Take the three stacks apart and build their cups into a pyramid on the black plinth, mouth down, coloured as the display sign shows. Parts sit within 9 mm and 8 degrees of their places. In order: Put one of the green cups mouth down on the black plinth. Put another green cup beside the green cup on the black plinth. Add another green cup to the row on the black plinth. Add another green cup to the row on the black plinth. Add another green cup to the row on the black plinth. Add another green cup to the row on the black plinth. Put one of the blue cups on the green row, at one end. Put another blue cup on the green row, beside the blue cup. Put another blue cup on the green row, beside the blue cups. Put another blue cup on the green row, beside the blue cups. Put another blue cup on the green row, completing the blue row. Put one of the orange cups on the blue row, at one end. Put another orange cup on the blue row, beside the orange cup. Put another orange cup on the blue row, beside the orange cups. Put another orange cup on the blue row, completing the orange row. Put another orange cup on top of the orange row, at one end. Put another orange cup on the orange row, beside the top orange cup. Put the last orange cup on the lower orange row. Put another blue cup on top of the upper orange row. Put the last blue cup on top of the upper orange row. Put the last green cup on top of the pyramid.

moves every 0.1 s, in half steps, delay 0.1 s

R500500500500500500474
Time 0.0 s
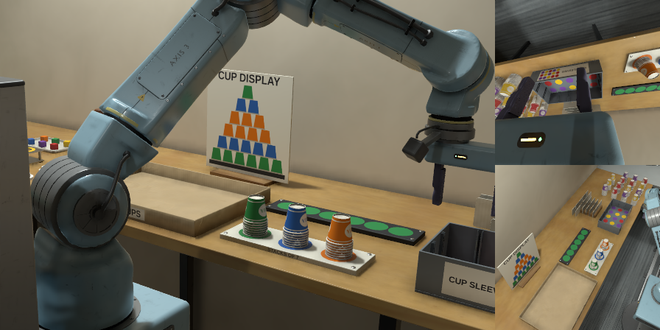C514 R574570469500600500416500554072e500494495

R491502511
R478504528502498498500
R459508547506496498500
R444512564508496497500
R437514575508496495500e438474524
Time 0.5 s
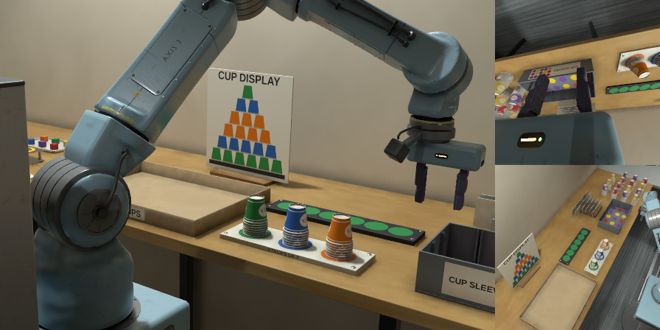C514 R566571478502600504415499553046e492489498

R434514581508496495500
R433514579508494497500
R433516577508494497500
R433516579508496495500
R433516579508496495500e445484512
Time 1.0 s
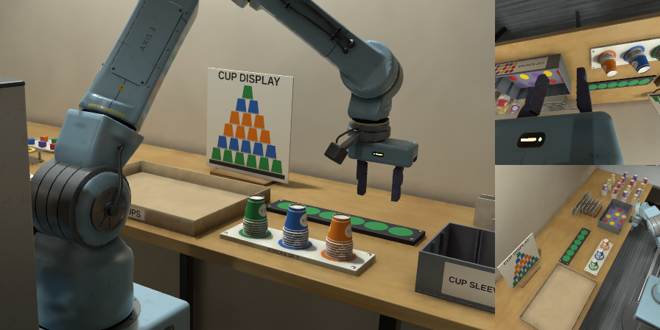C514 R549575498505599510413499549046e478484501

R435516579508494497500e449488514
R436518581508494497500
R433518579508496495500
R433518579508496495500
R434520581508494497500
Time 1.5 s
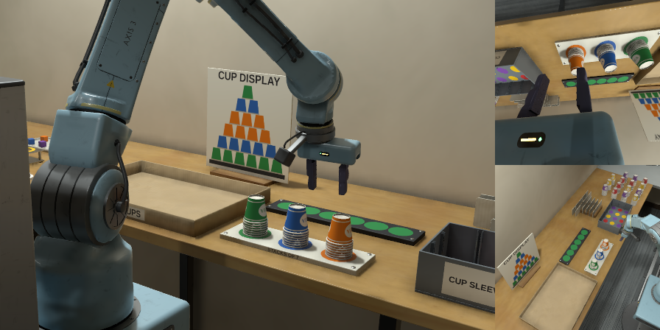C514 R531580521508598518411500545046e464480503

R434520581508494497500e461500517
R434522581508496495500e461504519
R435522579508496495500e465506519
R437524577508494497500e471508520
R437526577508494497500e474510524
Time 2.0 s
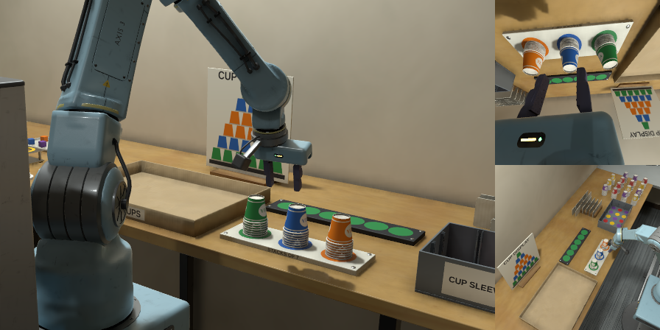C514 R513586543511596525409500540046e453480508

R443526572508496495500e476512526
R454524559508496497500e482512523
R465520545506496498500e489510519
R478514530
R489508515502500500500
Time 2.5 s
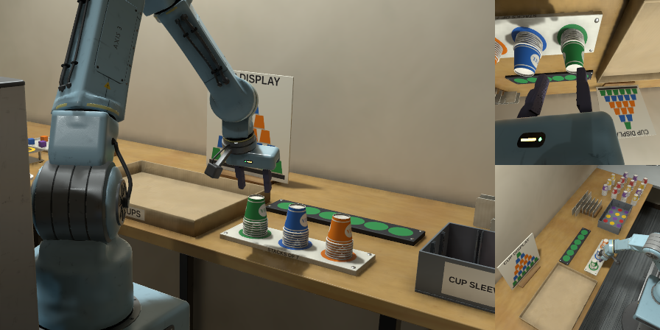C514 R500593559513594531407500537046e447484514

hold
R500500500
hold
hold
R502500502
R507506520
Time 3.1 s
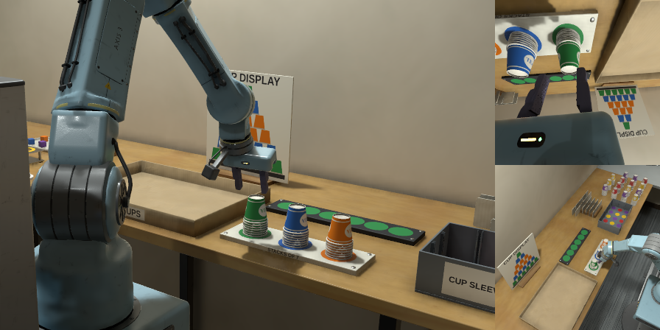C514 R499593560512594532407500537046e447484515

R511516537
R511524541
R510526533
R507526518
R504526504
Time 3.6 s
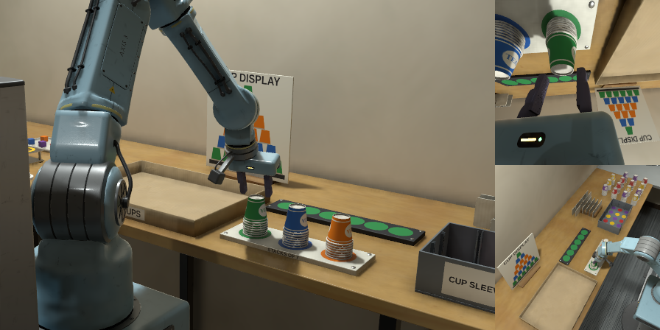C514 R502599569512594532407500537046e449490523

R502524500
R502524500
R502510498
R502494498500500500490
R502486500
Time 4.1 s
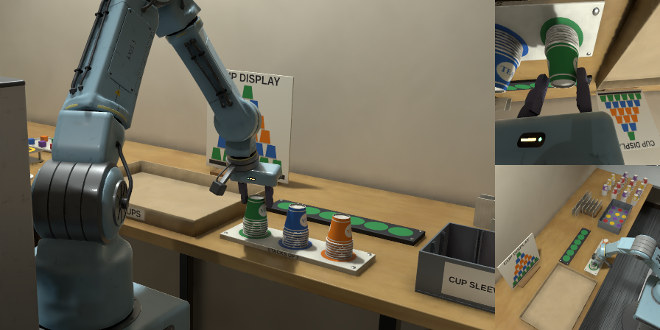C514 R503603569513594532407500537044e452492525

R500478500
R500446500e468480478
R500420500e458472467
R498438500
R500472500
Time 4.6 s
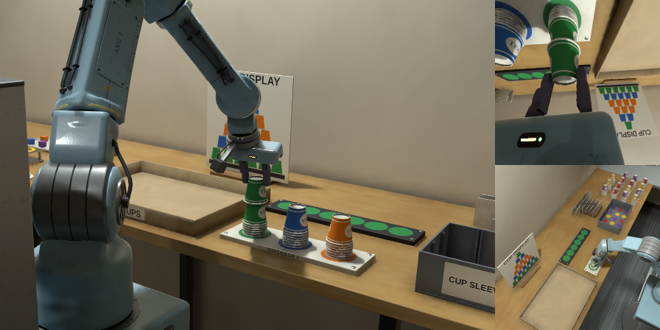C514 R503590569513594532407500537036e447488520

R502492502
hold
hold
hold
R505492516
R515484535
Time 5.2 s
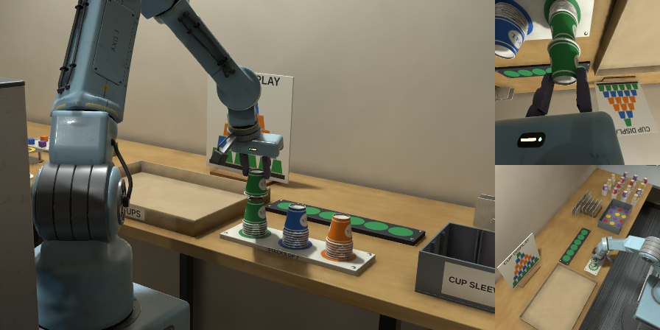C514 R503588569512594532407500537036e445487519

R524494558
R531506576
R534520586
R536528586e521564567
R536536584e523570565
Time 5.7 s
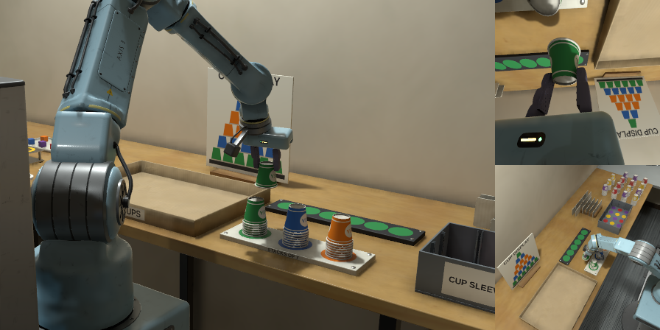C514 R510588586512594531407500537036e447496530

R534540582e528572558
R534544582e532578554
R536546578e533578548
R533550570e535578542
R526548558e530570534
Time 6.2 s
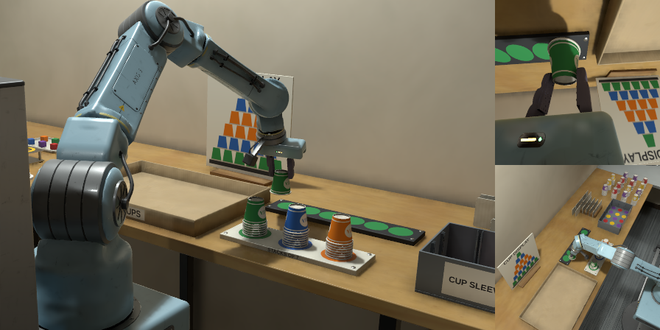C514 R521601610513594531407500537036e457521548

R517540537e522552523
R512532521e515536513
R507522510
R502516504
R500508500
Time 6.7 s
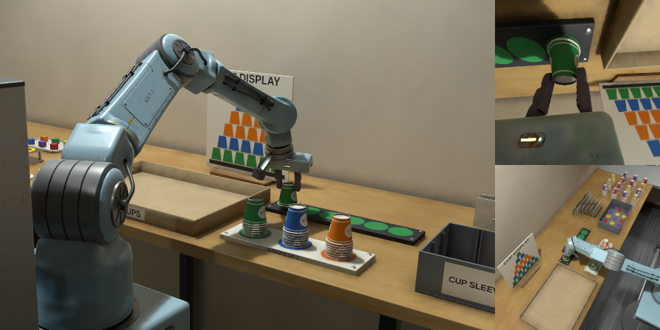C514 R524609617512594531407500537036e461530552

hold
hold
hold
R500500500500500500510
hold
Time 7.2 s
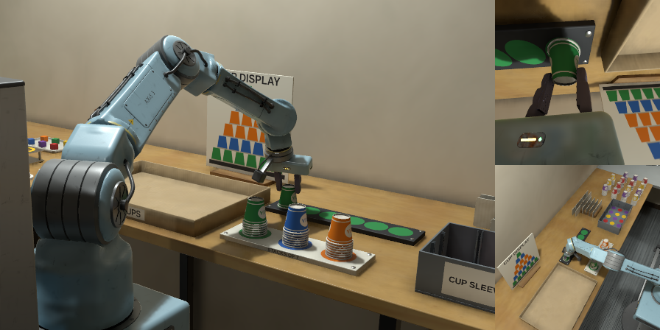C514 R524610617513594532407500537037e461530552

hold
hold
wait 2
R493488488
R484476475
R477470458
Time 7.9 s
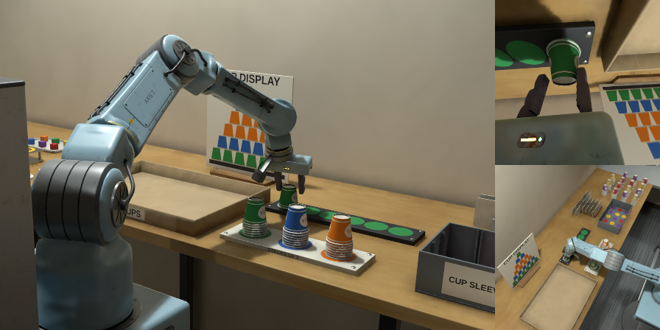C514 R524610616513594531407500537046e460529551

R474476442
R469478426
R462480416e469428458
R460480411e471428454
R460480411e478430447
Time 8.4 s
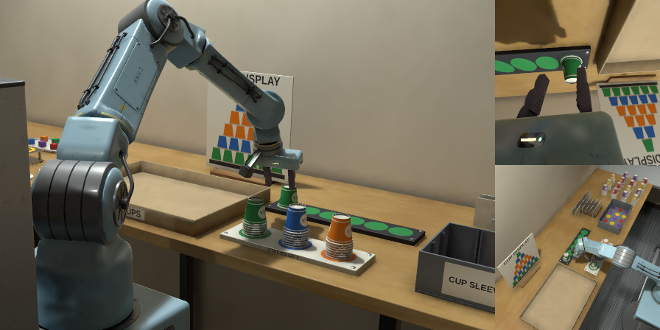C514 R516603599513594532407500537046e453511542

R462482410e484434443
R462486414e488442445
R466490422e492450450
R473494434e497460458
R483502457e500478472
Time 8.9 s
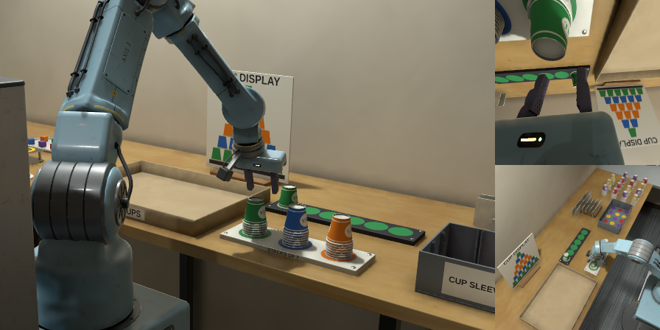C514 R505598576513594532407500537046e449494527

R490508475e503490486
R495508488
R498504496
R500504500
hold
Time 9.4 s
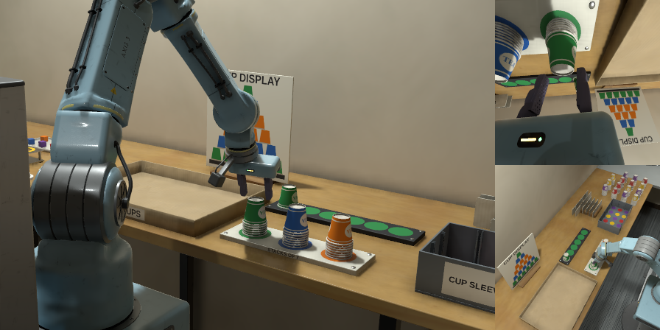C514 R502599569513594532407500537046e450490523

hold
hold
R500508500
R502518500
R502524500
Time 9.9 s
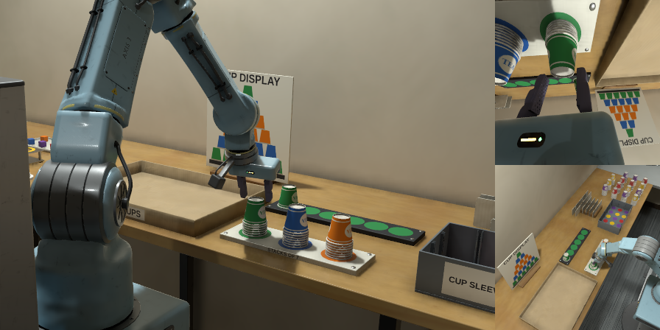C514 R502601569513594532407500537046e450491524

R502522498
R502508500
R504494500500500500489
R502486500
R500478500
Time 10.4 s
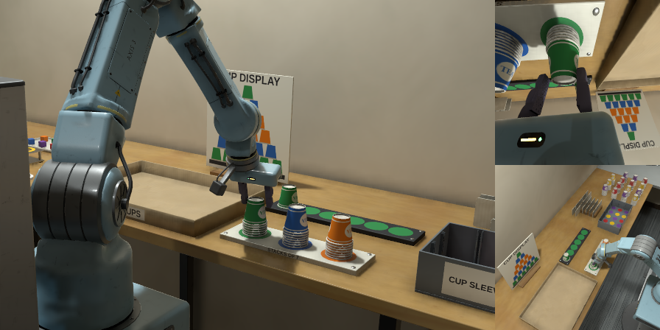C514 R503603569512594532407500537041e453492525

R500446500
R498420500
R500436498
R500474500
R500492502
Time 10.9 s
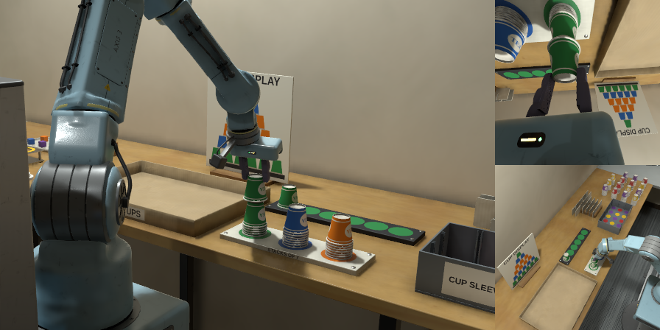C514 R503589568512594532407500537036e447487519

hold
hold
hold
R515490517
R531484536e502518526
R548496559e513536547
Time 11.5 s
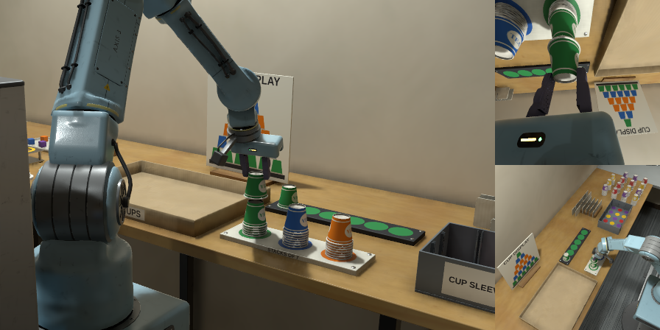C514 R504588570512594532407500537035e446487519

R561510574e530554562
R570524581e543566567
R570534581e549574567
R568542579e553580562
R566548578e554584556
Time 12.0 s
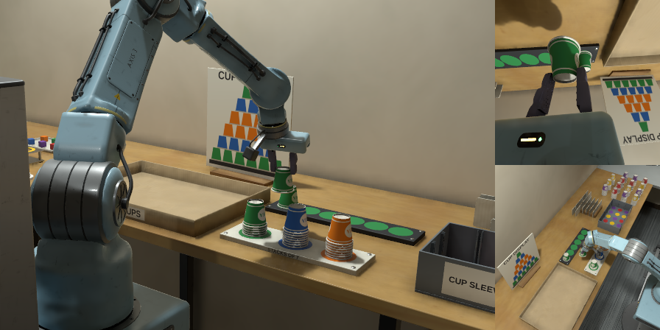C514 R521591589512594531407500537035e455502535

R559552574e554586548
R553554564e549584539
R537548547e538570529
R522542532
R509530515
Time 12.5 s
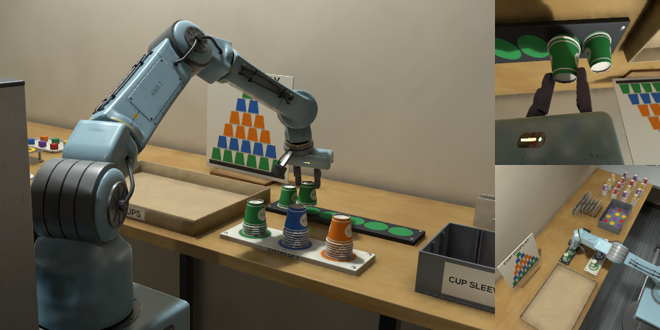C514 R536605607512594531407500536035e468525547

R502520506
R502508500
hold
R500502500
hold
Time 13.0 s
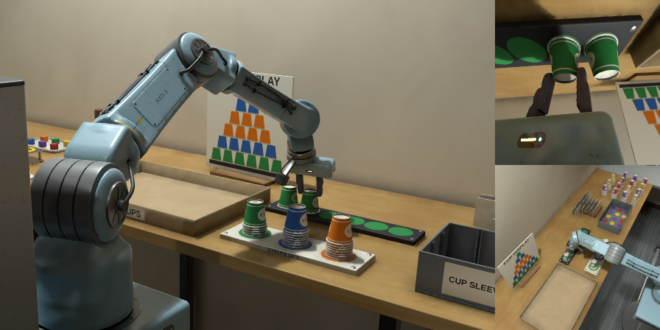C514 R537610609513594532407500537036e470529549

hold
hold
R500500500500500500510
hold
hold
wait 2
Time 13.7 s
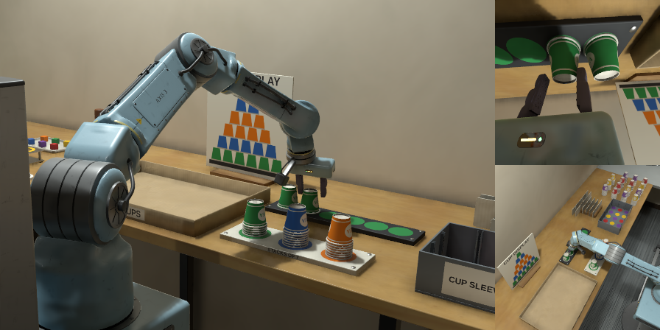C514 R537610609513594532407500537045e470529549

hold
R493486488
R484474473
R471466456
R458468443
R447474434e455428465
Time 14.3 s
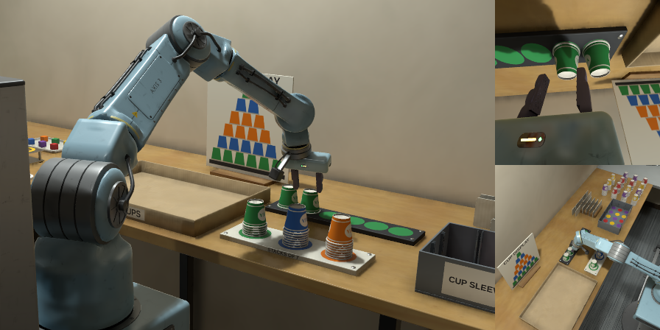C514 R532604602513594532407500537046e467521546

R439482432e455434463
R433488431e457434459
R433490431e461438457
R433492431e467442452
R435494430e471446452
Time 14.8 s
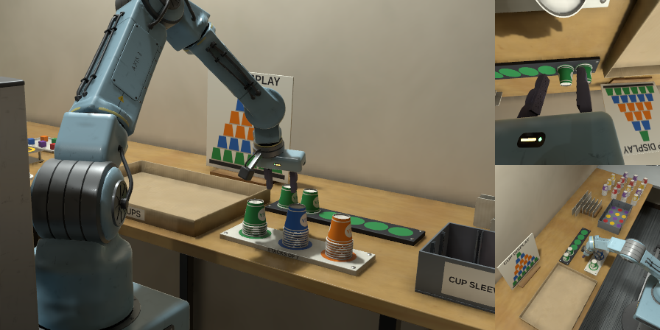C514 R515600583513594532407500537046e455502535

R443496438e479456457
R454502449e485466463
R472506466e494482478
R484508479
R493508490
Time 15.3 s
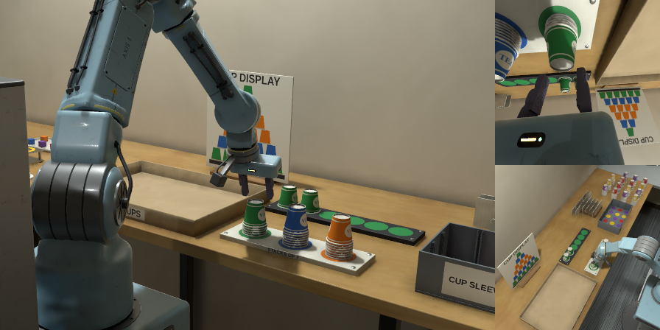C514 R502600569513594532407500537045e451491524

R500506498
R500504500
hold
hold
hold
R502510500
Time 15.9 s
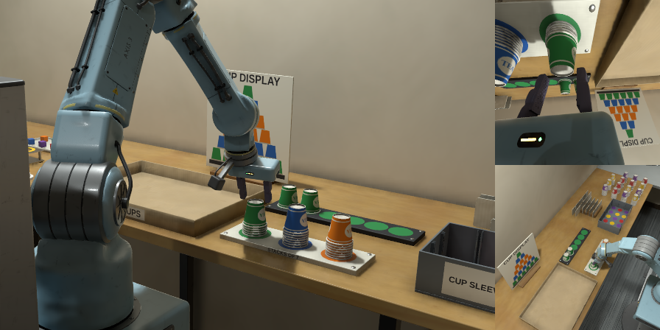C514 R502601569513594532407500537045e451491524

R502520500
R502524500
R502520498
hold
R502496500500500500490
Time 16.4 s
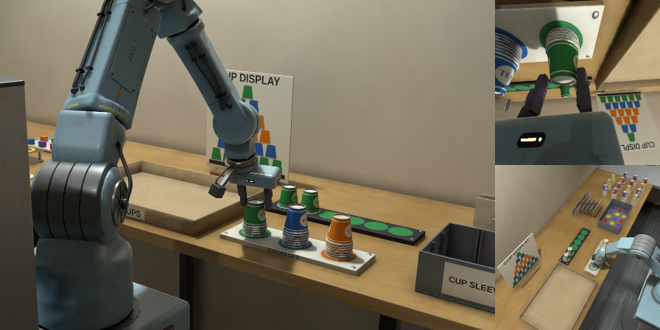C514 R502605569512594532407500537045e454493526

R502486500
R500478500
R500446500
R500418500
R500436500
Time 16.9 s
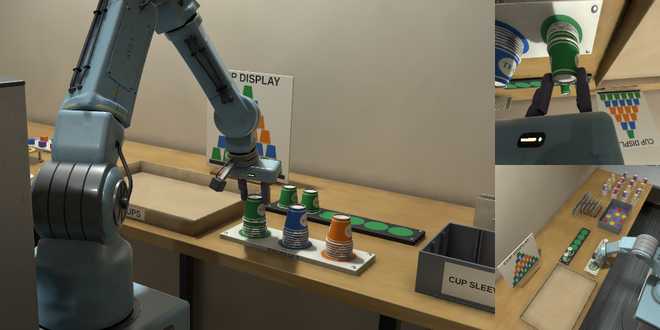C514 R503599569512594532407500537036e451490523

R500474502
R500494502
R500496500
R500498500
hold
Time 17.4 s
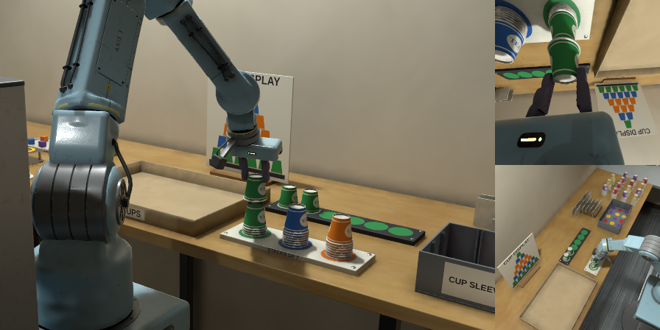C514 R503590569512594532407500537036e447486519

hold
R515490509
R533484520
R556492532e520526531
R573506543e535540546
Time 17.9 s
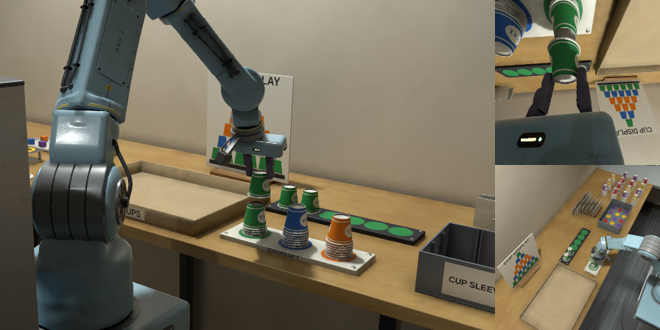C514 R506588571512594532407500537036e448487520

R584518548e550550553
R584526548e556556552
R580532550e556562548
R578536555e557568546
R574538555e557570542
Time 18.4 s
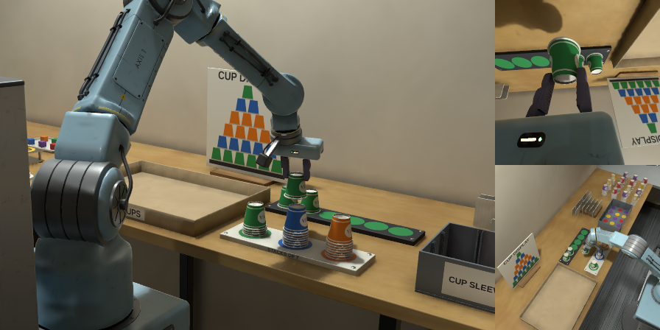C514 R528593583512594531407500537036e461502534

R570540553e557574538
R562542552e550576533
R554542548
R535536538
R520528527
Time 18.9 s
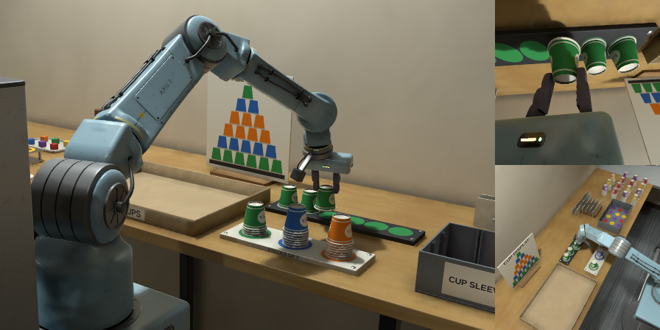C514 R546604598512594531407500536036e476522543

R509520515
R504516504
hold
hold
hold
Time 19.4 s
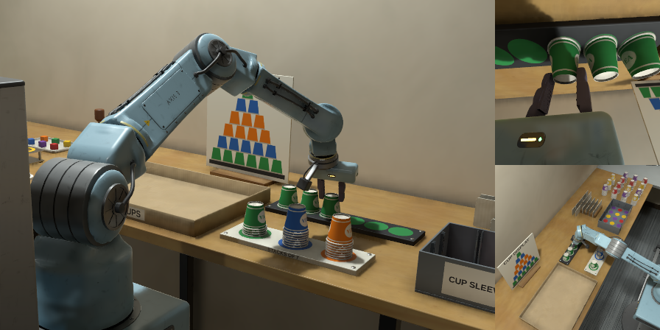C514 R549610601512594531407500537036e479529545

R500500502500500500510
hold
hold
hold
hold
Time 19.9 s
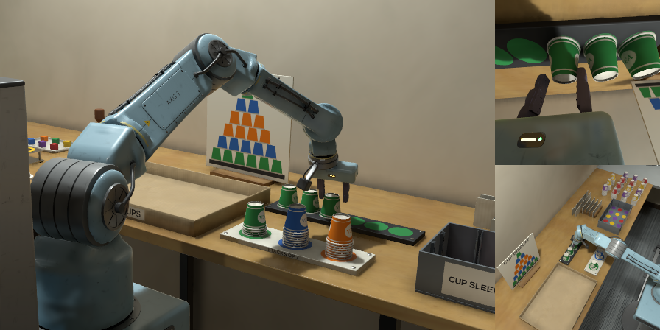C514 R549610601512594532407500537046e479529545

hold
R491486487
R482470469
R467456454
R452458443
R432468443e446424470
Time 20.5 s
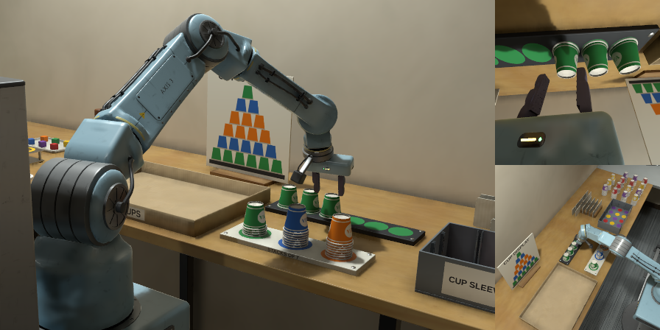C514 R544603594513594532407500537046e475520542

R418482446500500500500e440432470
R410494450e440438468
R406498451e443444466
R409500454e449450465
R411502456e455456463
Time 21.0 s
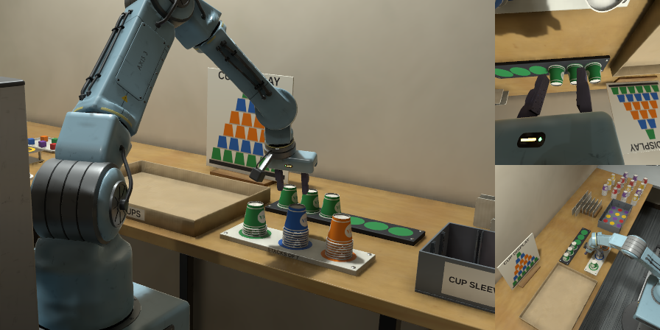C514 R520599579513594532407500537046e460501533

R419506458e464462466
R433508463e474470472
R456510471e487482481
R477510482
R489510491
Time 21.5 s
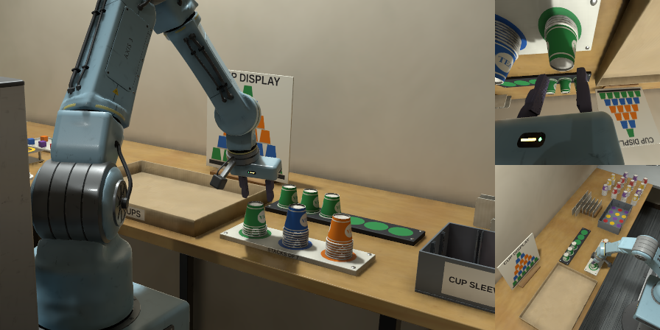C514 R502601570513594532407500537046e452491524

R498508498
R500504500
hold
hold
R502510500
R504522500
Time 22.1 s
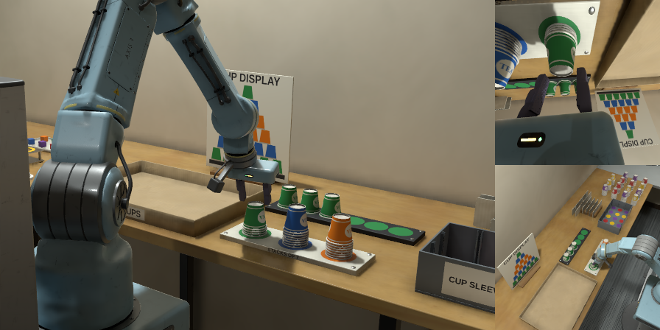C514 R502602569513594532407500537046e452491524

R504526500
R502522500
R502510498
R502496498500500500490
R502486500
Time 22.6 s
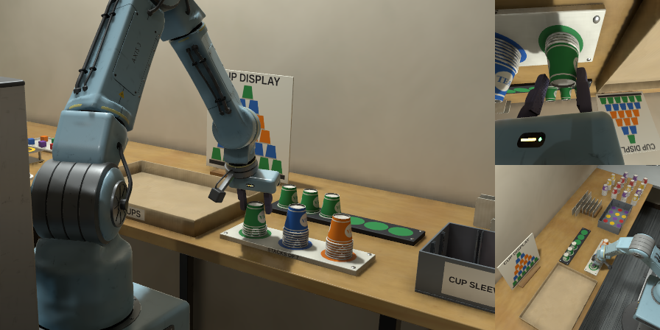C514 R502607569513594532407500537046e456493526

R500478502
R500446500
R500418500
R500436498
R500476500
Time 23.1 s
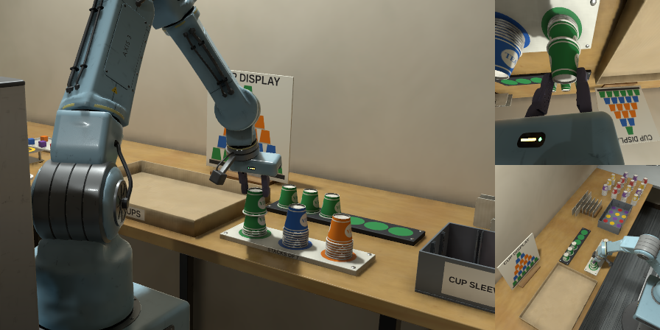C514 R502594569513594532407500537036e449487520

R502494502
R500496500
R500498500
hold
hold
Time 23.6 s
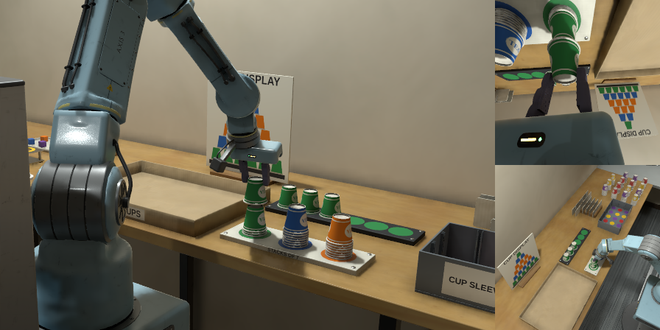C514 R503592569513594532407500537036e448487519

R520490505
R545482509
R573490515
R593502517e551534535
R604514521e561546542
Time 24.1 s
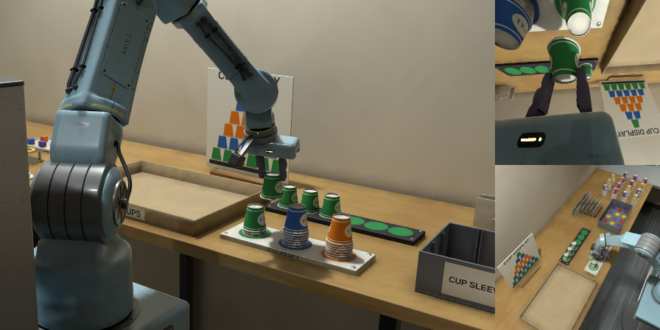C514 R514590571513594532407500537036e452489521

R604520525
R600526531
R597532535
R593536542
R589538546
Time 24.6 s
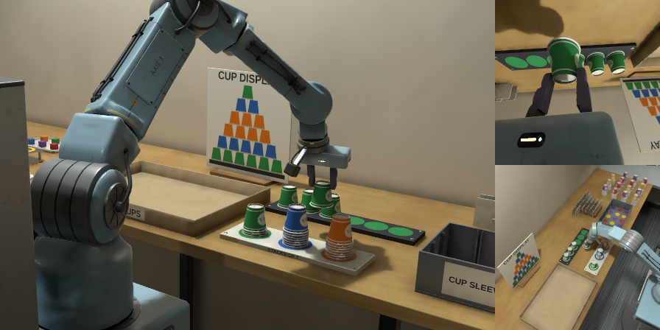C514 R545597580512594531407500536036e475508534

R578540553e559584534
R566540553e550584531
R545536547e538570521
R527532536
R510524521
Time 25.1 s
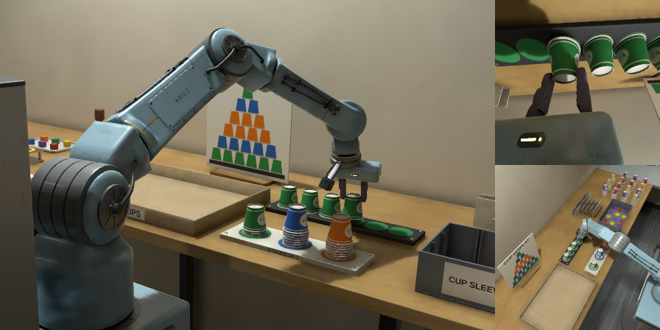C514 R560607592512594531407500536036e487526540

R503516510
R500508502
hold
hold
hold
R500500500500500500510
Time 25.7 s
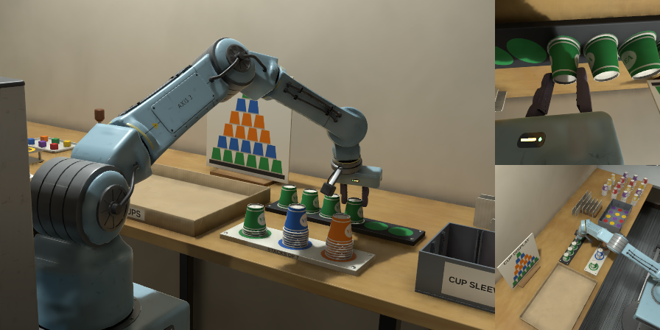C514 R561610593513594532407500537036e488530541

hold
hold
hold
hold
hold
R491486489
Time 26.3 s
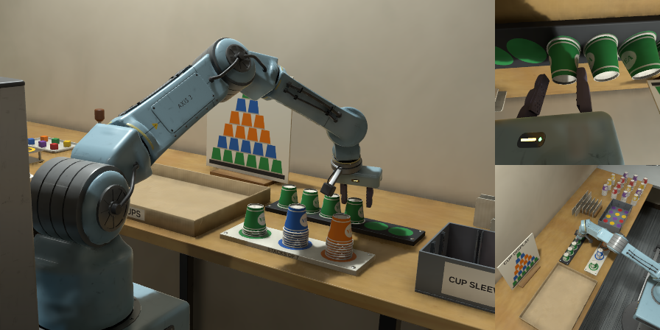C514 R561610594513594532407500537046e488530541

R482472477
R464462470
R446466470
R427468467
R413474466e431432483
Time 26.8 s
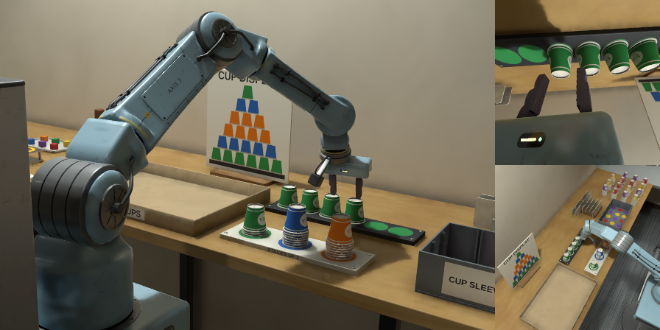C514 R551602587513594532407500537046e482518538

R406480469
R402486471
R404492469
R402498469
R404502469
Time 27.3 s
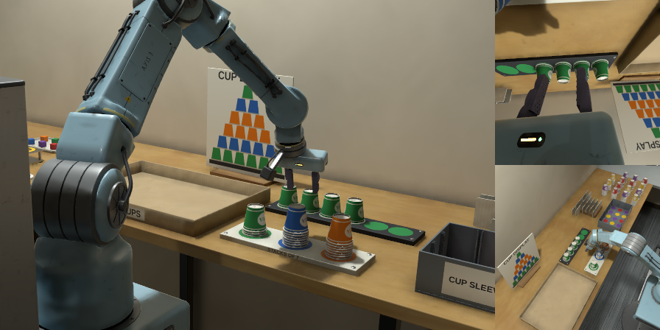C514 R525598578513594532407500537046e464501532

R408506468e448464474
R418514470e460474479
R436520472e477482484
R458520479
R479518487
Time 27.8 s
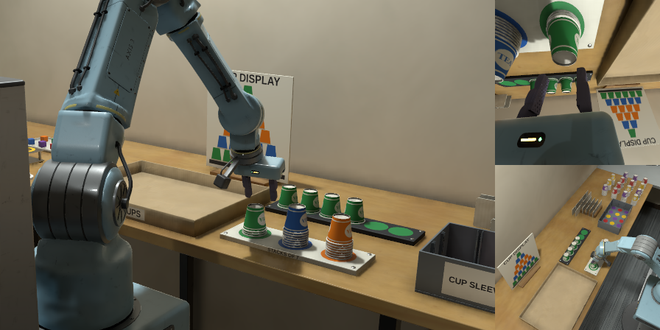C514 R503601570513594532407500537046e452491524

R492514495
R498508498
R500504500
hold
hold
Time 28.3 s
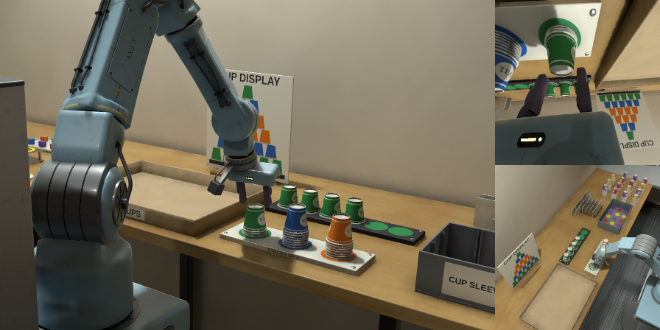C514 R502604569513594532407500537046e453492525

hold
R502508500
R504518500
R504524500
R502522498
R502508498
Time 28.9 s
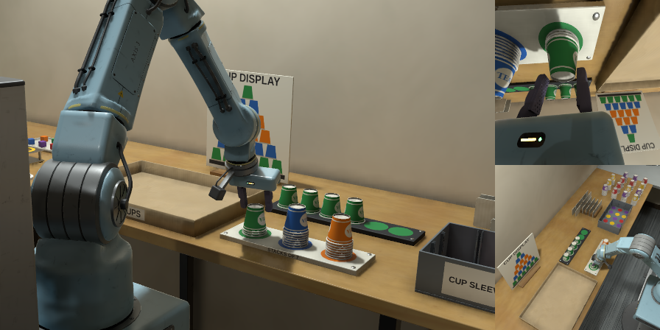C514 R502607569513594532407500537046e455493526

R502496500500500500489
R502486500
R500478500
R500446500
R500418500
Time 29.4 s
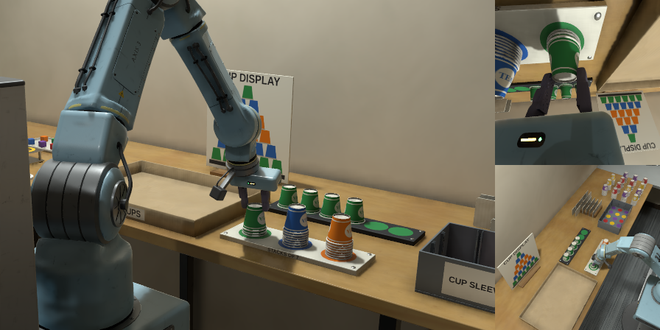C514 R503605569513594532407500537036e455493525

R500436498
R500474500
R500494502
R500496500
hold
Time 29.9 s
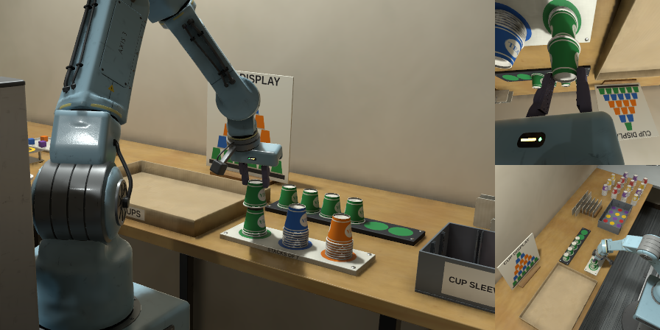C514 R503593569513594532407500537035e449487519

hold
hold
R514482501
R534464502
R566460499
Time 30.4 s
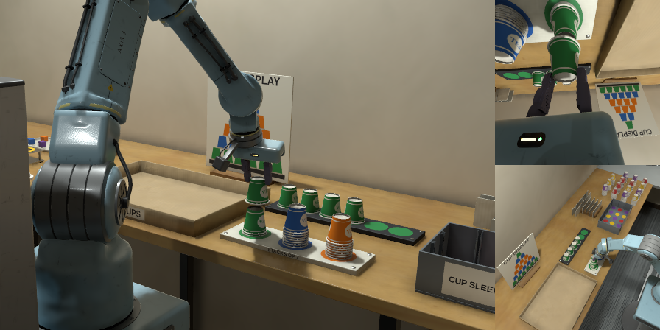C514 R506589569513594532407500537035e449487519

R594470499e541514513
R608486500e558528524
R610500502e570536527
R613512506e576544529
R611520510e580552530
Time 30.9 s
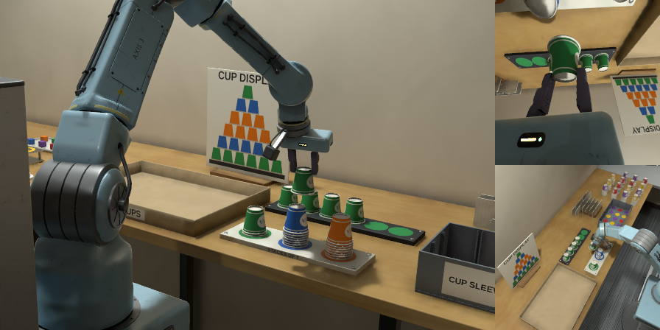C514 R531585569512594532407500537035e461492523

R607530516e580560530
R604536521e580568530
R598542529
R593548538
R581554546
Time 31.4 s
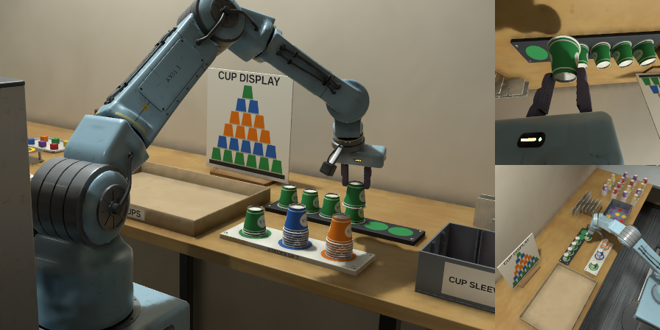C514 R560594575512594531407500536035e483509531

R566558549
R541550543
R522542534
R508528522
R501518510
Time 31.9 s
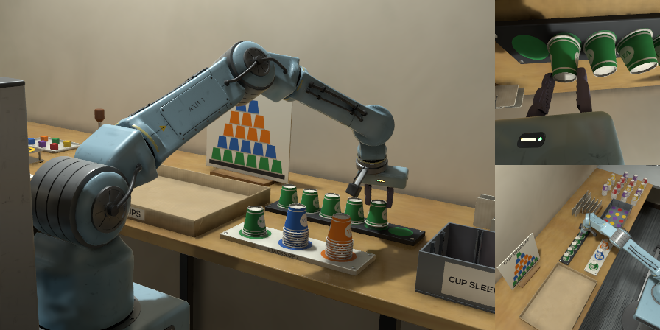C514 R573608585512594531407500536035e497531536

R498508504
hold
hold
hold
R500502500500500500510
hold
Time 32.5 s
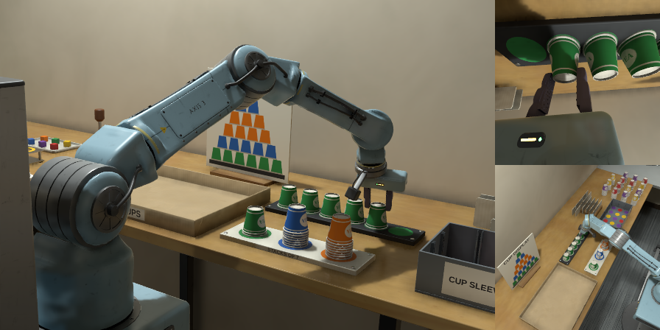C514 R573609586513594532407500537035e498533537

hold
hold
hold
hold
R493486488
R482472477
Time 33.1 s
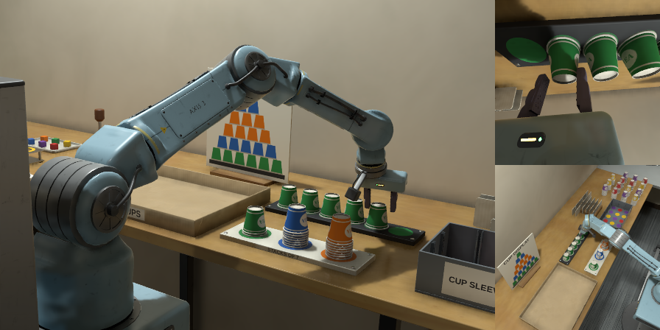C514 R573610585513594532407500537046e498533537

R464464474e466448496
R448468478e452442497
R426472479e439432494
R410476480e431430493
R405482485e431436491
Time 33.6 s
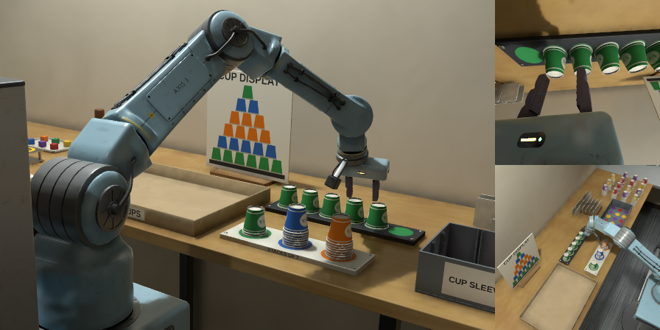C514 R559601579513594532407500537046e487518535

R403488485e431442489
R399492485e431448487
R401496487e435454485
R403500487e441458482
R401502485e442460480
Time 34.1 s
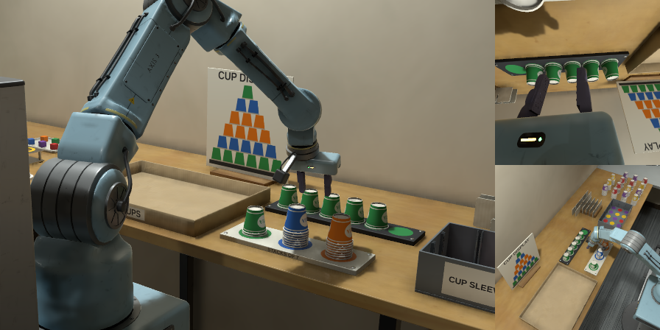C514 R532598575513594532407500537045e468502531

R401506483e444466478
R405510483e450472479
R417516482e463478483
R433520483e477484488
R457520487
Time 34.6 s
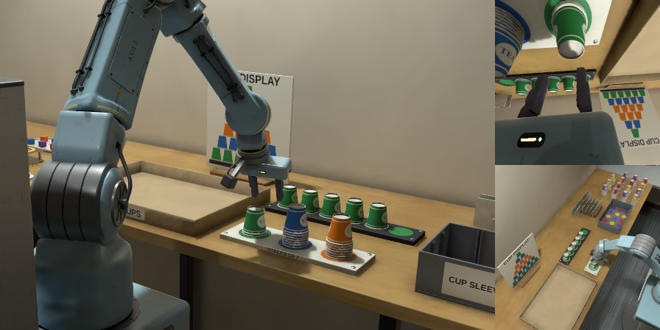C514 R505602570513594532407500537046e454492525

R475518492
R492514497
R500508498
hold
R500500500
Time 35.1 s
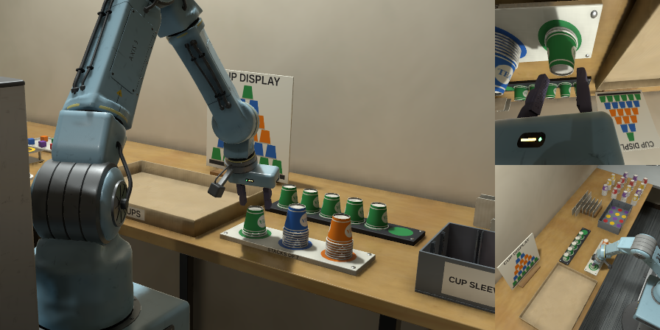C514 R502605569513594532407500537046e454492525

hold
hold
R500510500
R502520500
R502524498
R502522498
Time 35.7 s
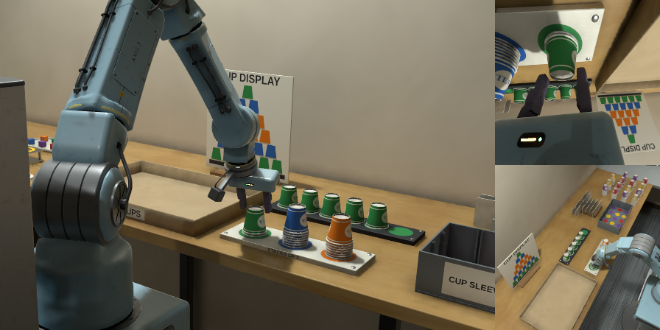C514 R502608569513594532407500537046e456493526

R502510500
R502496500500500500490
R500486500
R500478500
R500446500
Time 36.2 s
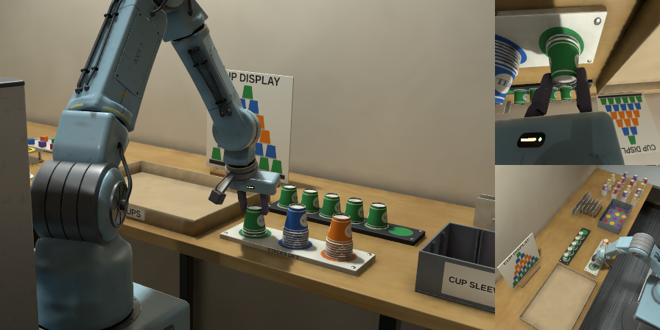C514 R502608569513594532407500537037e457494526

R502418500
R500438500
R500474500
R500492502
R500496500
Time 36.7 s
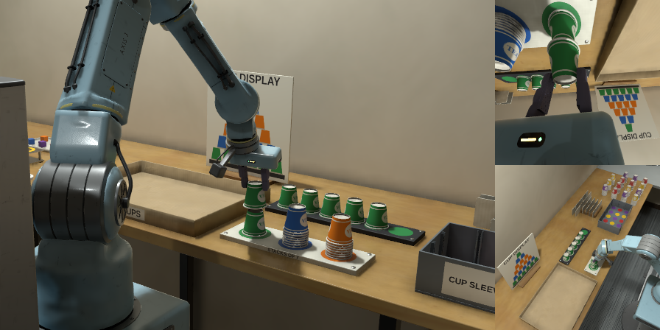C514 R502594569513594532407500537036e450488520

hold
hold
R514482499
R532464498
R558458494e514498495
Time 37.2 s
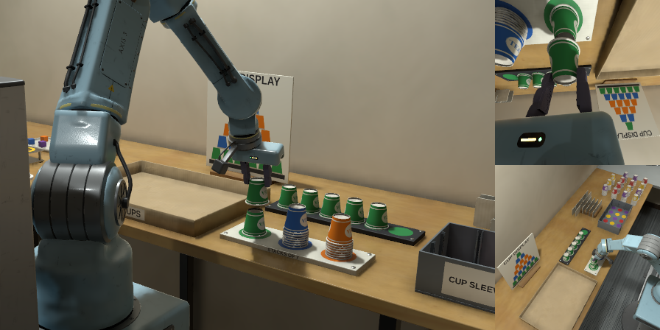C514 R505591569513594532407500537036e449487519

R582462490e530504502
R597468489e549512507
R601478489e559518510
R604488493e565526513
R606496494e569532517
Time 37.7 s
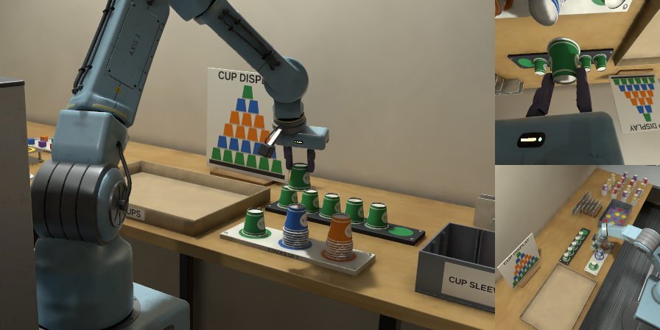C514 R529583566513594532407500537036e459489520

R606502496e572538519
R604508501e576544519
R605514505e578554519
R603518509e577560517
R599526515e579568514
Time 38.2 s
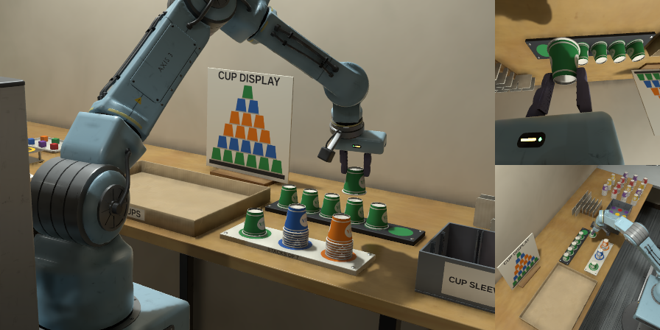C514 R561585566512594531407500537036e484504526

R598534521e579576514
R590544528e579586514
R579554535e571594513
R557566540e557594516
R537574541502500500500
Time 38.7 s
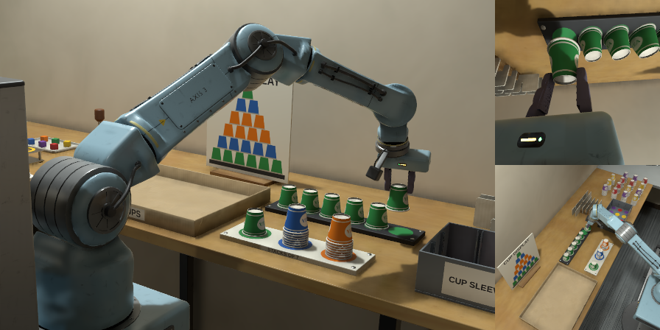C514 R582596573512594531407500536036e501523529

R516562529
R503548514
R498530506
R498518504
hold
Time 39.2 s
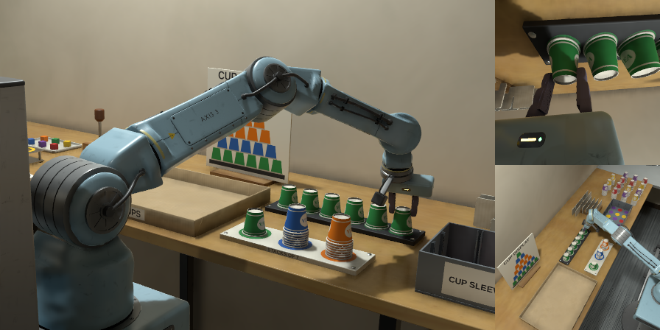C514 R586610578512594532407500536036e507537531

R498504500
hold
R500502500
R500502500500500500510
hold
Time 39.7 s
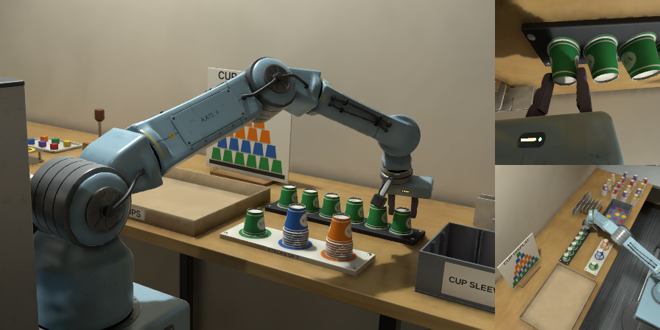C514 R585610578513594532407500536036e507538531

hold
hold
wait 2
R493484488
R482470477
R462458471
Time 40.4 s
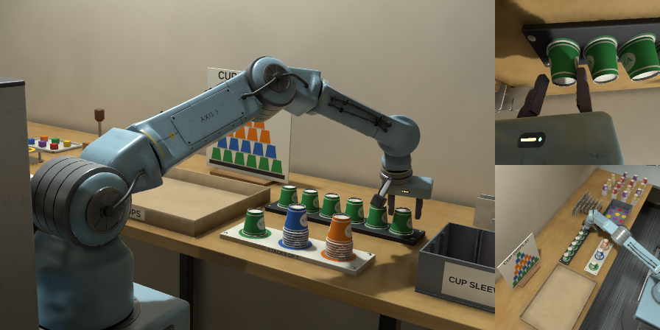C514 R585610577513594532407500536046e507536531

R444460470
R424460471e436418499
R412466472
R404472473
R400478473
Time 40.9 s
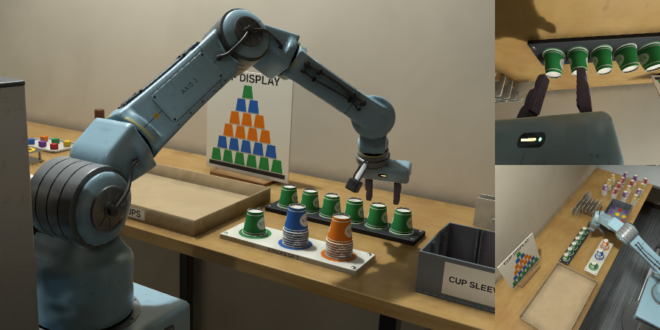C514 R568599569513594532407500537046e492514529

R398482473
R398486475
R400492473e434448479
R402498473
R412504472
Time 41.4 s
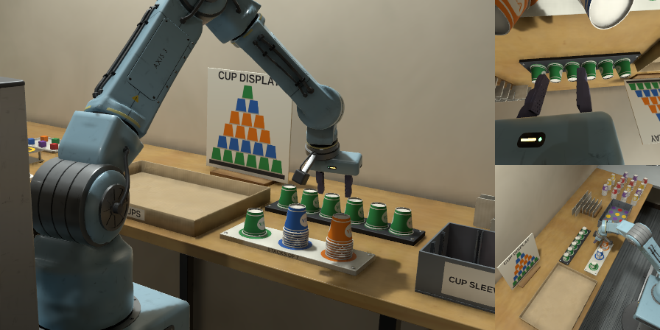C514 R537595561513594532407500537046e470494522

R428512473
R455516481
R477516488
R489514493
R498508498
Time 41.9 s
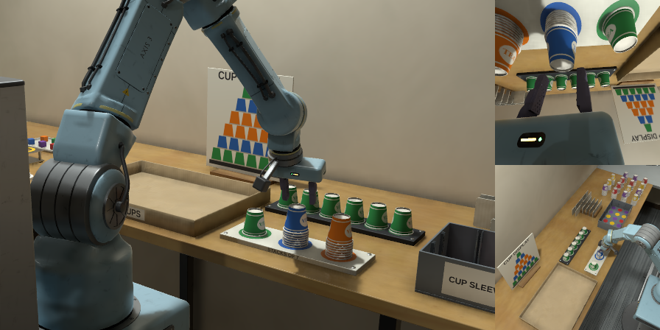C514 R524597556513594532407500537046e466489518

hold
hold
hold
R500510500
R502520498
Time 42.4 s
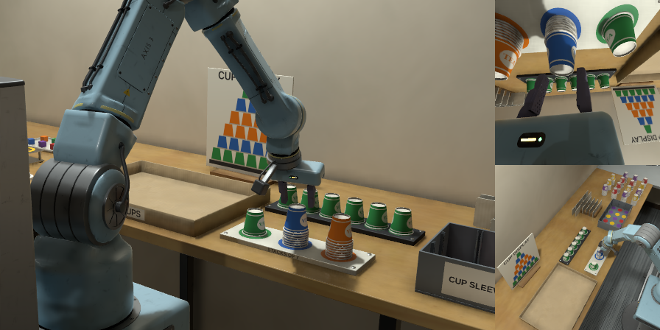C514 R523599555513594532407500536046e467490518

R504524498
R502520498
R500508500
R502496498500500500489
R504488500
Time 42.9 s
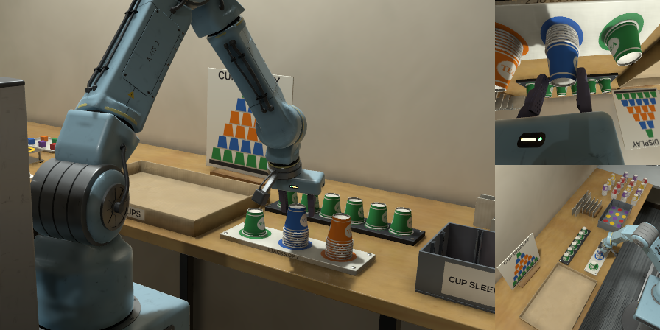C514 R524603555512594532407500536046e470492519

R502478500
R500446500
R498418500e452468475
R500438500
R500474502
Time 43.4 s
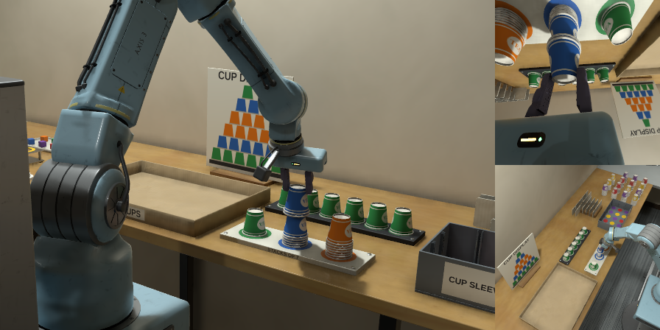C514 R524590555513594532407500536037e464487515

R502492500
R500496500
hold
R500500500
hold
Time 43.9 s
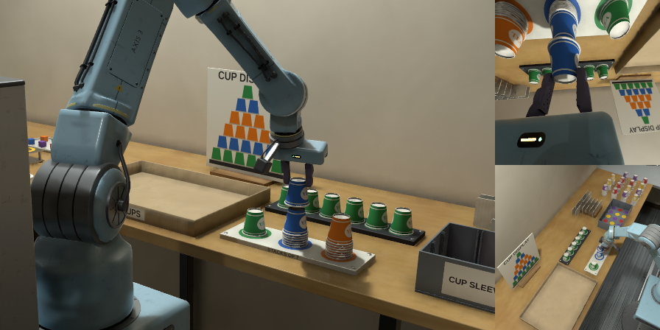C514 R524588555512594532407500536036e462486514

R500500500
R500500504
R504496524
R506492550
R510494580
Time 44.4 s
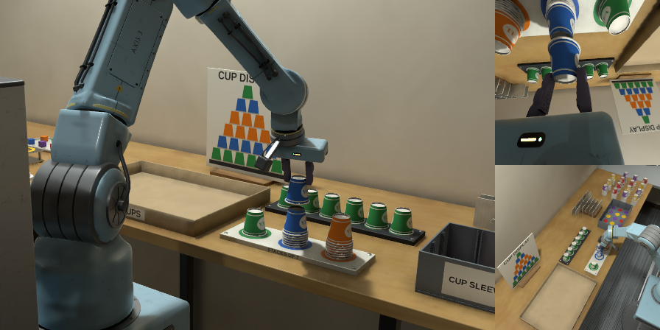C514 R525587558512594532407500537035e461486515

R511498599
R512504609
R512508611e497562568
R512512609
R510516610
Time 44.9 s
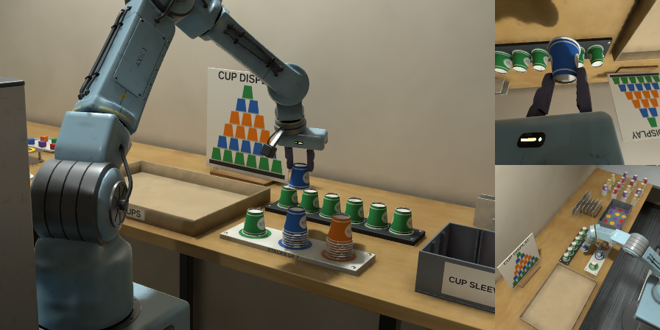C514 R528587586512594532407500536035e460499531

R509520604
R509526596
R507528572
R503526548
R504520526
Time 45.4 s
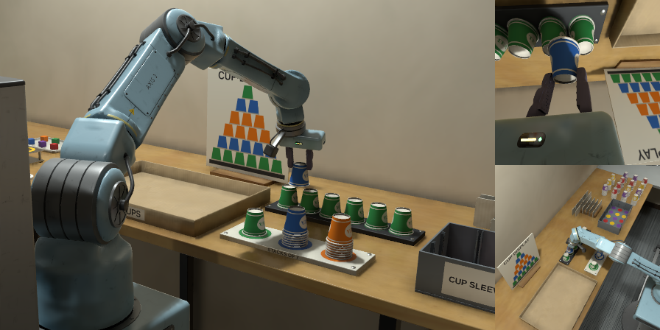C514 R530594611512594532407500536035e464518545

R503516510
R500508502
hold
R500500500
hold
R500500500500500500510
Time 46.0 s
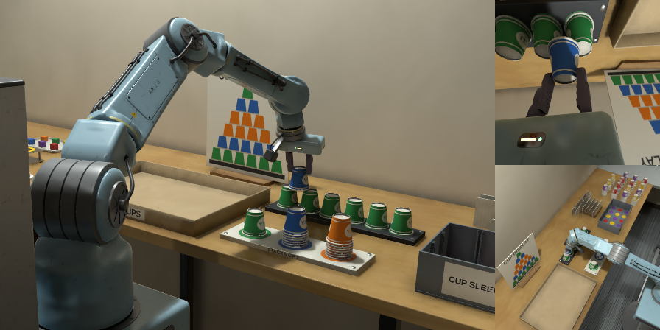C514 R530597613513594532407500536035e465522547

hold
hold
hold
hold
hold
R493486488
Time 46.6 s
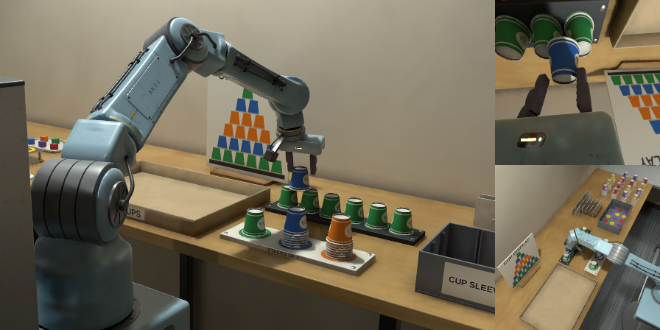C514 R530597613513594532407500536045e465522547

R486474473
R486476449e476454478
R489490431
R490500413
R491506400
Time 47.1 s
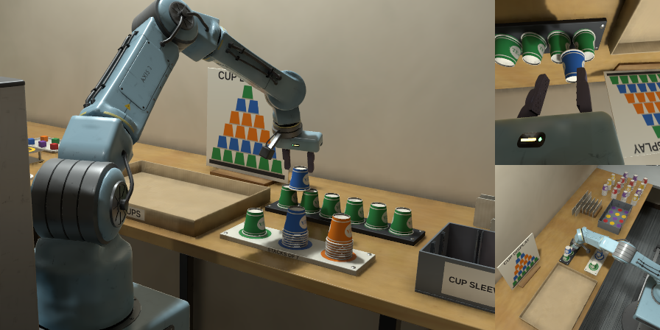C514 R527593601513594532407500536045e461512542

R494510392
R492510392e504448450
R493512394
R493514396
R493514404
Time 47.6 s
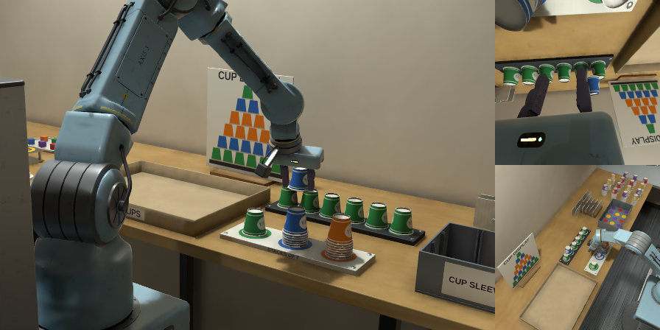C514 R525596571513594532407500536045e462496528

R492514422
R492514446
R496512468
R497510486
R500506496
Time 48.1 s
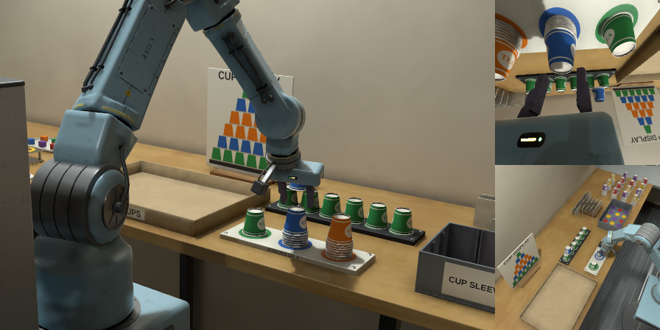C514 R523599555513594532407500536045e468490517

R500504500
hold
hold
hold
R500510500
R500520500
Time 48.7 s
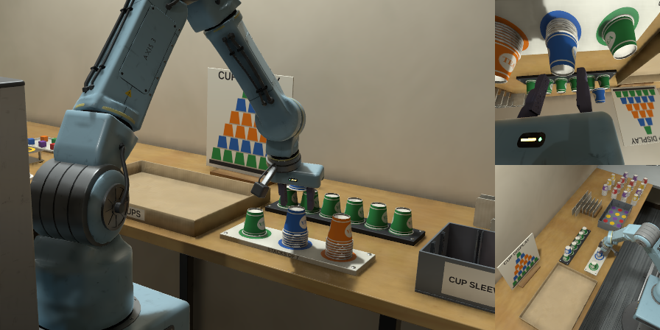C514 R523600555512594532407500536045e469490518

R502524500
R502522500
R502510500
R504494500500500500490
R502486500e486496503
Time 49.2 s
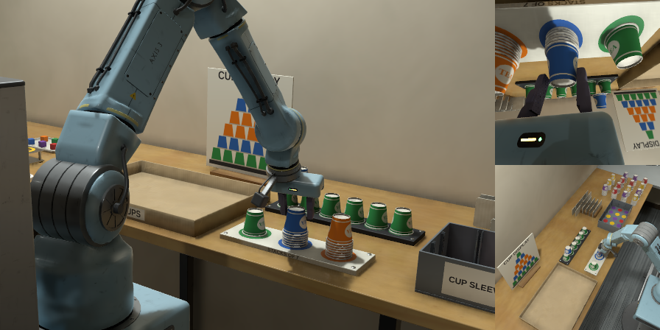C514 R523605555512594532407500536045e471492519

R500478500e480492499
R500446500
R502418498
R500438500
R500474502
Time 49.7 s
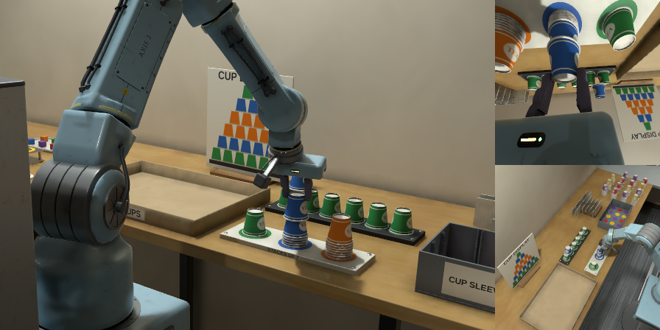C514 R524593555512594532407500536036e465487515

R500494502
R500496498
R500498500
hold
hold
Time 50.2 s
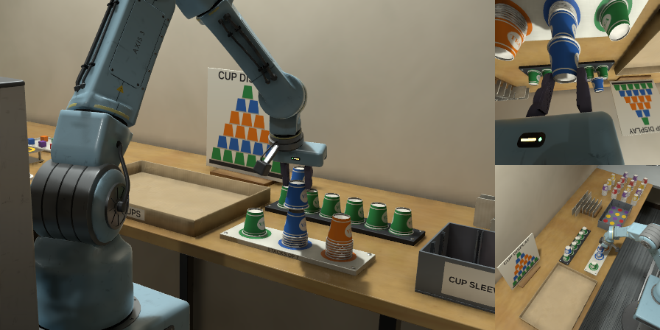C514 R524589555512594532407500536036e463486514

hold
R507496520
R517490543
R527490568
R534494586
R539500597e509556566
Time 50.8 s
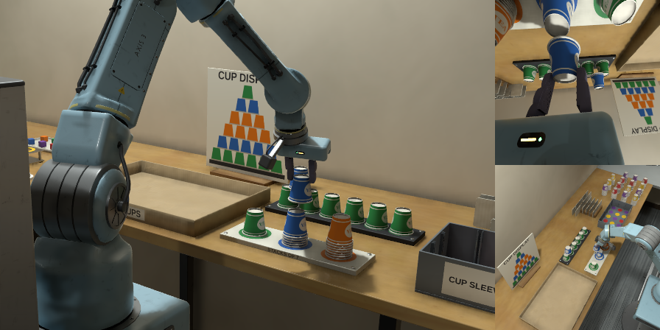C514 R527587564512594532407500536036e463489519

R539506597
R537510598
R537516596
R532520590
R528524582
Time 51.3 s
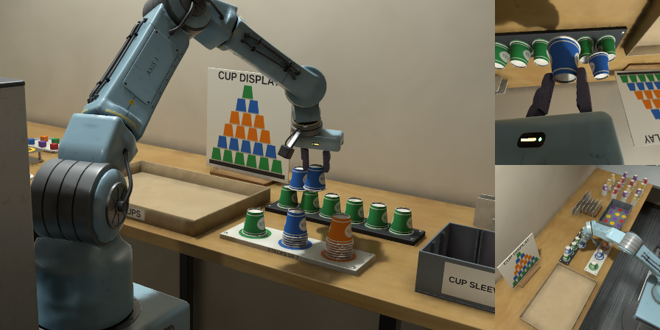C514 R539590593512594531407500536036e470511538

R520526563
R513524539
R505518520
R503514508
R502508502
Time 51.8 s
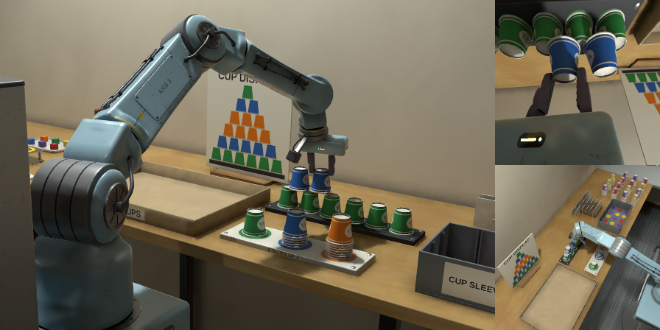C514 R543595605512594532407500536036e474521543

hold
hold
hold
R500500500500500500510
hold
hold
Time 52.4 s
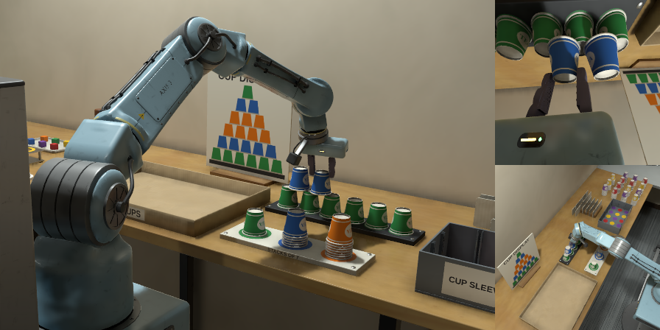C514 R543596605512594532407500536036e474521543

hold
hold
hold
R493488488
R486476475e477468490
R479478457
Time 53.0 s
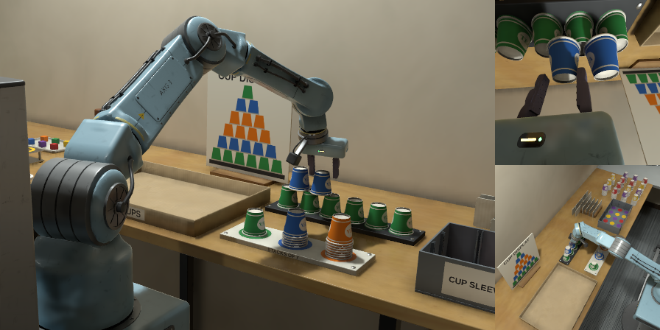C514 R542596604512594532407500536046e474520543

R476490444
R473500424
R466508412
R463512408
R465514408e485450457
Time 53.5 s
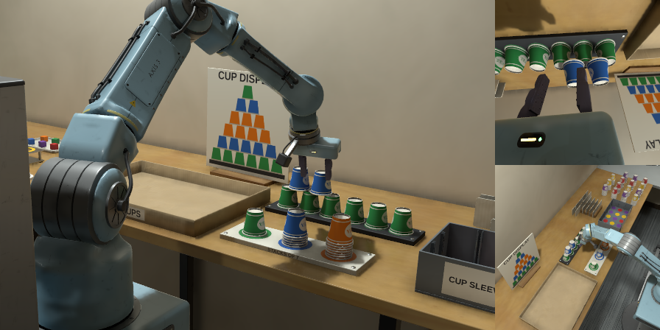C514 R534594584513594532407500536046e467501531

R465516406
R466516410
R470516420
R475516432
R483516455
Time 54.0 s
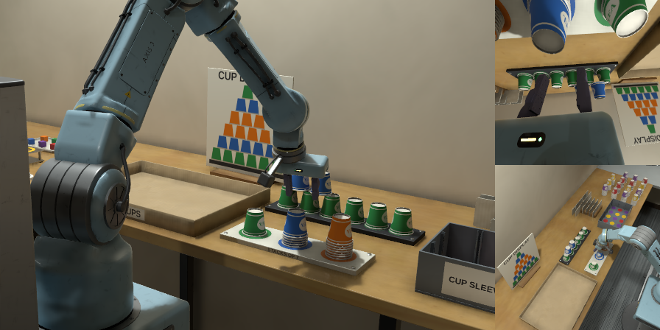C514 R525598561512594532407500536046e467491519

R490514473
R497510488
R500506496
hold
hold
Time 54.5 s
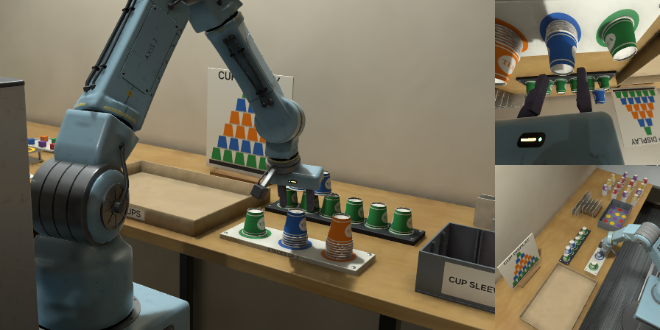C514 R523601555512594532407500536046e469490517

hold
R500510500
R500522500
R502526500
R502522500
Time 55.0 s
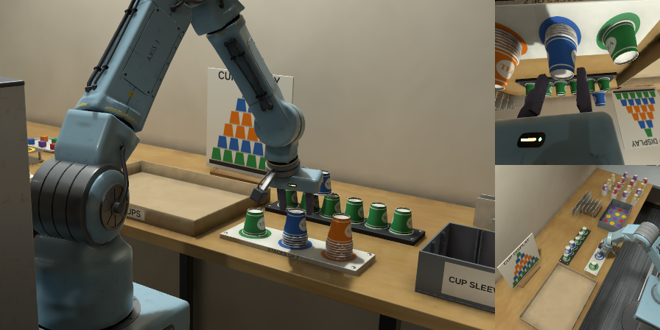C514 R523603555512594532407500536046e471491518

R502510500
R502496500500502500490
R502486500
R502478500
R500446500e463478489
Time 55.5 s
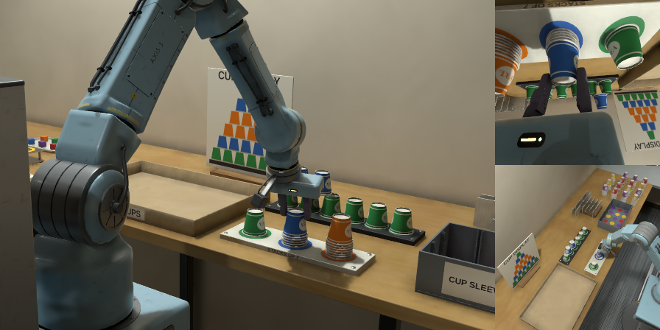C514 R523605555513594532407500537037e472492519

R500420500e448468478
R498438500
R502472500
hold
R500496500
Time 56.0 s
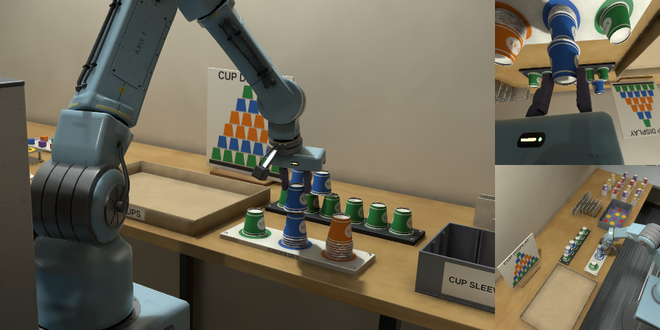C514 R523591555513594532407500537036e464486514

hold
hold
hold
R511498517
R527494536
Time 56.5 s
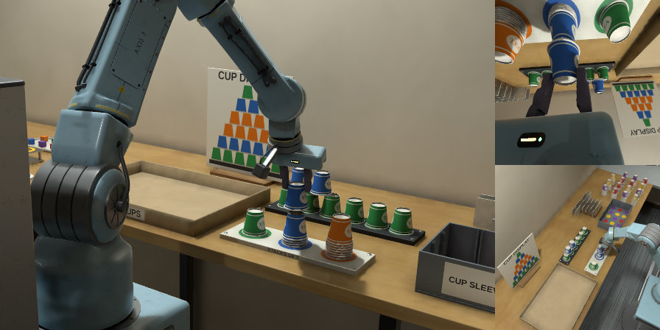C514 R524590555513594532407500537036e463486514

R544498557
R557502572
R562506580
R562506582e530564558
R562508582
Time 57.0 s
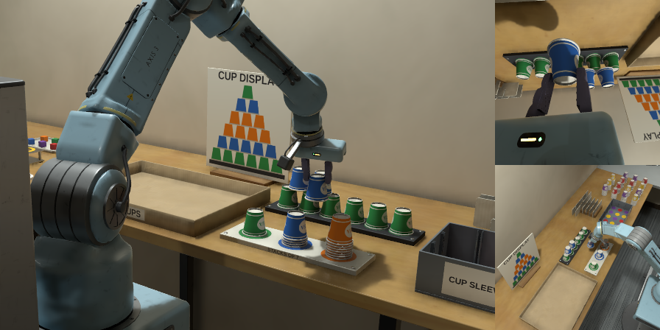C514 R538590573512594532407500537036e469496525

R560512582
R556514576
R549516569
R536516554
R522518534
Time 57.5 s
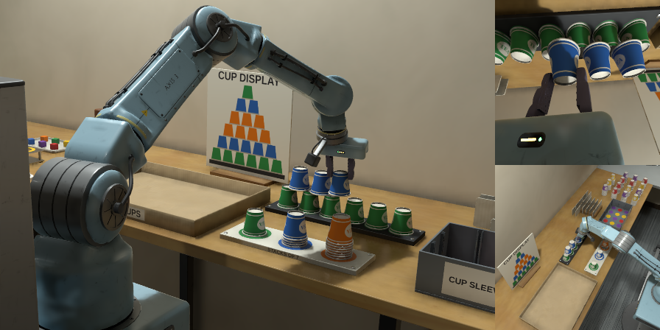C514 R553594594512594531407500537036e480516538

R511516519
R505514508
R500508502
hold
hold
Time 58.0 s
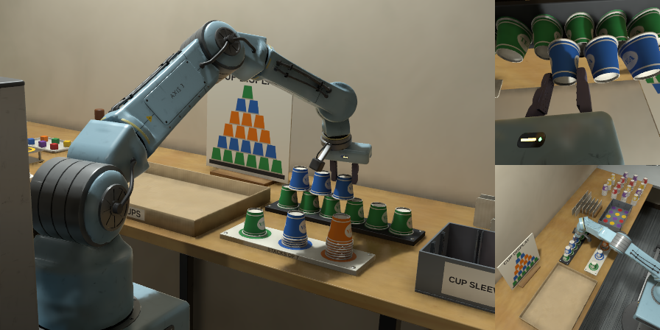C514 R555597597513594532407500537036e483522540

hold
R500500500500498500510
hold
R500500500500500500500
R500500500
hold
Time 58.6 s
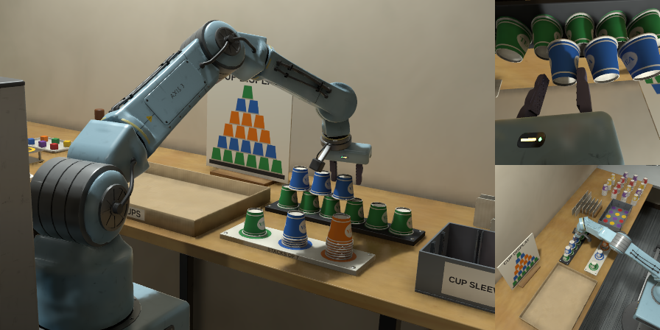C514 R555597597513594532407500537046e483522540

hold
R493488488
R484476475
R475476462e471456486
R466490450
R453502437
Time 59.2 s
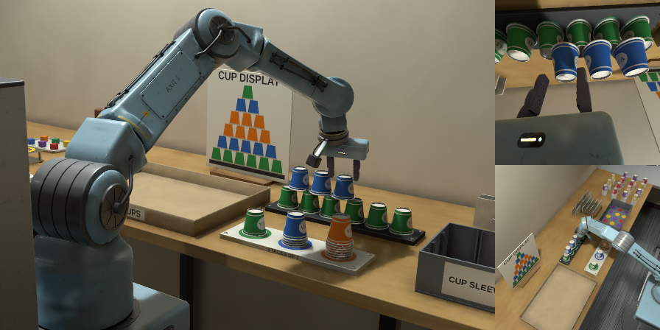C514 R552594592513594532407500537046e480516538

R443508426
R436512422
R436514424e469448462
R438516424
R443518426
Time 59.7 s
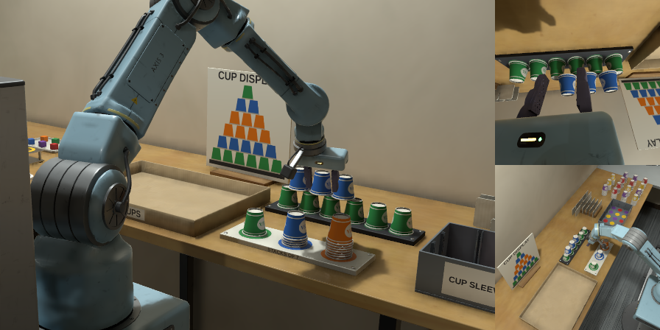C514 R535596571513594532407500537046e469497526

R449518431
R458516443
R473514462
R484514477
R493510490
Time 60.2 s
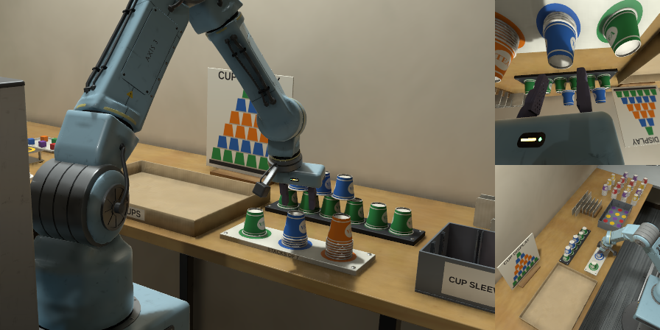C514 R523600557513594532407500537046e469490518

R498508498
hold
hold
hold
R502510500
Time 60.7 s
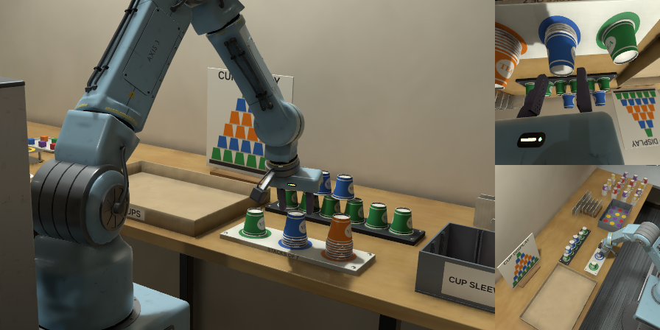C514 R523602555513594532407500537046e470491517

R502522500
R502528500e513514515
R502524500e511514513
R502512500
R504496498500500500490
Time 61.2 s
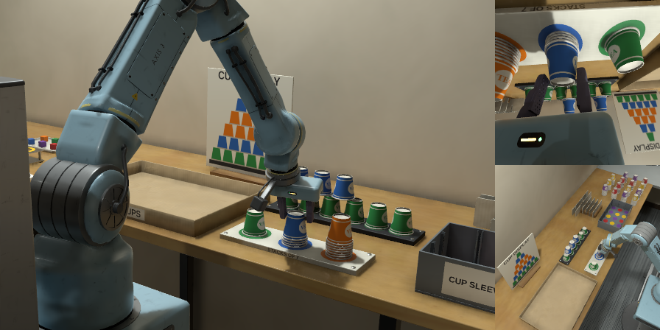C514 R523608555512594532407500536046e473493520

R502486500
R500478500
R500446500
R500418500
R498436500
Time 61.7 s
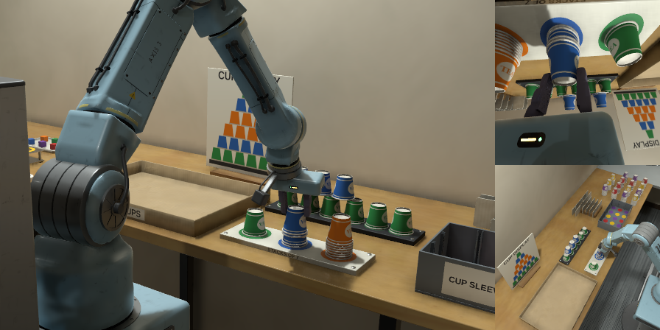C514 R524601555512594532407500536038e470490517

R500474500
R502494502
R500496500
hold
hold
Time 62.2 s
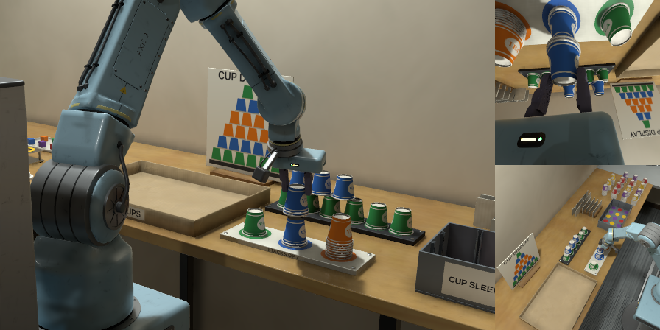C514 R523592555512594532407500536038e465487514

hold
R500512498
R500528498
R502544500
R500554500
R500550500e525522520
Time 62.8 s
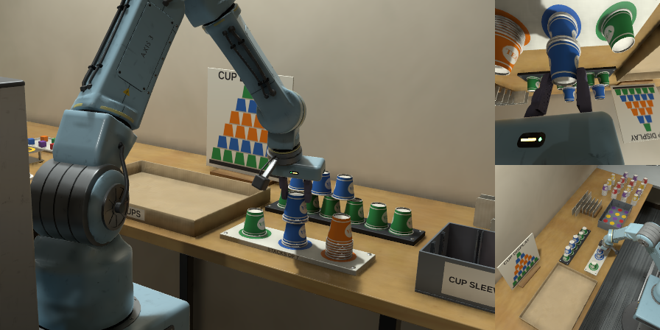C514 R523598555512594532407500536038e468489516

R500540498
R500522500
hold
hold
hold
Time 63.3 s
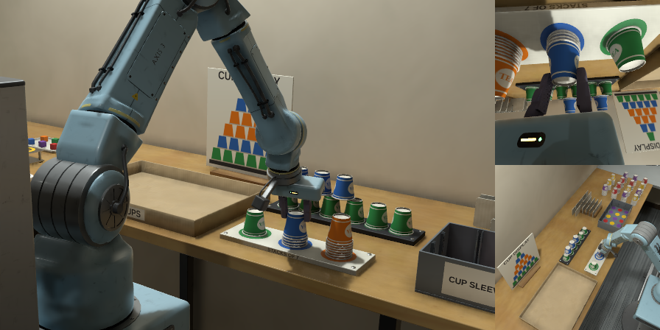C514 R524606555512594532407500536038e473493519

hold
R500500500500500500508
hold
hold
hold
hold
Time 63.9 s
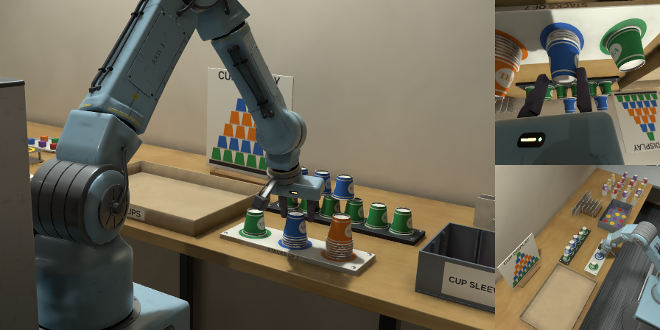C514 R524606555512594532407500536046e473493519

hold
R496490500
R494482502
R496480502
R498486502
R500492502
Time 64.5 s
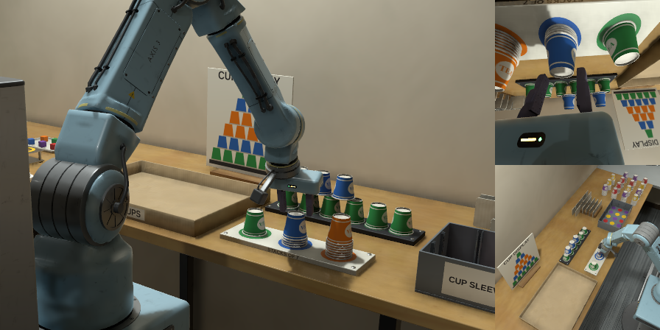C514 R523603555512594532407500536046e471491518

hold
R500500500
hold
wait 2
R500510498
R502522496
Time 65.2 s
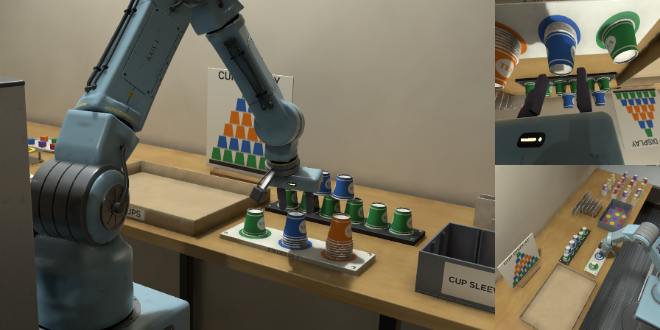C514 R523602556512594532407500536046e470491518

R502526498
R502524498
R502510500
R504494500500500500490
R502486500
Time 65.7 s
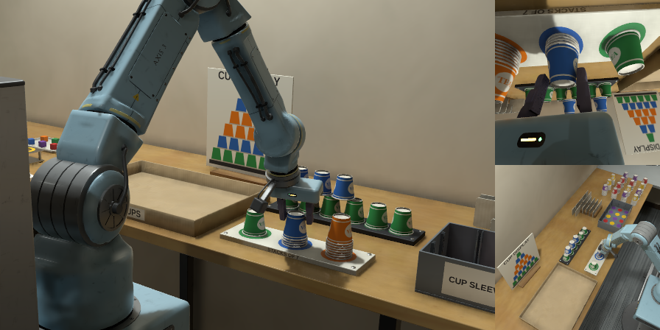C514 R523607555512594532407500536046e473493519

R500478500
R500446500
R500418500
R500436498
R500474500
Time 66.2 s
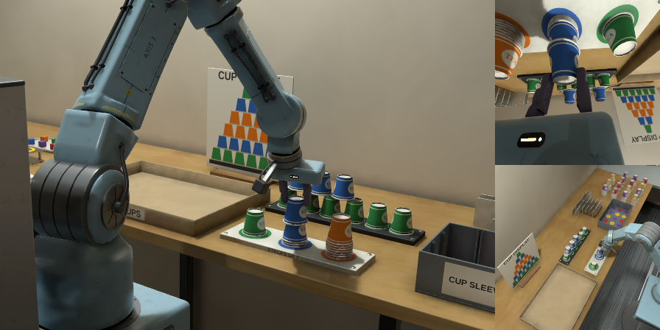C514 R523594555513594532407500536036e466487514

R500494502
R500496502
hold
R500500500
hold
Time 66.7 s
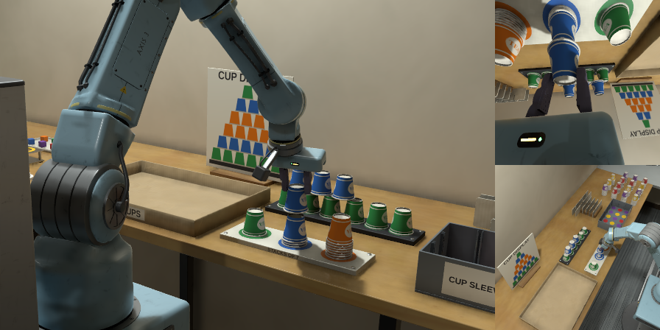C514 R523592555512594532407500536036e465486514

hold
R519496513
R540494527
R563496542e523536540
R580498552
R586502560
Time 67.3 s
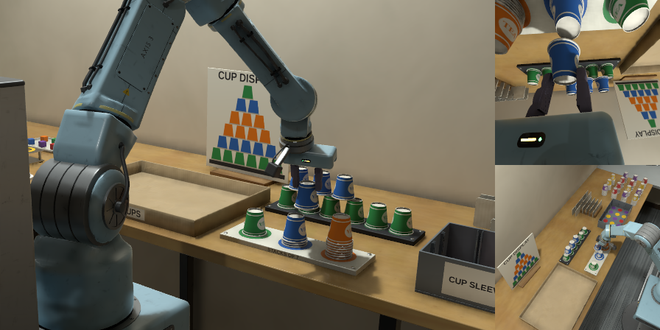C514 R531591560512594532407500536036e468490519

R589504562
R585506564
R581508566
R577510567
R569514563e548580533
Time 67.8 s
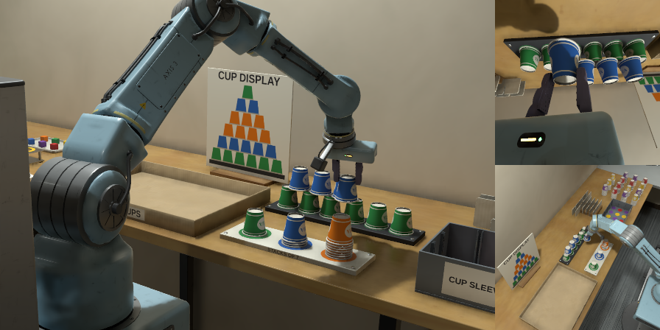C514 R555592577512594531407500536036e482508530

R550516551
R531520538
R515516519
R505516508
R500508502
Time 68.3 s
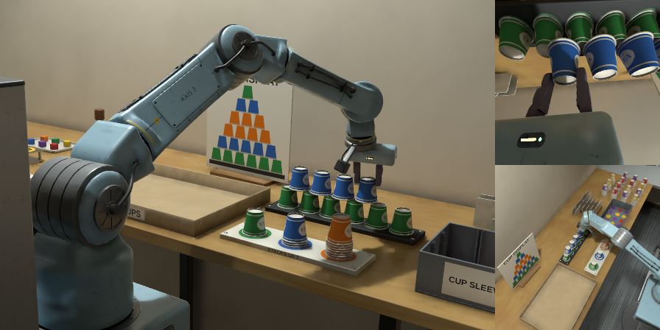C514 R567596589512594531407500536036e492524536

hold
hold
R500500500500500500510
hold
hold
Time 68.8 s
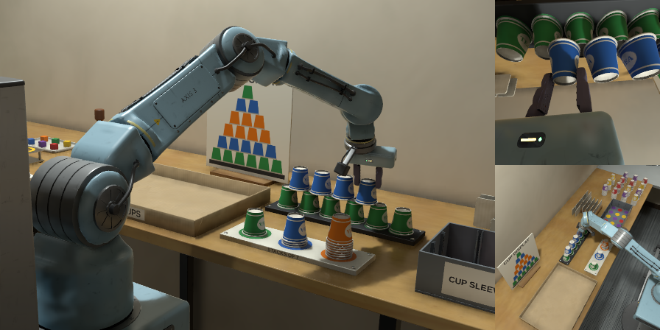C514 R567597589512594532407500536038e492525536

hold
hold
hold
R493488488
R484476475
R467478464
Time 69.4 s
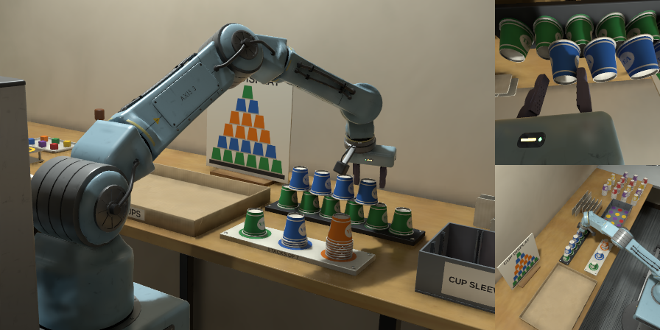C514 R566595588512594532407500537046e492523536

R453492457
R434504451
R420512444e444436478
R414516442e446440476
R416516442e454444469
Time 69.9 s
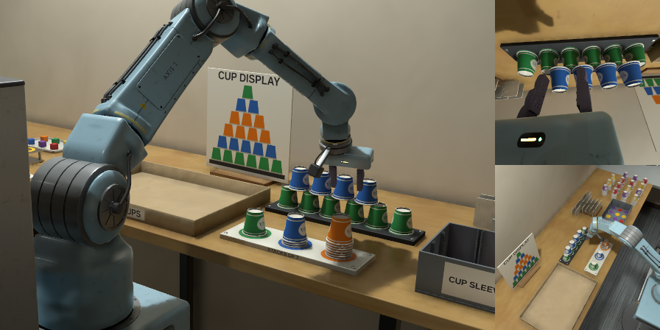C514 R549595574513594532407500536046e480507530

R414518440e461448465
R416520442e467454464
R424520447
R439520454
R459518465
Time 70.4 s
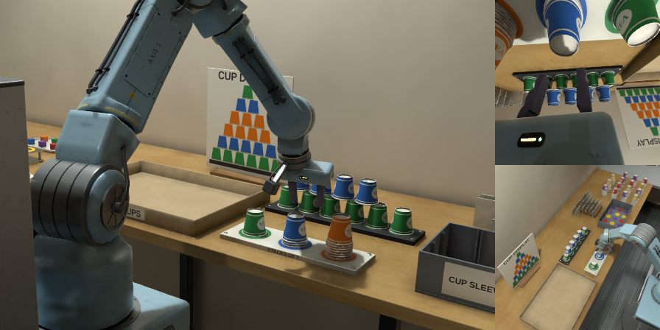C514 R527600559513594532407500536046e471493521

R480514479
R491510491
R498506498
R500504500
hold
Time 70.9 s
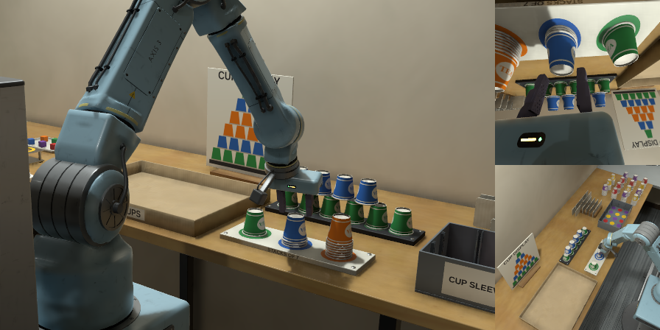C514 R523603555512594532407500536046e471491517

hold
hold
R502508500
R504518500
R504524500
R502522500
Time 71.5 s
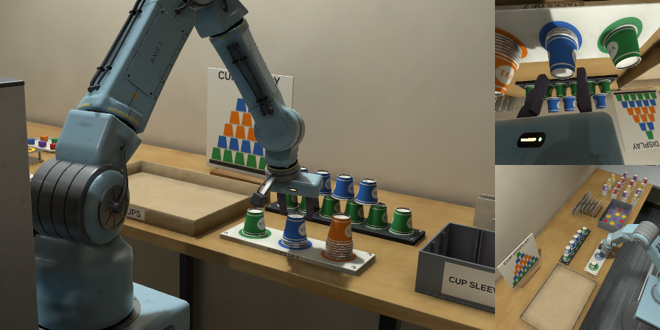C514 R523606555512594532407500536046e474493518

R502508500
R502494500500500500489
R502486500
R500478500
R500448500
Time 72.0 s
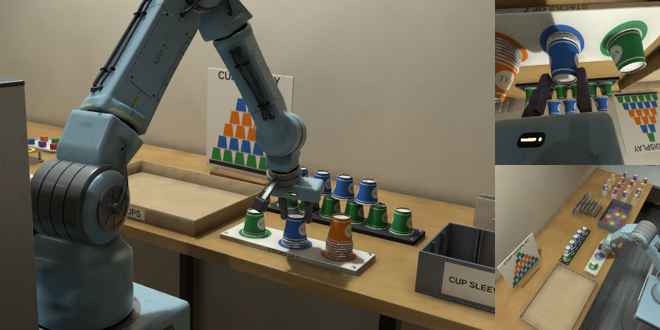C514 R524606555512594532407500537036e473492518

R500420500
R500436500
R500472500
R502494502
R500496500
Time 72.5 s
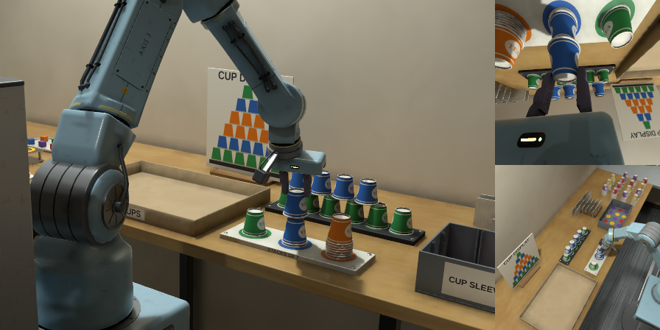C514 R524593555512594532407500536035e466487514

hold
hold
hold
R520496505
R543492511e513516517
R569494515e528528526
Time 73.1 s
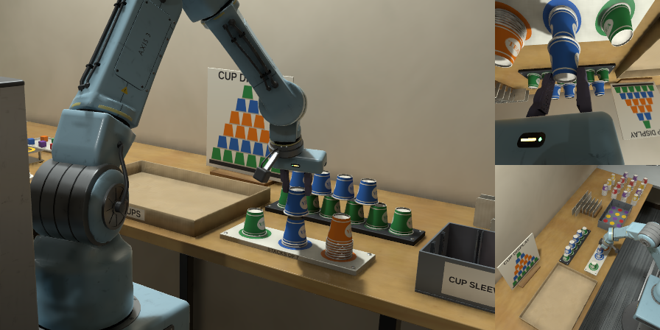C514 R525592555512594532407500536035e466487514

R586496520
R598496525
R598498529
R595500533
R593502538
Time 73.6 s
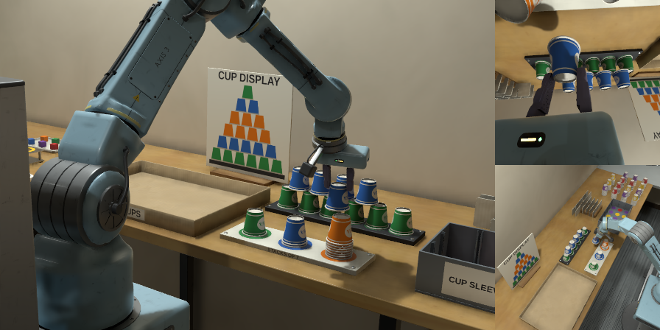C514 R549591561512594531407500536035e479497522

R593504546
R588506550
R576510555e554578526
R562512556e546580525
R544514549
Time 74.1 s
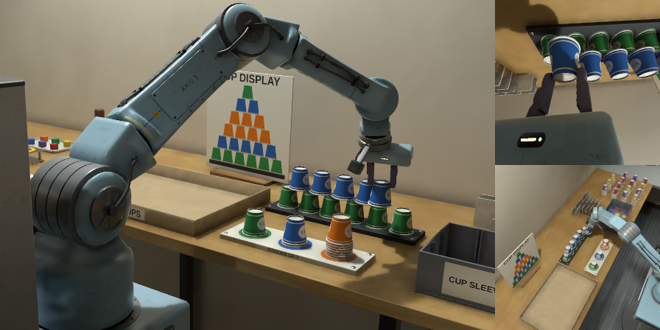C514 R574592575512594531407500536035e498521530

R524516534
R509514517
R503514510
R500508504
hold
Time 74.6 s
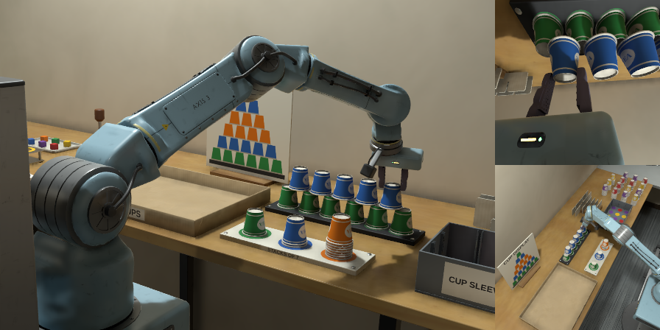C514 R579596582512594531407500536035e502528531

hold
hold
R500500500500500500510
hold
hold
hold
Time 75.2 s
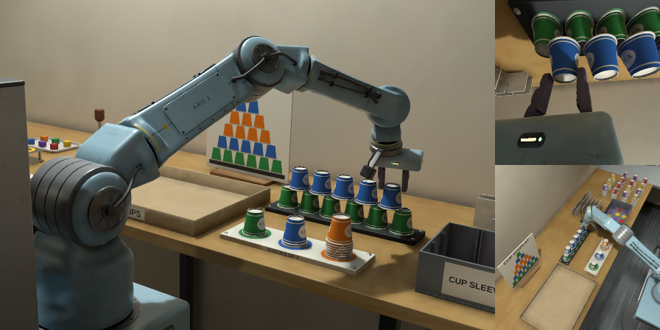C514 R579596582512594532407500537043e502528531

hold
hold
R493488488
R484476475
R473476462
R463488453
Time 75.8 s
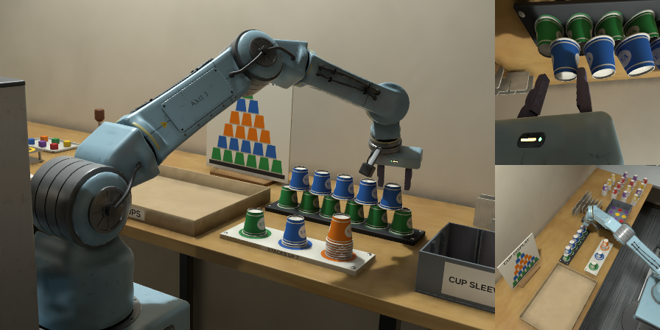C514 R578594579513594532407500537045e500524530

R450496439
R437502432e454428475
R431508429500500500500e454432471
R431510429e460438467
R433510429e465444462
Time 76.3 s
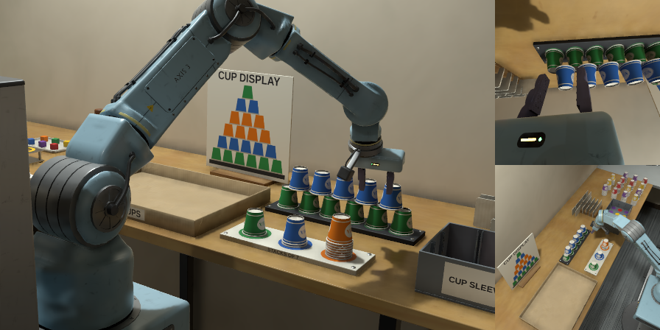C514 R563593563513594532407500537045e489505524

R433512429e471450460
R441514434
R454512447
R469512462
R482512479
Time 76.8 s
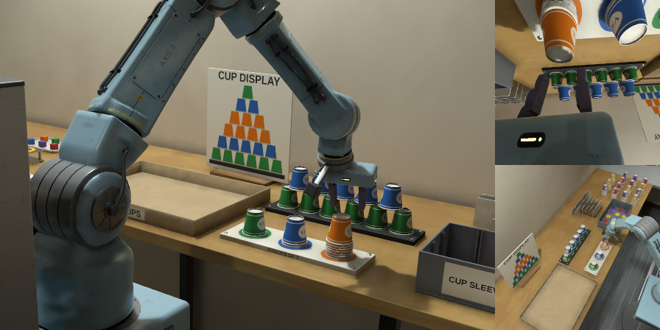C514 R546596545513594532407500537045e482493513

R495510490
R500508496
R500504500
hold
hold
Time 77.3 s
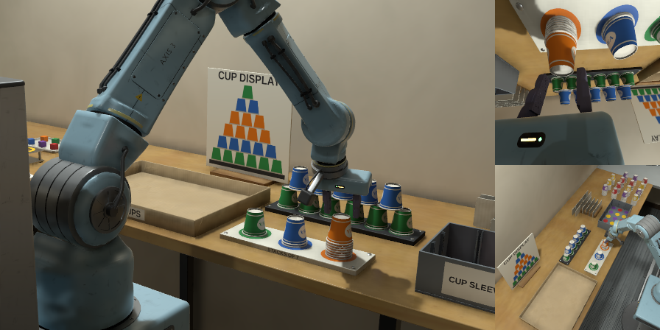C514 R544599542513594532407500537045e483492512

hold
R500510500
R500520498
R502524498
R502520498
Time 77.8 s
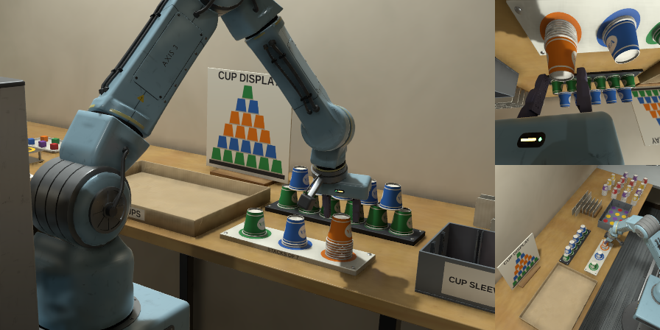C514 R544602542513594532407500537045e485494512

R502510498
R502496498500500500490
R502486500
R500478500
R500446500
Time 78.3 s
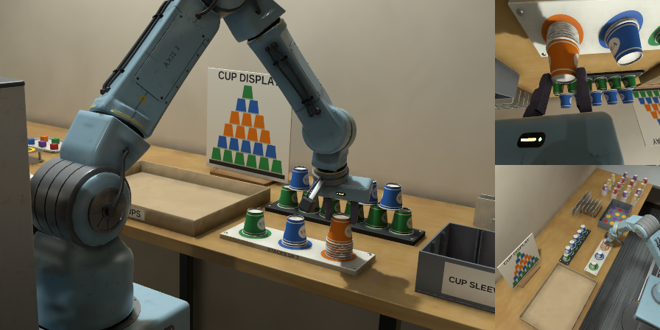C514 R545601541512594532407500537037e484493512

R500418500
R500436500
R500474500
R502494502
R500496500
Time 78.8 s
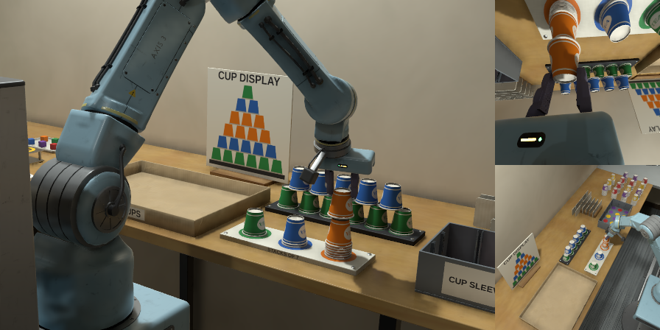C514 R545588541513594532407500537036e478488508

hold
R500500500
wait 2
R496494522e487504517
R489488547
R479484576
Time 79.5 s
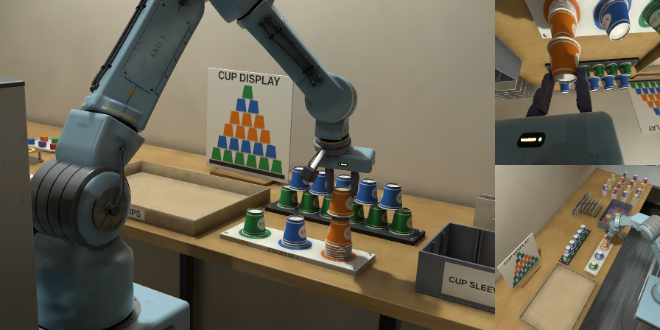C514 R544587543513594532407500537036e477488509

R476480592
R475482604
R477484606
R482486608
R483488605
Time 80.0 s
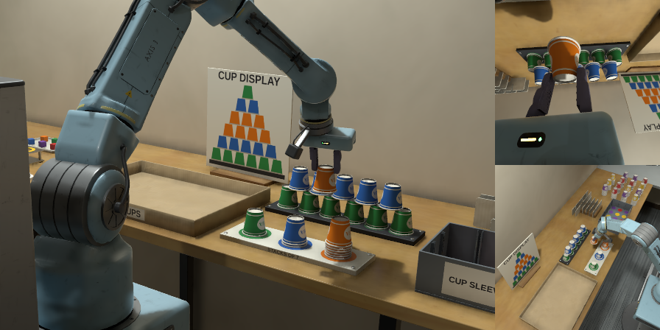C514 R539582568512594532407500537036e469493521

R488492607e484546555
R492494607e490554557
R495498605
R499502594
R503508572
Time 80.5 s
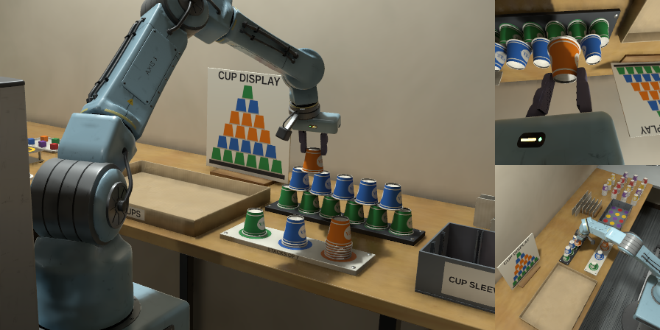C514 R536580597512594531407500537036e467506536

R506514550
R506514526
R503514510
R500508502
R500502500
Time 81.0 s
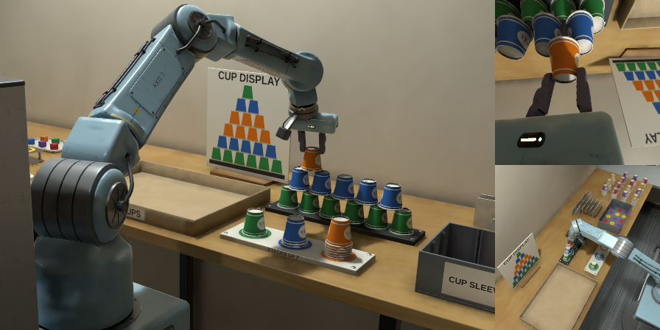C514 R537583609513594532407500537036e470516542

hold
hold
R500502500500500500510
hold
hold
hold
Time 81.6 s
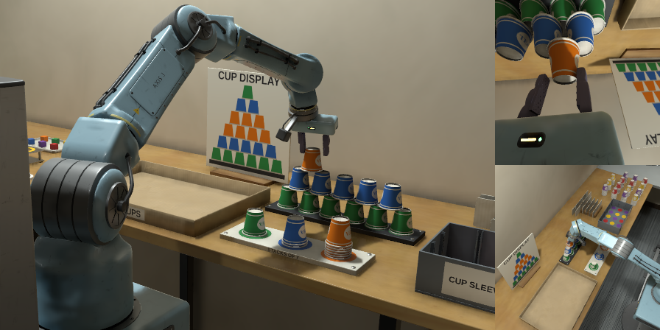C514 R537584609513594532407500537046e470516542

hold
hold
R493486488
R486474473
R491482453
R501500436
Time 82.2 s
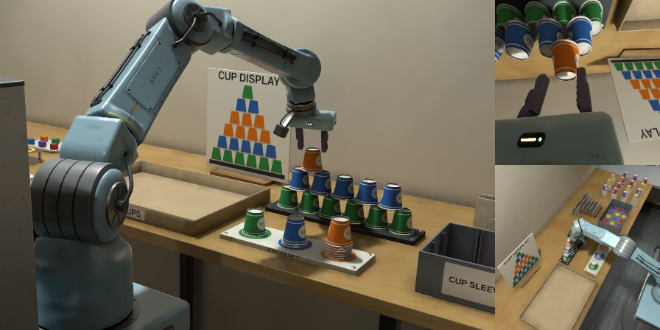C514 R535580605513594532407500537046e468512540

R510514417e498458466
R515522403e505458462
R519528396e515460459
R521530396e521466456
R519530398e527472456
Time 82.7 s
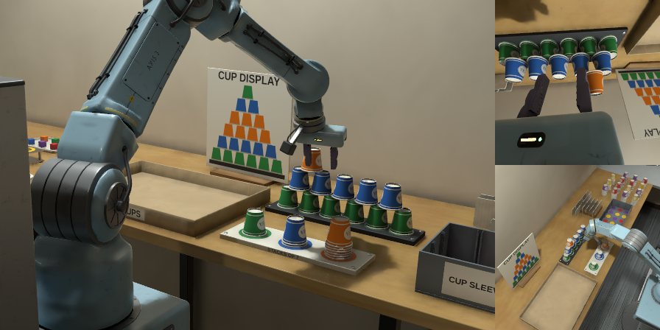C514 R538586580513594532407500537046e469500530

R519532396e531474456
R519532396e535476455
R517532401e535482457
R514528409
R510526421
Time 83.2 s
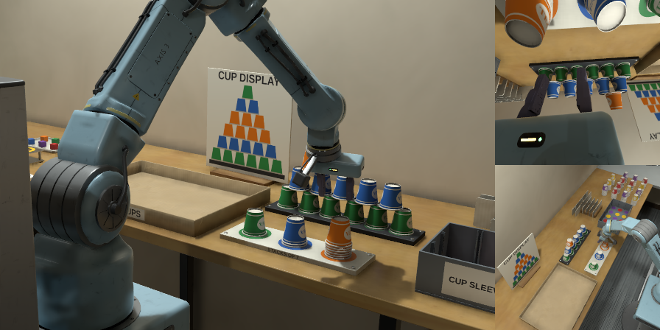C514 R543595552513594532407500537046e477493517

R506522445
R502518470
R499512486
R500506496
R500504500
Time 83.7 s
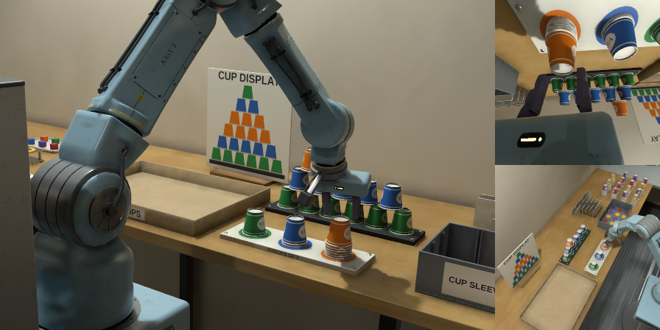C514 R544599542513594532407500537046e483492511

hold
hold
hold
R500510500
R502522498
R502526498
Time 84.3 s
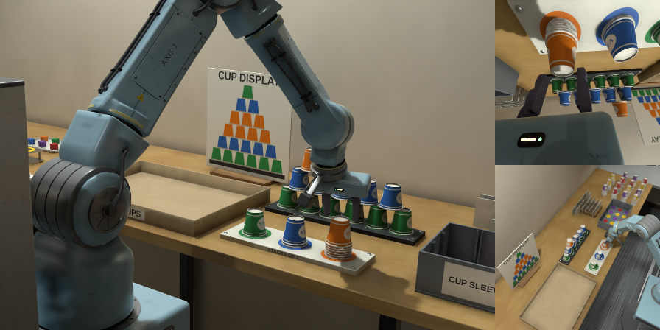C514 R544601542513594532407500537046e485493512

R502522500
R502510500
R502496500500500500490
R502486498
R500478500
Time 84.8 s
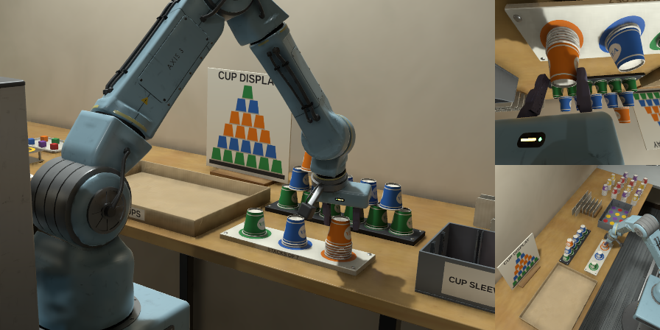C514 R544604541513594532407500537046e486494512

R500448500
R500420500
R500436500
R500470502
hold
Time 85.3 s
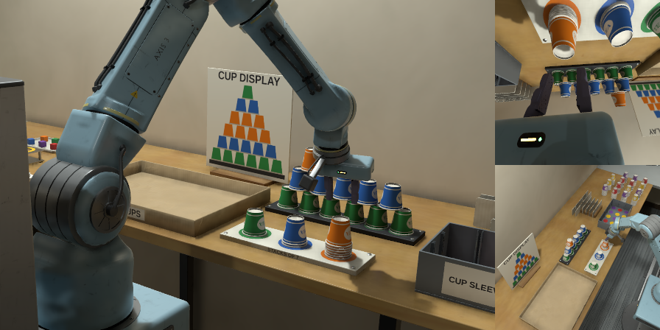C514 R544590541513594532407500537036e479488508

R500498500
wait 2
R500500500
hold
R500502500500500500510
R500512500e501506510
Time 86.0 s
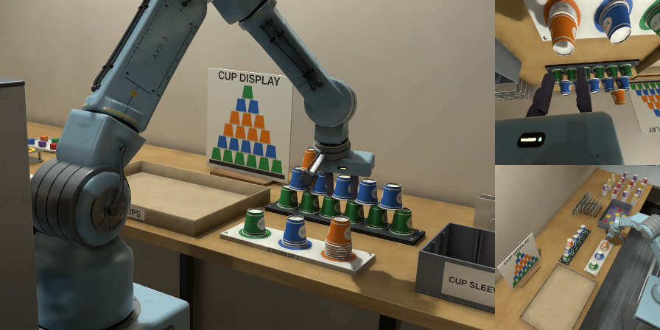C514 R545589541513594532407500537036e479488508

R498524500
R496536502
R496540500
R498534502
R500522502
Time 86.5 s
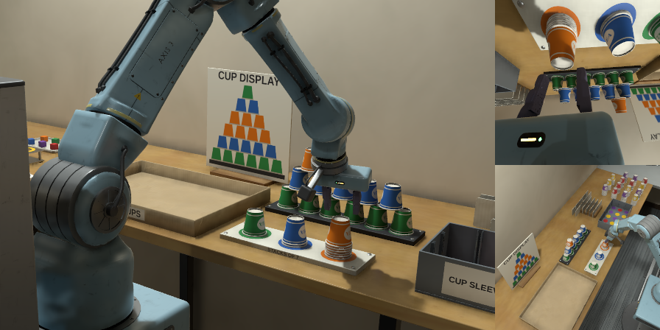C514 R544598542512594532407500537046e482491511

R498510500
hold
hold
hold
hold
R502510500
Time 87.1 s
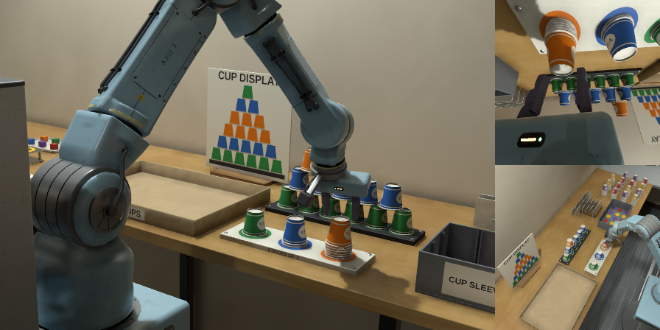C514 R544599542513594532407500537046e483492511

R502522498
R502526498
R502522498
R502510500
R502498500500500500490
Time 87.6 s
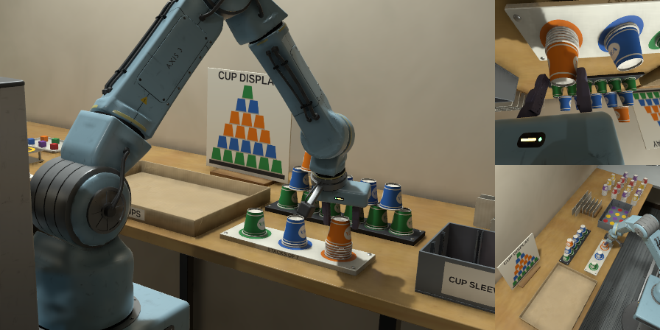C514 R544605541512594532407500537046e486494512

R502486500
R502478500
R500446500
R500418500
R498436500
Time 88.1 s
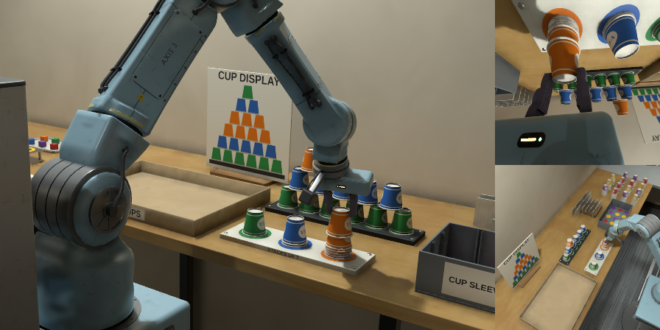C514 R544596541513594532407500537037e483492510

R500474500
R502494502
R500496500
hold
hold
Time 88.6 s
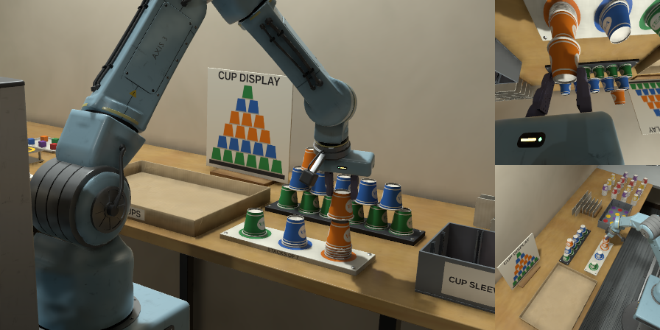C514 R544589541513594532407500537036e479488508

hold
R499494520
R499486542e486508525
R499480566e481514537
R500478584
R501480592
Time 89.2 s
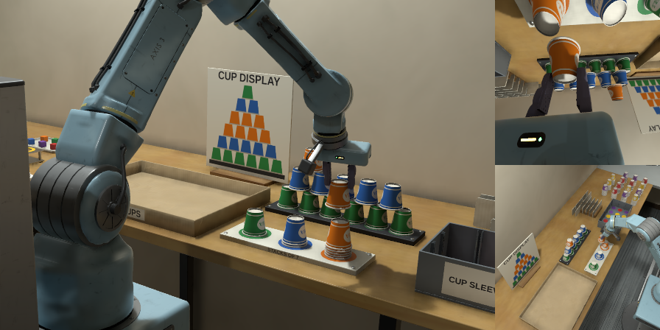C514 R544586552512594532407500537036e476489513

R501480596
R505482598
R507486598
R509490600
R509492596e504554550
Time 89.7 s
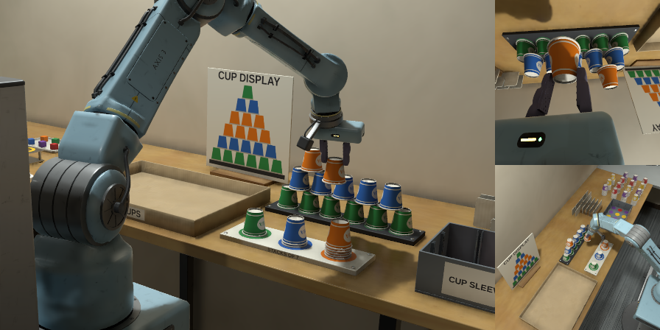C514 R546581579512594531407500537036e474499525

R510498589
R512504579
R510508557
R507512538
R503514520
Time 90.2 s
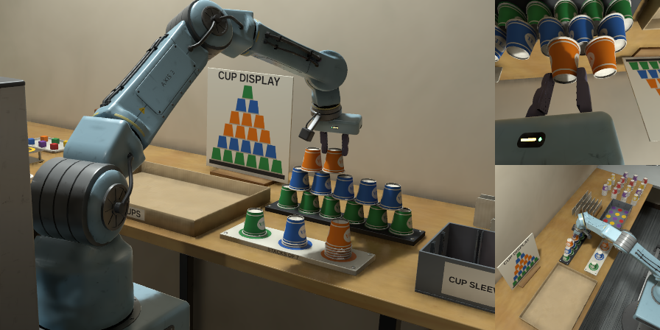C514 R549582600513594531407500537036e477513537

R503514508
hold
hold
hold
R500500500500500500510
hold
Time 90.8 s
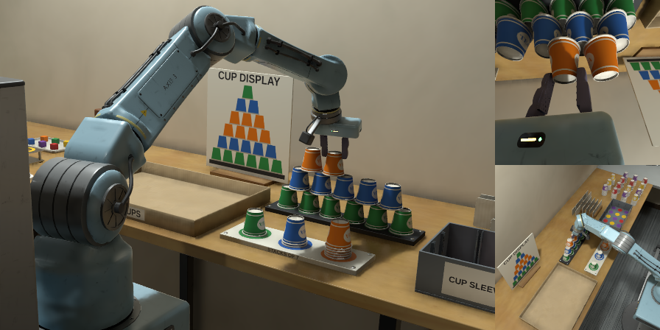C514 R549584601513594532407500537036e479516538

hold
hold
hold
hold
R493488488
R486478475
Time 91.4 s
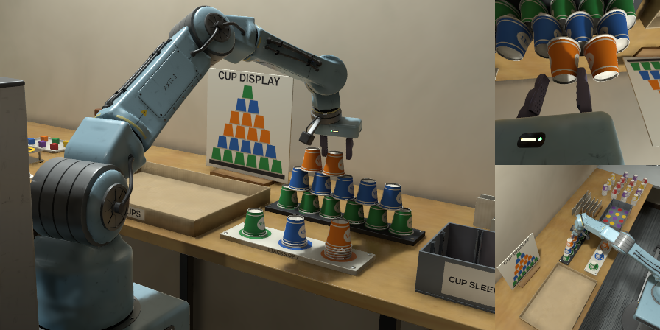C514 R549584601512594532407500537046e479516538

R487480461
R490498449
R493514428
R496524412e492458467
R497532404
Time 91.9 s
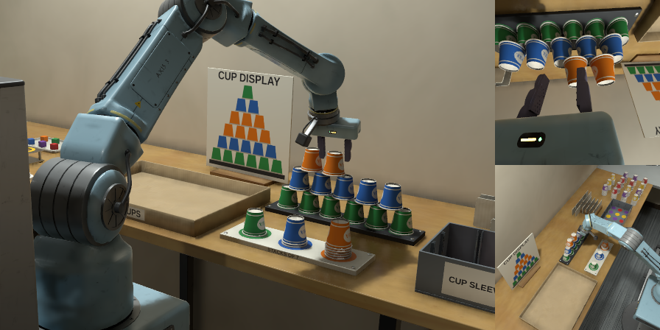C514 R546583586513594532407500537046e475505532

R497534408
R497534406
R497534406
R497534408
R497536408e521482462
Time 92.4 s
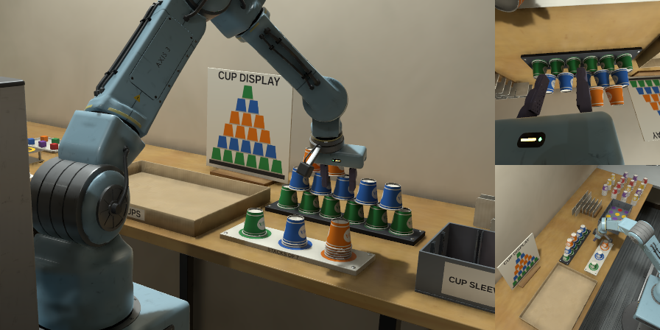C514 R545592560513594532407500537046e477496520

R496532420
R495528436
R497522454
R496516474
R497510490
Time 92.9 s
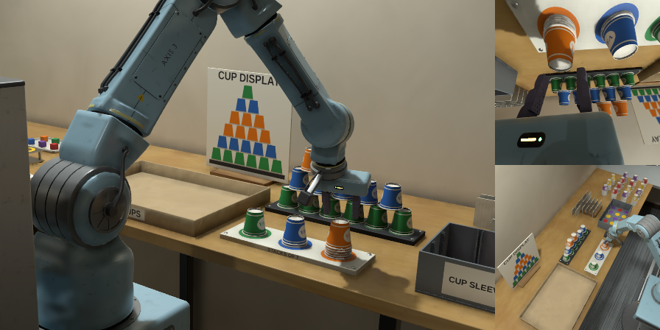C514 R544600542513594532407500537046e483492511

R502506498
R500504500
hold
hold
hold
R502510500
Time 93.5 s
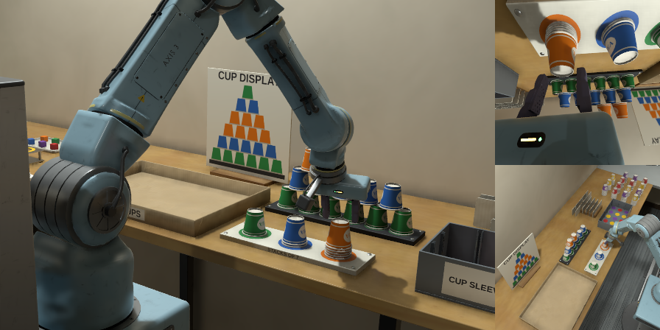C514 R544601541512594532407500537046e484492511

R502520500
R502524500
R502520498
hold
R502496500500500500489
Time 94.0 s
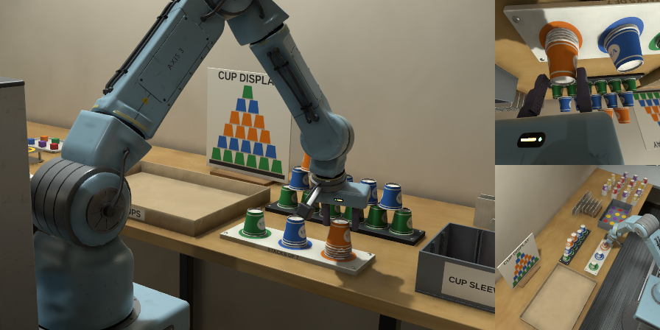C514 R544606541512594532407500537046e488495512

R500486500
R500478500
R500446500
R502418500
R500438500
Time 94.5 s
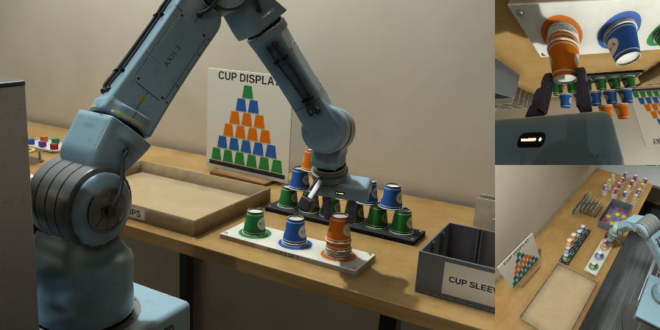C514 R544599541512594532407500537036e484492510

R500474500
R500494502
R500494500
hold
hold
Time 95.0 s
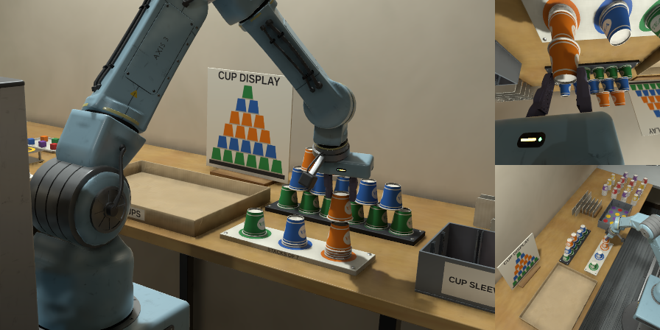C514 R544590541513594532407500537035e479488508

hold
R507492520
R515484543
R521478569e493522541
R526472586e494532551
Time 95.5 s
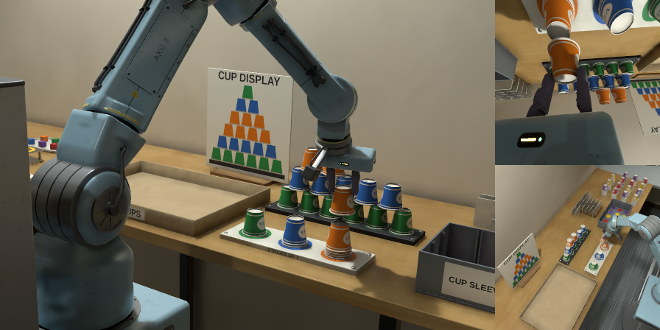C514 R547588548512594532407500537035e479489510

R531474596e502538550
R533478598e510544549
R531482602e514550551
R531486598e518556549
R531492594
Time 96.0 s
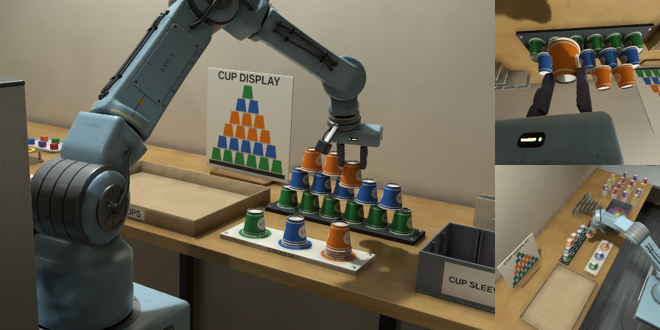C514 R556581577512594531407500537035e481504527

R528500586
R521506569
R513512547
R506514524
R503514510
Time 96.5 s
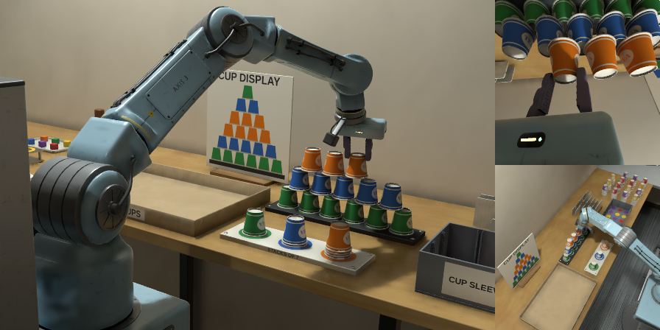C514 R561583593512594531407500537035e487517534

hold
R500502500
hold
hold
R500500500500500500510
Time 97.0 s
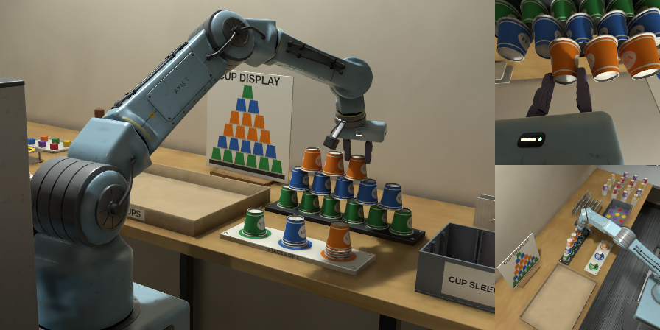C514 R561584593513594532407500537035e487517535

hold
hold
hold
hold
hold
R491488489
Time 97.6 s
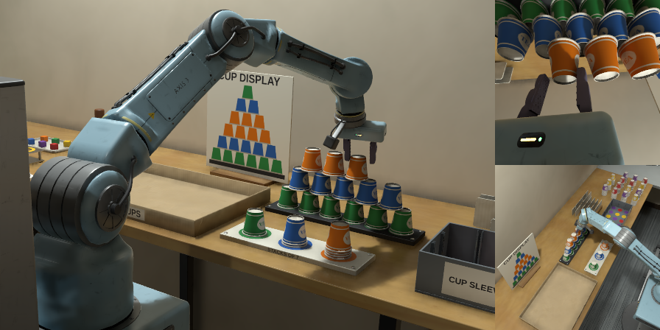C514 R561584593513594532407500537045e487517535

R484476473
R481484455
R480504439
R477522423e476452470
R471534408e479452465
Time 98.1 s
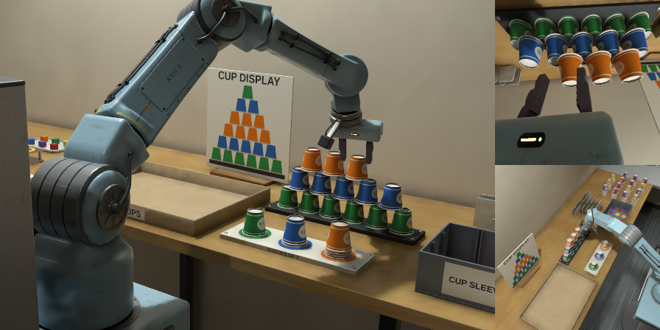C514 R556582582513594532407500537045e483508530

R471542404e489456461
R471542406e497460458
R471544406e505466458
R471544408e511470457
R474540416e513476459
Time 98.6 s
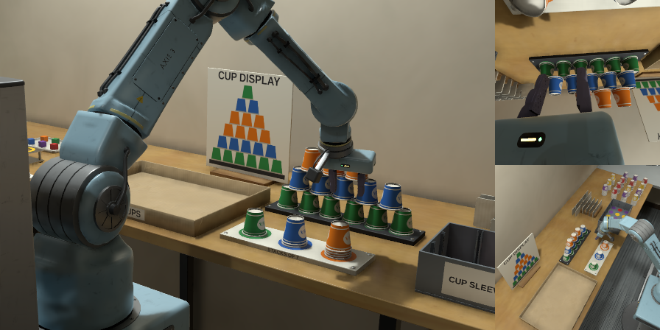C514 R548594556513594532407500537045e481496519

R477536427e516484465
R484528451
R490520473
R495512488
R498508496
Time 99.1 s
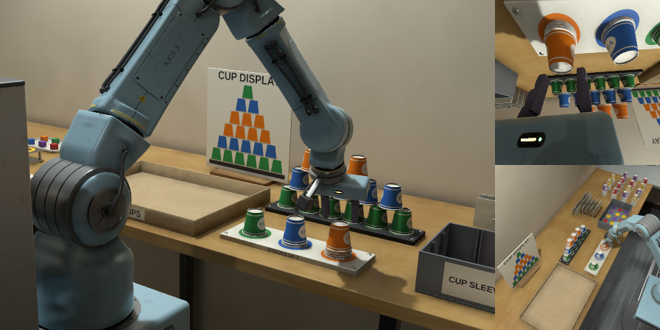C514 R543602542513594532407500537045e485493511

hold
hold
hold
R504510500
R504520500
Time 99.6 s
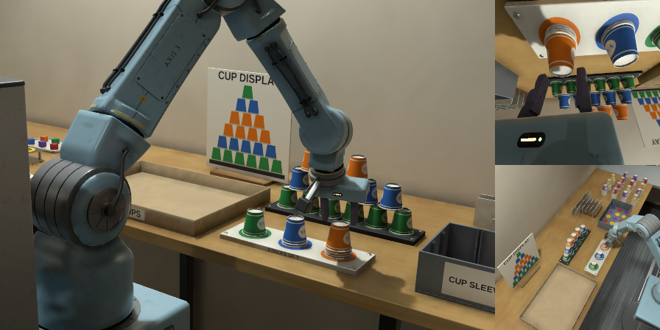C514 R543603541513594532407500537045e486493511

R504526500
R502522500
hold
R502494500500500500490
R502486500
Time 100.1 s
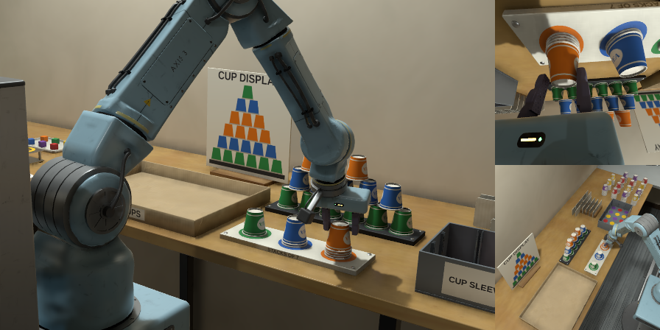C514 R544607541512594532407500537045e489496511

R502478500
R500446500
R498418500
R498436498
R500474500
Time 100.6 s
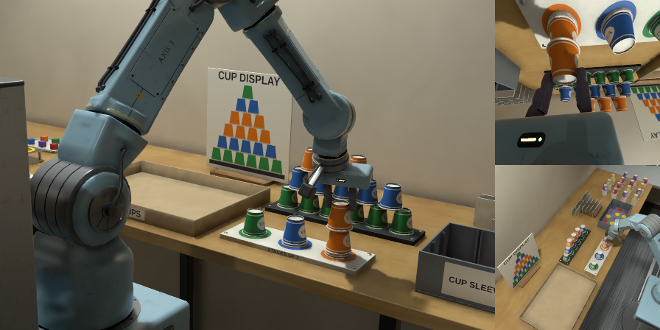C514 R544593541513594532407500537036e482490509

R502494502500500500500
R500496500
hold
hold
hold
R513492517
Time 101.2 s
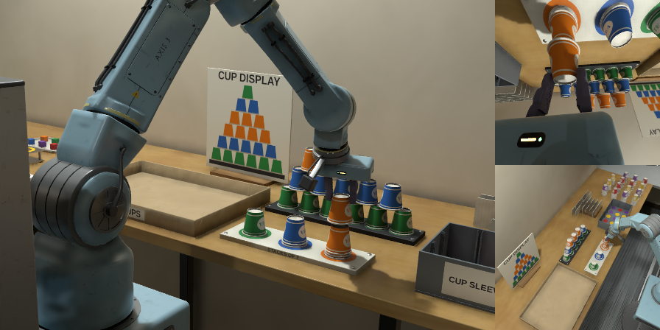C514 R544592541513594532407500537036e480488508

R529482536
R542474555e505526536
R555470566e511536543
R560472578e521542545
R560474582e529550544
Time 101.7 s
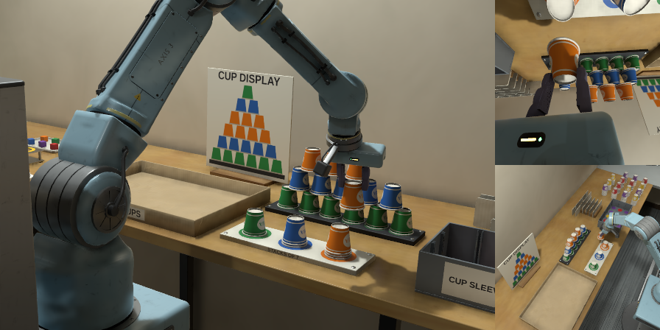C514 R553586552513594532407500537036e482494515

R558478584e531556544
R554484584
R548490585
R542498581
R531506564
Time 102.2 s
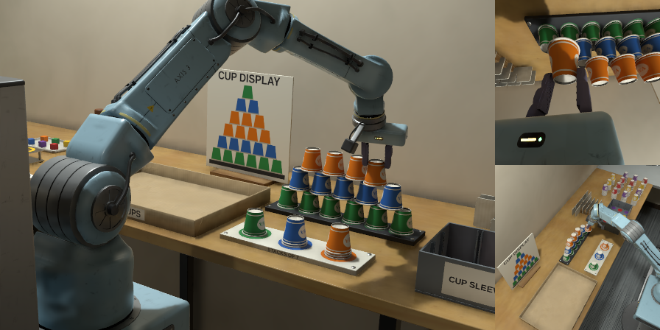C514 R569581575512594531407500537036e491510526

R517512543
R508512522
R503512510
hold
R500504500
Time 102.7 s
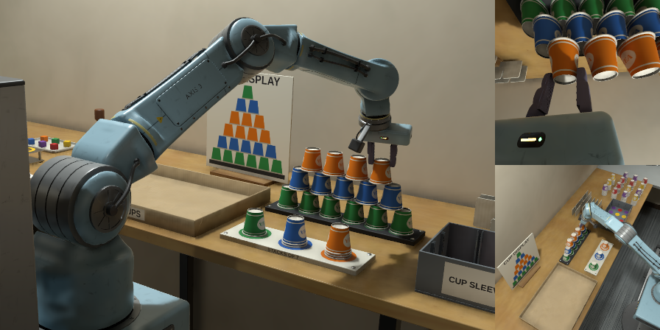C514 R573584586513594531407500537036e497521531

R500502500
hold
R500500500500500500510
hold
hold
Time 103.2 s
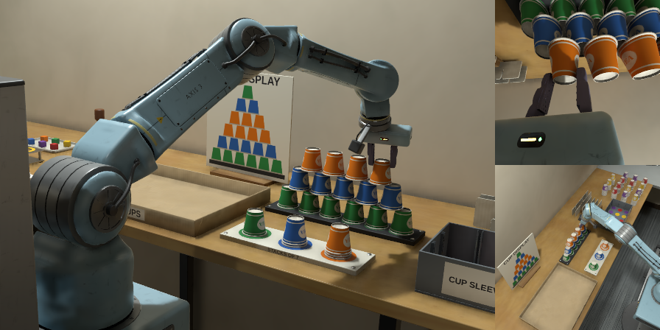C514 R573584586513594532407500537039e497521531

hold
hold
hold
R493488488
R484476475
R475484460
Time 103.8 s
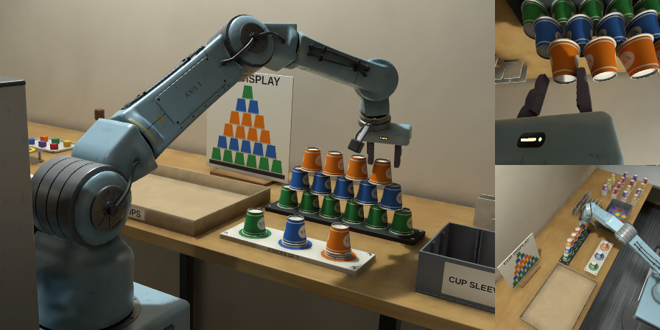C514 R572582584513594532407500537046e496519530

R466504448e465450482
R457524435e462446479
R449536425e466444472
R446542420e472448468
R444546420e479456465
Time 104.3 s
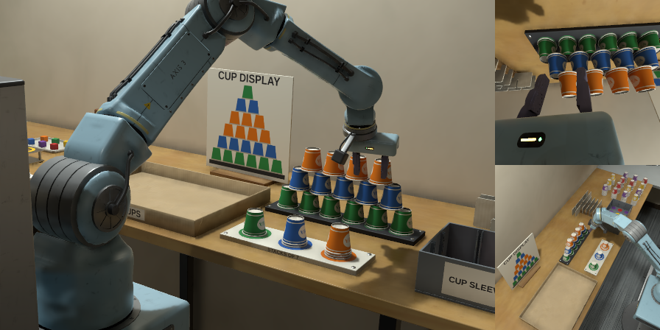C514 R561587567513594532407500537046e487505524

R444546420e487462463
R446548422e495468462
R453542429e502474466
R460536441
R473528458
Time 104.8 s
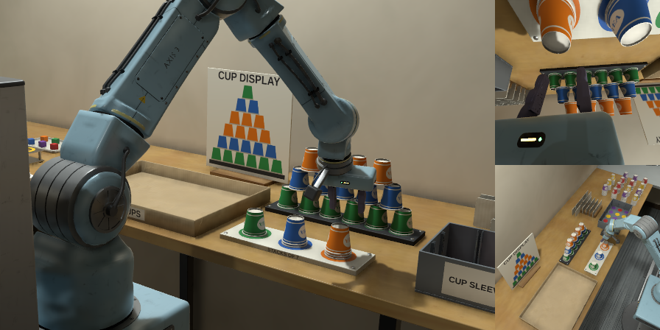C514 R547599546513594532407500537046e484494514

R486522475
R493514488
R498506496
R500502502
hold
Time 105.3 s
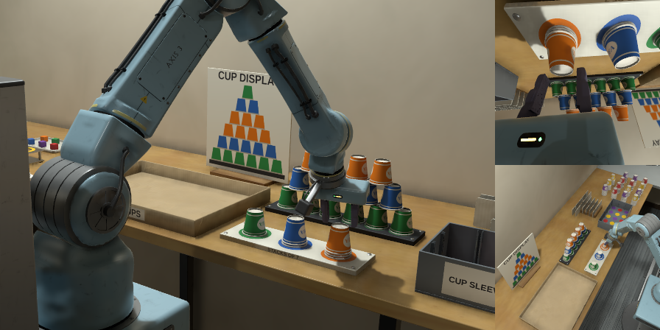C514 R543603542513594532407500537046e486493510

hold
hold
R502512500
R504522500
R504526500
R502522500
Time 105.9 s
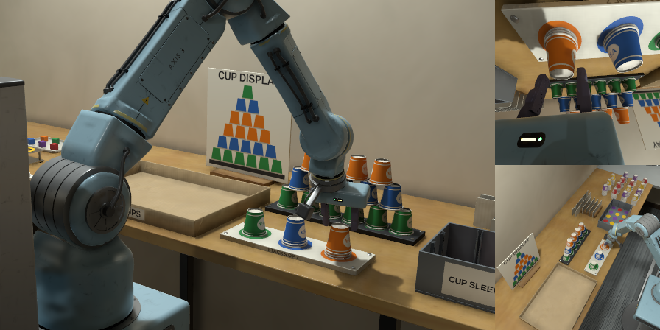C514 R544606542513594532407500537046e488495511

R502510500
R502496498500500500490
R502486498
R500478500
R500446500
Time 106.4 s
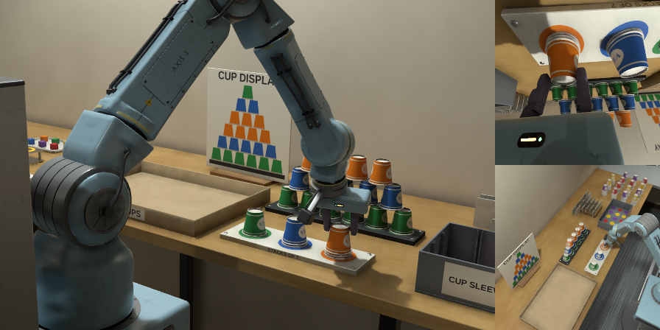C514 R545607542513594532407500537037e489495511

R500420500
R500436500
R500472502
R502492500
hold
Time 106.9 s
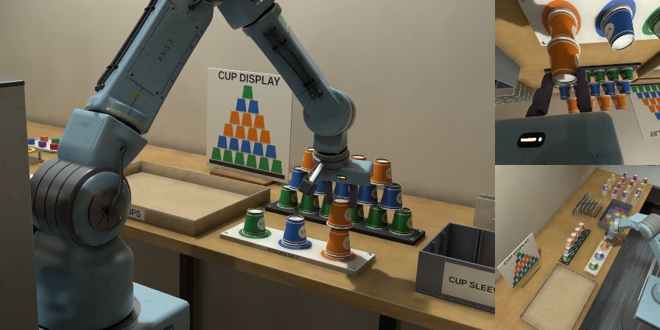C514 R545594542513594532407500537036e482489508

R500500500
hold
hold
R500500500
R500496502
R497482516
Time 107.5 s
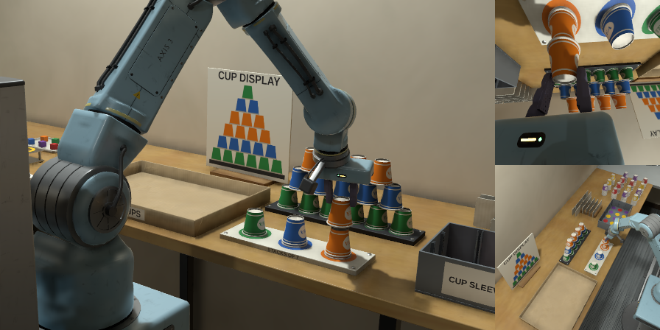C514 R545593542513594532407500537036e482489508

R495466536
R490450561e462498525
R488444579
R485442593
R487446597
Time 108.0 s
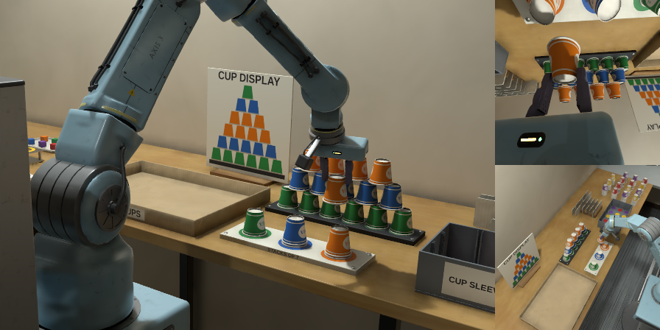C514 R543583554513594532407500537036e474489513

R489452601
R491458603
R496464607
R499470604e500548554
R505480602
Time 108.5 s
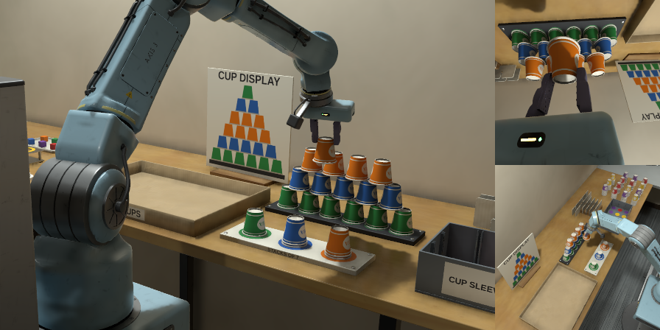C514 R540569585513594531407500537036e469498527

R507490598
R511506575
R511516547
R508516524
R505516510
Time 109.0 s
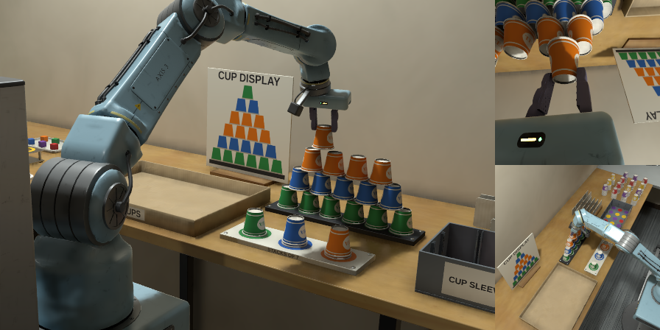C514 R542569604513594531407500537036e474510536

hold
hold
hold
R500500500500500500510
hold
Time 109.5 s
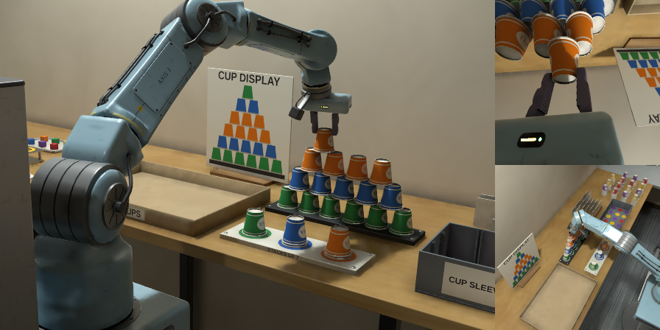C514 R543571606513594532407500537036e475512537

hold
hold
hold
hold
R493488488
R486478477
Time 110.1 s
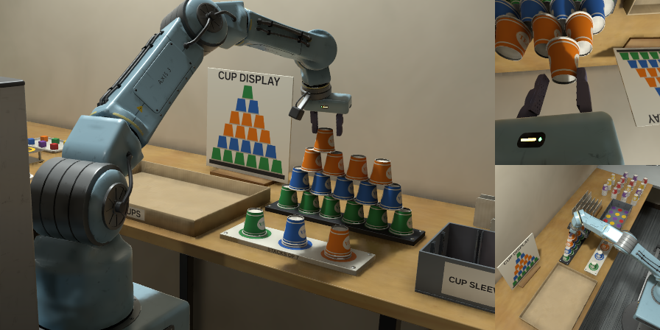C514 R543571605513594532407500537046e475512537

R487484463
R495504452
R500526438
R504540421
R506548415e498470470
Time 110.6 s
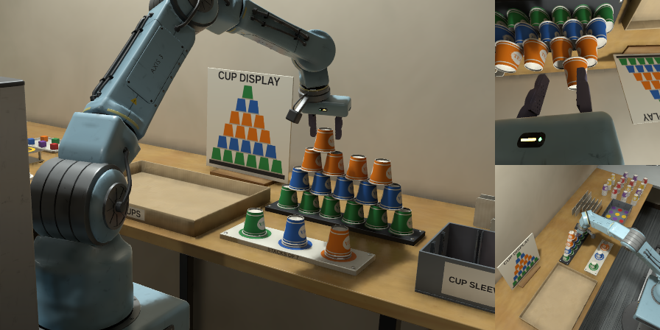C514 R541573589513594532407500537046e471500528

R506552415e504476472
R506554415e514480471
R510554413
R508552415
R506556415
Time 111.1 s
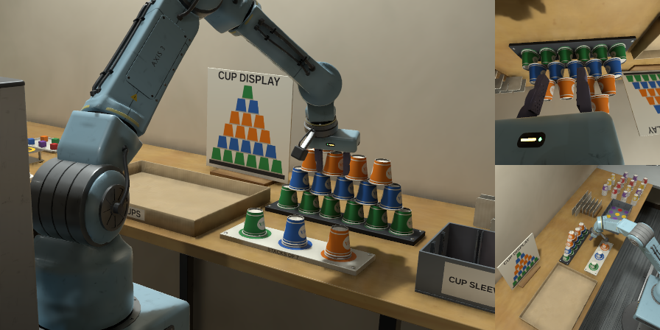C514 R543586568513594532407500537046e474495522

R506554415
R506552417
R503546428
R502540440
R501530460e521502486
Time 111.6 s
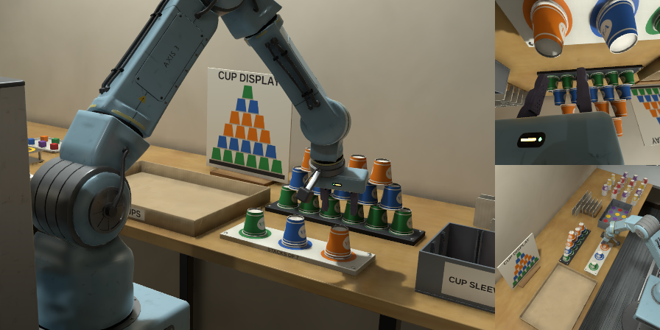C514 R544600547513594532407500537046e484493512

R500520476
R497512490
R500508496
hold
hold
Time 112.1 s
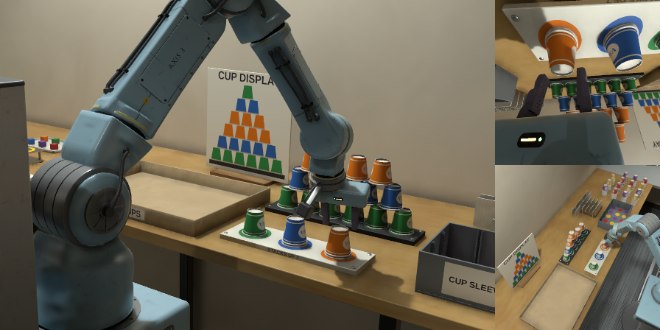C514 R544605542513594532407500537046e488494510

hold
R500510500
R502520500
R504524498
R502520498
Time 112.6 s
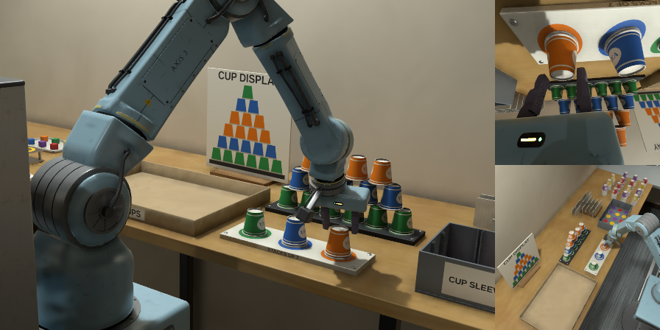C514 R544608542513594532407500537046e490496510

R502508498
R502496500500500500489
R502488500
R500478500
R500446500
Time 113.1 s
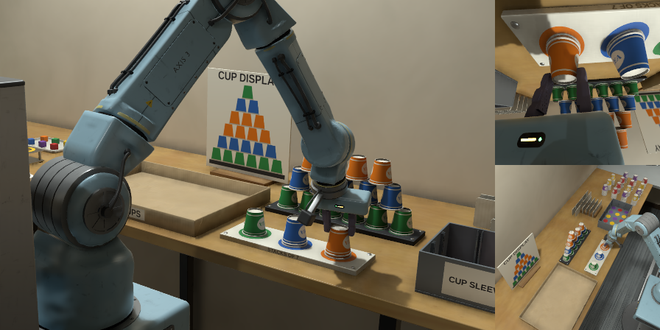C514 R545608541512594532407500537037e491496510

R500418500
R500436500
R500472500
R502494502
hold
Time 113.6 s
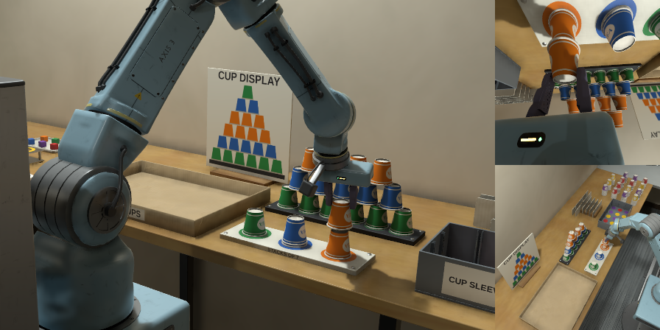C514 R545594541513594532407500537036e482489507

R500500500
hold
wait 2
R501482514
R504462530
R506448550
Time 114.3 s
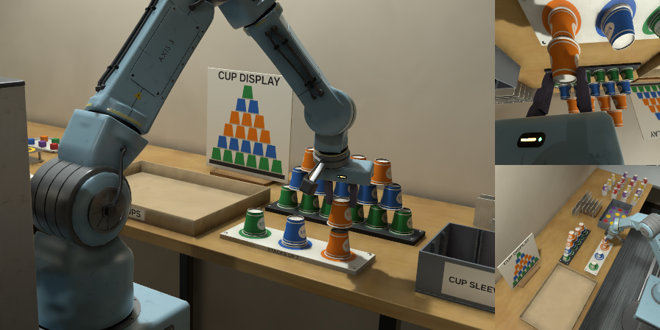C514 R545591544513594532407500537035e480489508

R509438568e470504528
R512438579e474510534
R512442585e484518535
R516448589e495524538
R516454591e503532542
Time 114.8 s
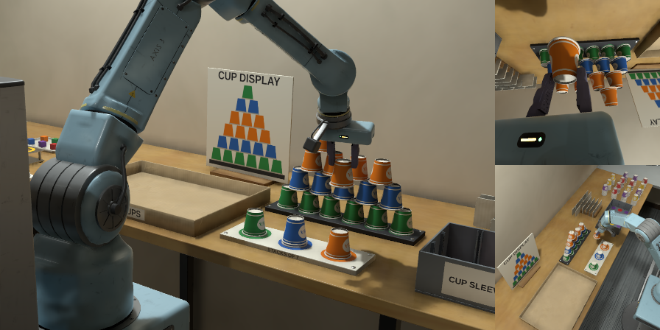C514 R548577561513594532407500537035e475491515

R517464595
R519472595
R521484593
R520498585
R515510565
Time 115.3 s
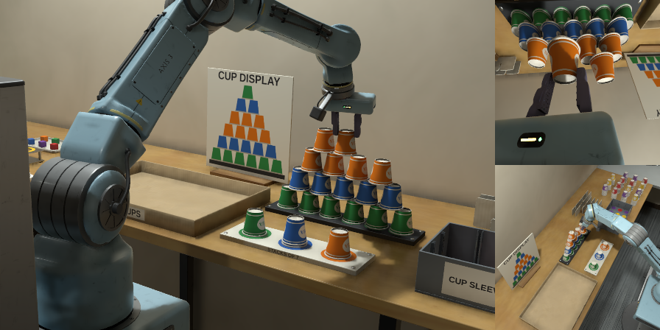C514 R553567587513594531407500537035e479503527

R509516543
R506514522
R503514508
R500508502
hold
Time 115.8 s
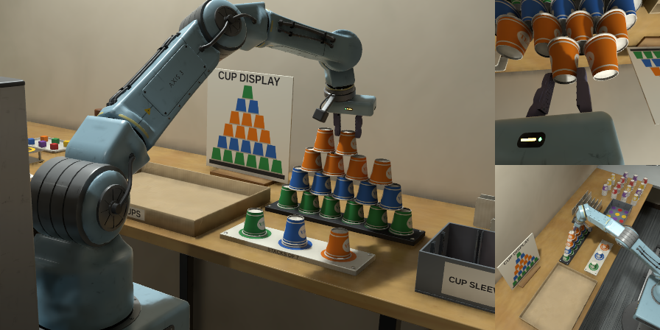C514 R555571598513594531407500537035e484512533

hold
hold
R500500500500500500510
hold
hold
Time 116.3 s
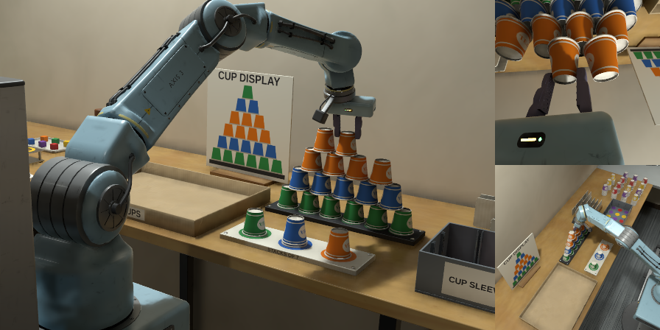C514 R555571598513594532407500537038e484512533

hold
hold
hold
R493488488
R486478475
R483488459
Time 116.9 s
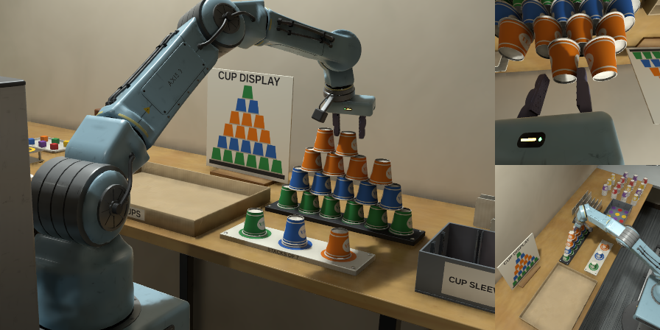C514 R554569595513594532407500537045e482509531

R486510449e475462480
R487534433
R486552419
R488562413
R488562415
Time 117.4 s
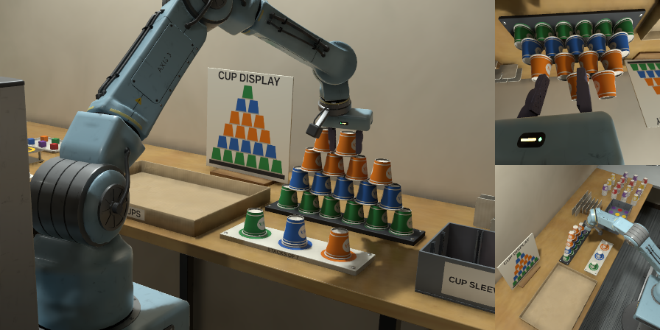C514 R550579576513594532407500537045e478498524

R488564415
R486564417
R486564417e520488471
R486562417e526492470
R489558425e530494470
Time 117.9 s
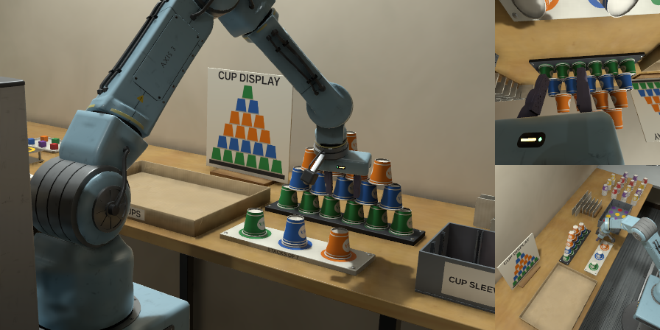C514 R546595555513594532407500537045e481494516

R489550435
R491536457
R494524474
R497514488
R500508496
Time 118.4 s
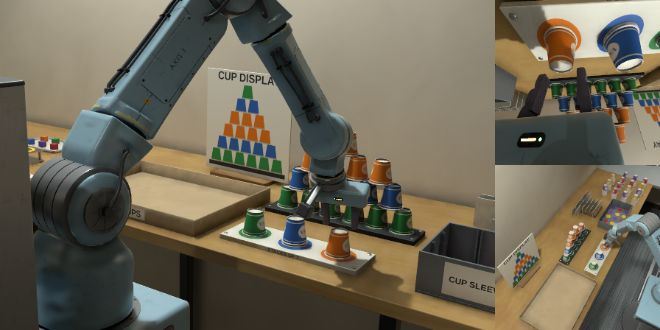C514 R544605542513594532407500537045e489494509

hold
hold
hold
R500510500
R502520498
R504526498
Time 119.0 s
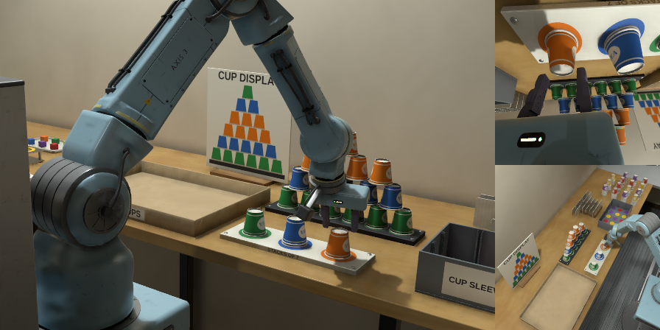C514 R544607542513594532407500537045e491495509

R502522500
R502508500
R502496500500500500490
R502486500
R500478500
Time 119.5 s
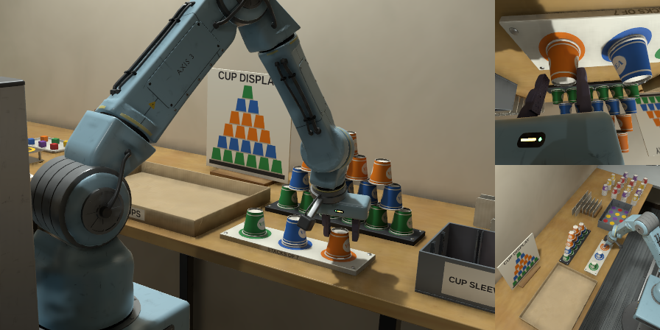C514 R545610541513594532407500537045e493497509

R500446500
R500418500
R500436500500500500493
R500474500
R502494500
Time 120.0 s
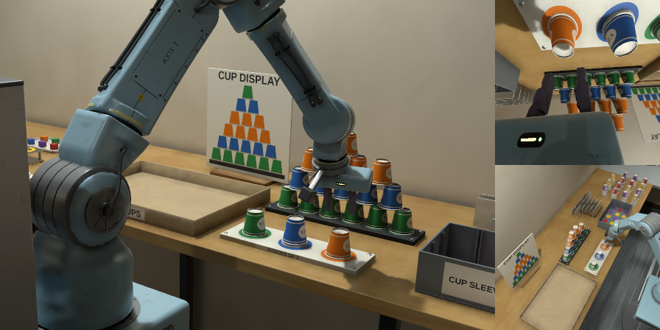C514 R544596541513594532407500537036e484490507

R500496500
hold
hold
hold
R498512500500500500509
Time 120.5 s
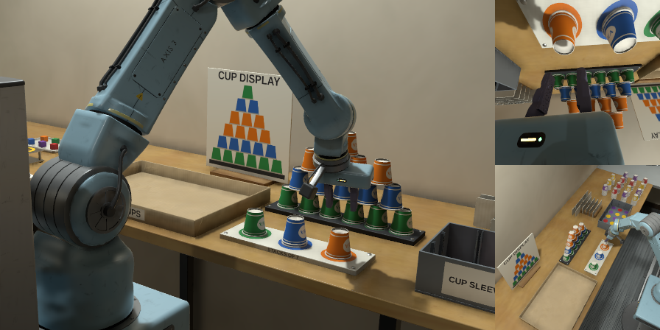C514 R545595541513594532407500537037e484490507

R498526500
R498538500e517516513
R496542500
R496534502
R498524500
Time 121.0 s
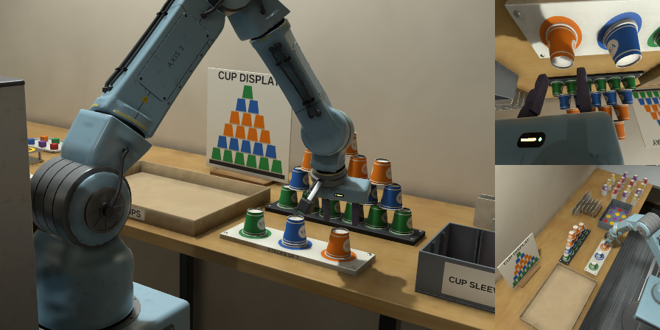C514 R544604542513594532407500537046e488493509

hold
hold
R500500500
hold
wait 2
R502510500
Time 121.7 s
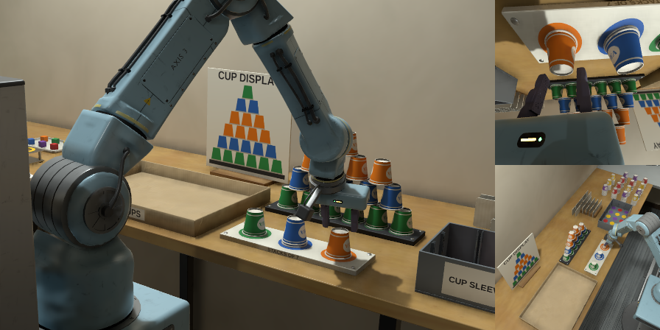C514 R544606542513594532407500537046e489494509

R502520500
R502526500
R502522500
R504510498
R502496500500500500490
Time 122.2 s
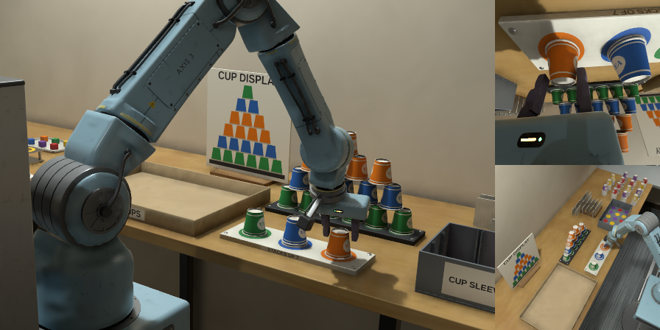C514 R544611541513594532407500537046e493497510

R500486500
R500478500
R502446500
R500418500
R498438498
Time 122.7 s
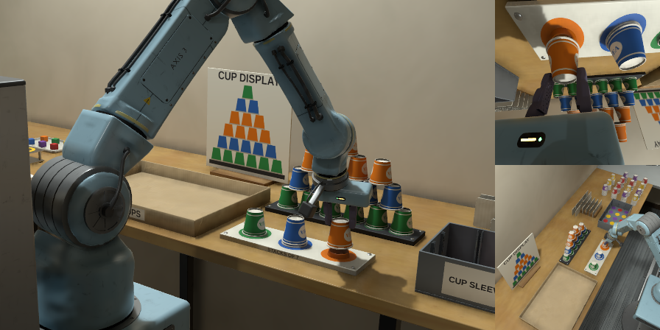C514 R545602541513594532407500537036e489493509

R500474500
R502492502
hold
hold
hold
R507488514
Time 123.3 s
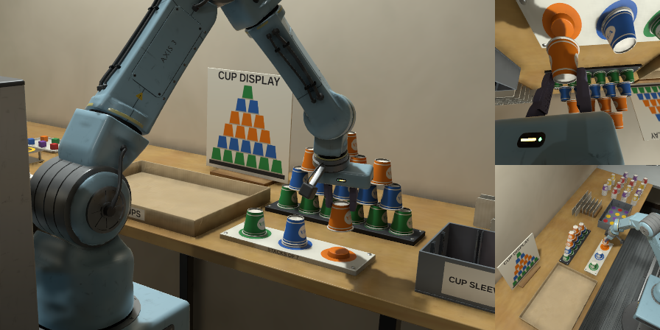C514 R545595541513594532407500537036e484489507

R514472531
R520458551
R525446564
R531440572e486516533
R531440574e492522535
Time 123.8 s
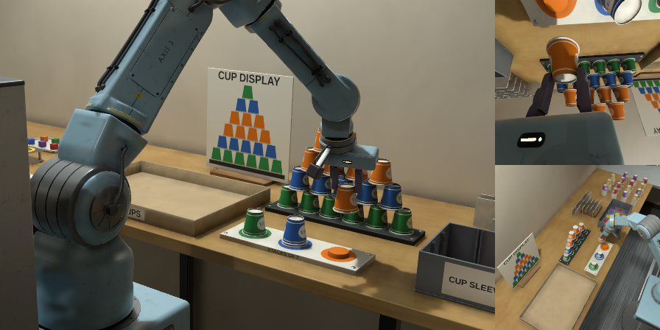C514 R549587552513594532407500537036e481491511

R533444576e502528534
R535448576e512532533
R538452580e521540537
R538460580e529550536
R540474577e537558535
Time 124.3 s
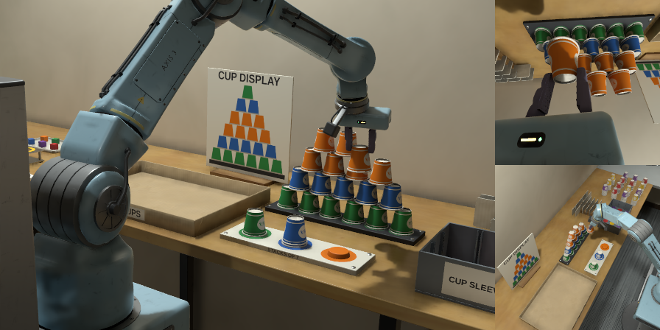C514 R559571572513594531407500537036e483499521

R537486572e542564533
R528502552
R517514535
R509516517
R503514508
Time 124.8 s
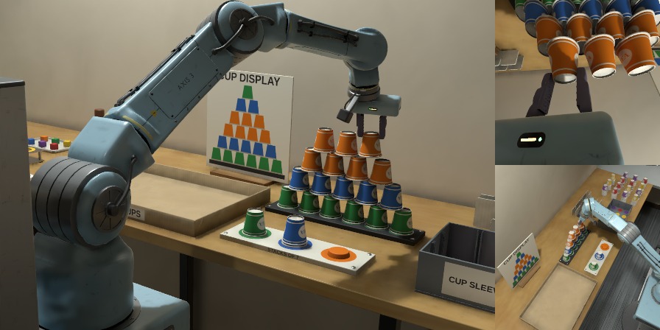C514 R567570589513594531407500537036e492515529

hold
hold
hold
R500500500500500500510
hold
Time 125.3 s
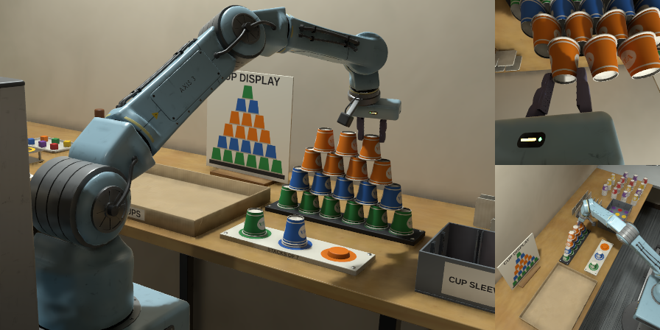C514 R567571590513594532407500537036e492515530

hold
hold
hold
hold
R493488488
R484478475
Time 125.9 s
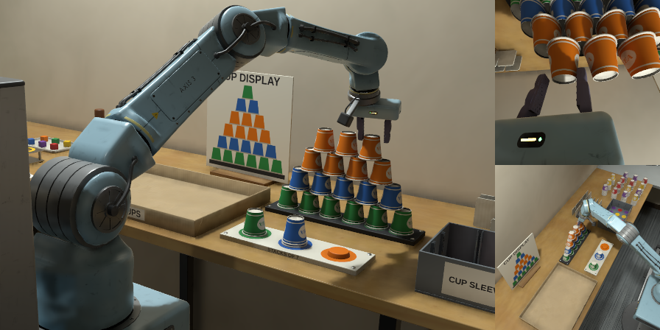C514 R567571590513594531407500537046e492515530

R474486468
R465510464
R449534458
R432548451
R426558451e451456483
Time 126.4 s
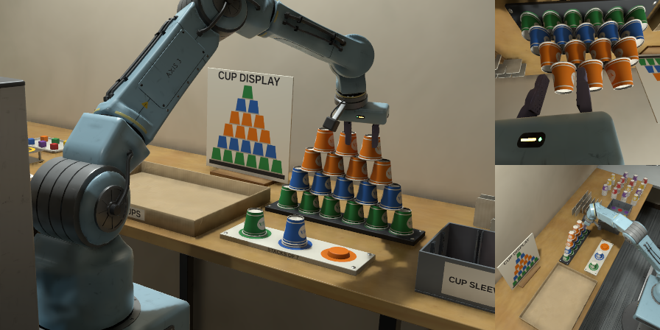C514 R554575578513594532407500537046e481500524

R428562453e459464485
R430562451e469470482
R430562451
R428566451
R430562453
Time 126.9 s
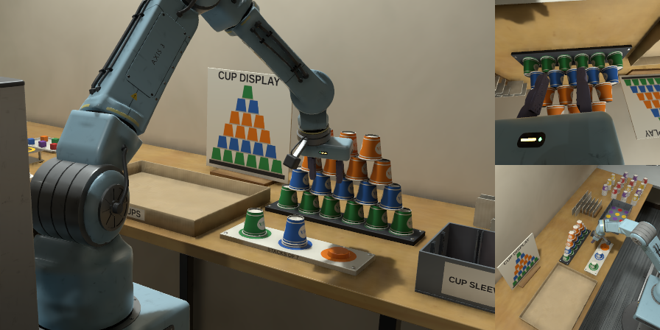C514 R537590566513594532407500537046e474493520

R439556454
R449548458
R466536470
R481526481
R493516492
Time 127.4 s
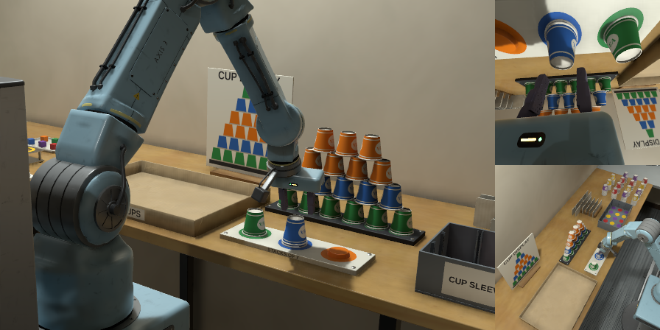C514 R523603556513594532407500537046e475490514

hold
R500502500
hold
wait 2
R500510500
R502522500e515512507
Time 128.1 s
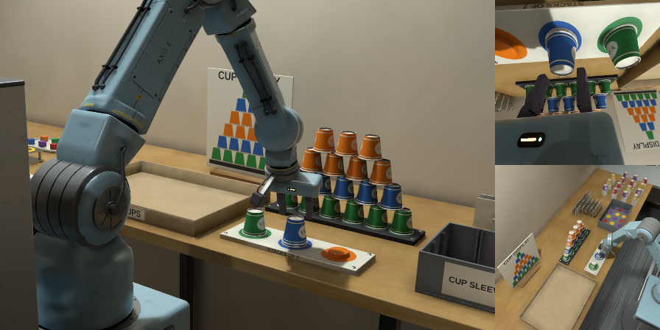C514 R523605555513594532407500537046e477490513

R504526500e521514507
R502522500e520512503
R502510500e510506499
R502496500500500500490e498498498
R502486500e490492499
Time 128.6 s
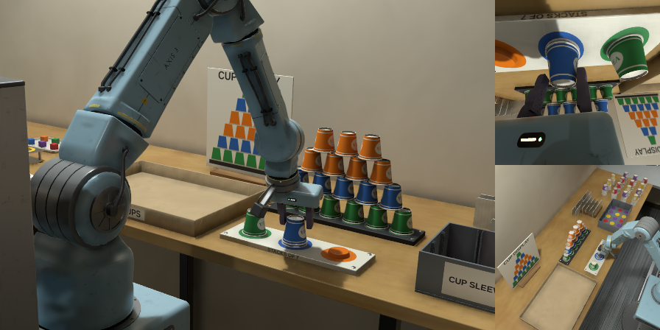C514 R523610555513594531407500537046e481493514

R500478500e482490499
R500448500e457476493
R500420500e441464484
R500434500e455474485
R500472500e479490491
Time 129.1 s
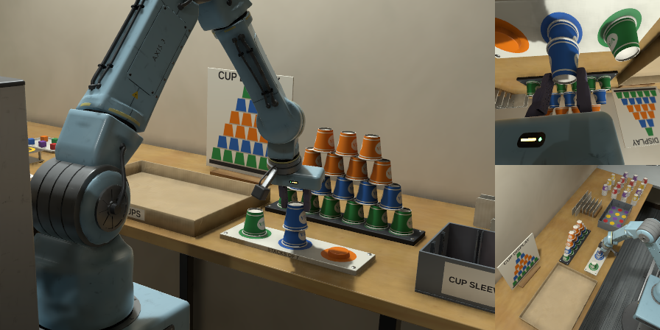C514 R523598555513594532407500537037e472488512

R500494500e494498498
R500496500
hold
hold
hold
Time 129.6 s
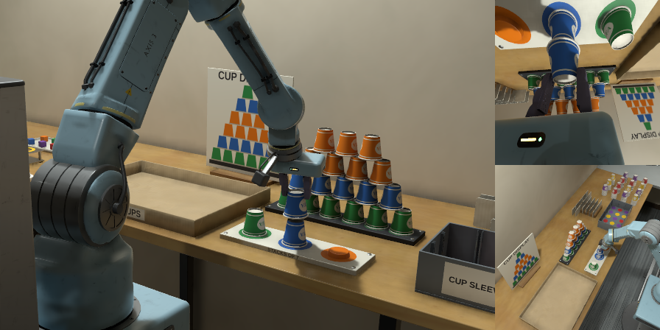C514 R523594555513594532407500537036e469486511

R507482514
R516462531
R523442546
R530426556
R532416560
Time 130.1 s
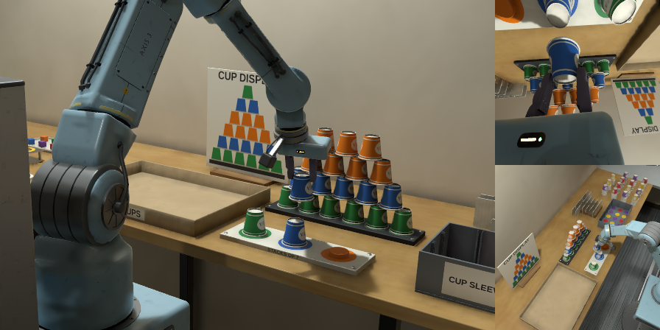C514 R527585563513594532407500537036e466486513

R532416562
R535420568
R537426570
R541430573e521534539
R541440575e531544544
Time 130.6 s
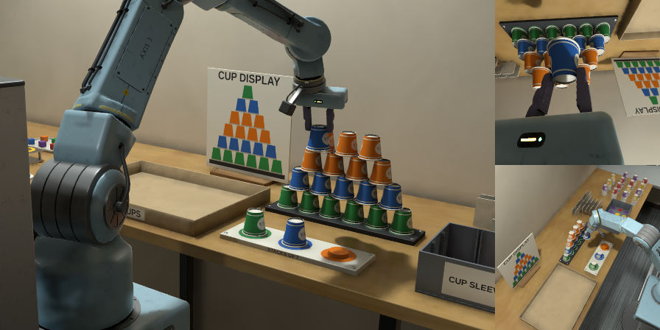C514 R537562581513594531407500537036e466490519

R539458575e541554543
R541474573e549564543
R536494562
R527514544
R514520525
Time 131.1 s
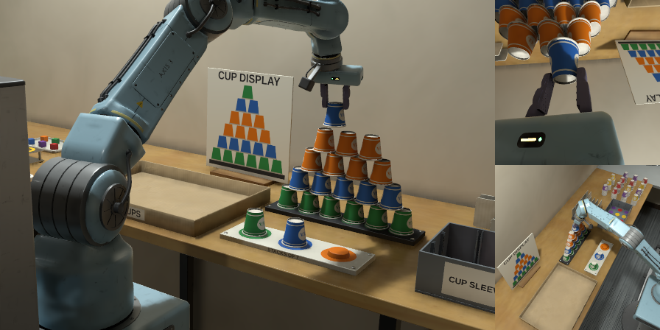C514 R548555599513594531407500537036e477505530

R507518512
R502510504
R500504500
hold
hold
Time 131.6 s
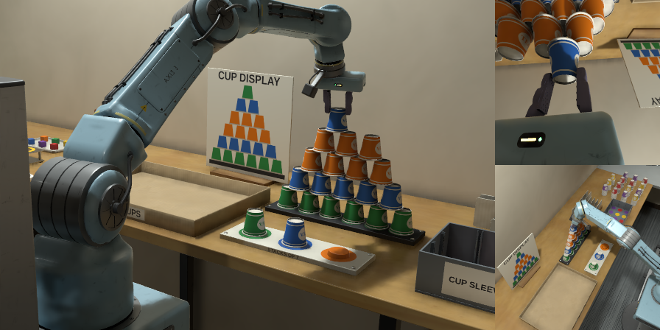C514 R549558601513594531407500537036e480509533

hold
R500502500500500500510
hold
hold
hold
hold
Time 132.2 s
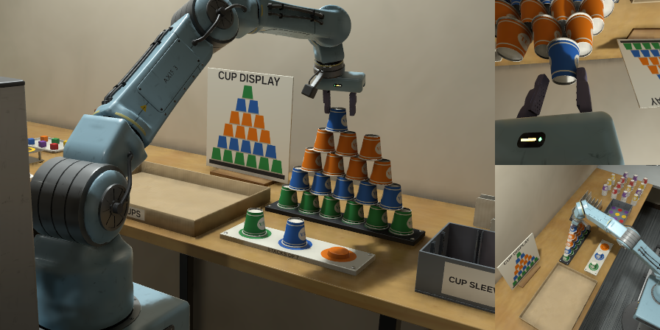C514 R549558601513594532407500537046e480509533

hold
R493486490
R486478479
R482486467
R481510461
R475538454
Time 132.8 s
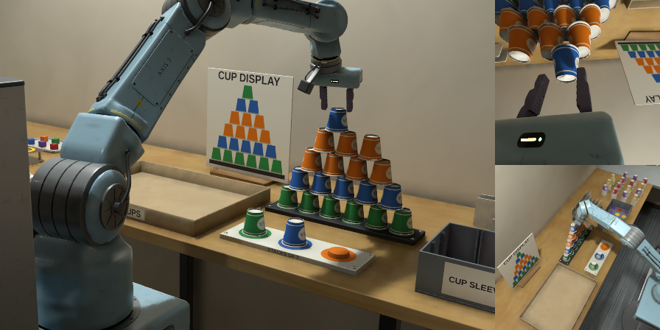C514 R546556596513594532407500537046e477504530

R468558444
R466570440
R466572440e475474480
R466574440500500500500e481480483
R468574442
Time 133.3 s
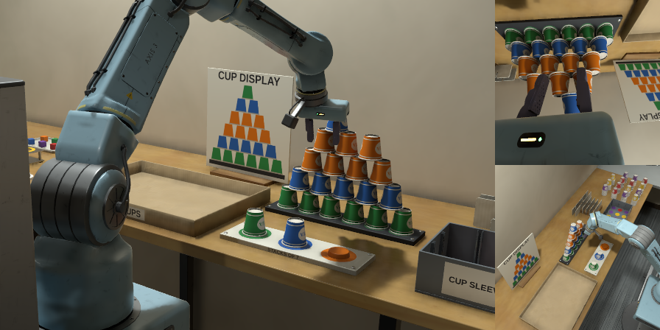C514 R537573581513594532407500537046e469494523

R468576440
R466576442
R466576440
R468572442
R472564446
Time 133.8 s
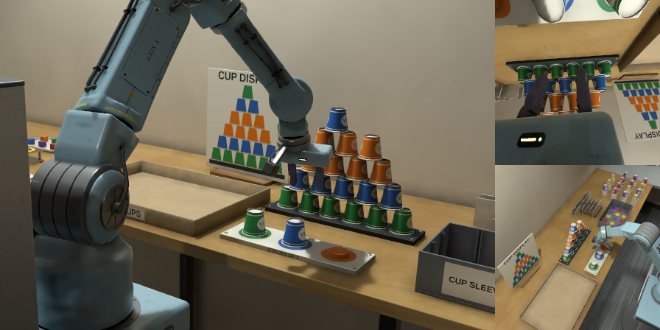C514 R528594565513594532407500537046e470491518

R475554454
R484538469
R491526481
R495514492
R498508498
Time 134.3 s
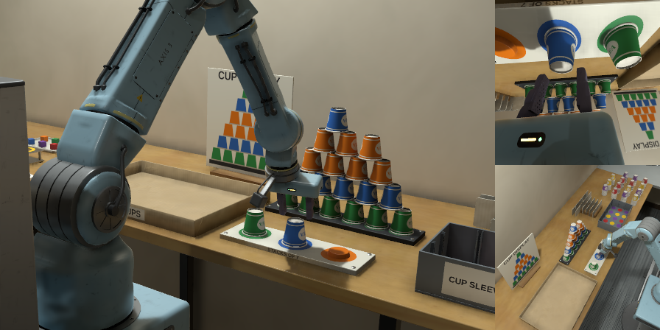C514 R523605555513594532407500537046e477490513

hold
hold
hold
R502510500
R504520500e513510507
R504524498
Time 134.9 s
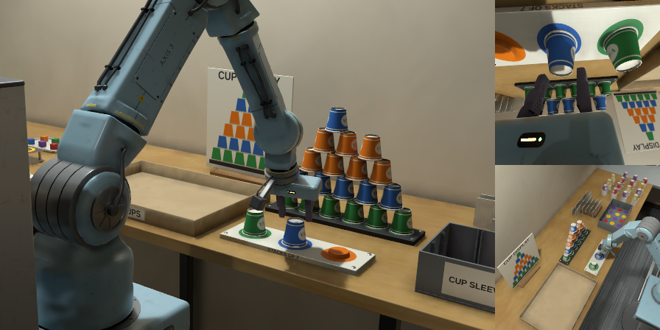C514 R523607555513594532407500537046e479491513

R500522500
R502510498
R502494500500500500489
R502486500
R502478500
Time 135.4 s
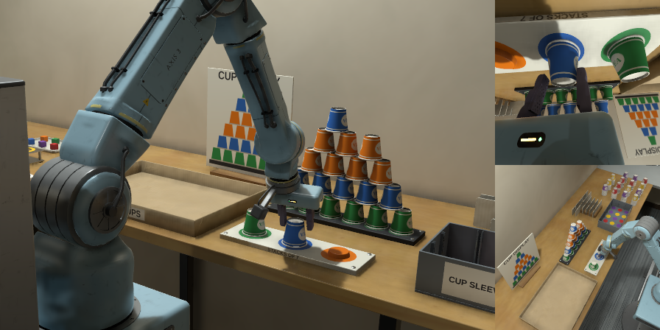C514 R523610555513594532407500537044e482493514

R500446500
R498418500
R498436500
R502474500
R502494502
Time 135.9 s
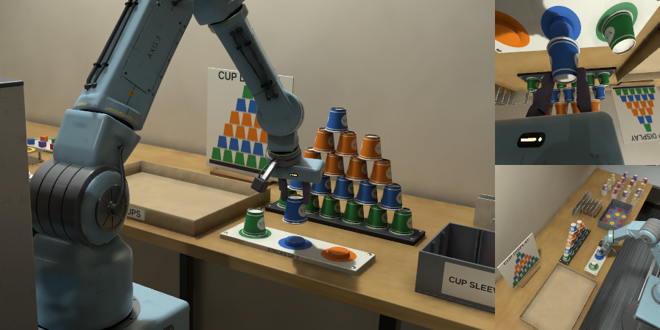C514 R523596555513594532407500537036e471487511

R500496500
hold
hold
hold
R511486507
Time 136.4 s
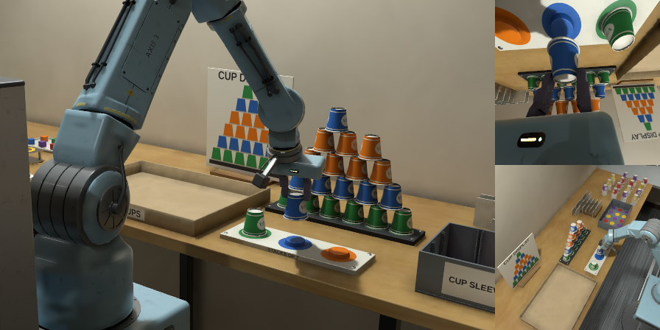C514 R523595555513594532407500537035e471486511

R525468516
R540448523
R548434529
R552426532
R555424534
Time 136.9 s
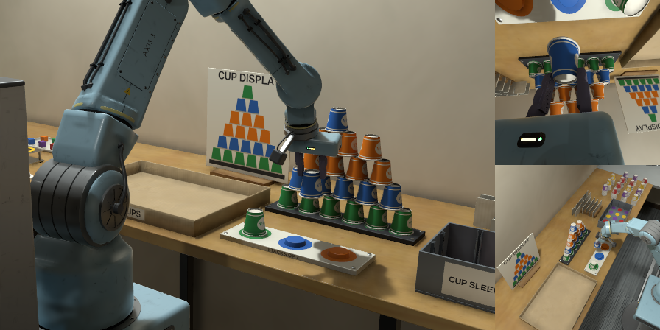C514 R533583561513594532407500537035e469486512

R555426536e509512515
R555428540e516518521
R553432546e524526522
R556436550e534532526
R554444560e542542533
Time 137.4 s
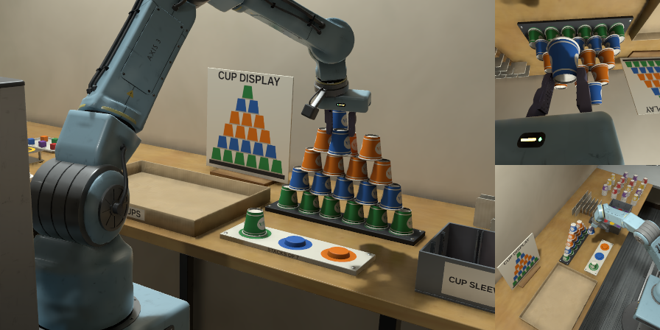C514 R548562572513594532407500537035e473491516

R553454568
R545472573
R535492570
R522510555
R511520535
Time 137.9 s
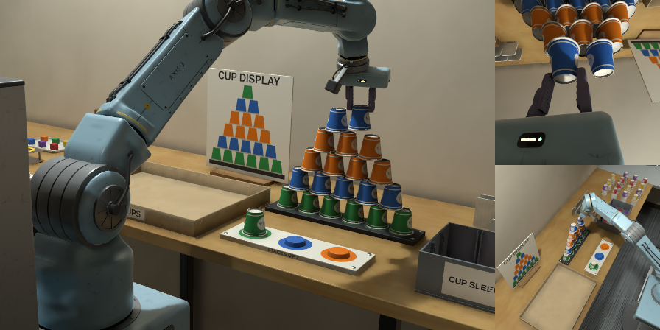C514 R560554590513594531407500537035e486506526

R503518518
R501514508
hold
hold
hold
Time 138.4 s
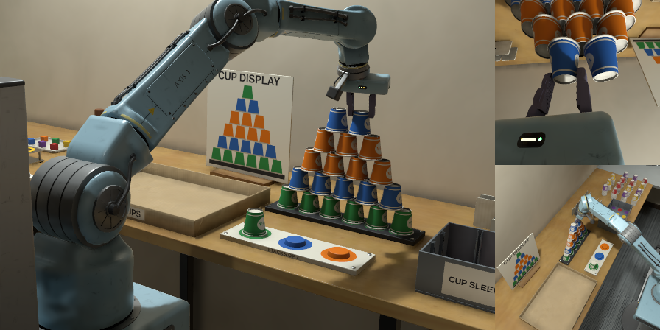C514 R561558594513594532407500537036e489511529

R500500500500500500510
hold
hold
hold
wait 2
R493488488
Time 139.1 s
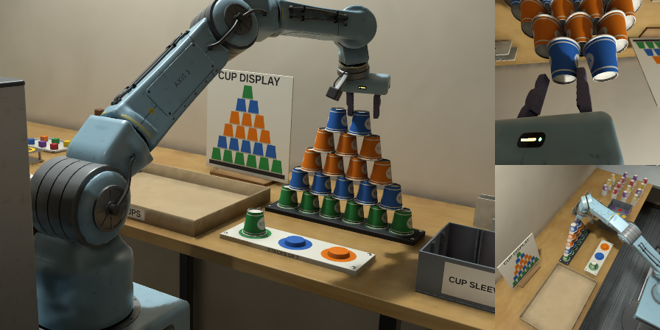C514 R561558594513594532407500537046e489511529

R484478477
R472488472
R460514473
R440540474
R428556473e437458490
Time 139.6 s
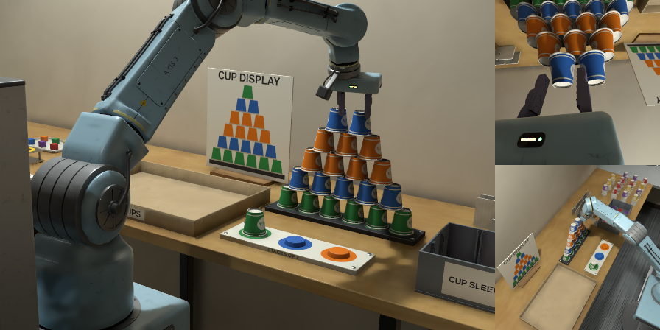C514 R553558587513594532407500537046e482502525

R422566473e439466490
R420570474e447470490
R420572474
R422572475
R420576474
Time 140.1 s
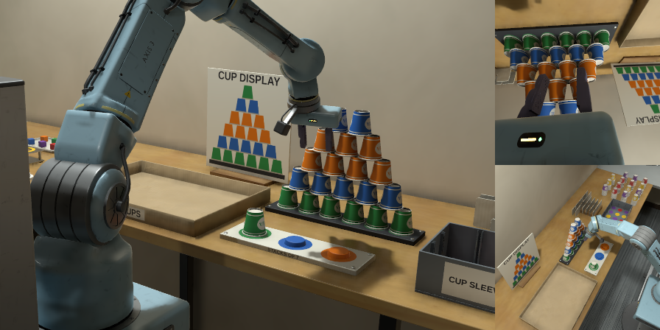C514 R530579580513594532407500537046e465492522

R420572474
R420572474
R422572473
R430566473
R438558474
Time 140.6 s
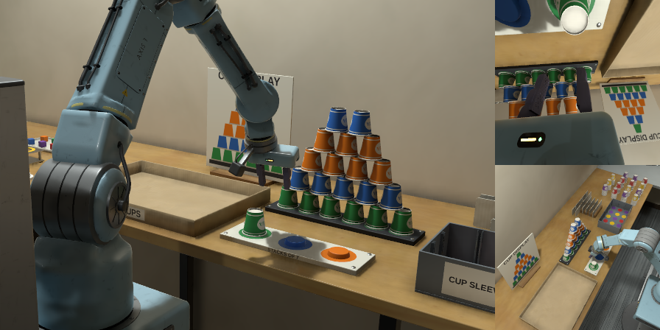C514 R510597573513594532407500537046e461490520

R458542479
R475530486e512504499
R491516493e506504502
R498508498
R500504500
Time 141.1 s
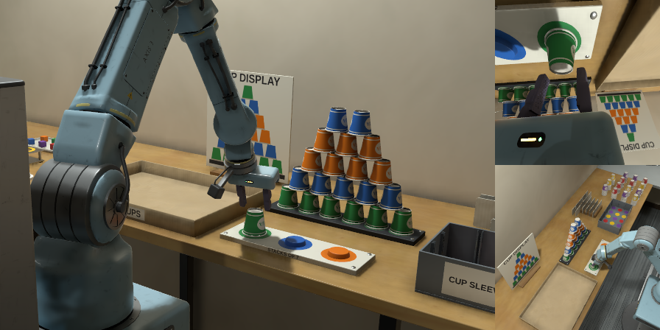C514 R502606569513594532407500537046e463490520

R500502500
hold
hold
R502510500
R502520498
R502526498
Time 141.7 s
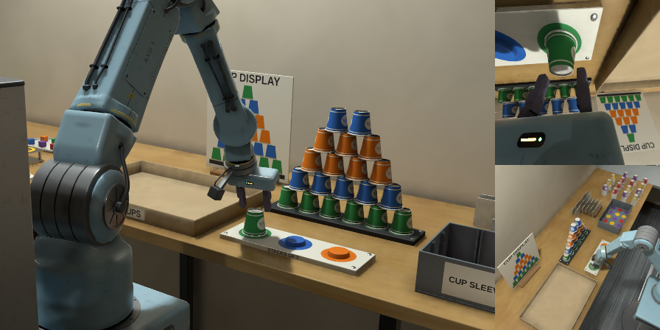C514 R502607569513594532407500537046e465491520

R502522500
R502510500
R502494500500500500490
R502486498
R502478500
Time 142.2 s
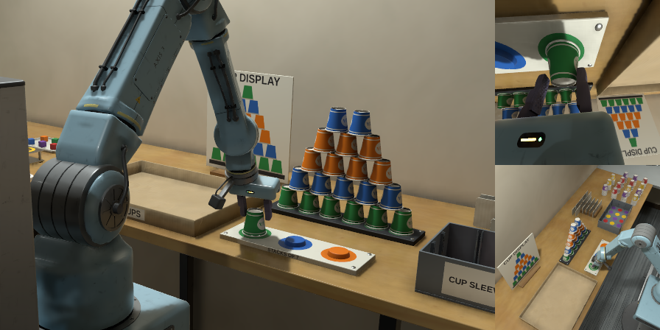C514 R502610569513594532407500537043e469492520

R500446500
R498418500e438464472
R498438498e460474475
R504474500e483490491
R502494502
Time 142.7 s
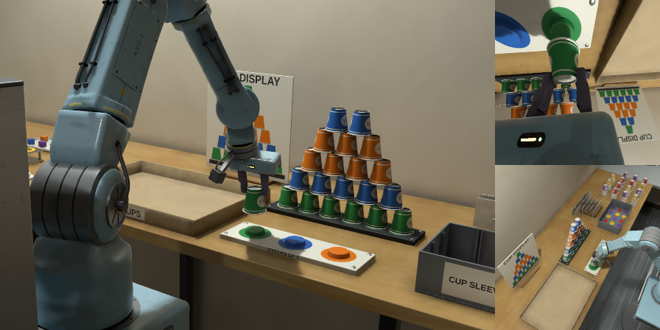C514 R502596568513594532407500537036e458486516

R500496500
hold
hold
R514486505
R531468510
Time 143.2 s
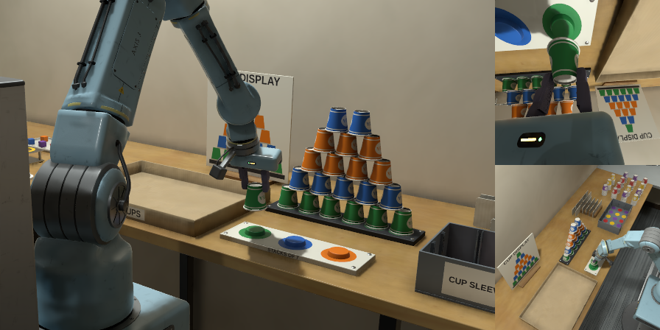C514 R503595569513594532407500537036e457486516

R545448511
R553432512
R559424514
R561424516
R565422517
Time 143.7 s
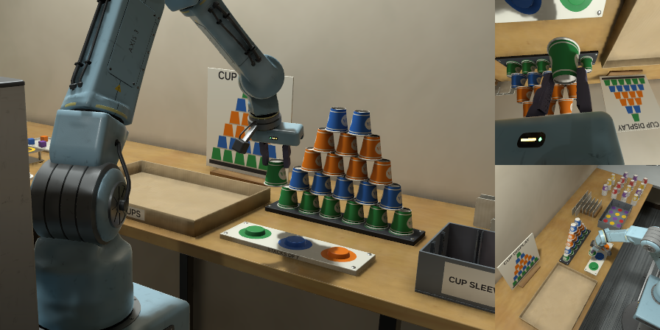C514 R517578572513594532407500537036e458484513

R564422520
R564424522
R564424526e527516516
R564428530e532524524
R563432536
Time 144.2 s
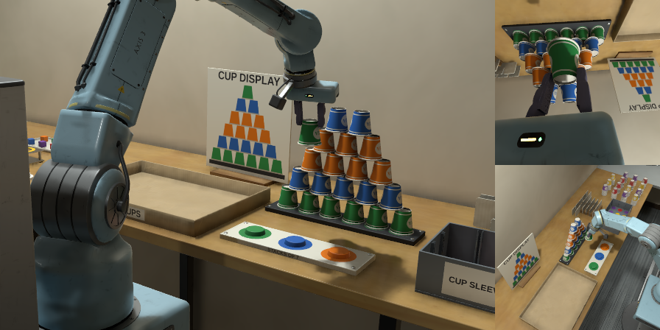C514 R533559577513594532407500537036e464487515

R561442540
R561448546
R554462550
R544476553
R536492550
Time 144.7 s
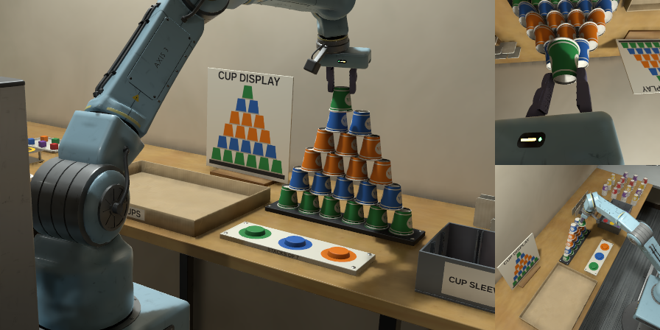C514 R549543588513594531407500537036e478498523

R523510540
R512518527
R503516516
R500510506
R500506500
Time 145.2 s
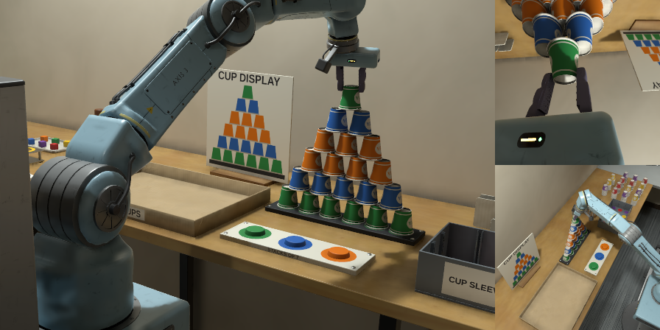C514 R555545598513594531407500537036e488510529

hold
hold
hold
R500502500500500500510
hold
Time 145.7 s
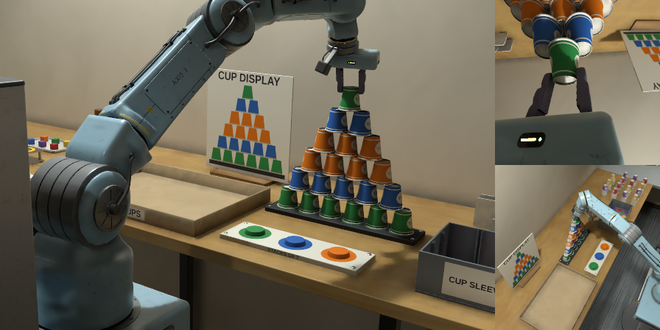C514 R555545598513594532407500537036e487510529

hold
hold
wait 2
R493484490500500500510
R486468477
R479458453
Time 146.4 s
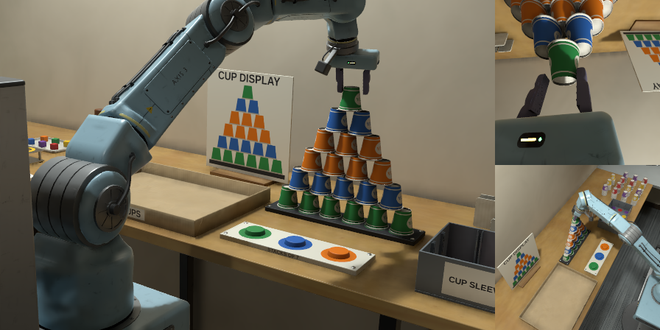C514 R555544597513594532407500537047e487509528

R473458434
R468462418
R468474414e444432444
R473484424
R477490435
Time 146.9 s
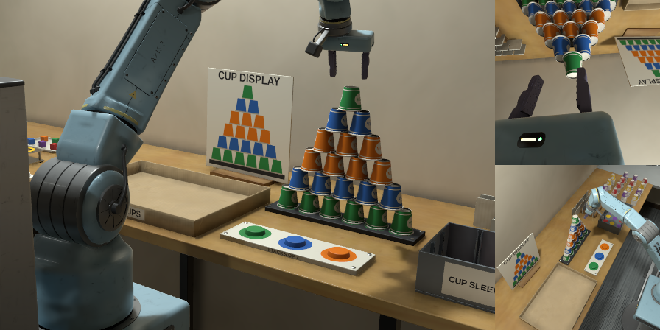C514 R546534576513594532407500537056e471488513

R487494453
R492498472
R495500488
hold
hold
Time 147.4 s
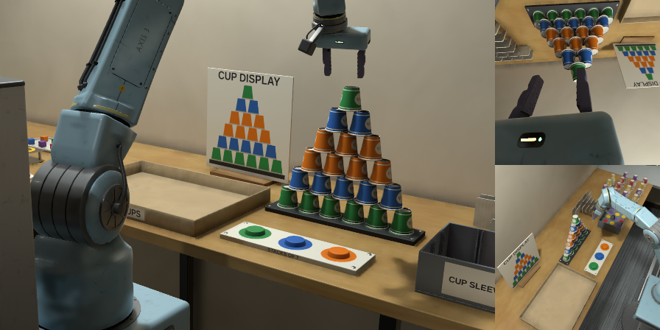C514 R543533567513594532407500537056e468483507

hold
hold
hold
hold
hold
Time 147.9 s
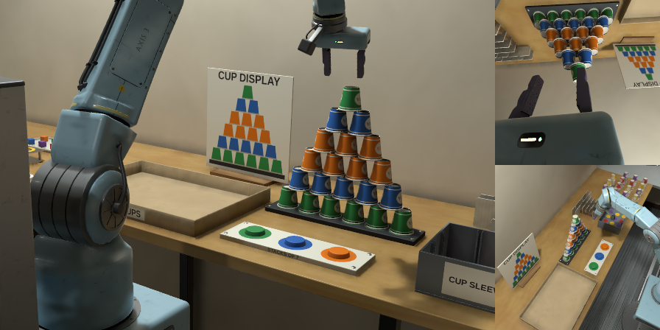C514 R543533567513594532407500537056e468483507

hold
hold
hold
hold
hold
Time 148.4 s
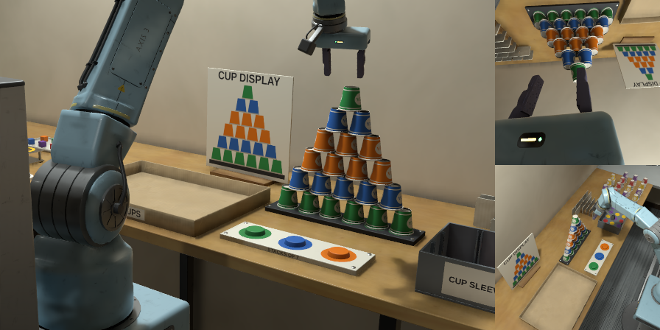C514 R543533567513594532407500537056e468483507

done
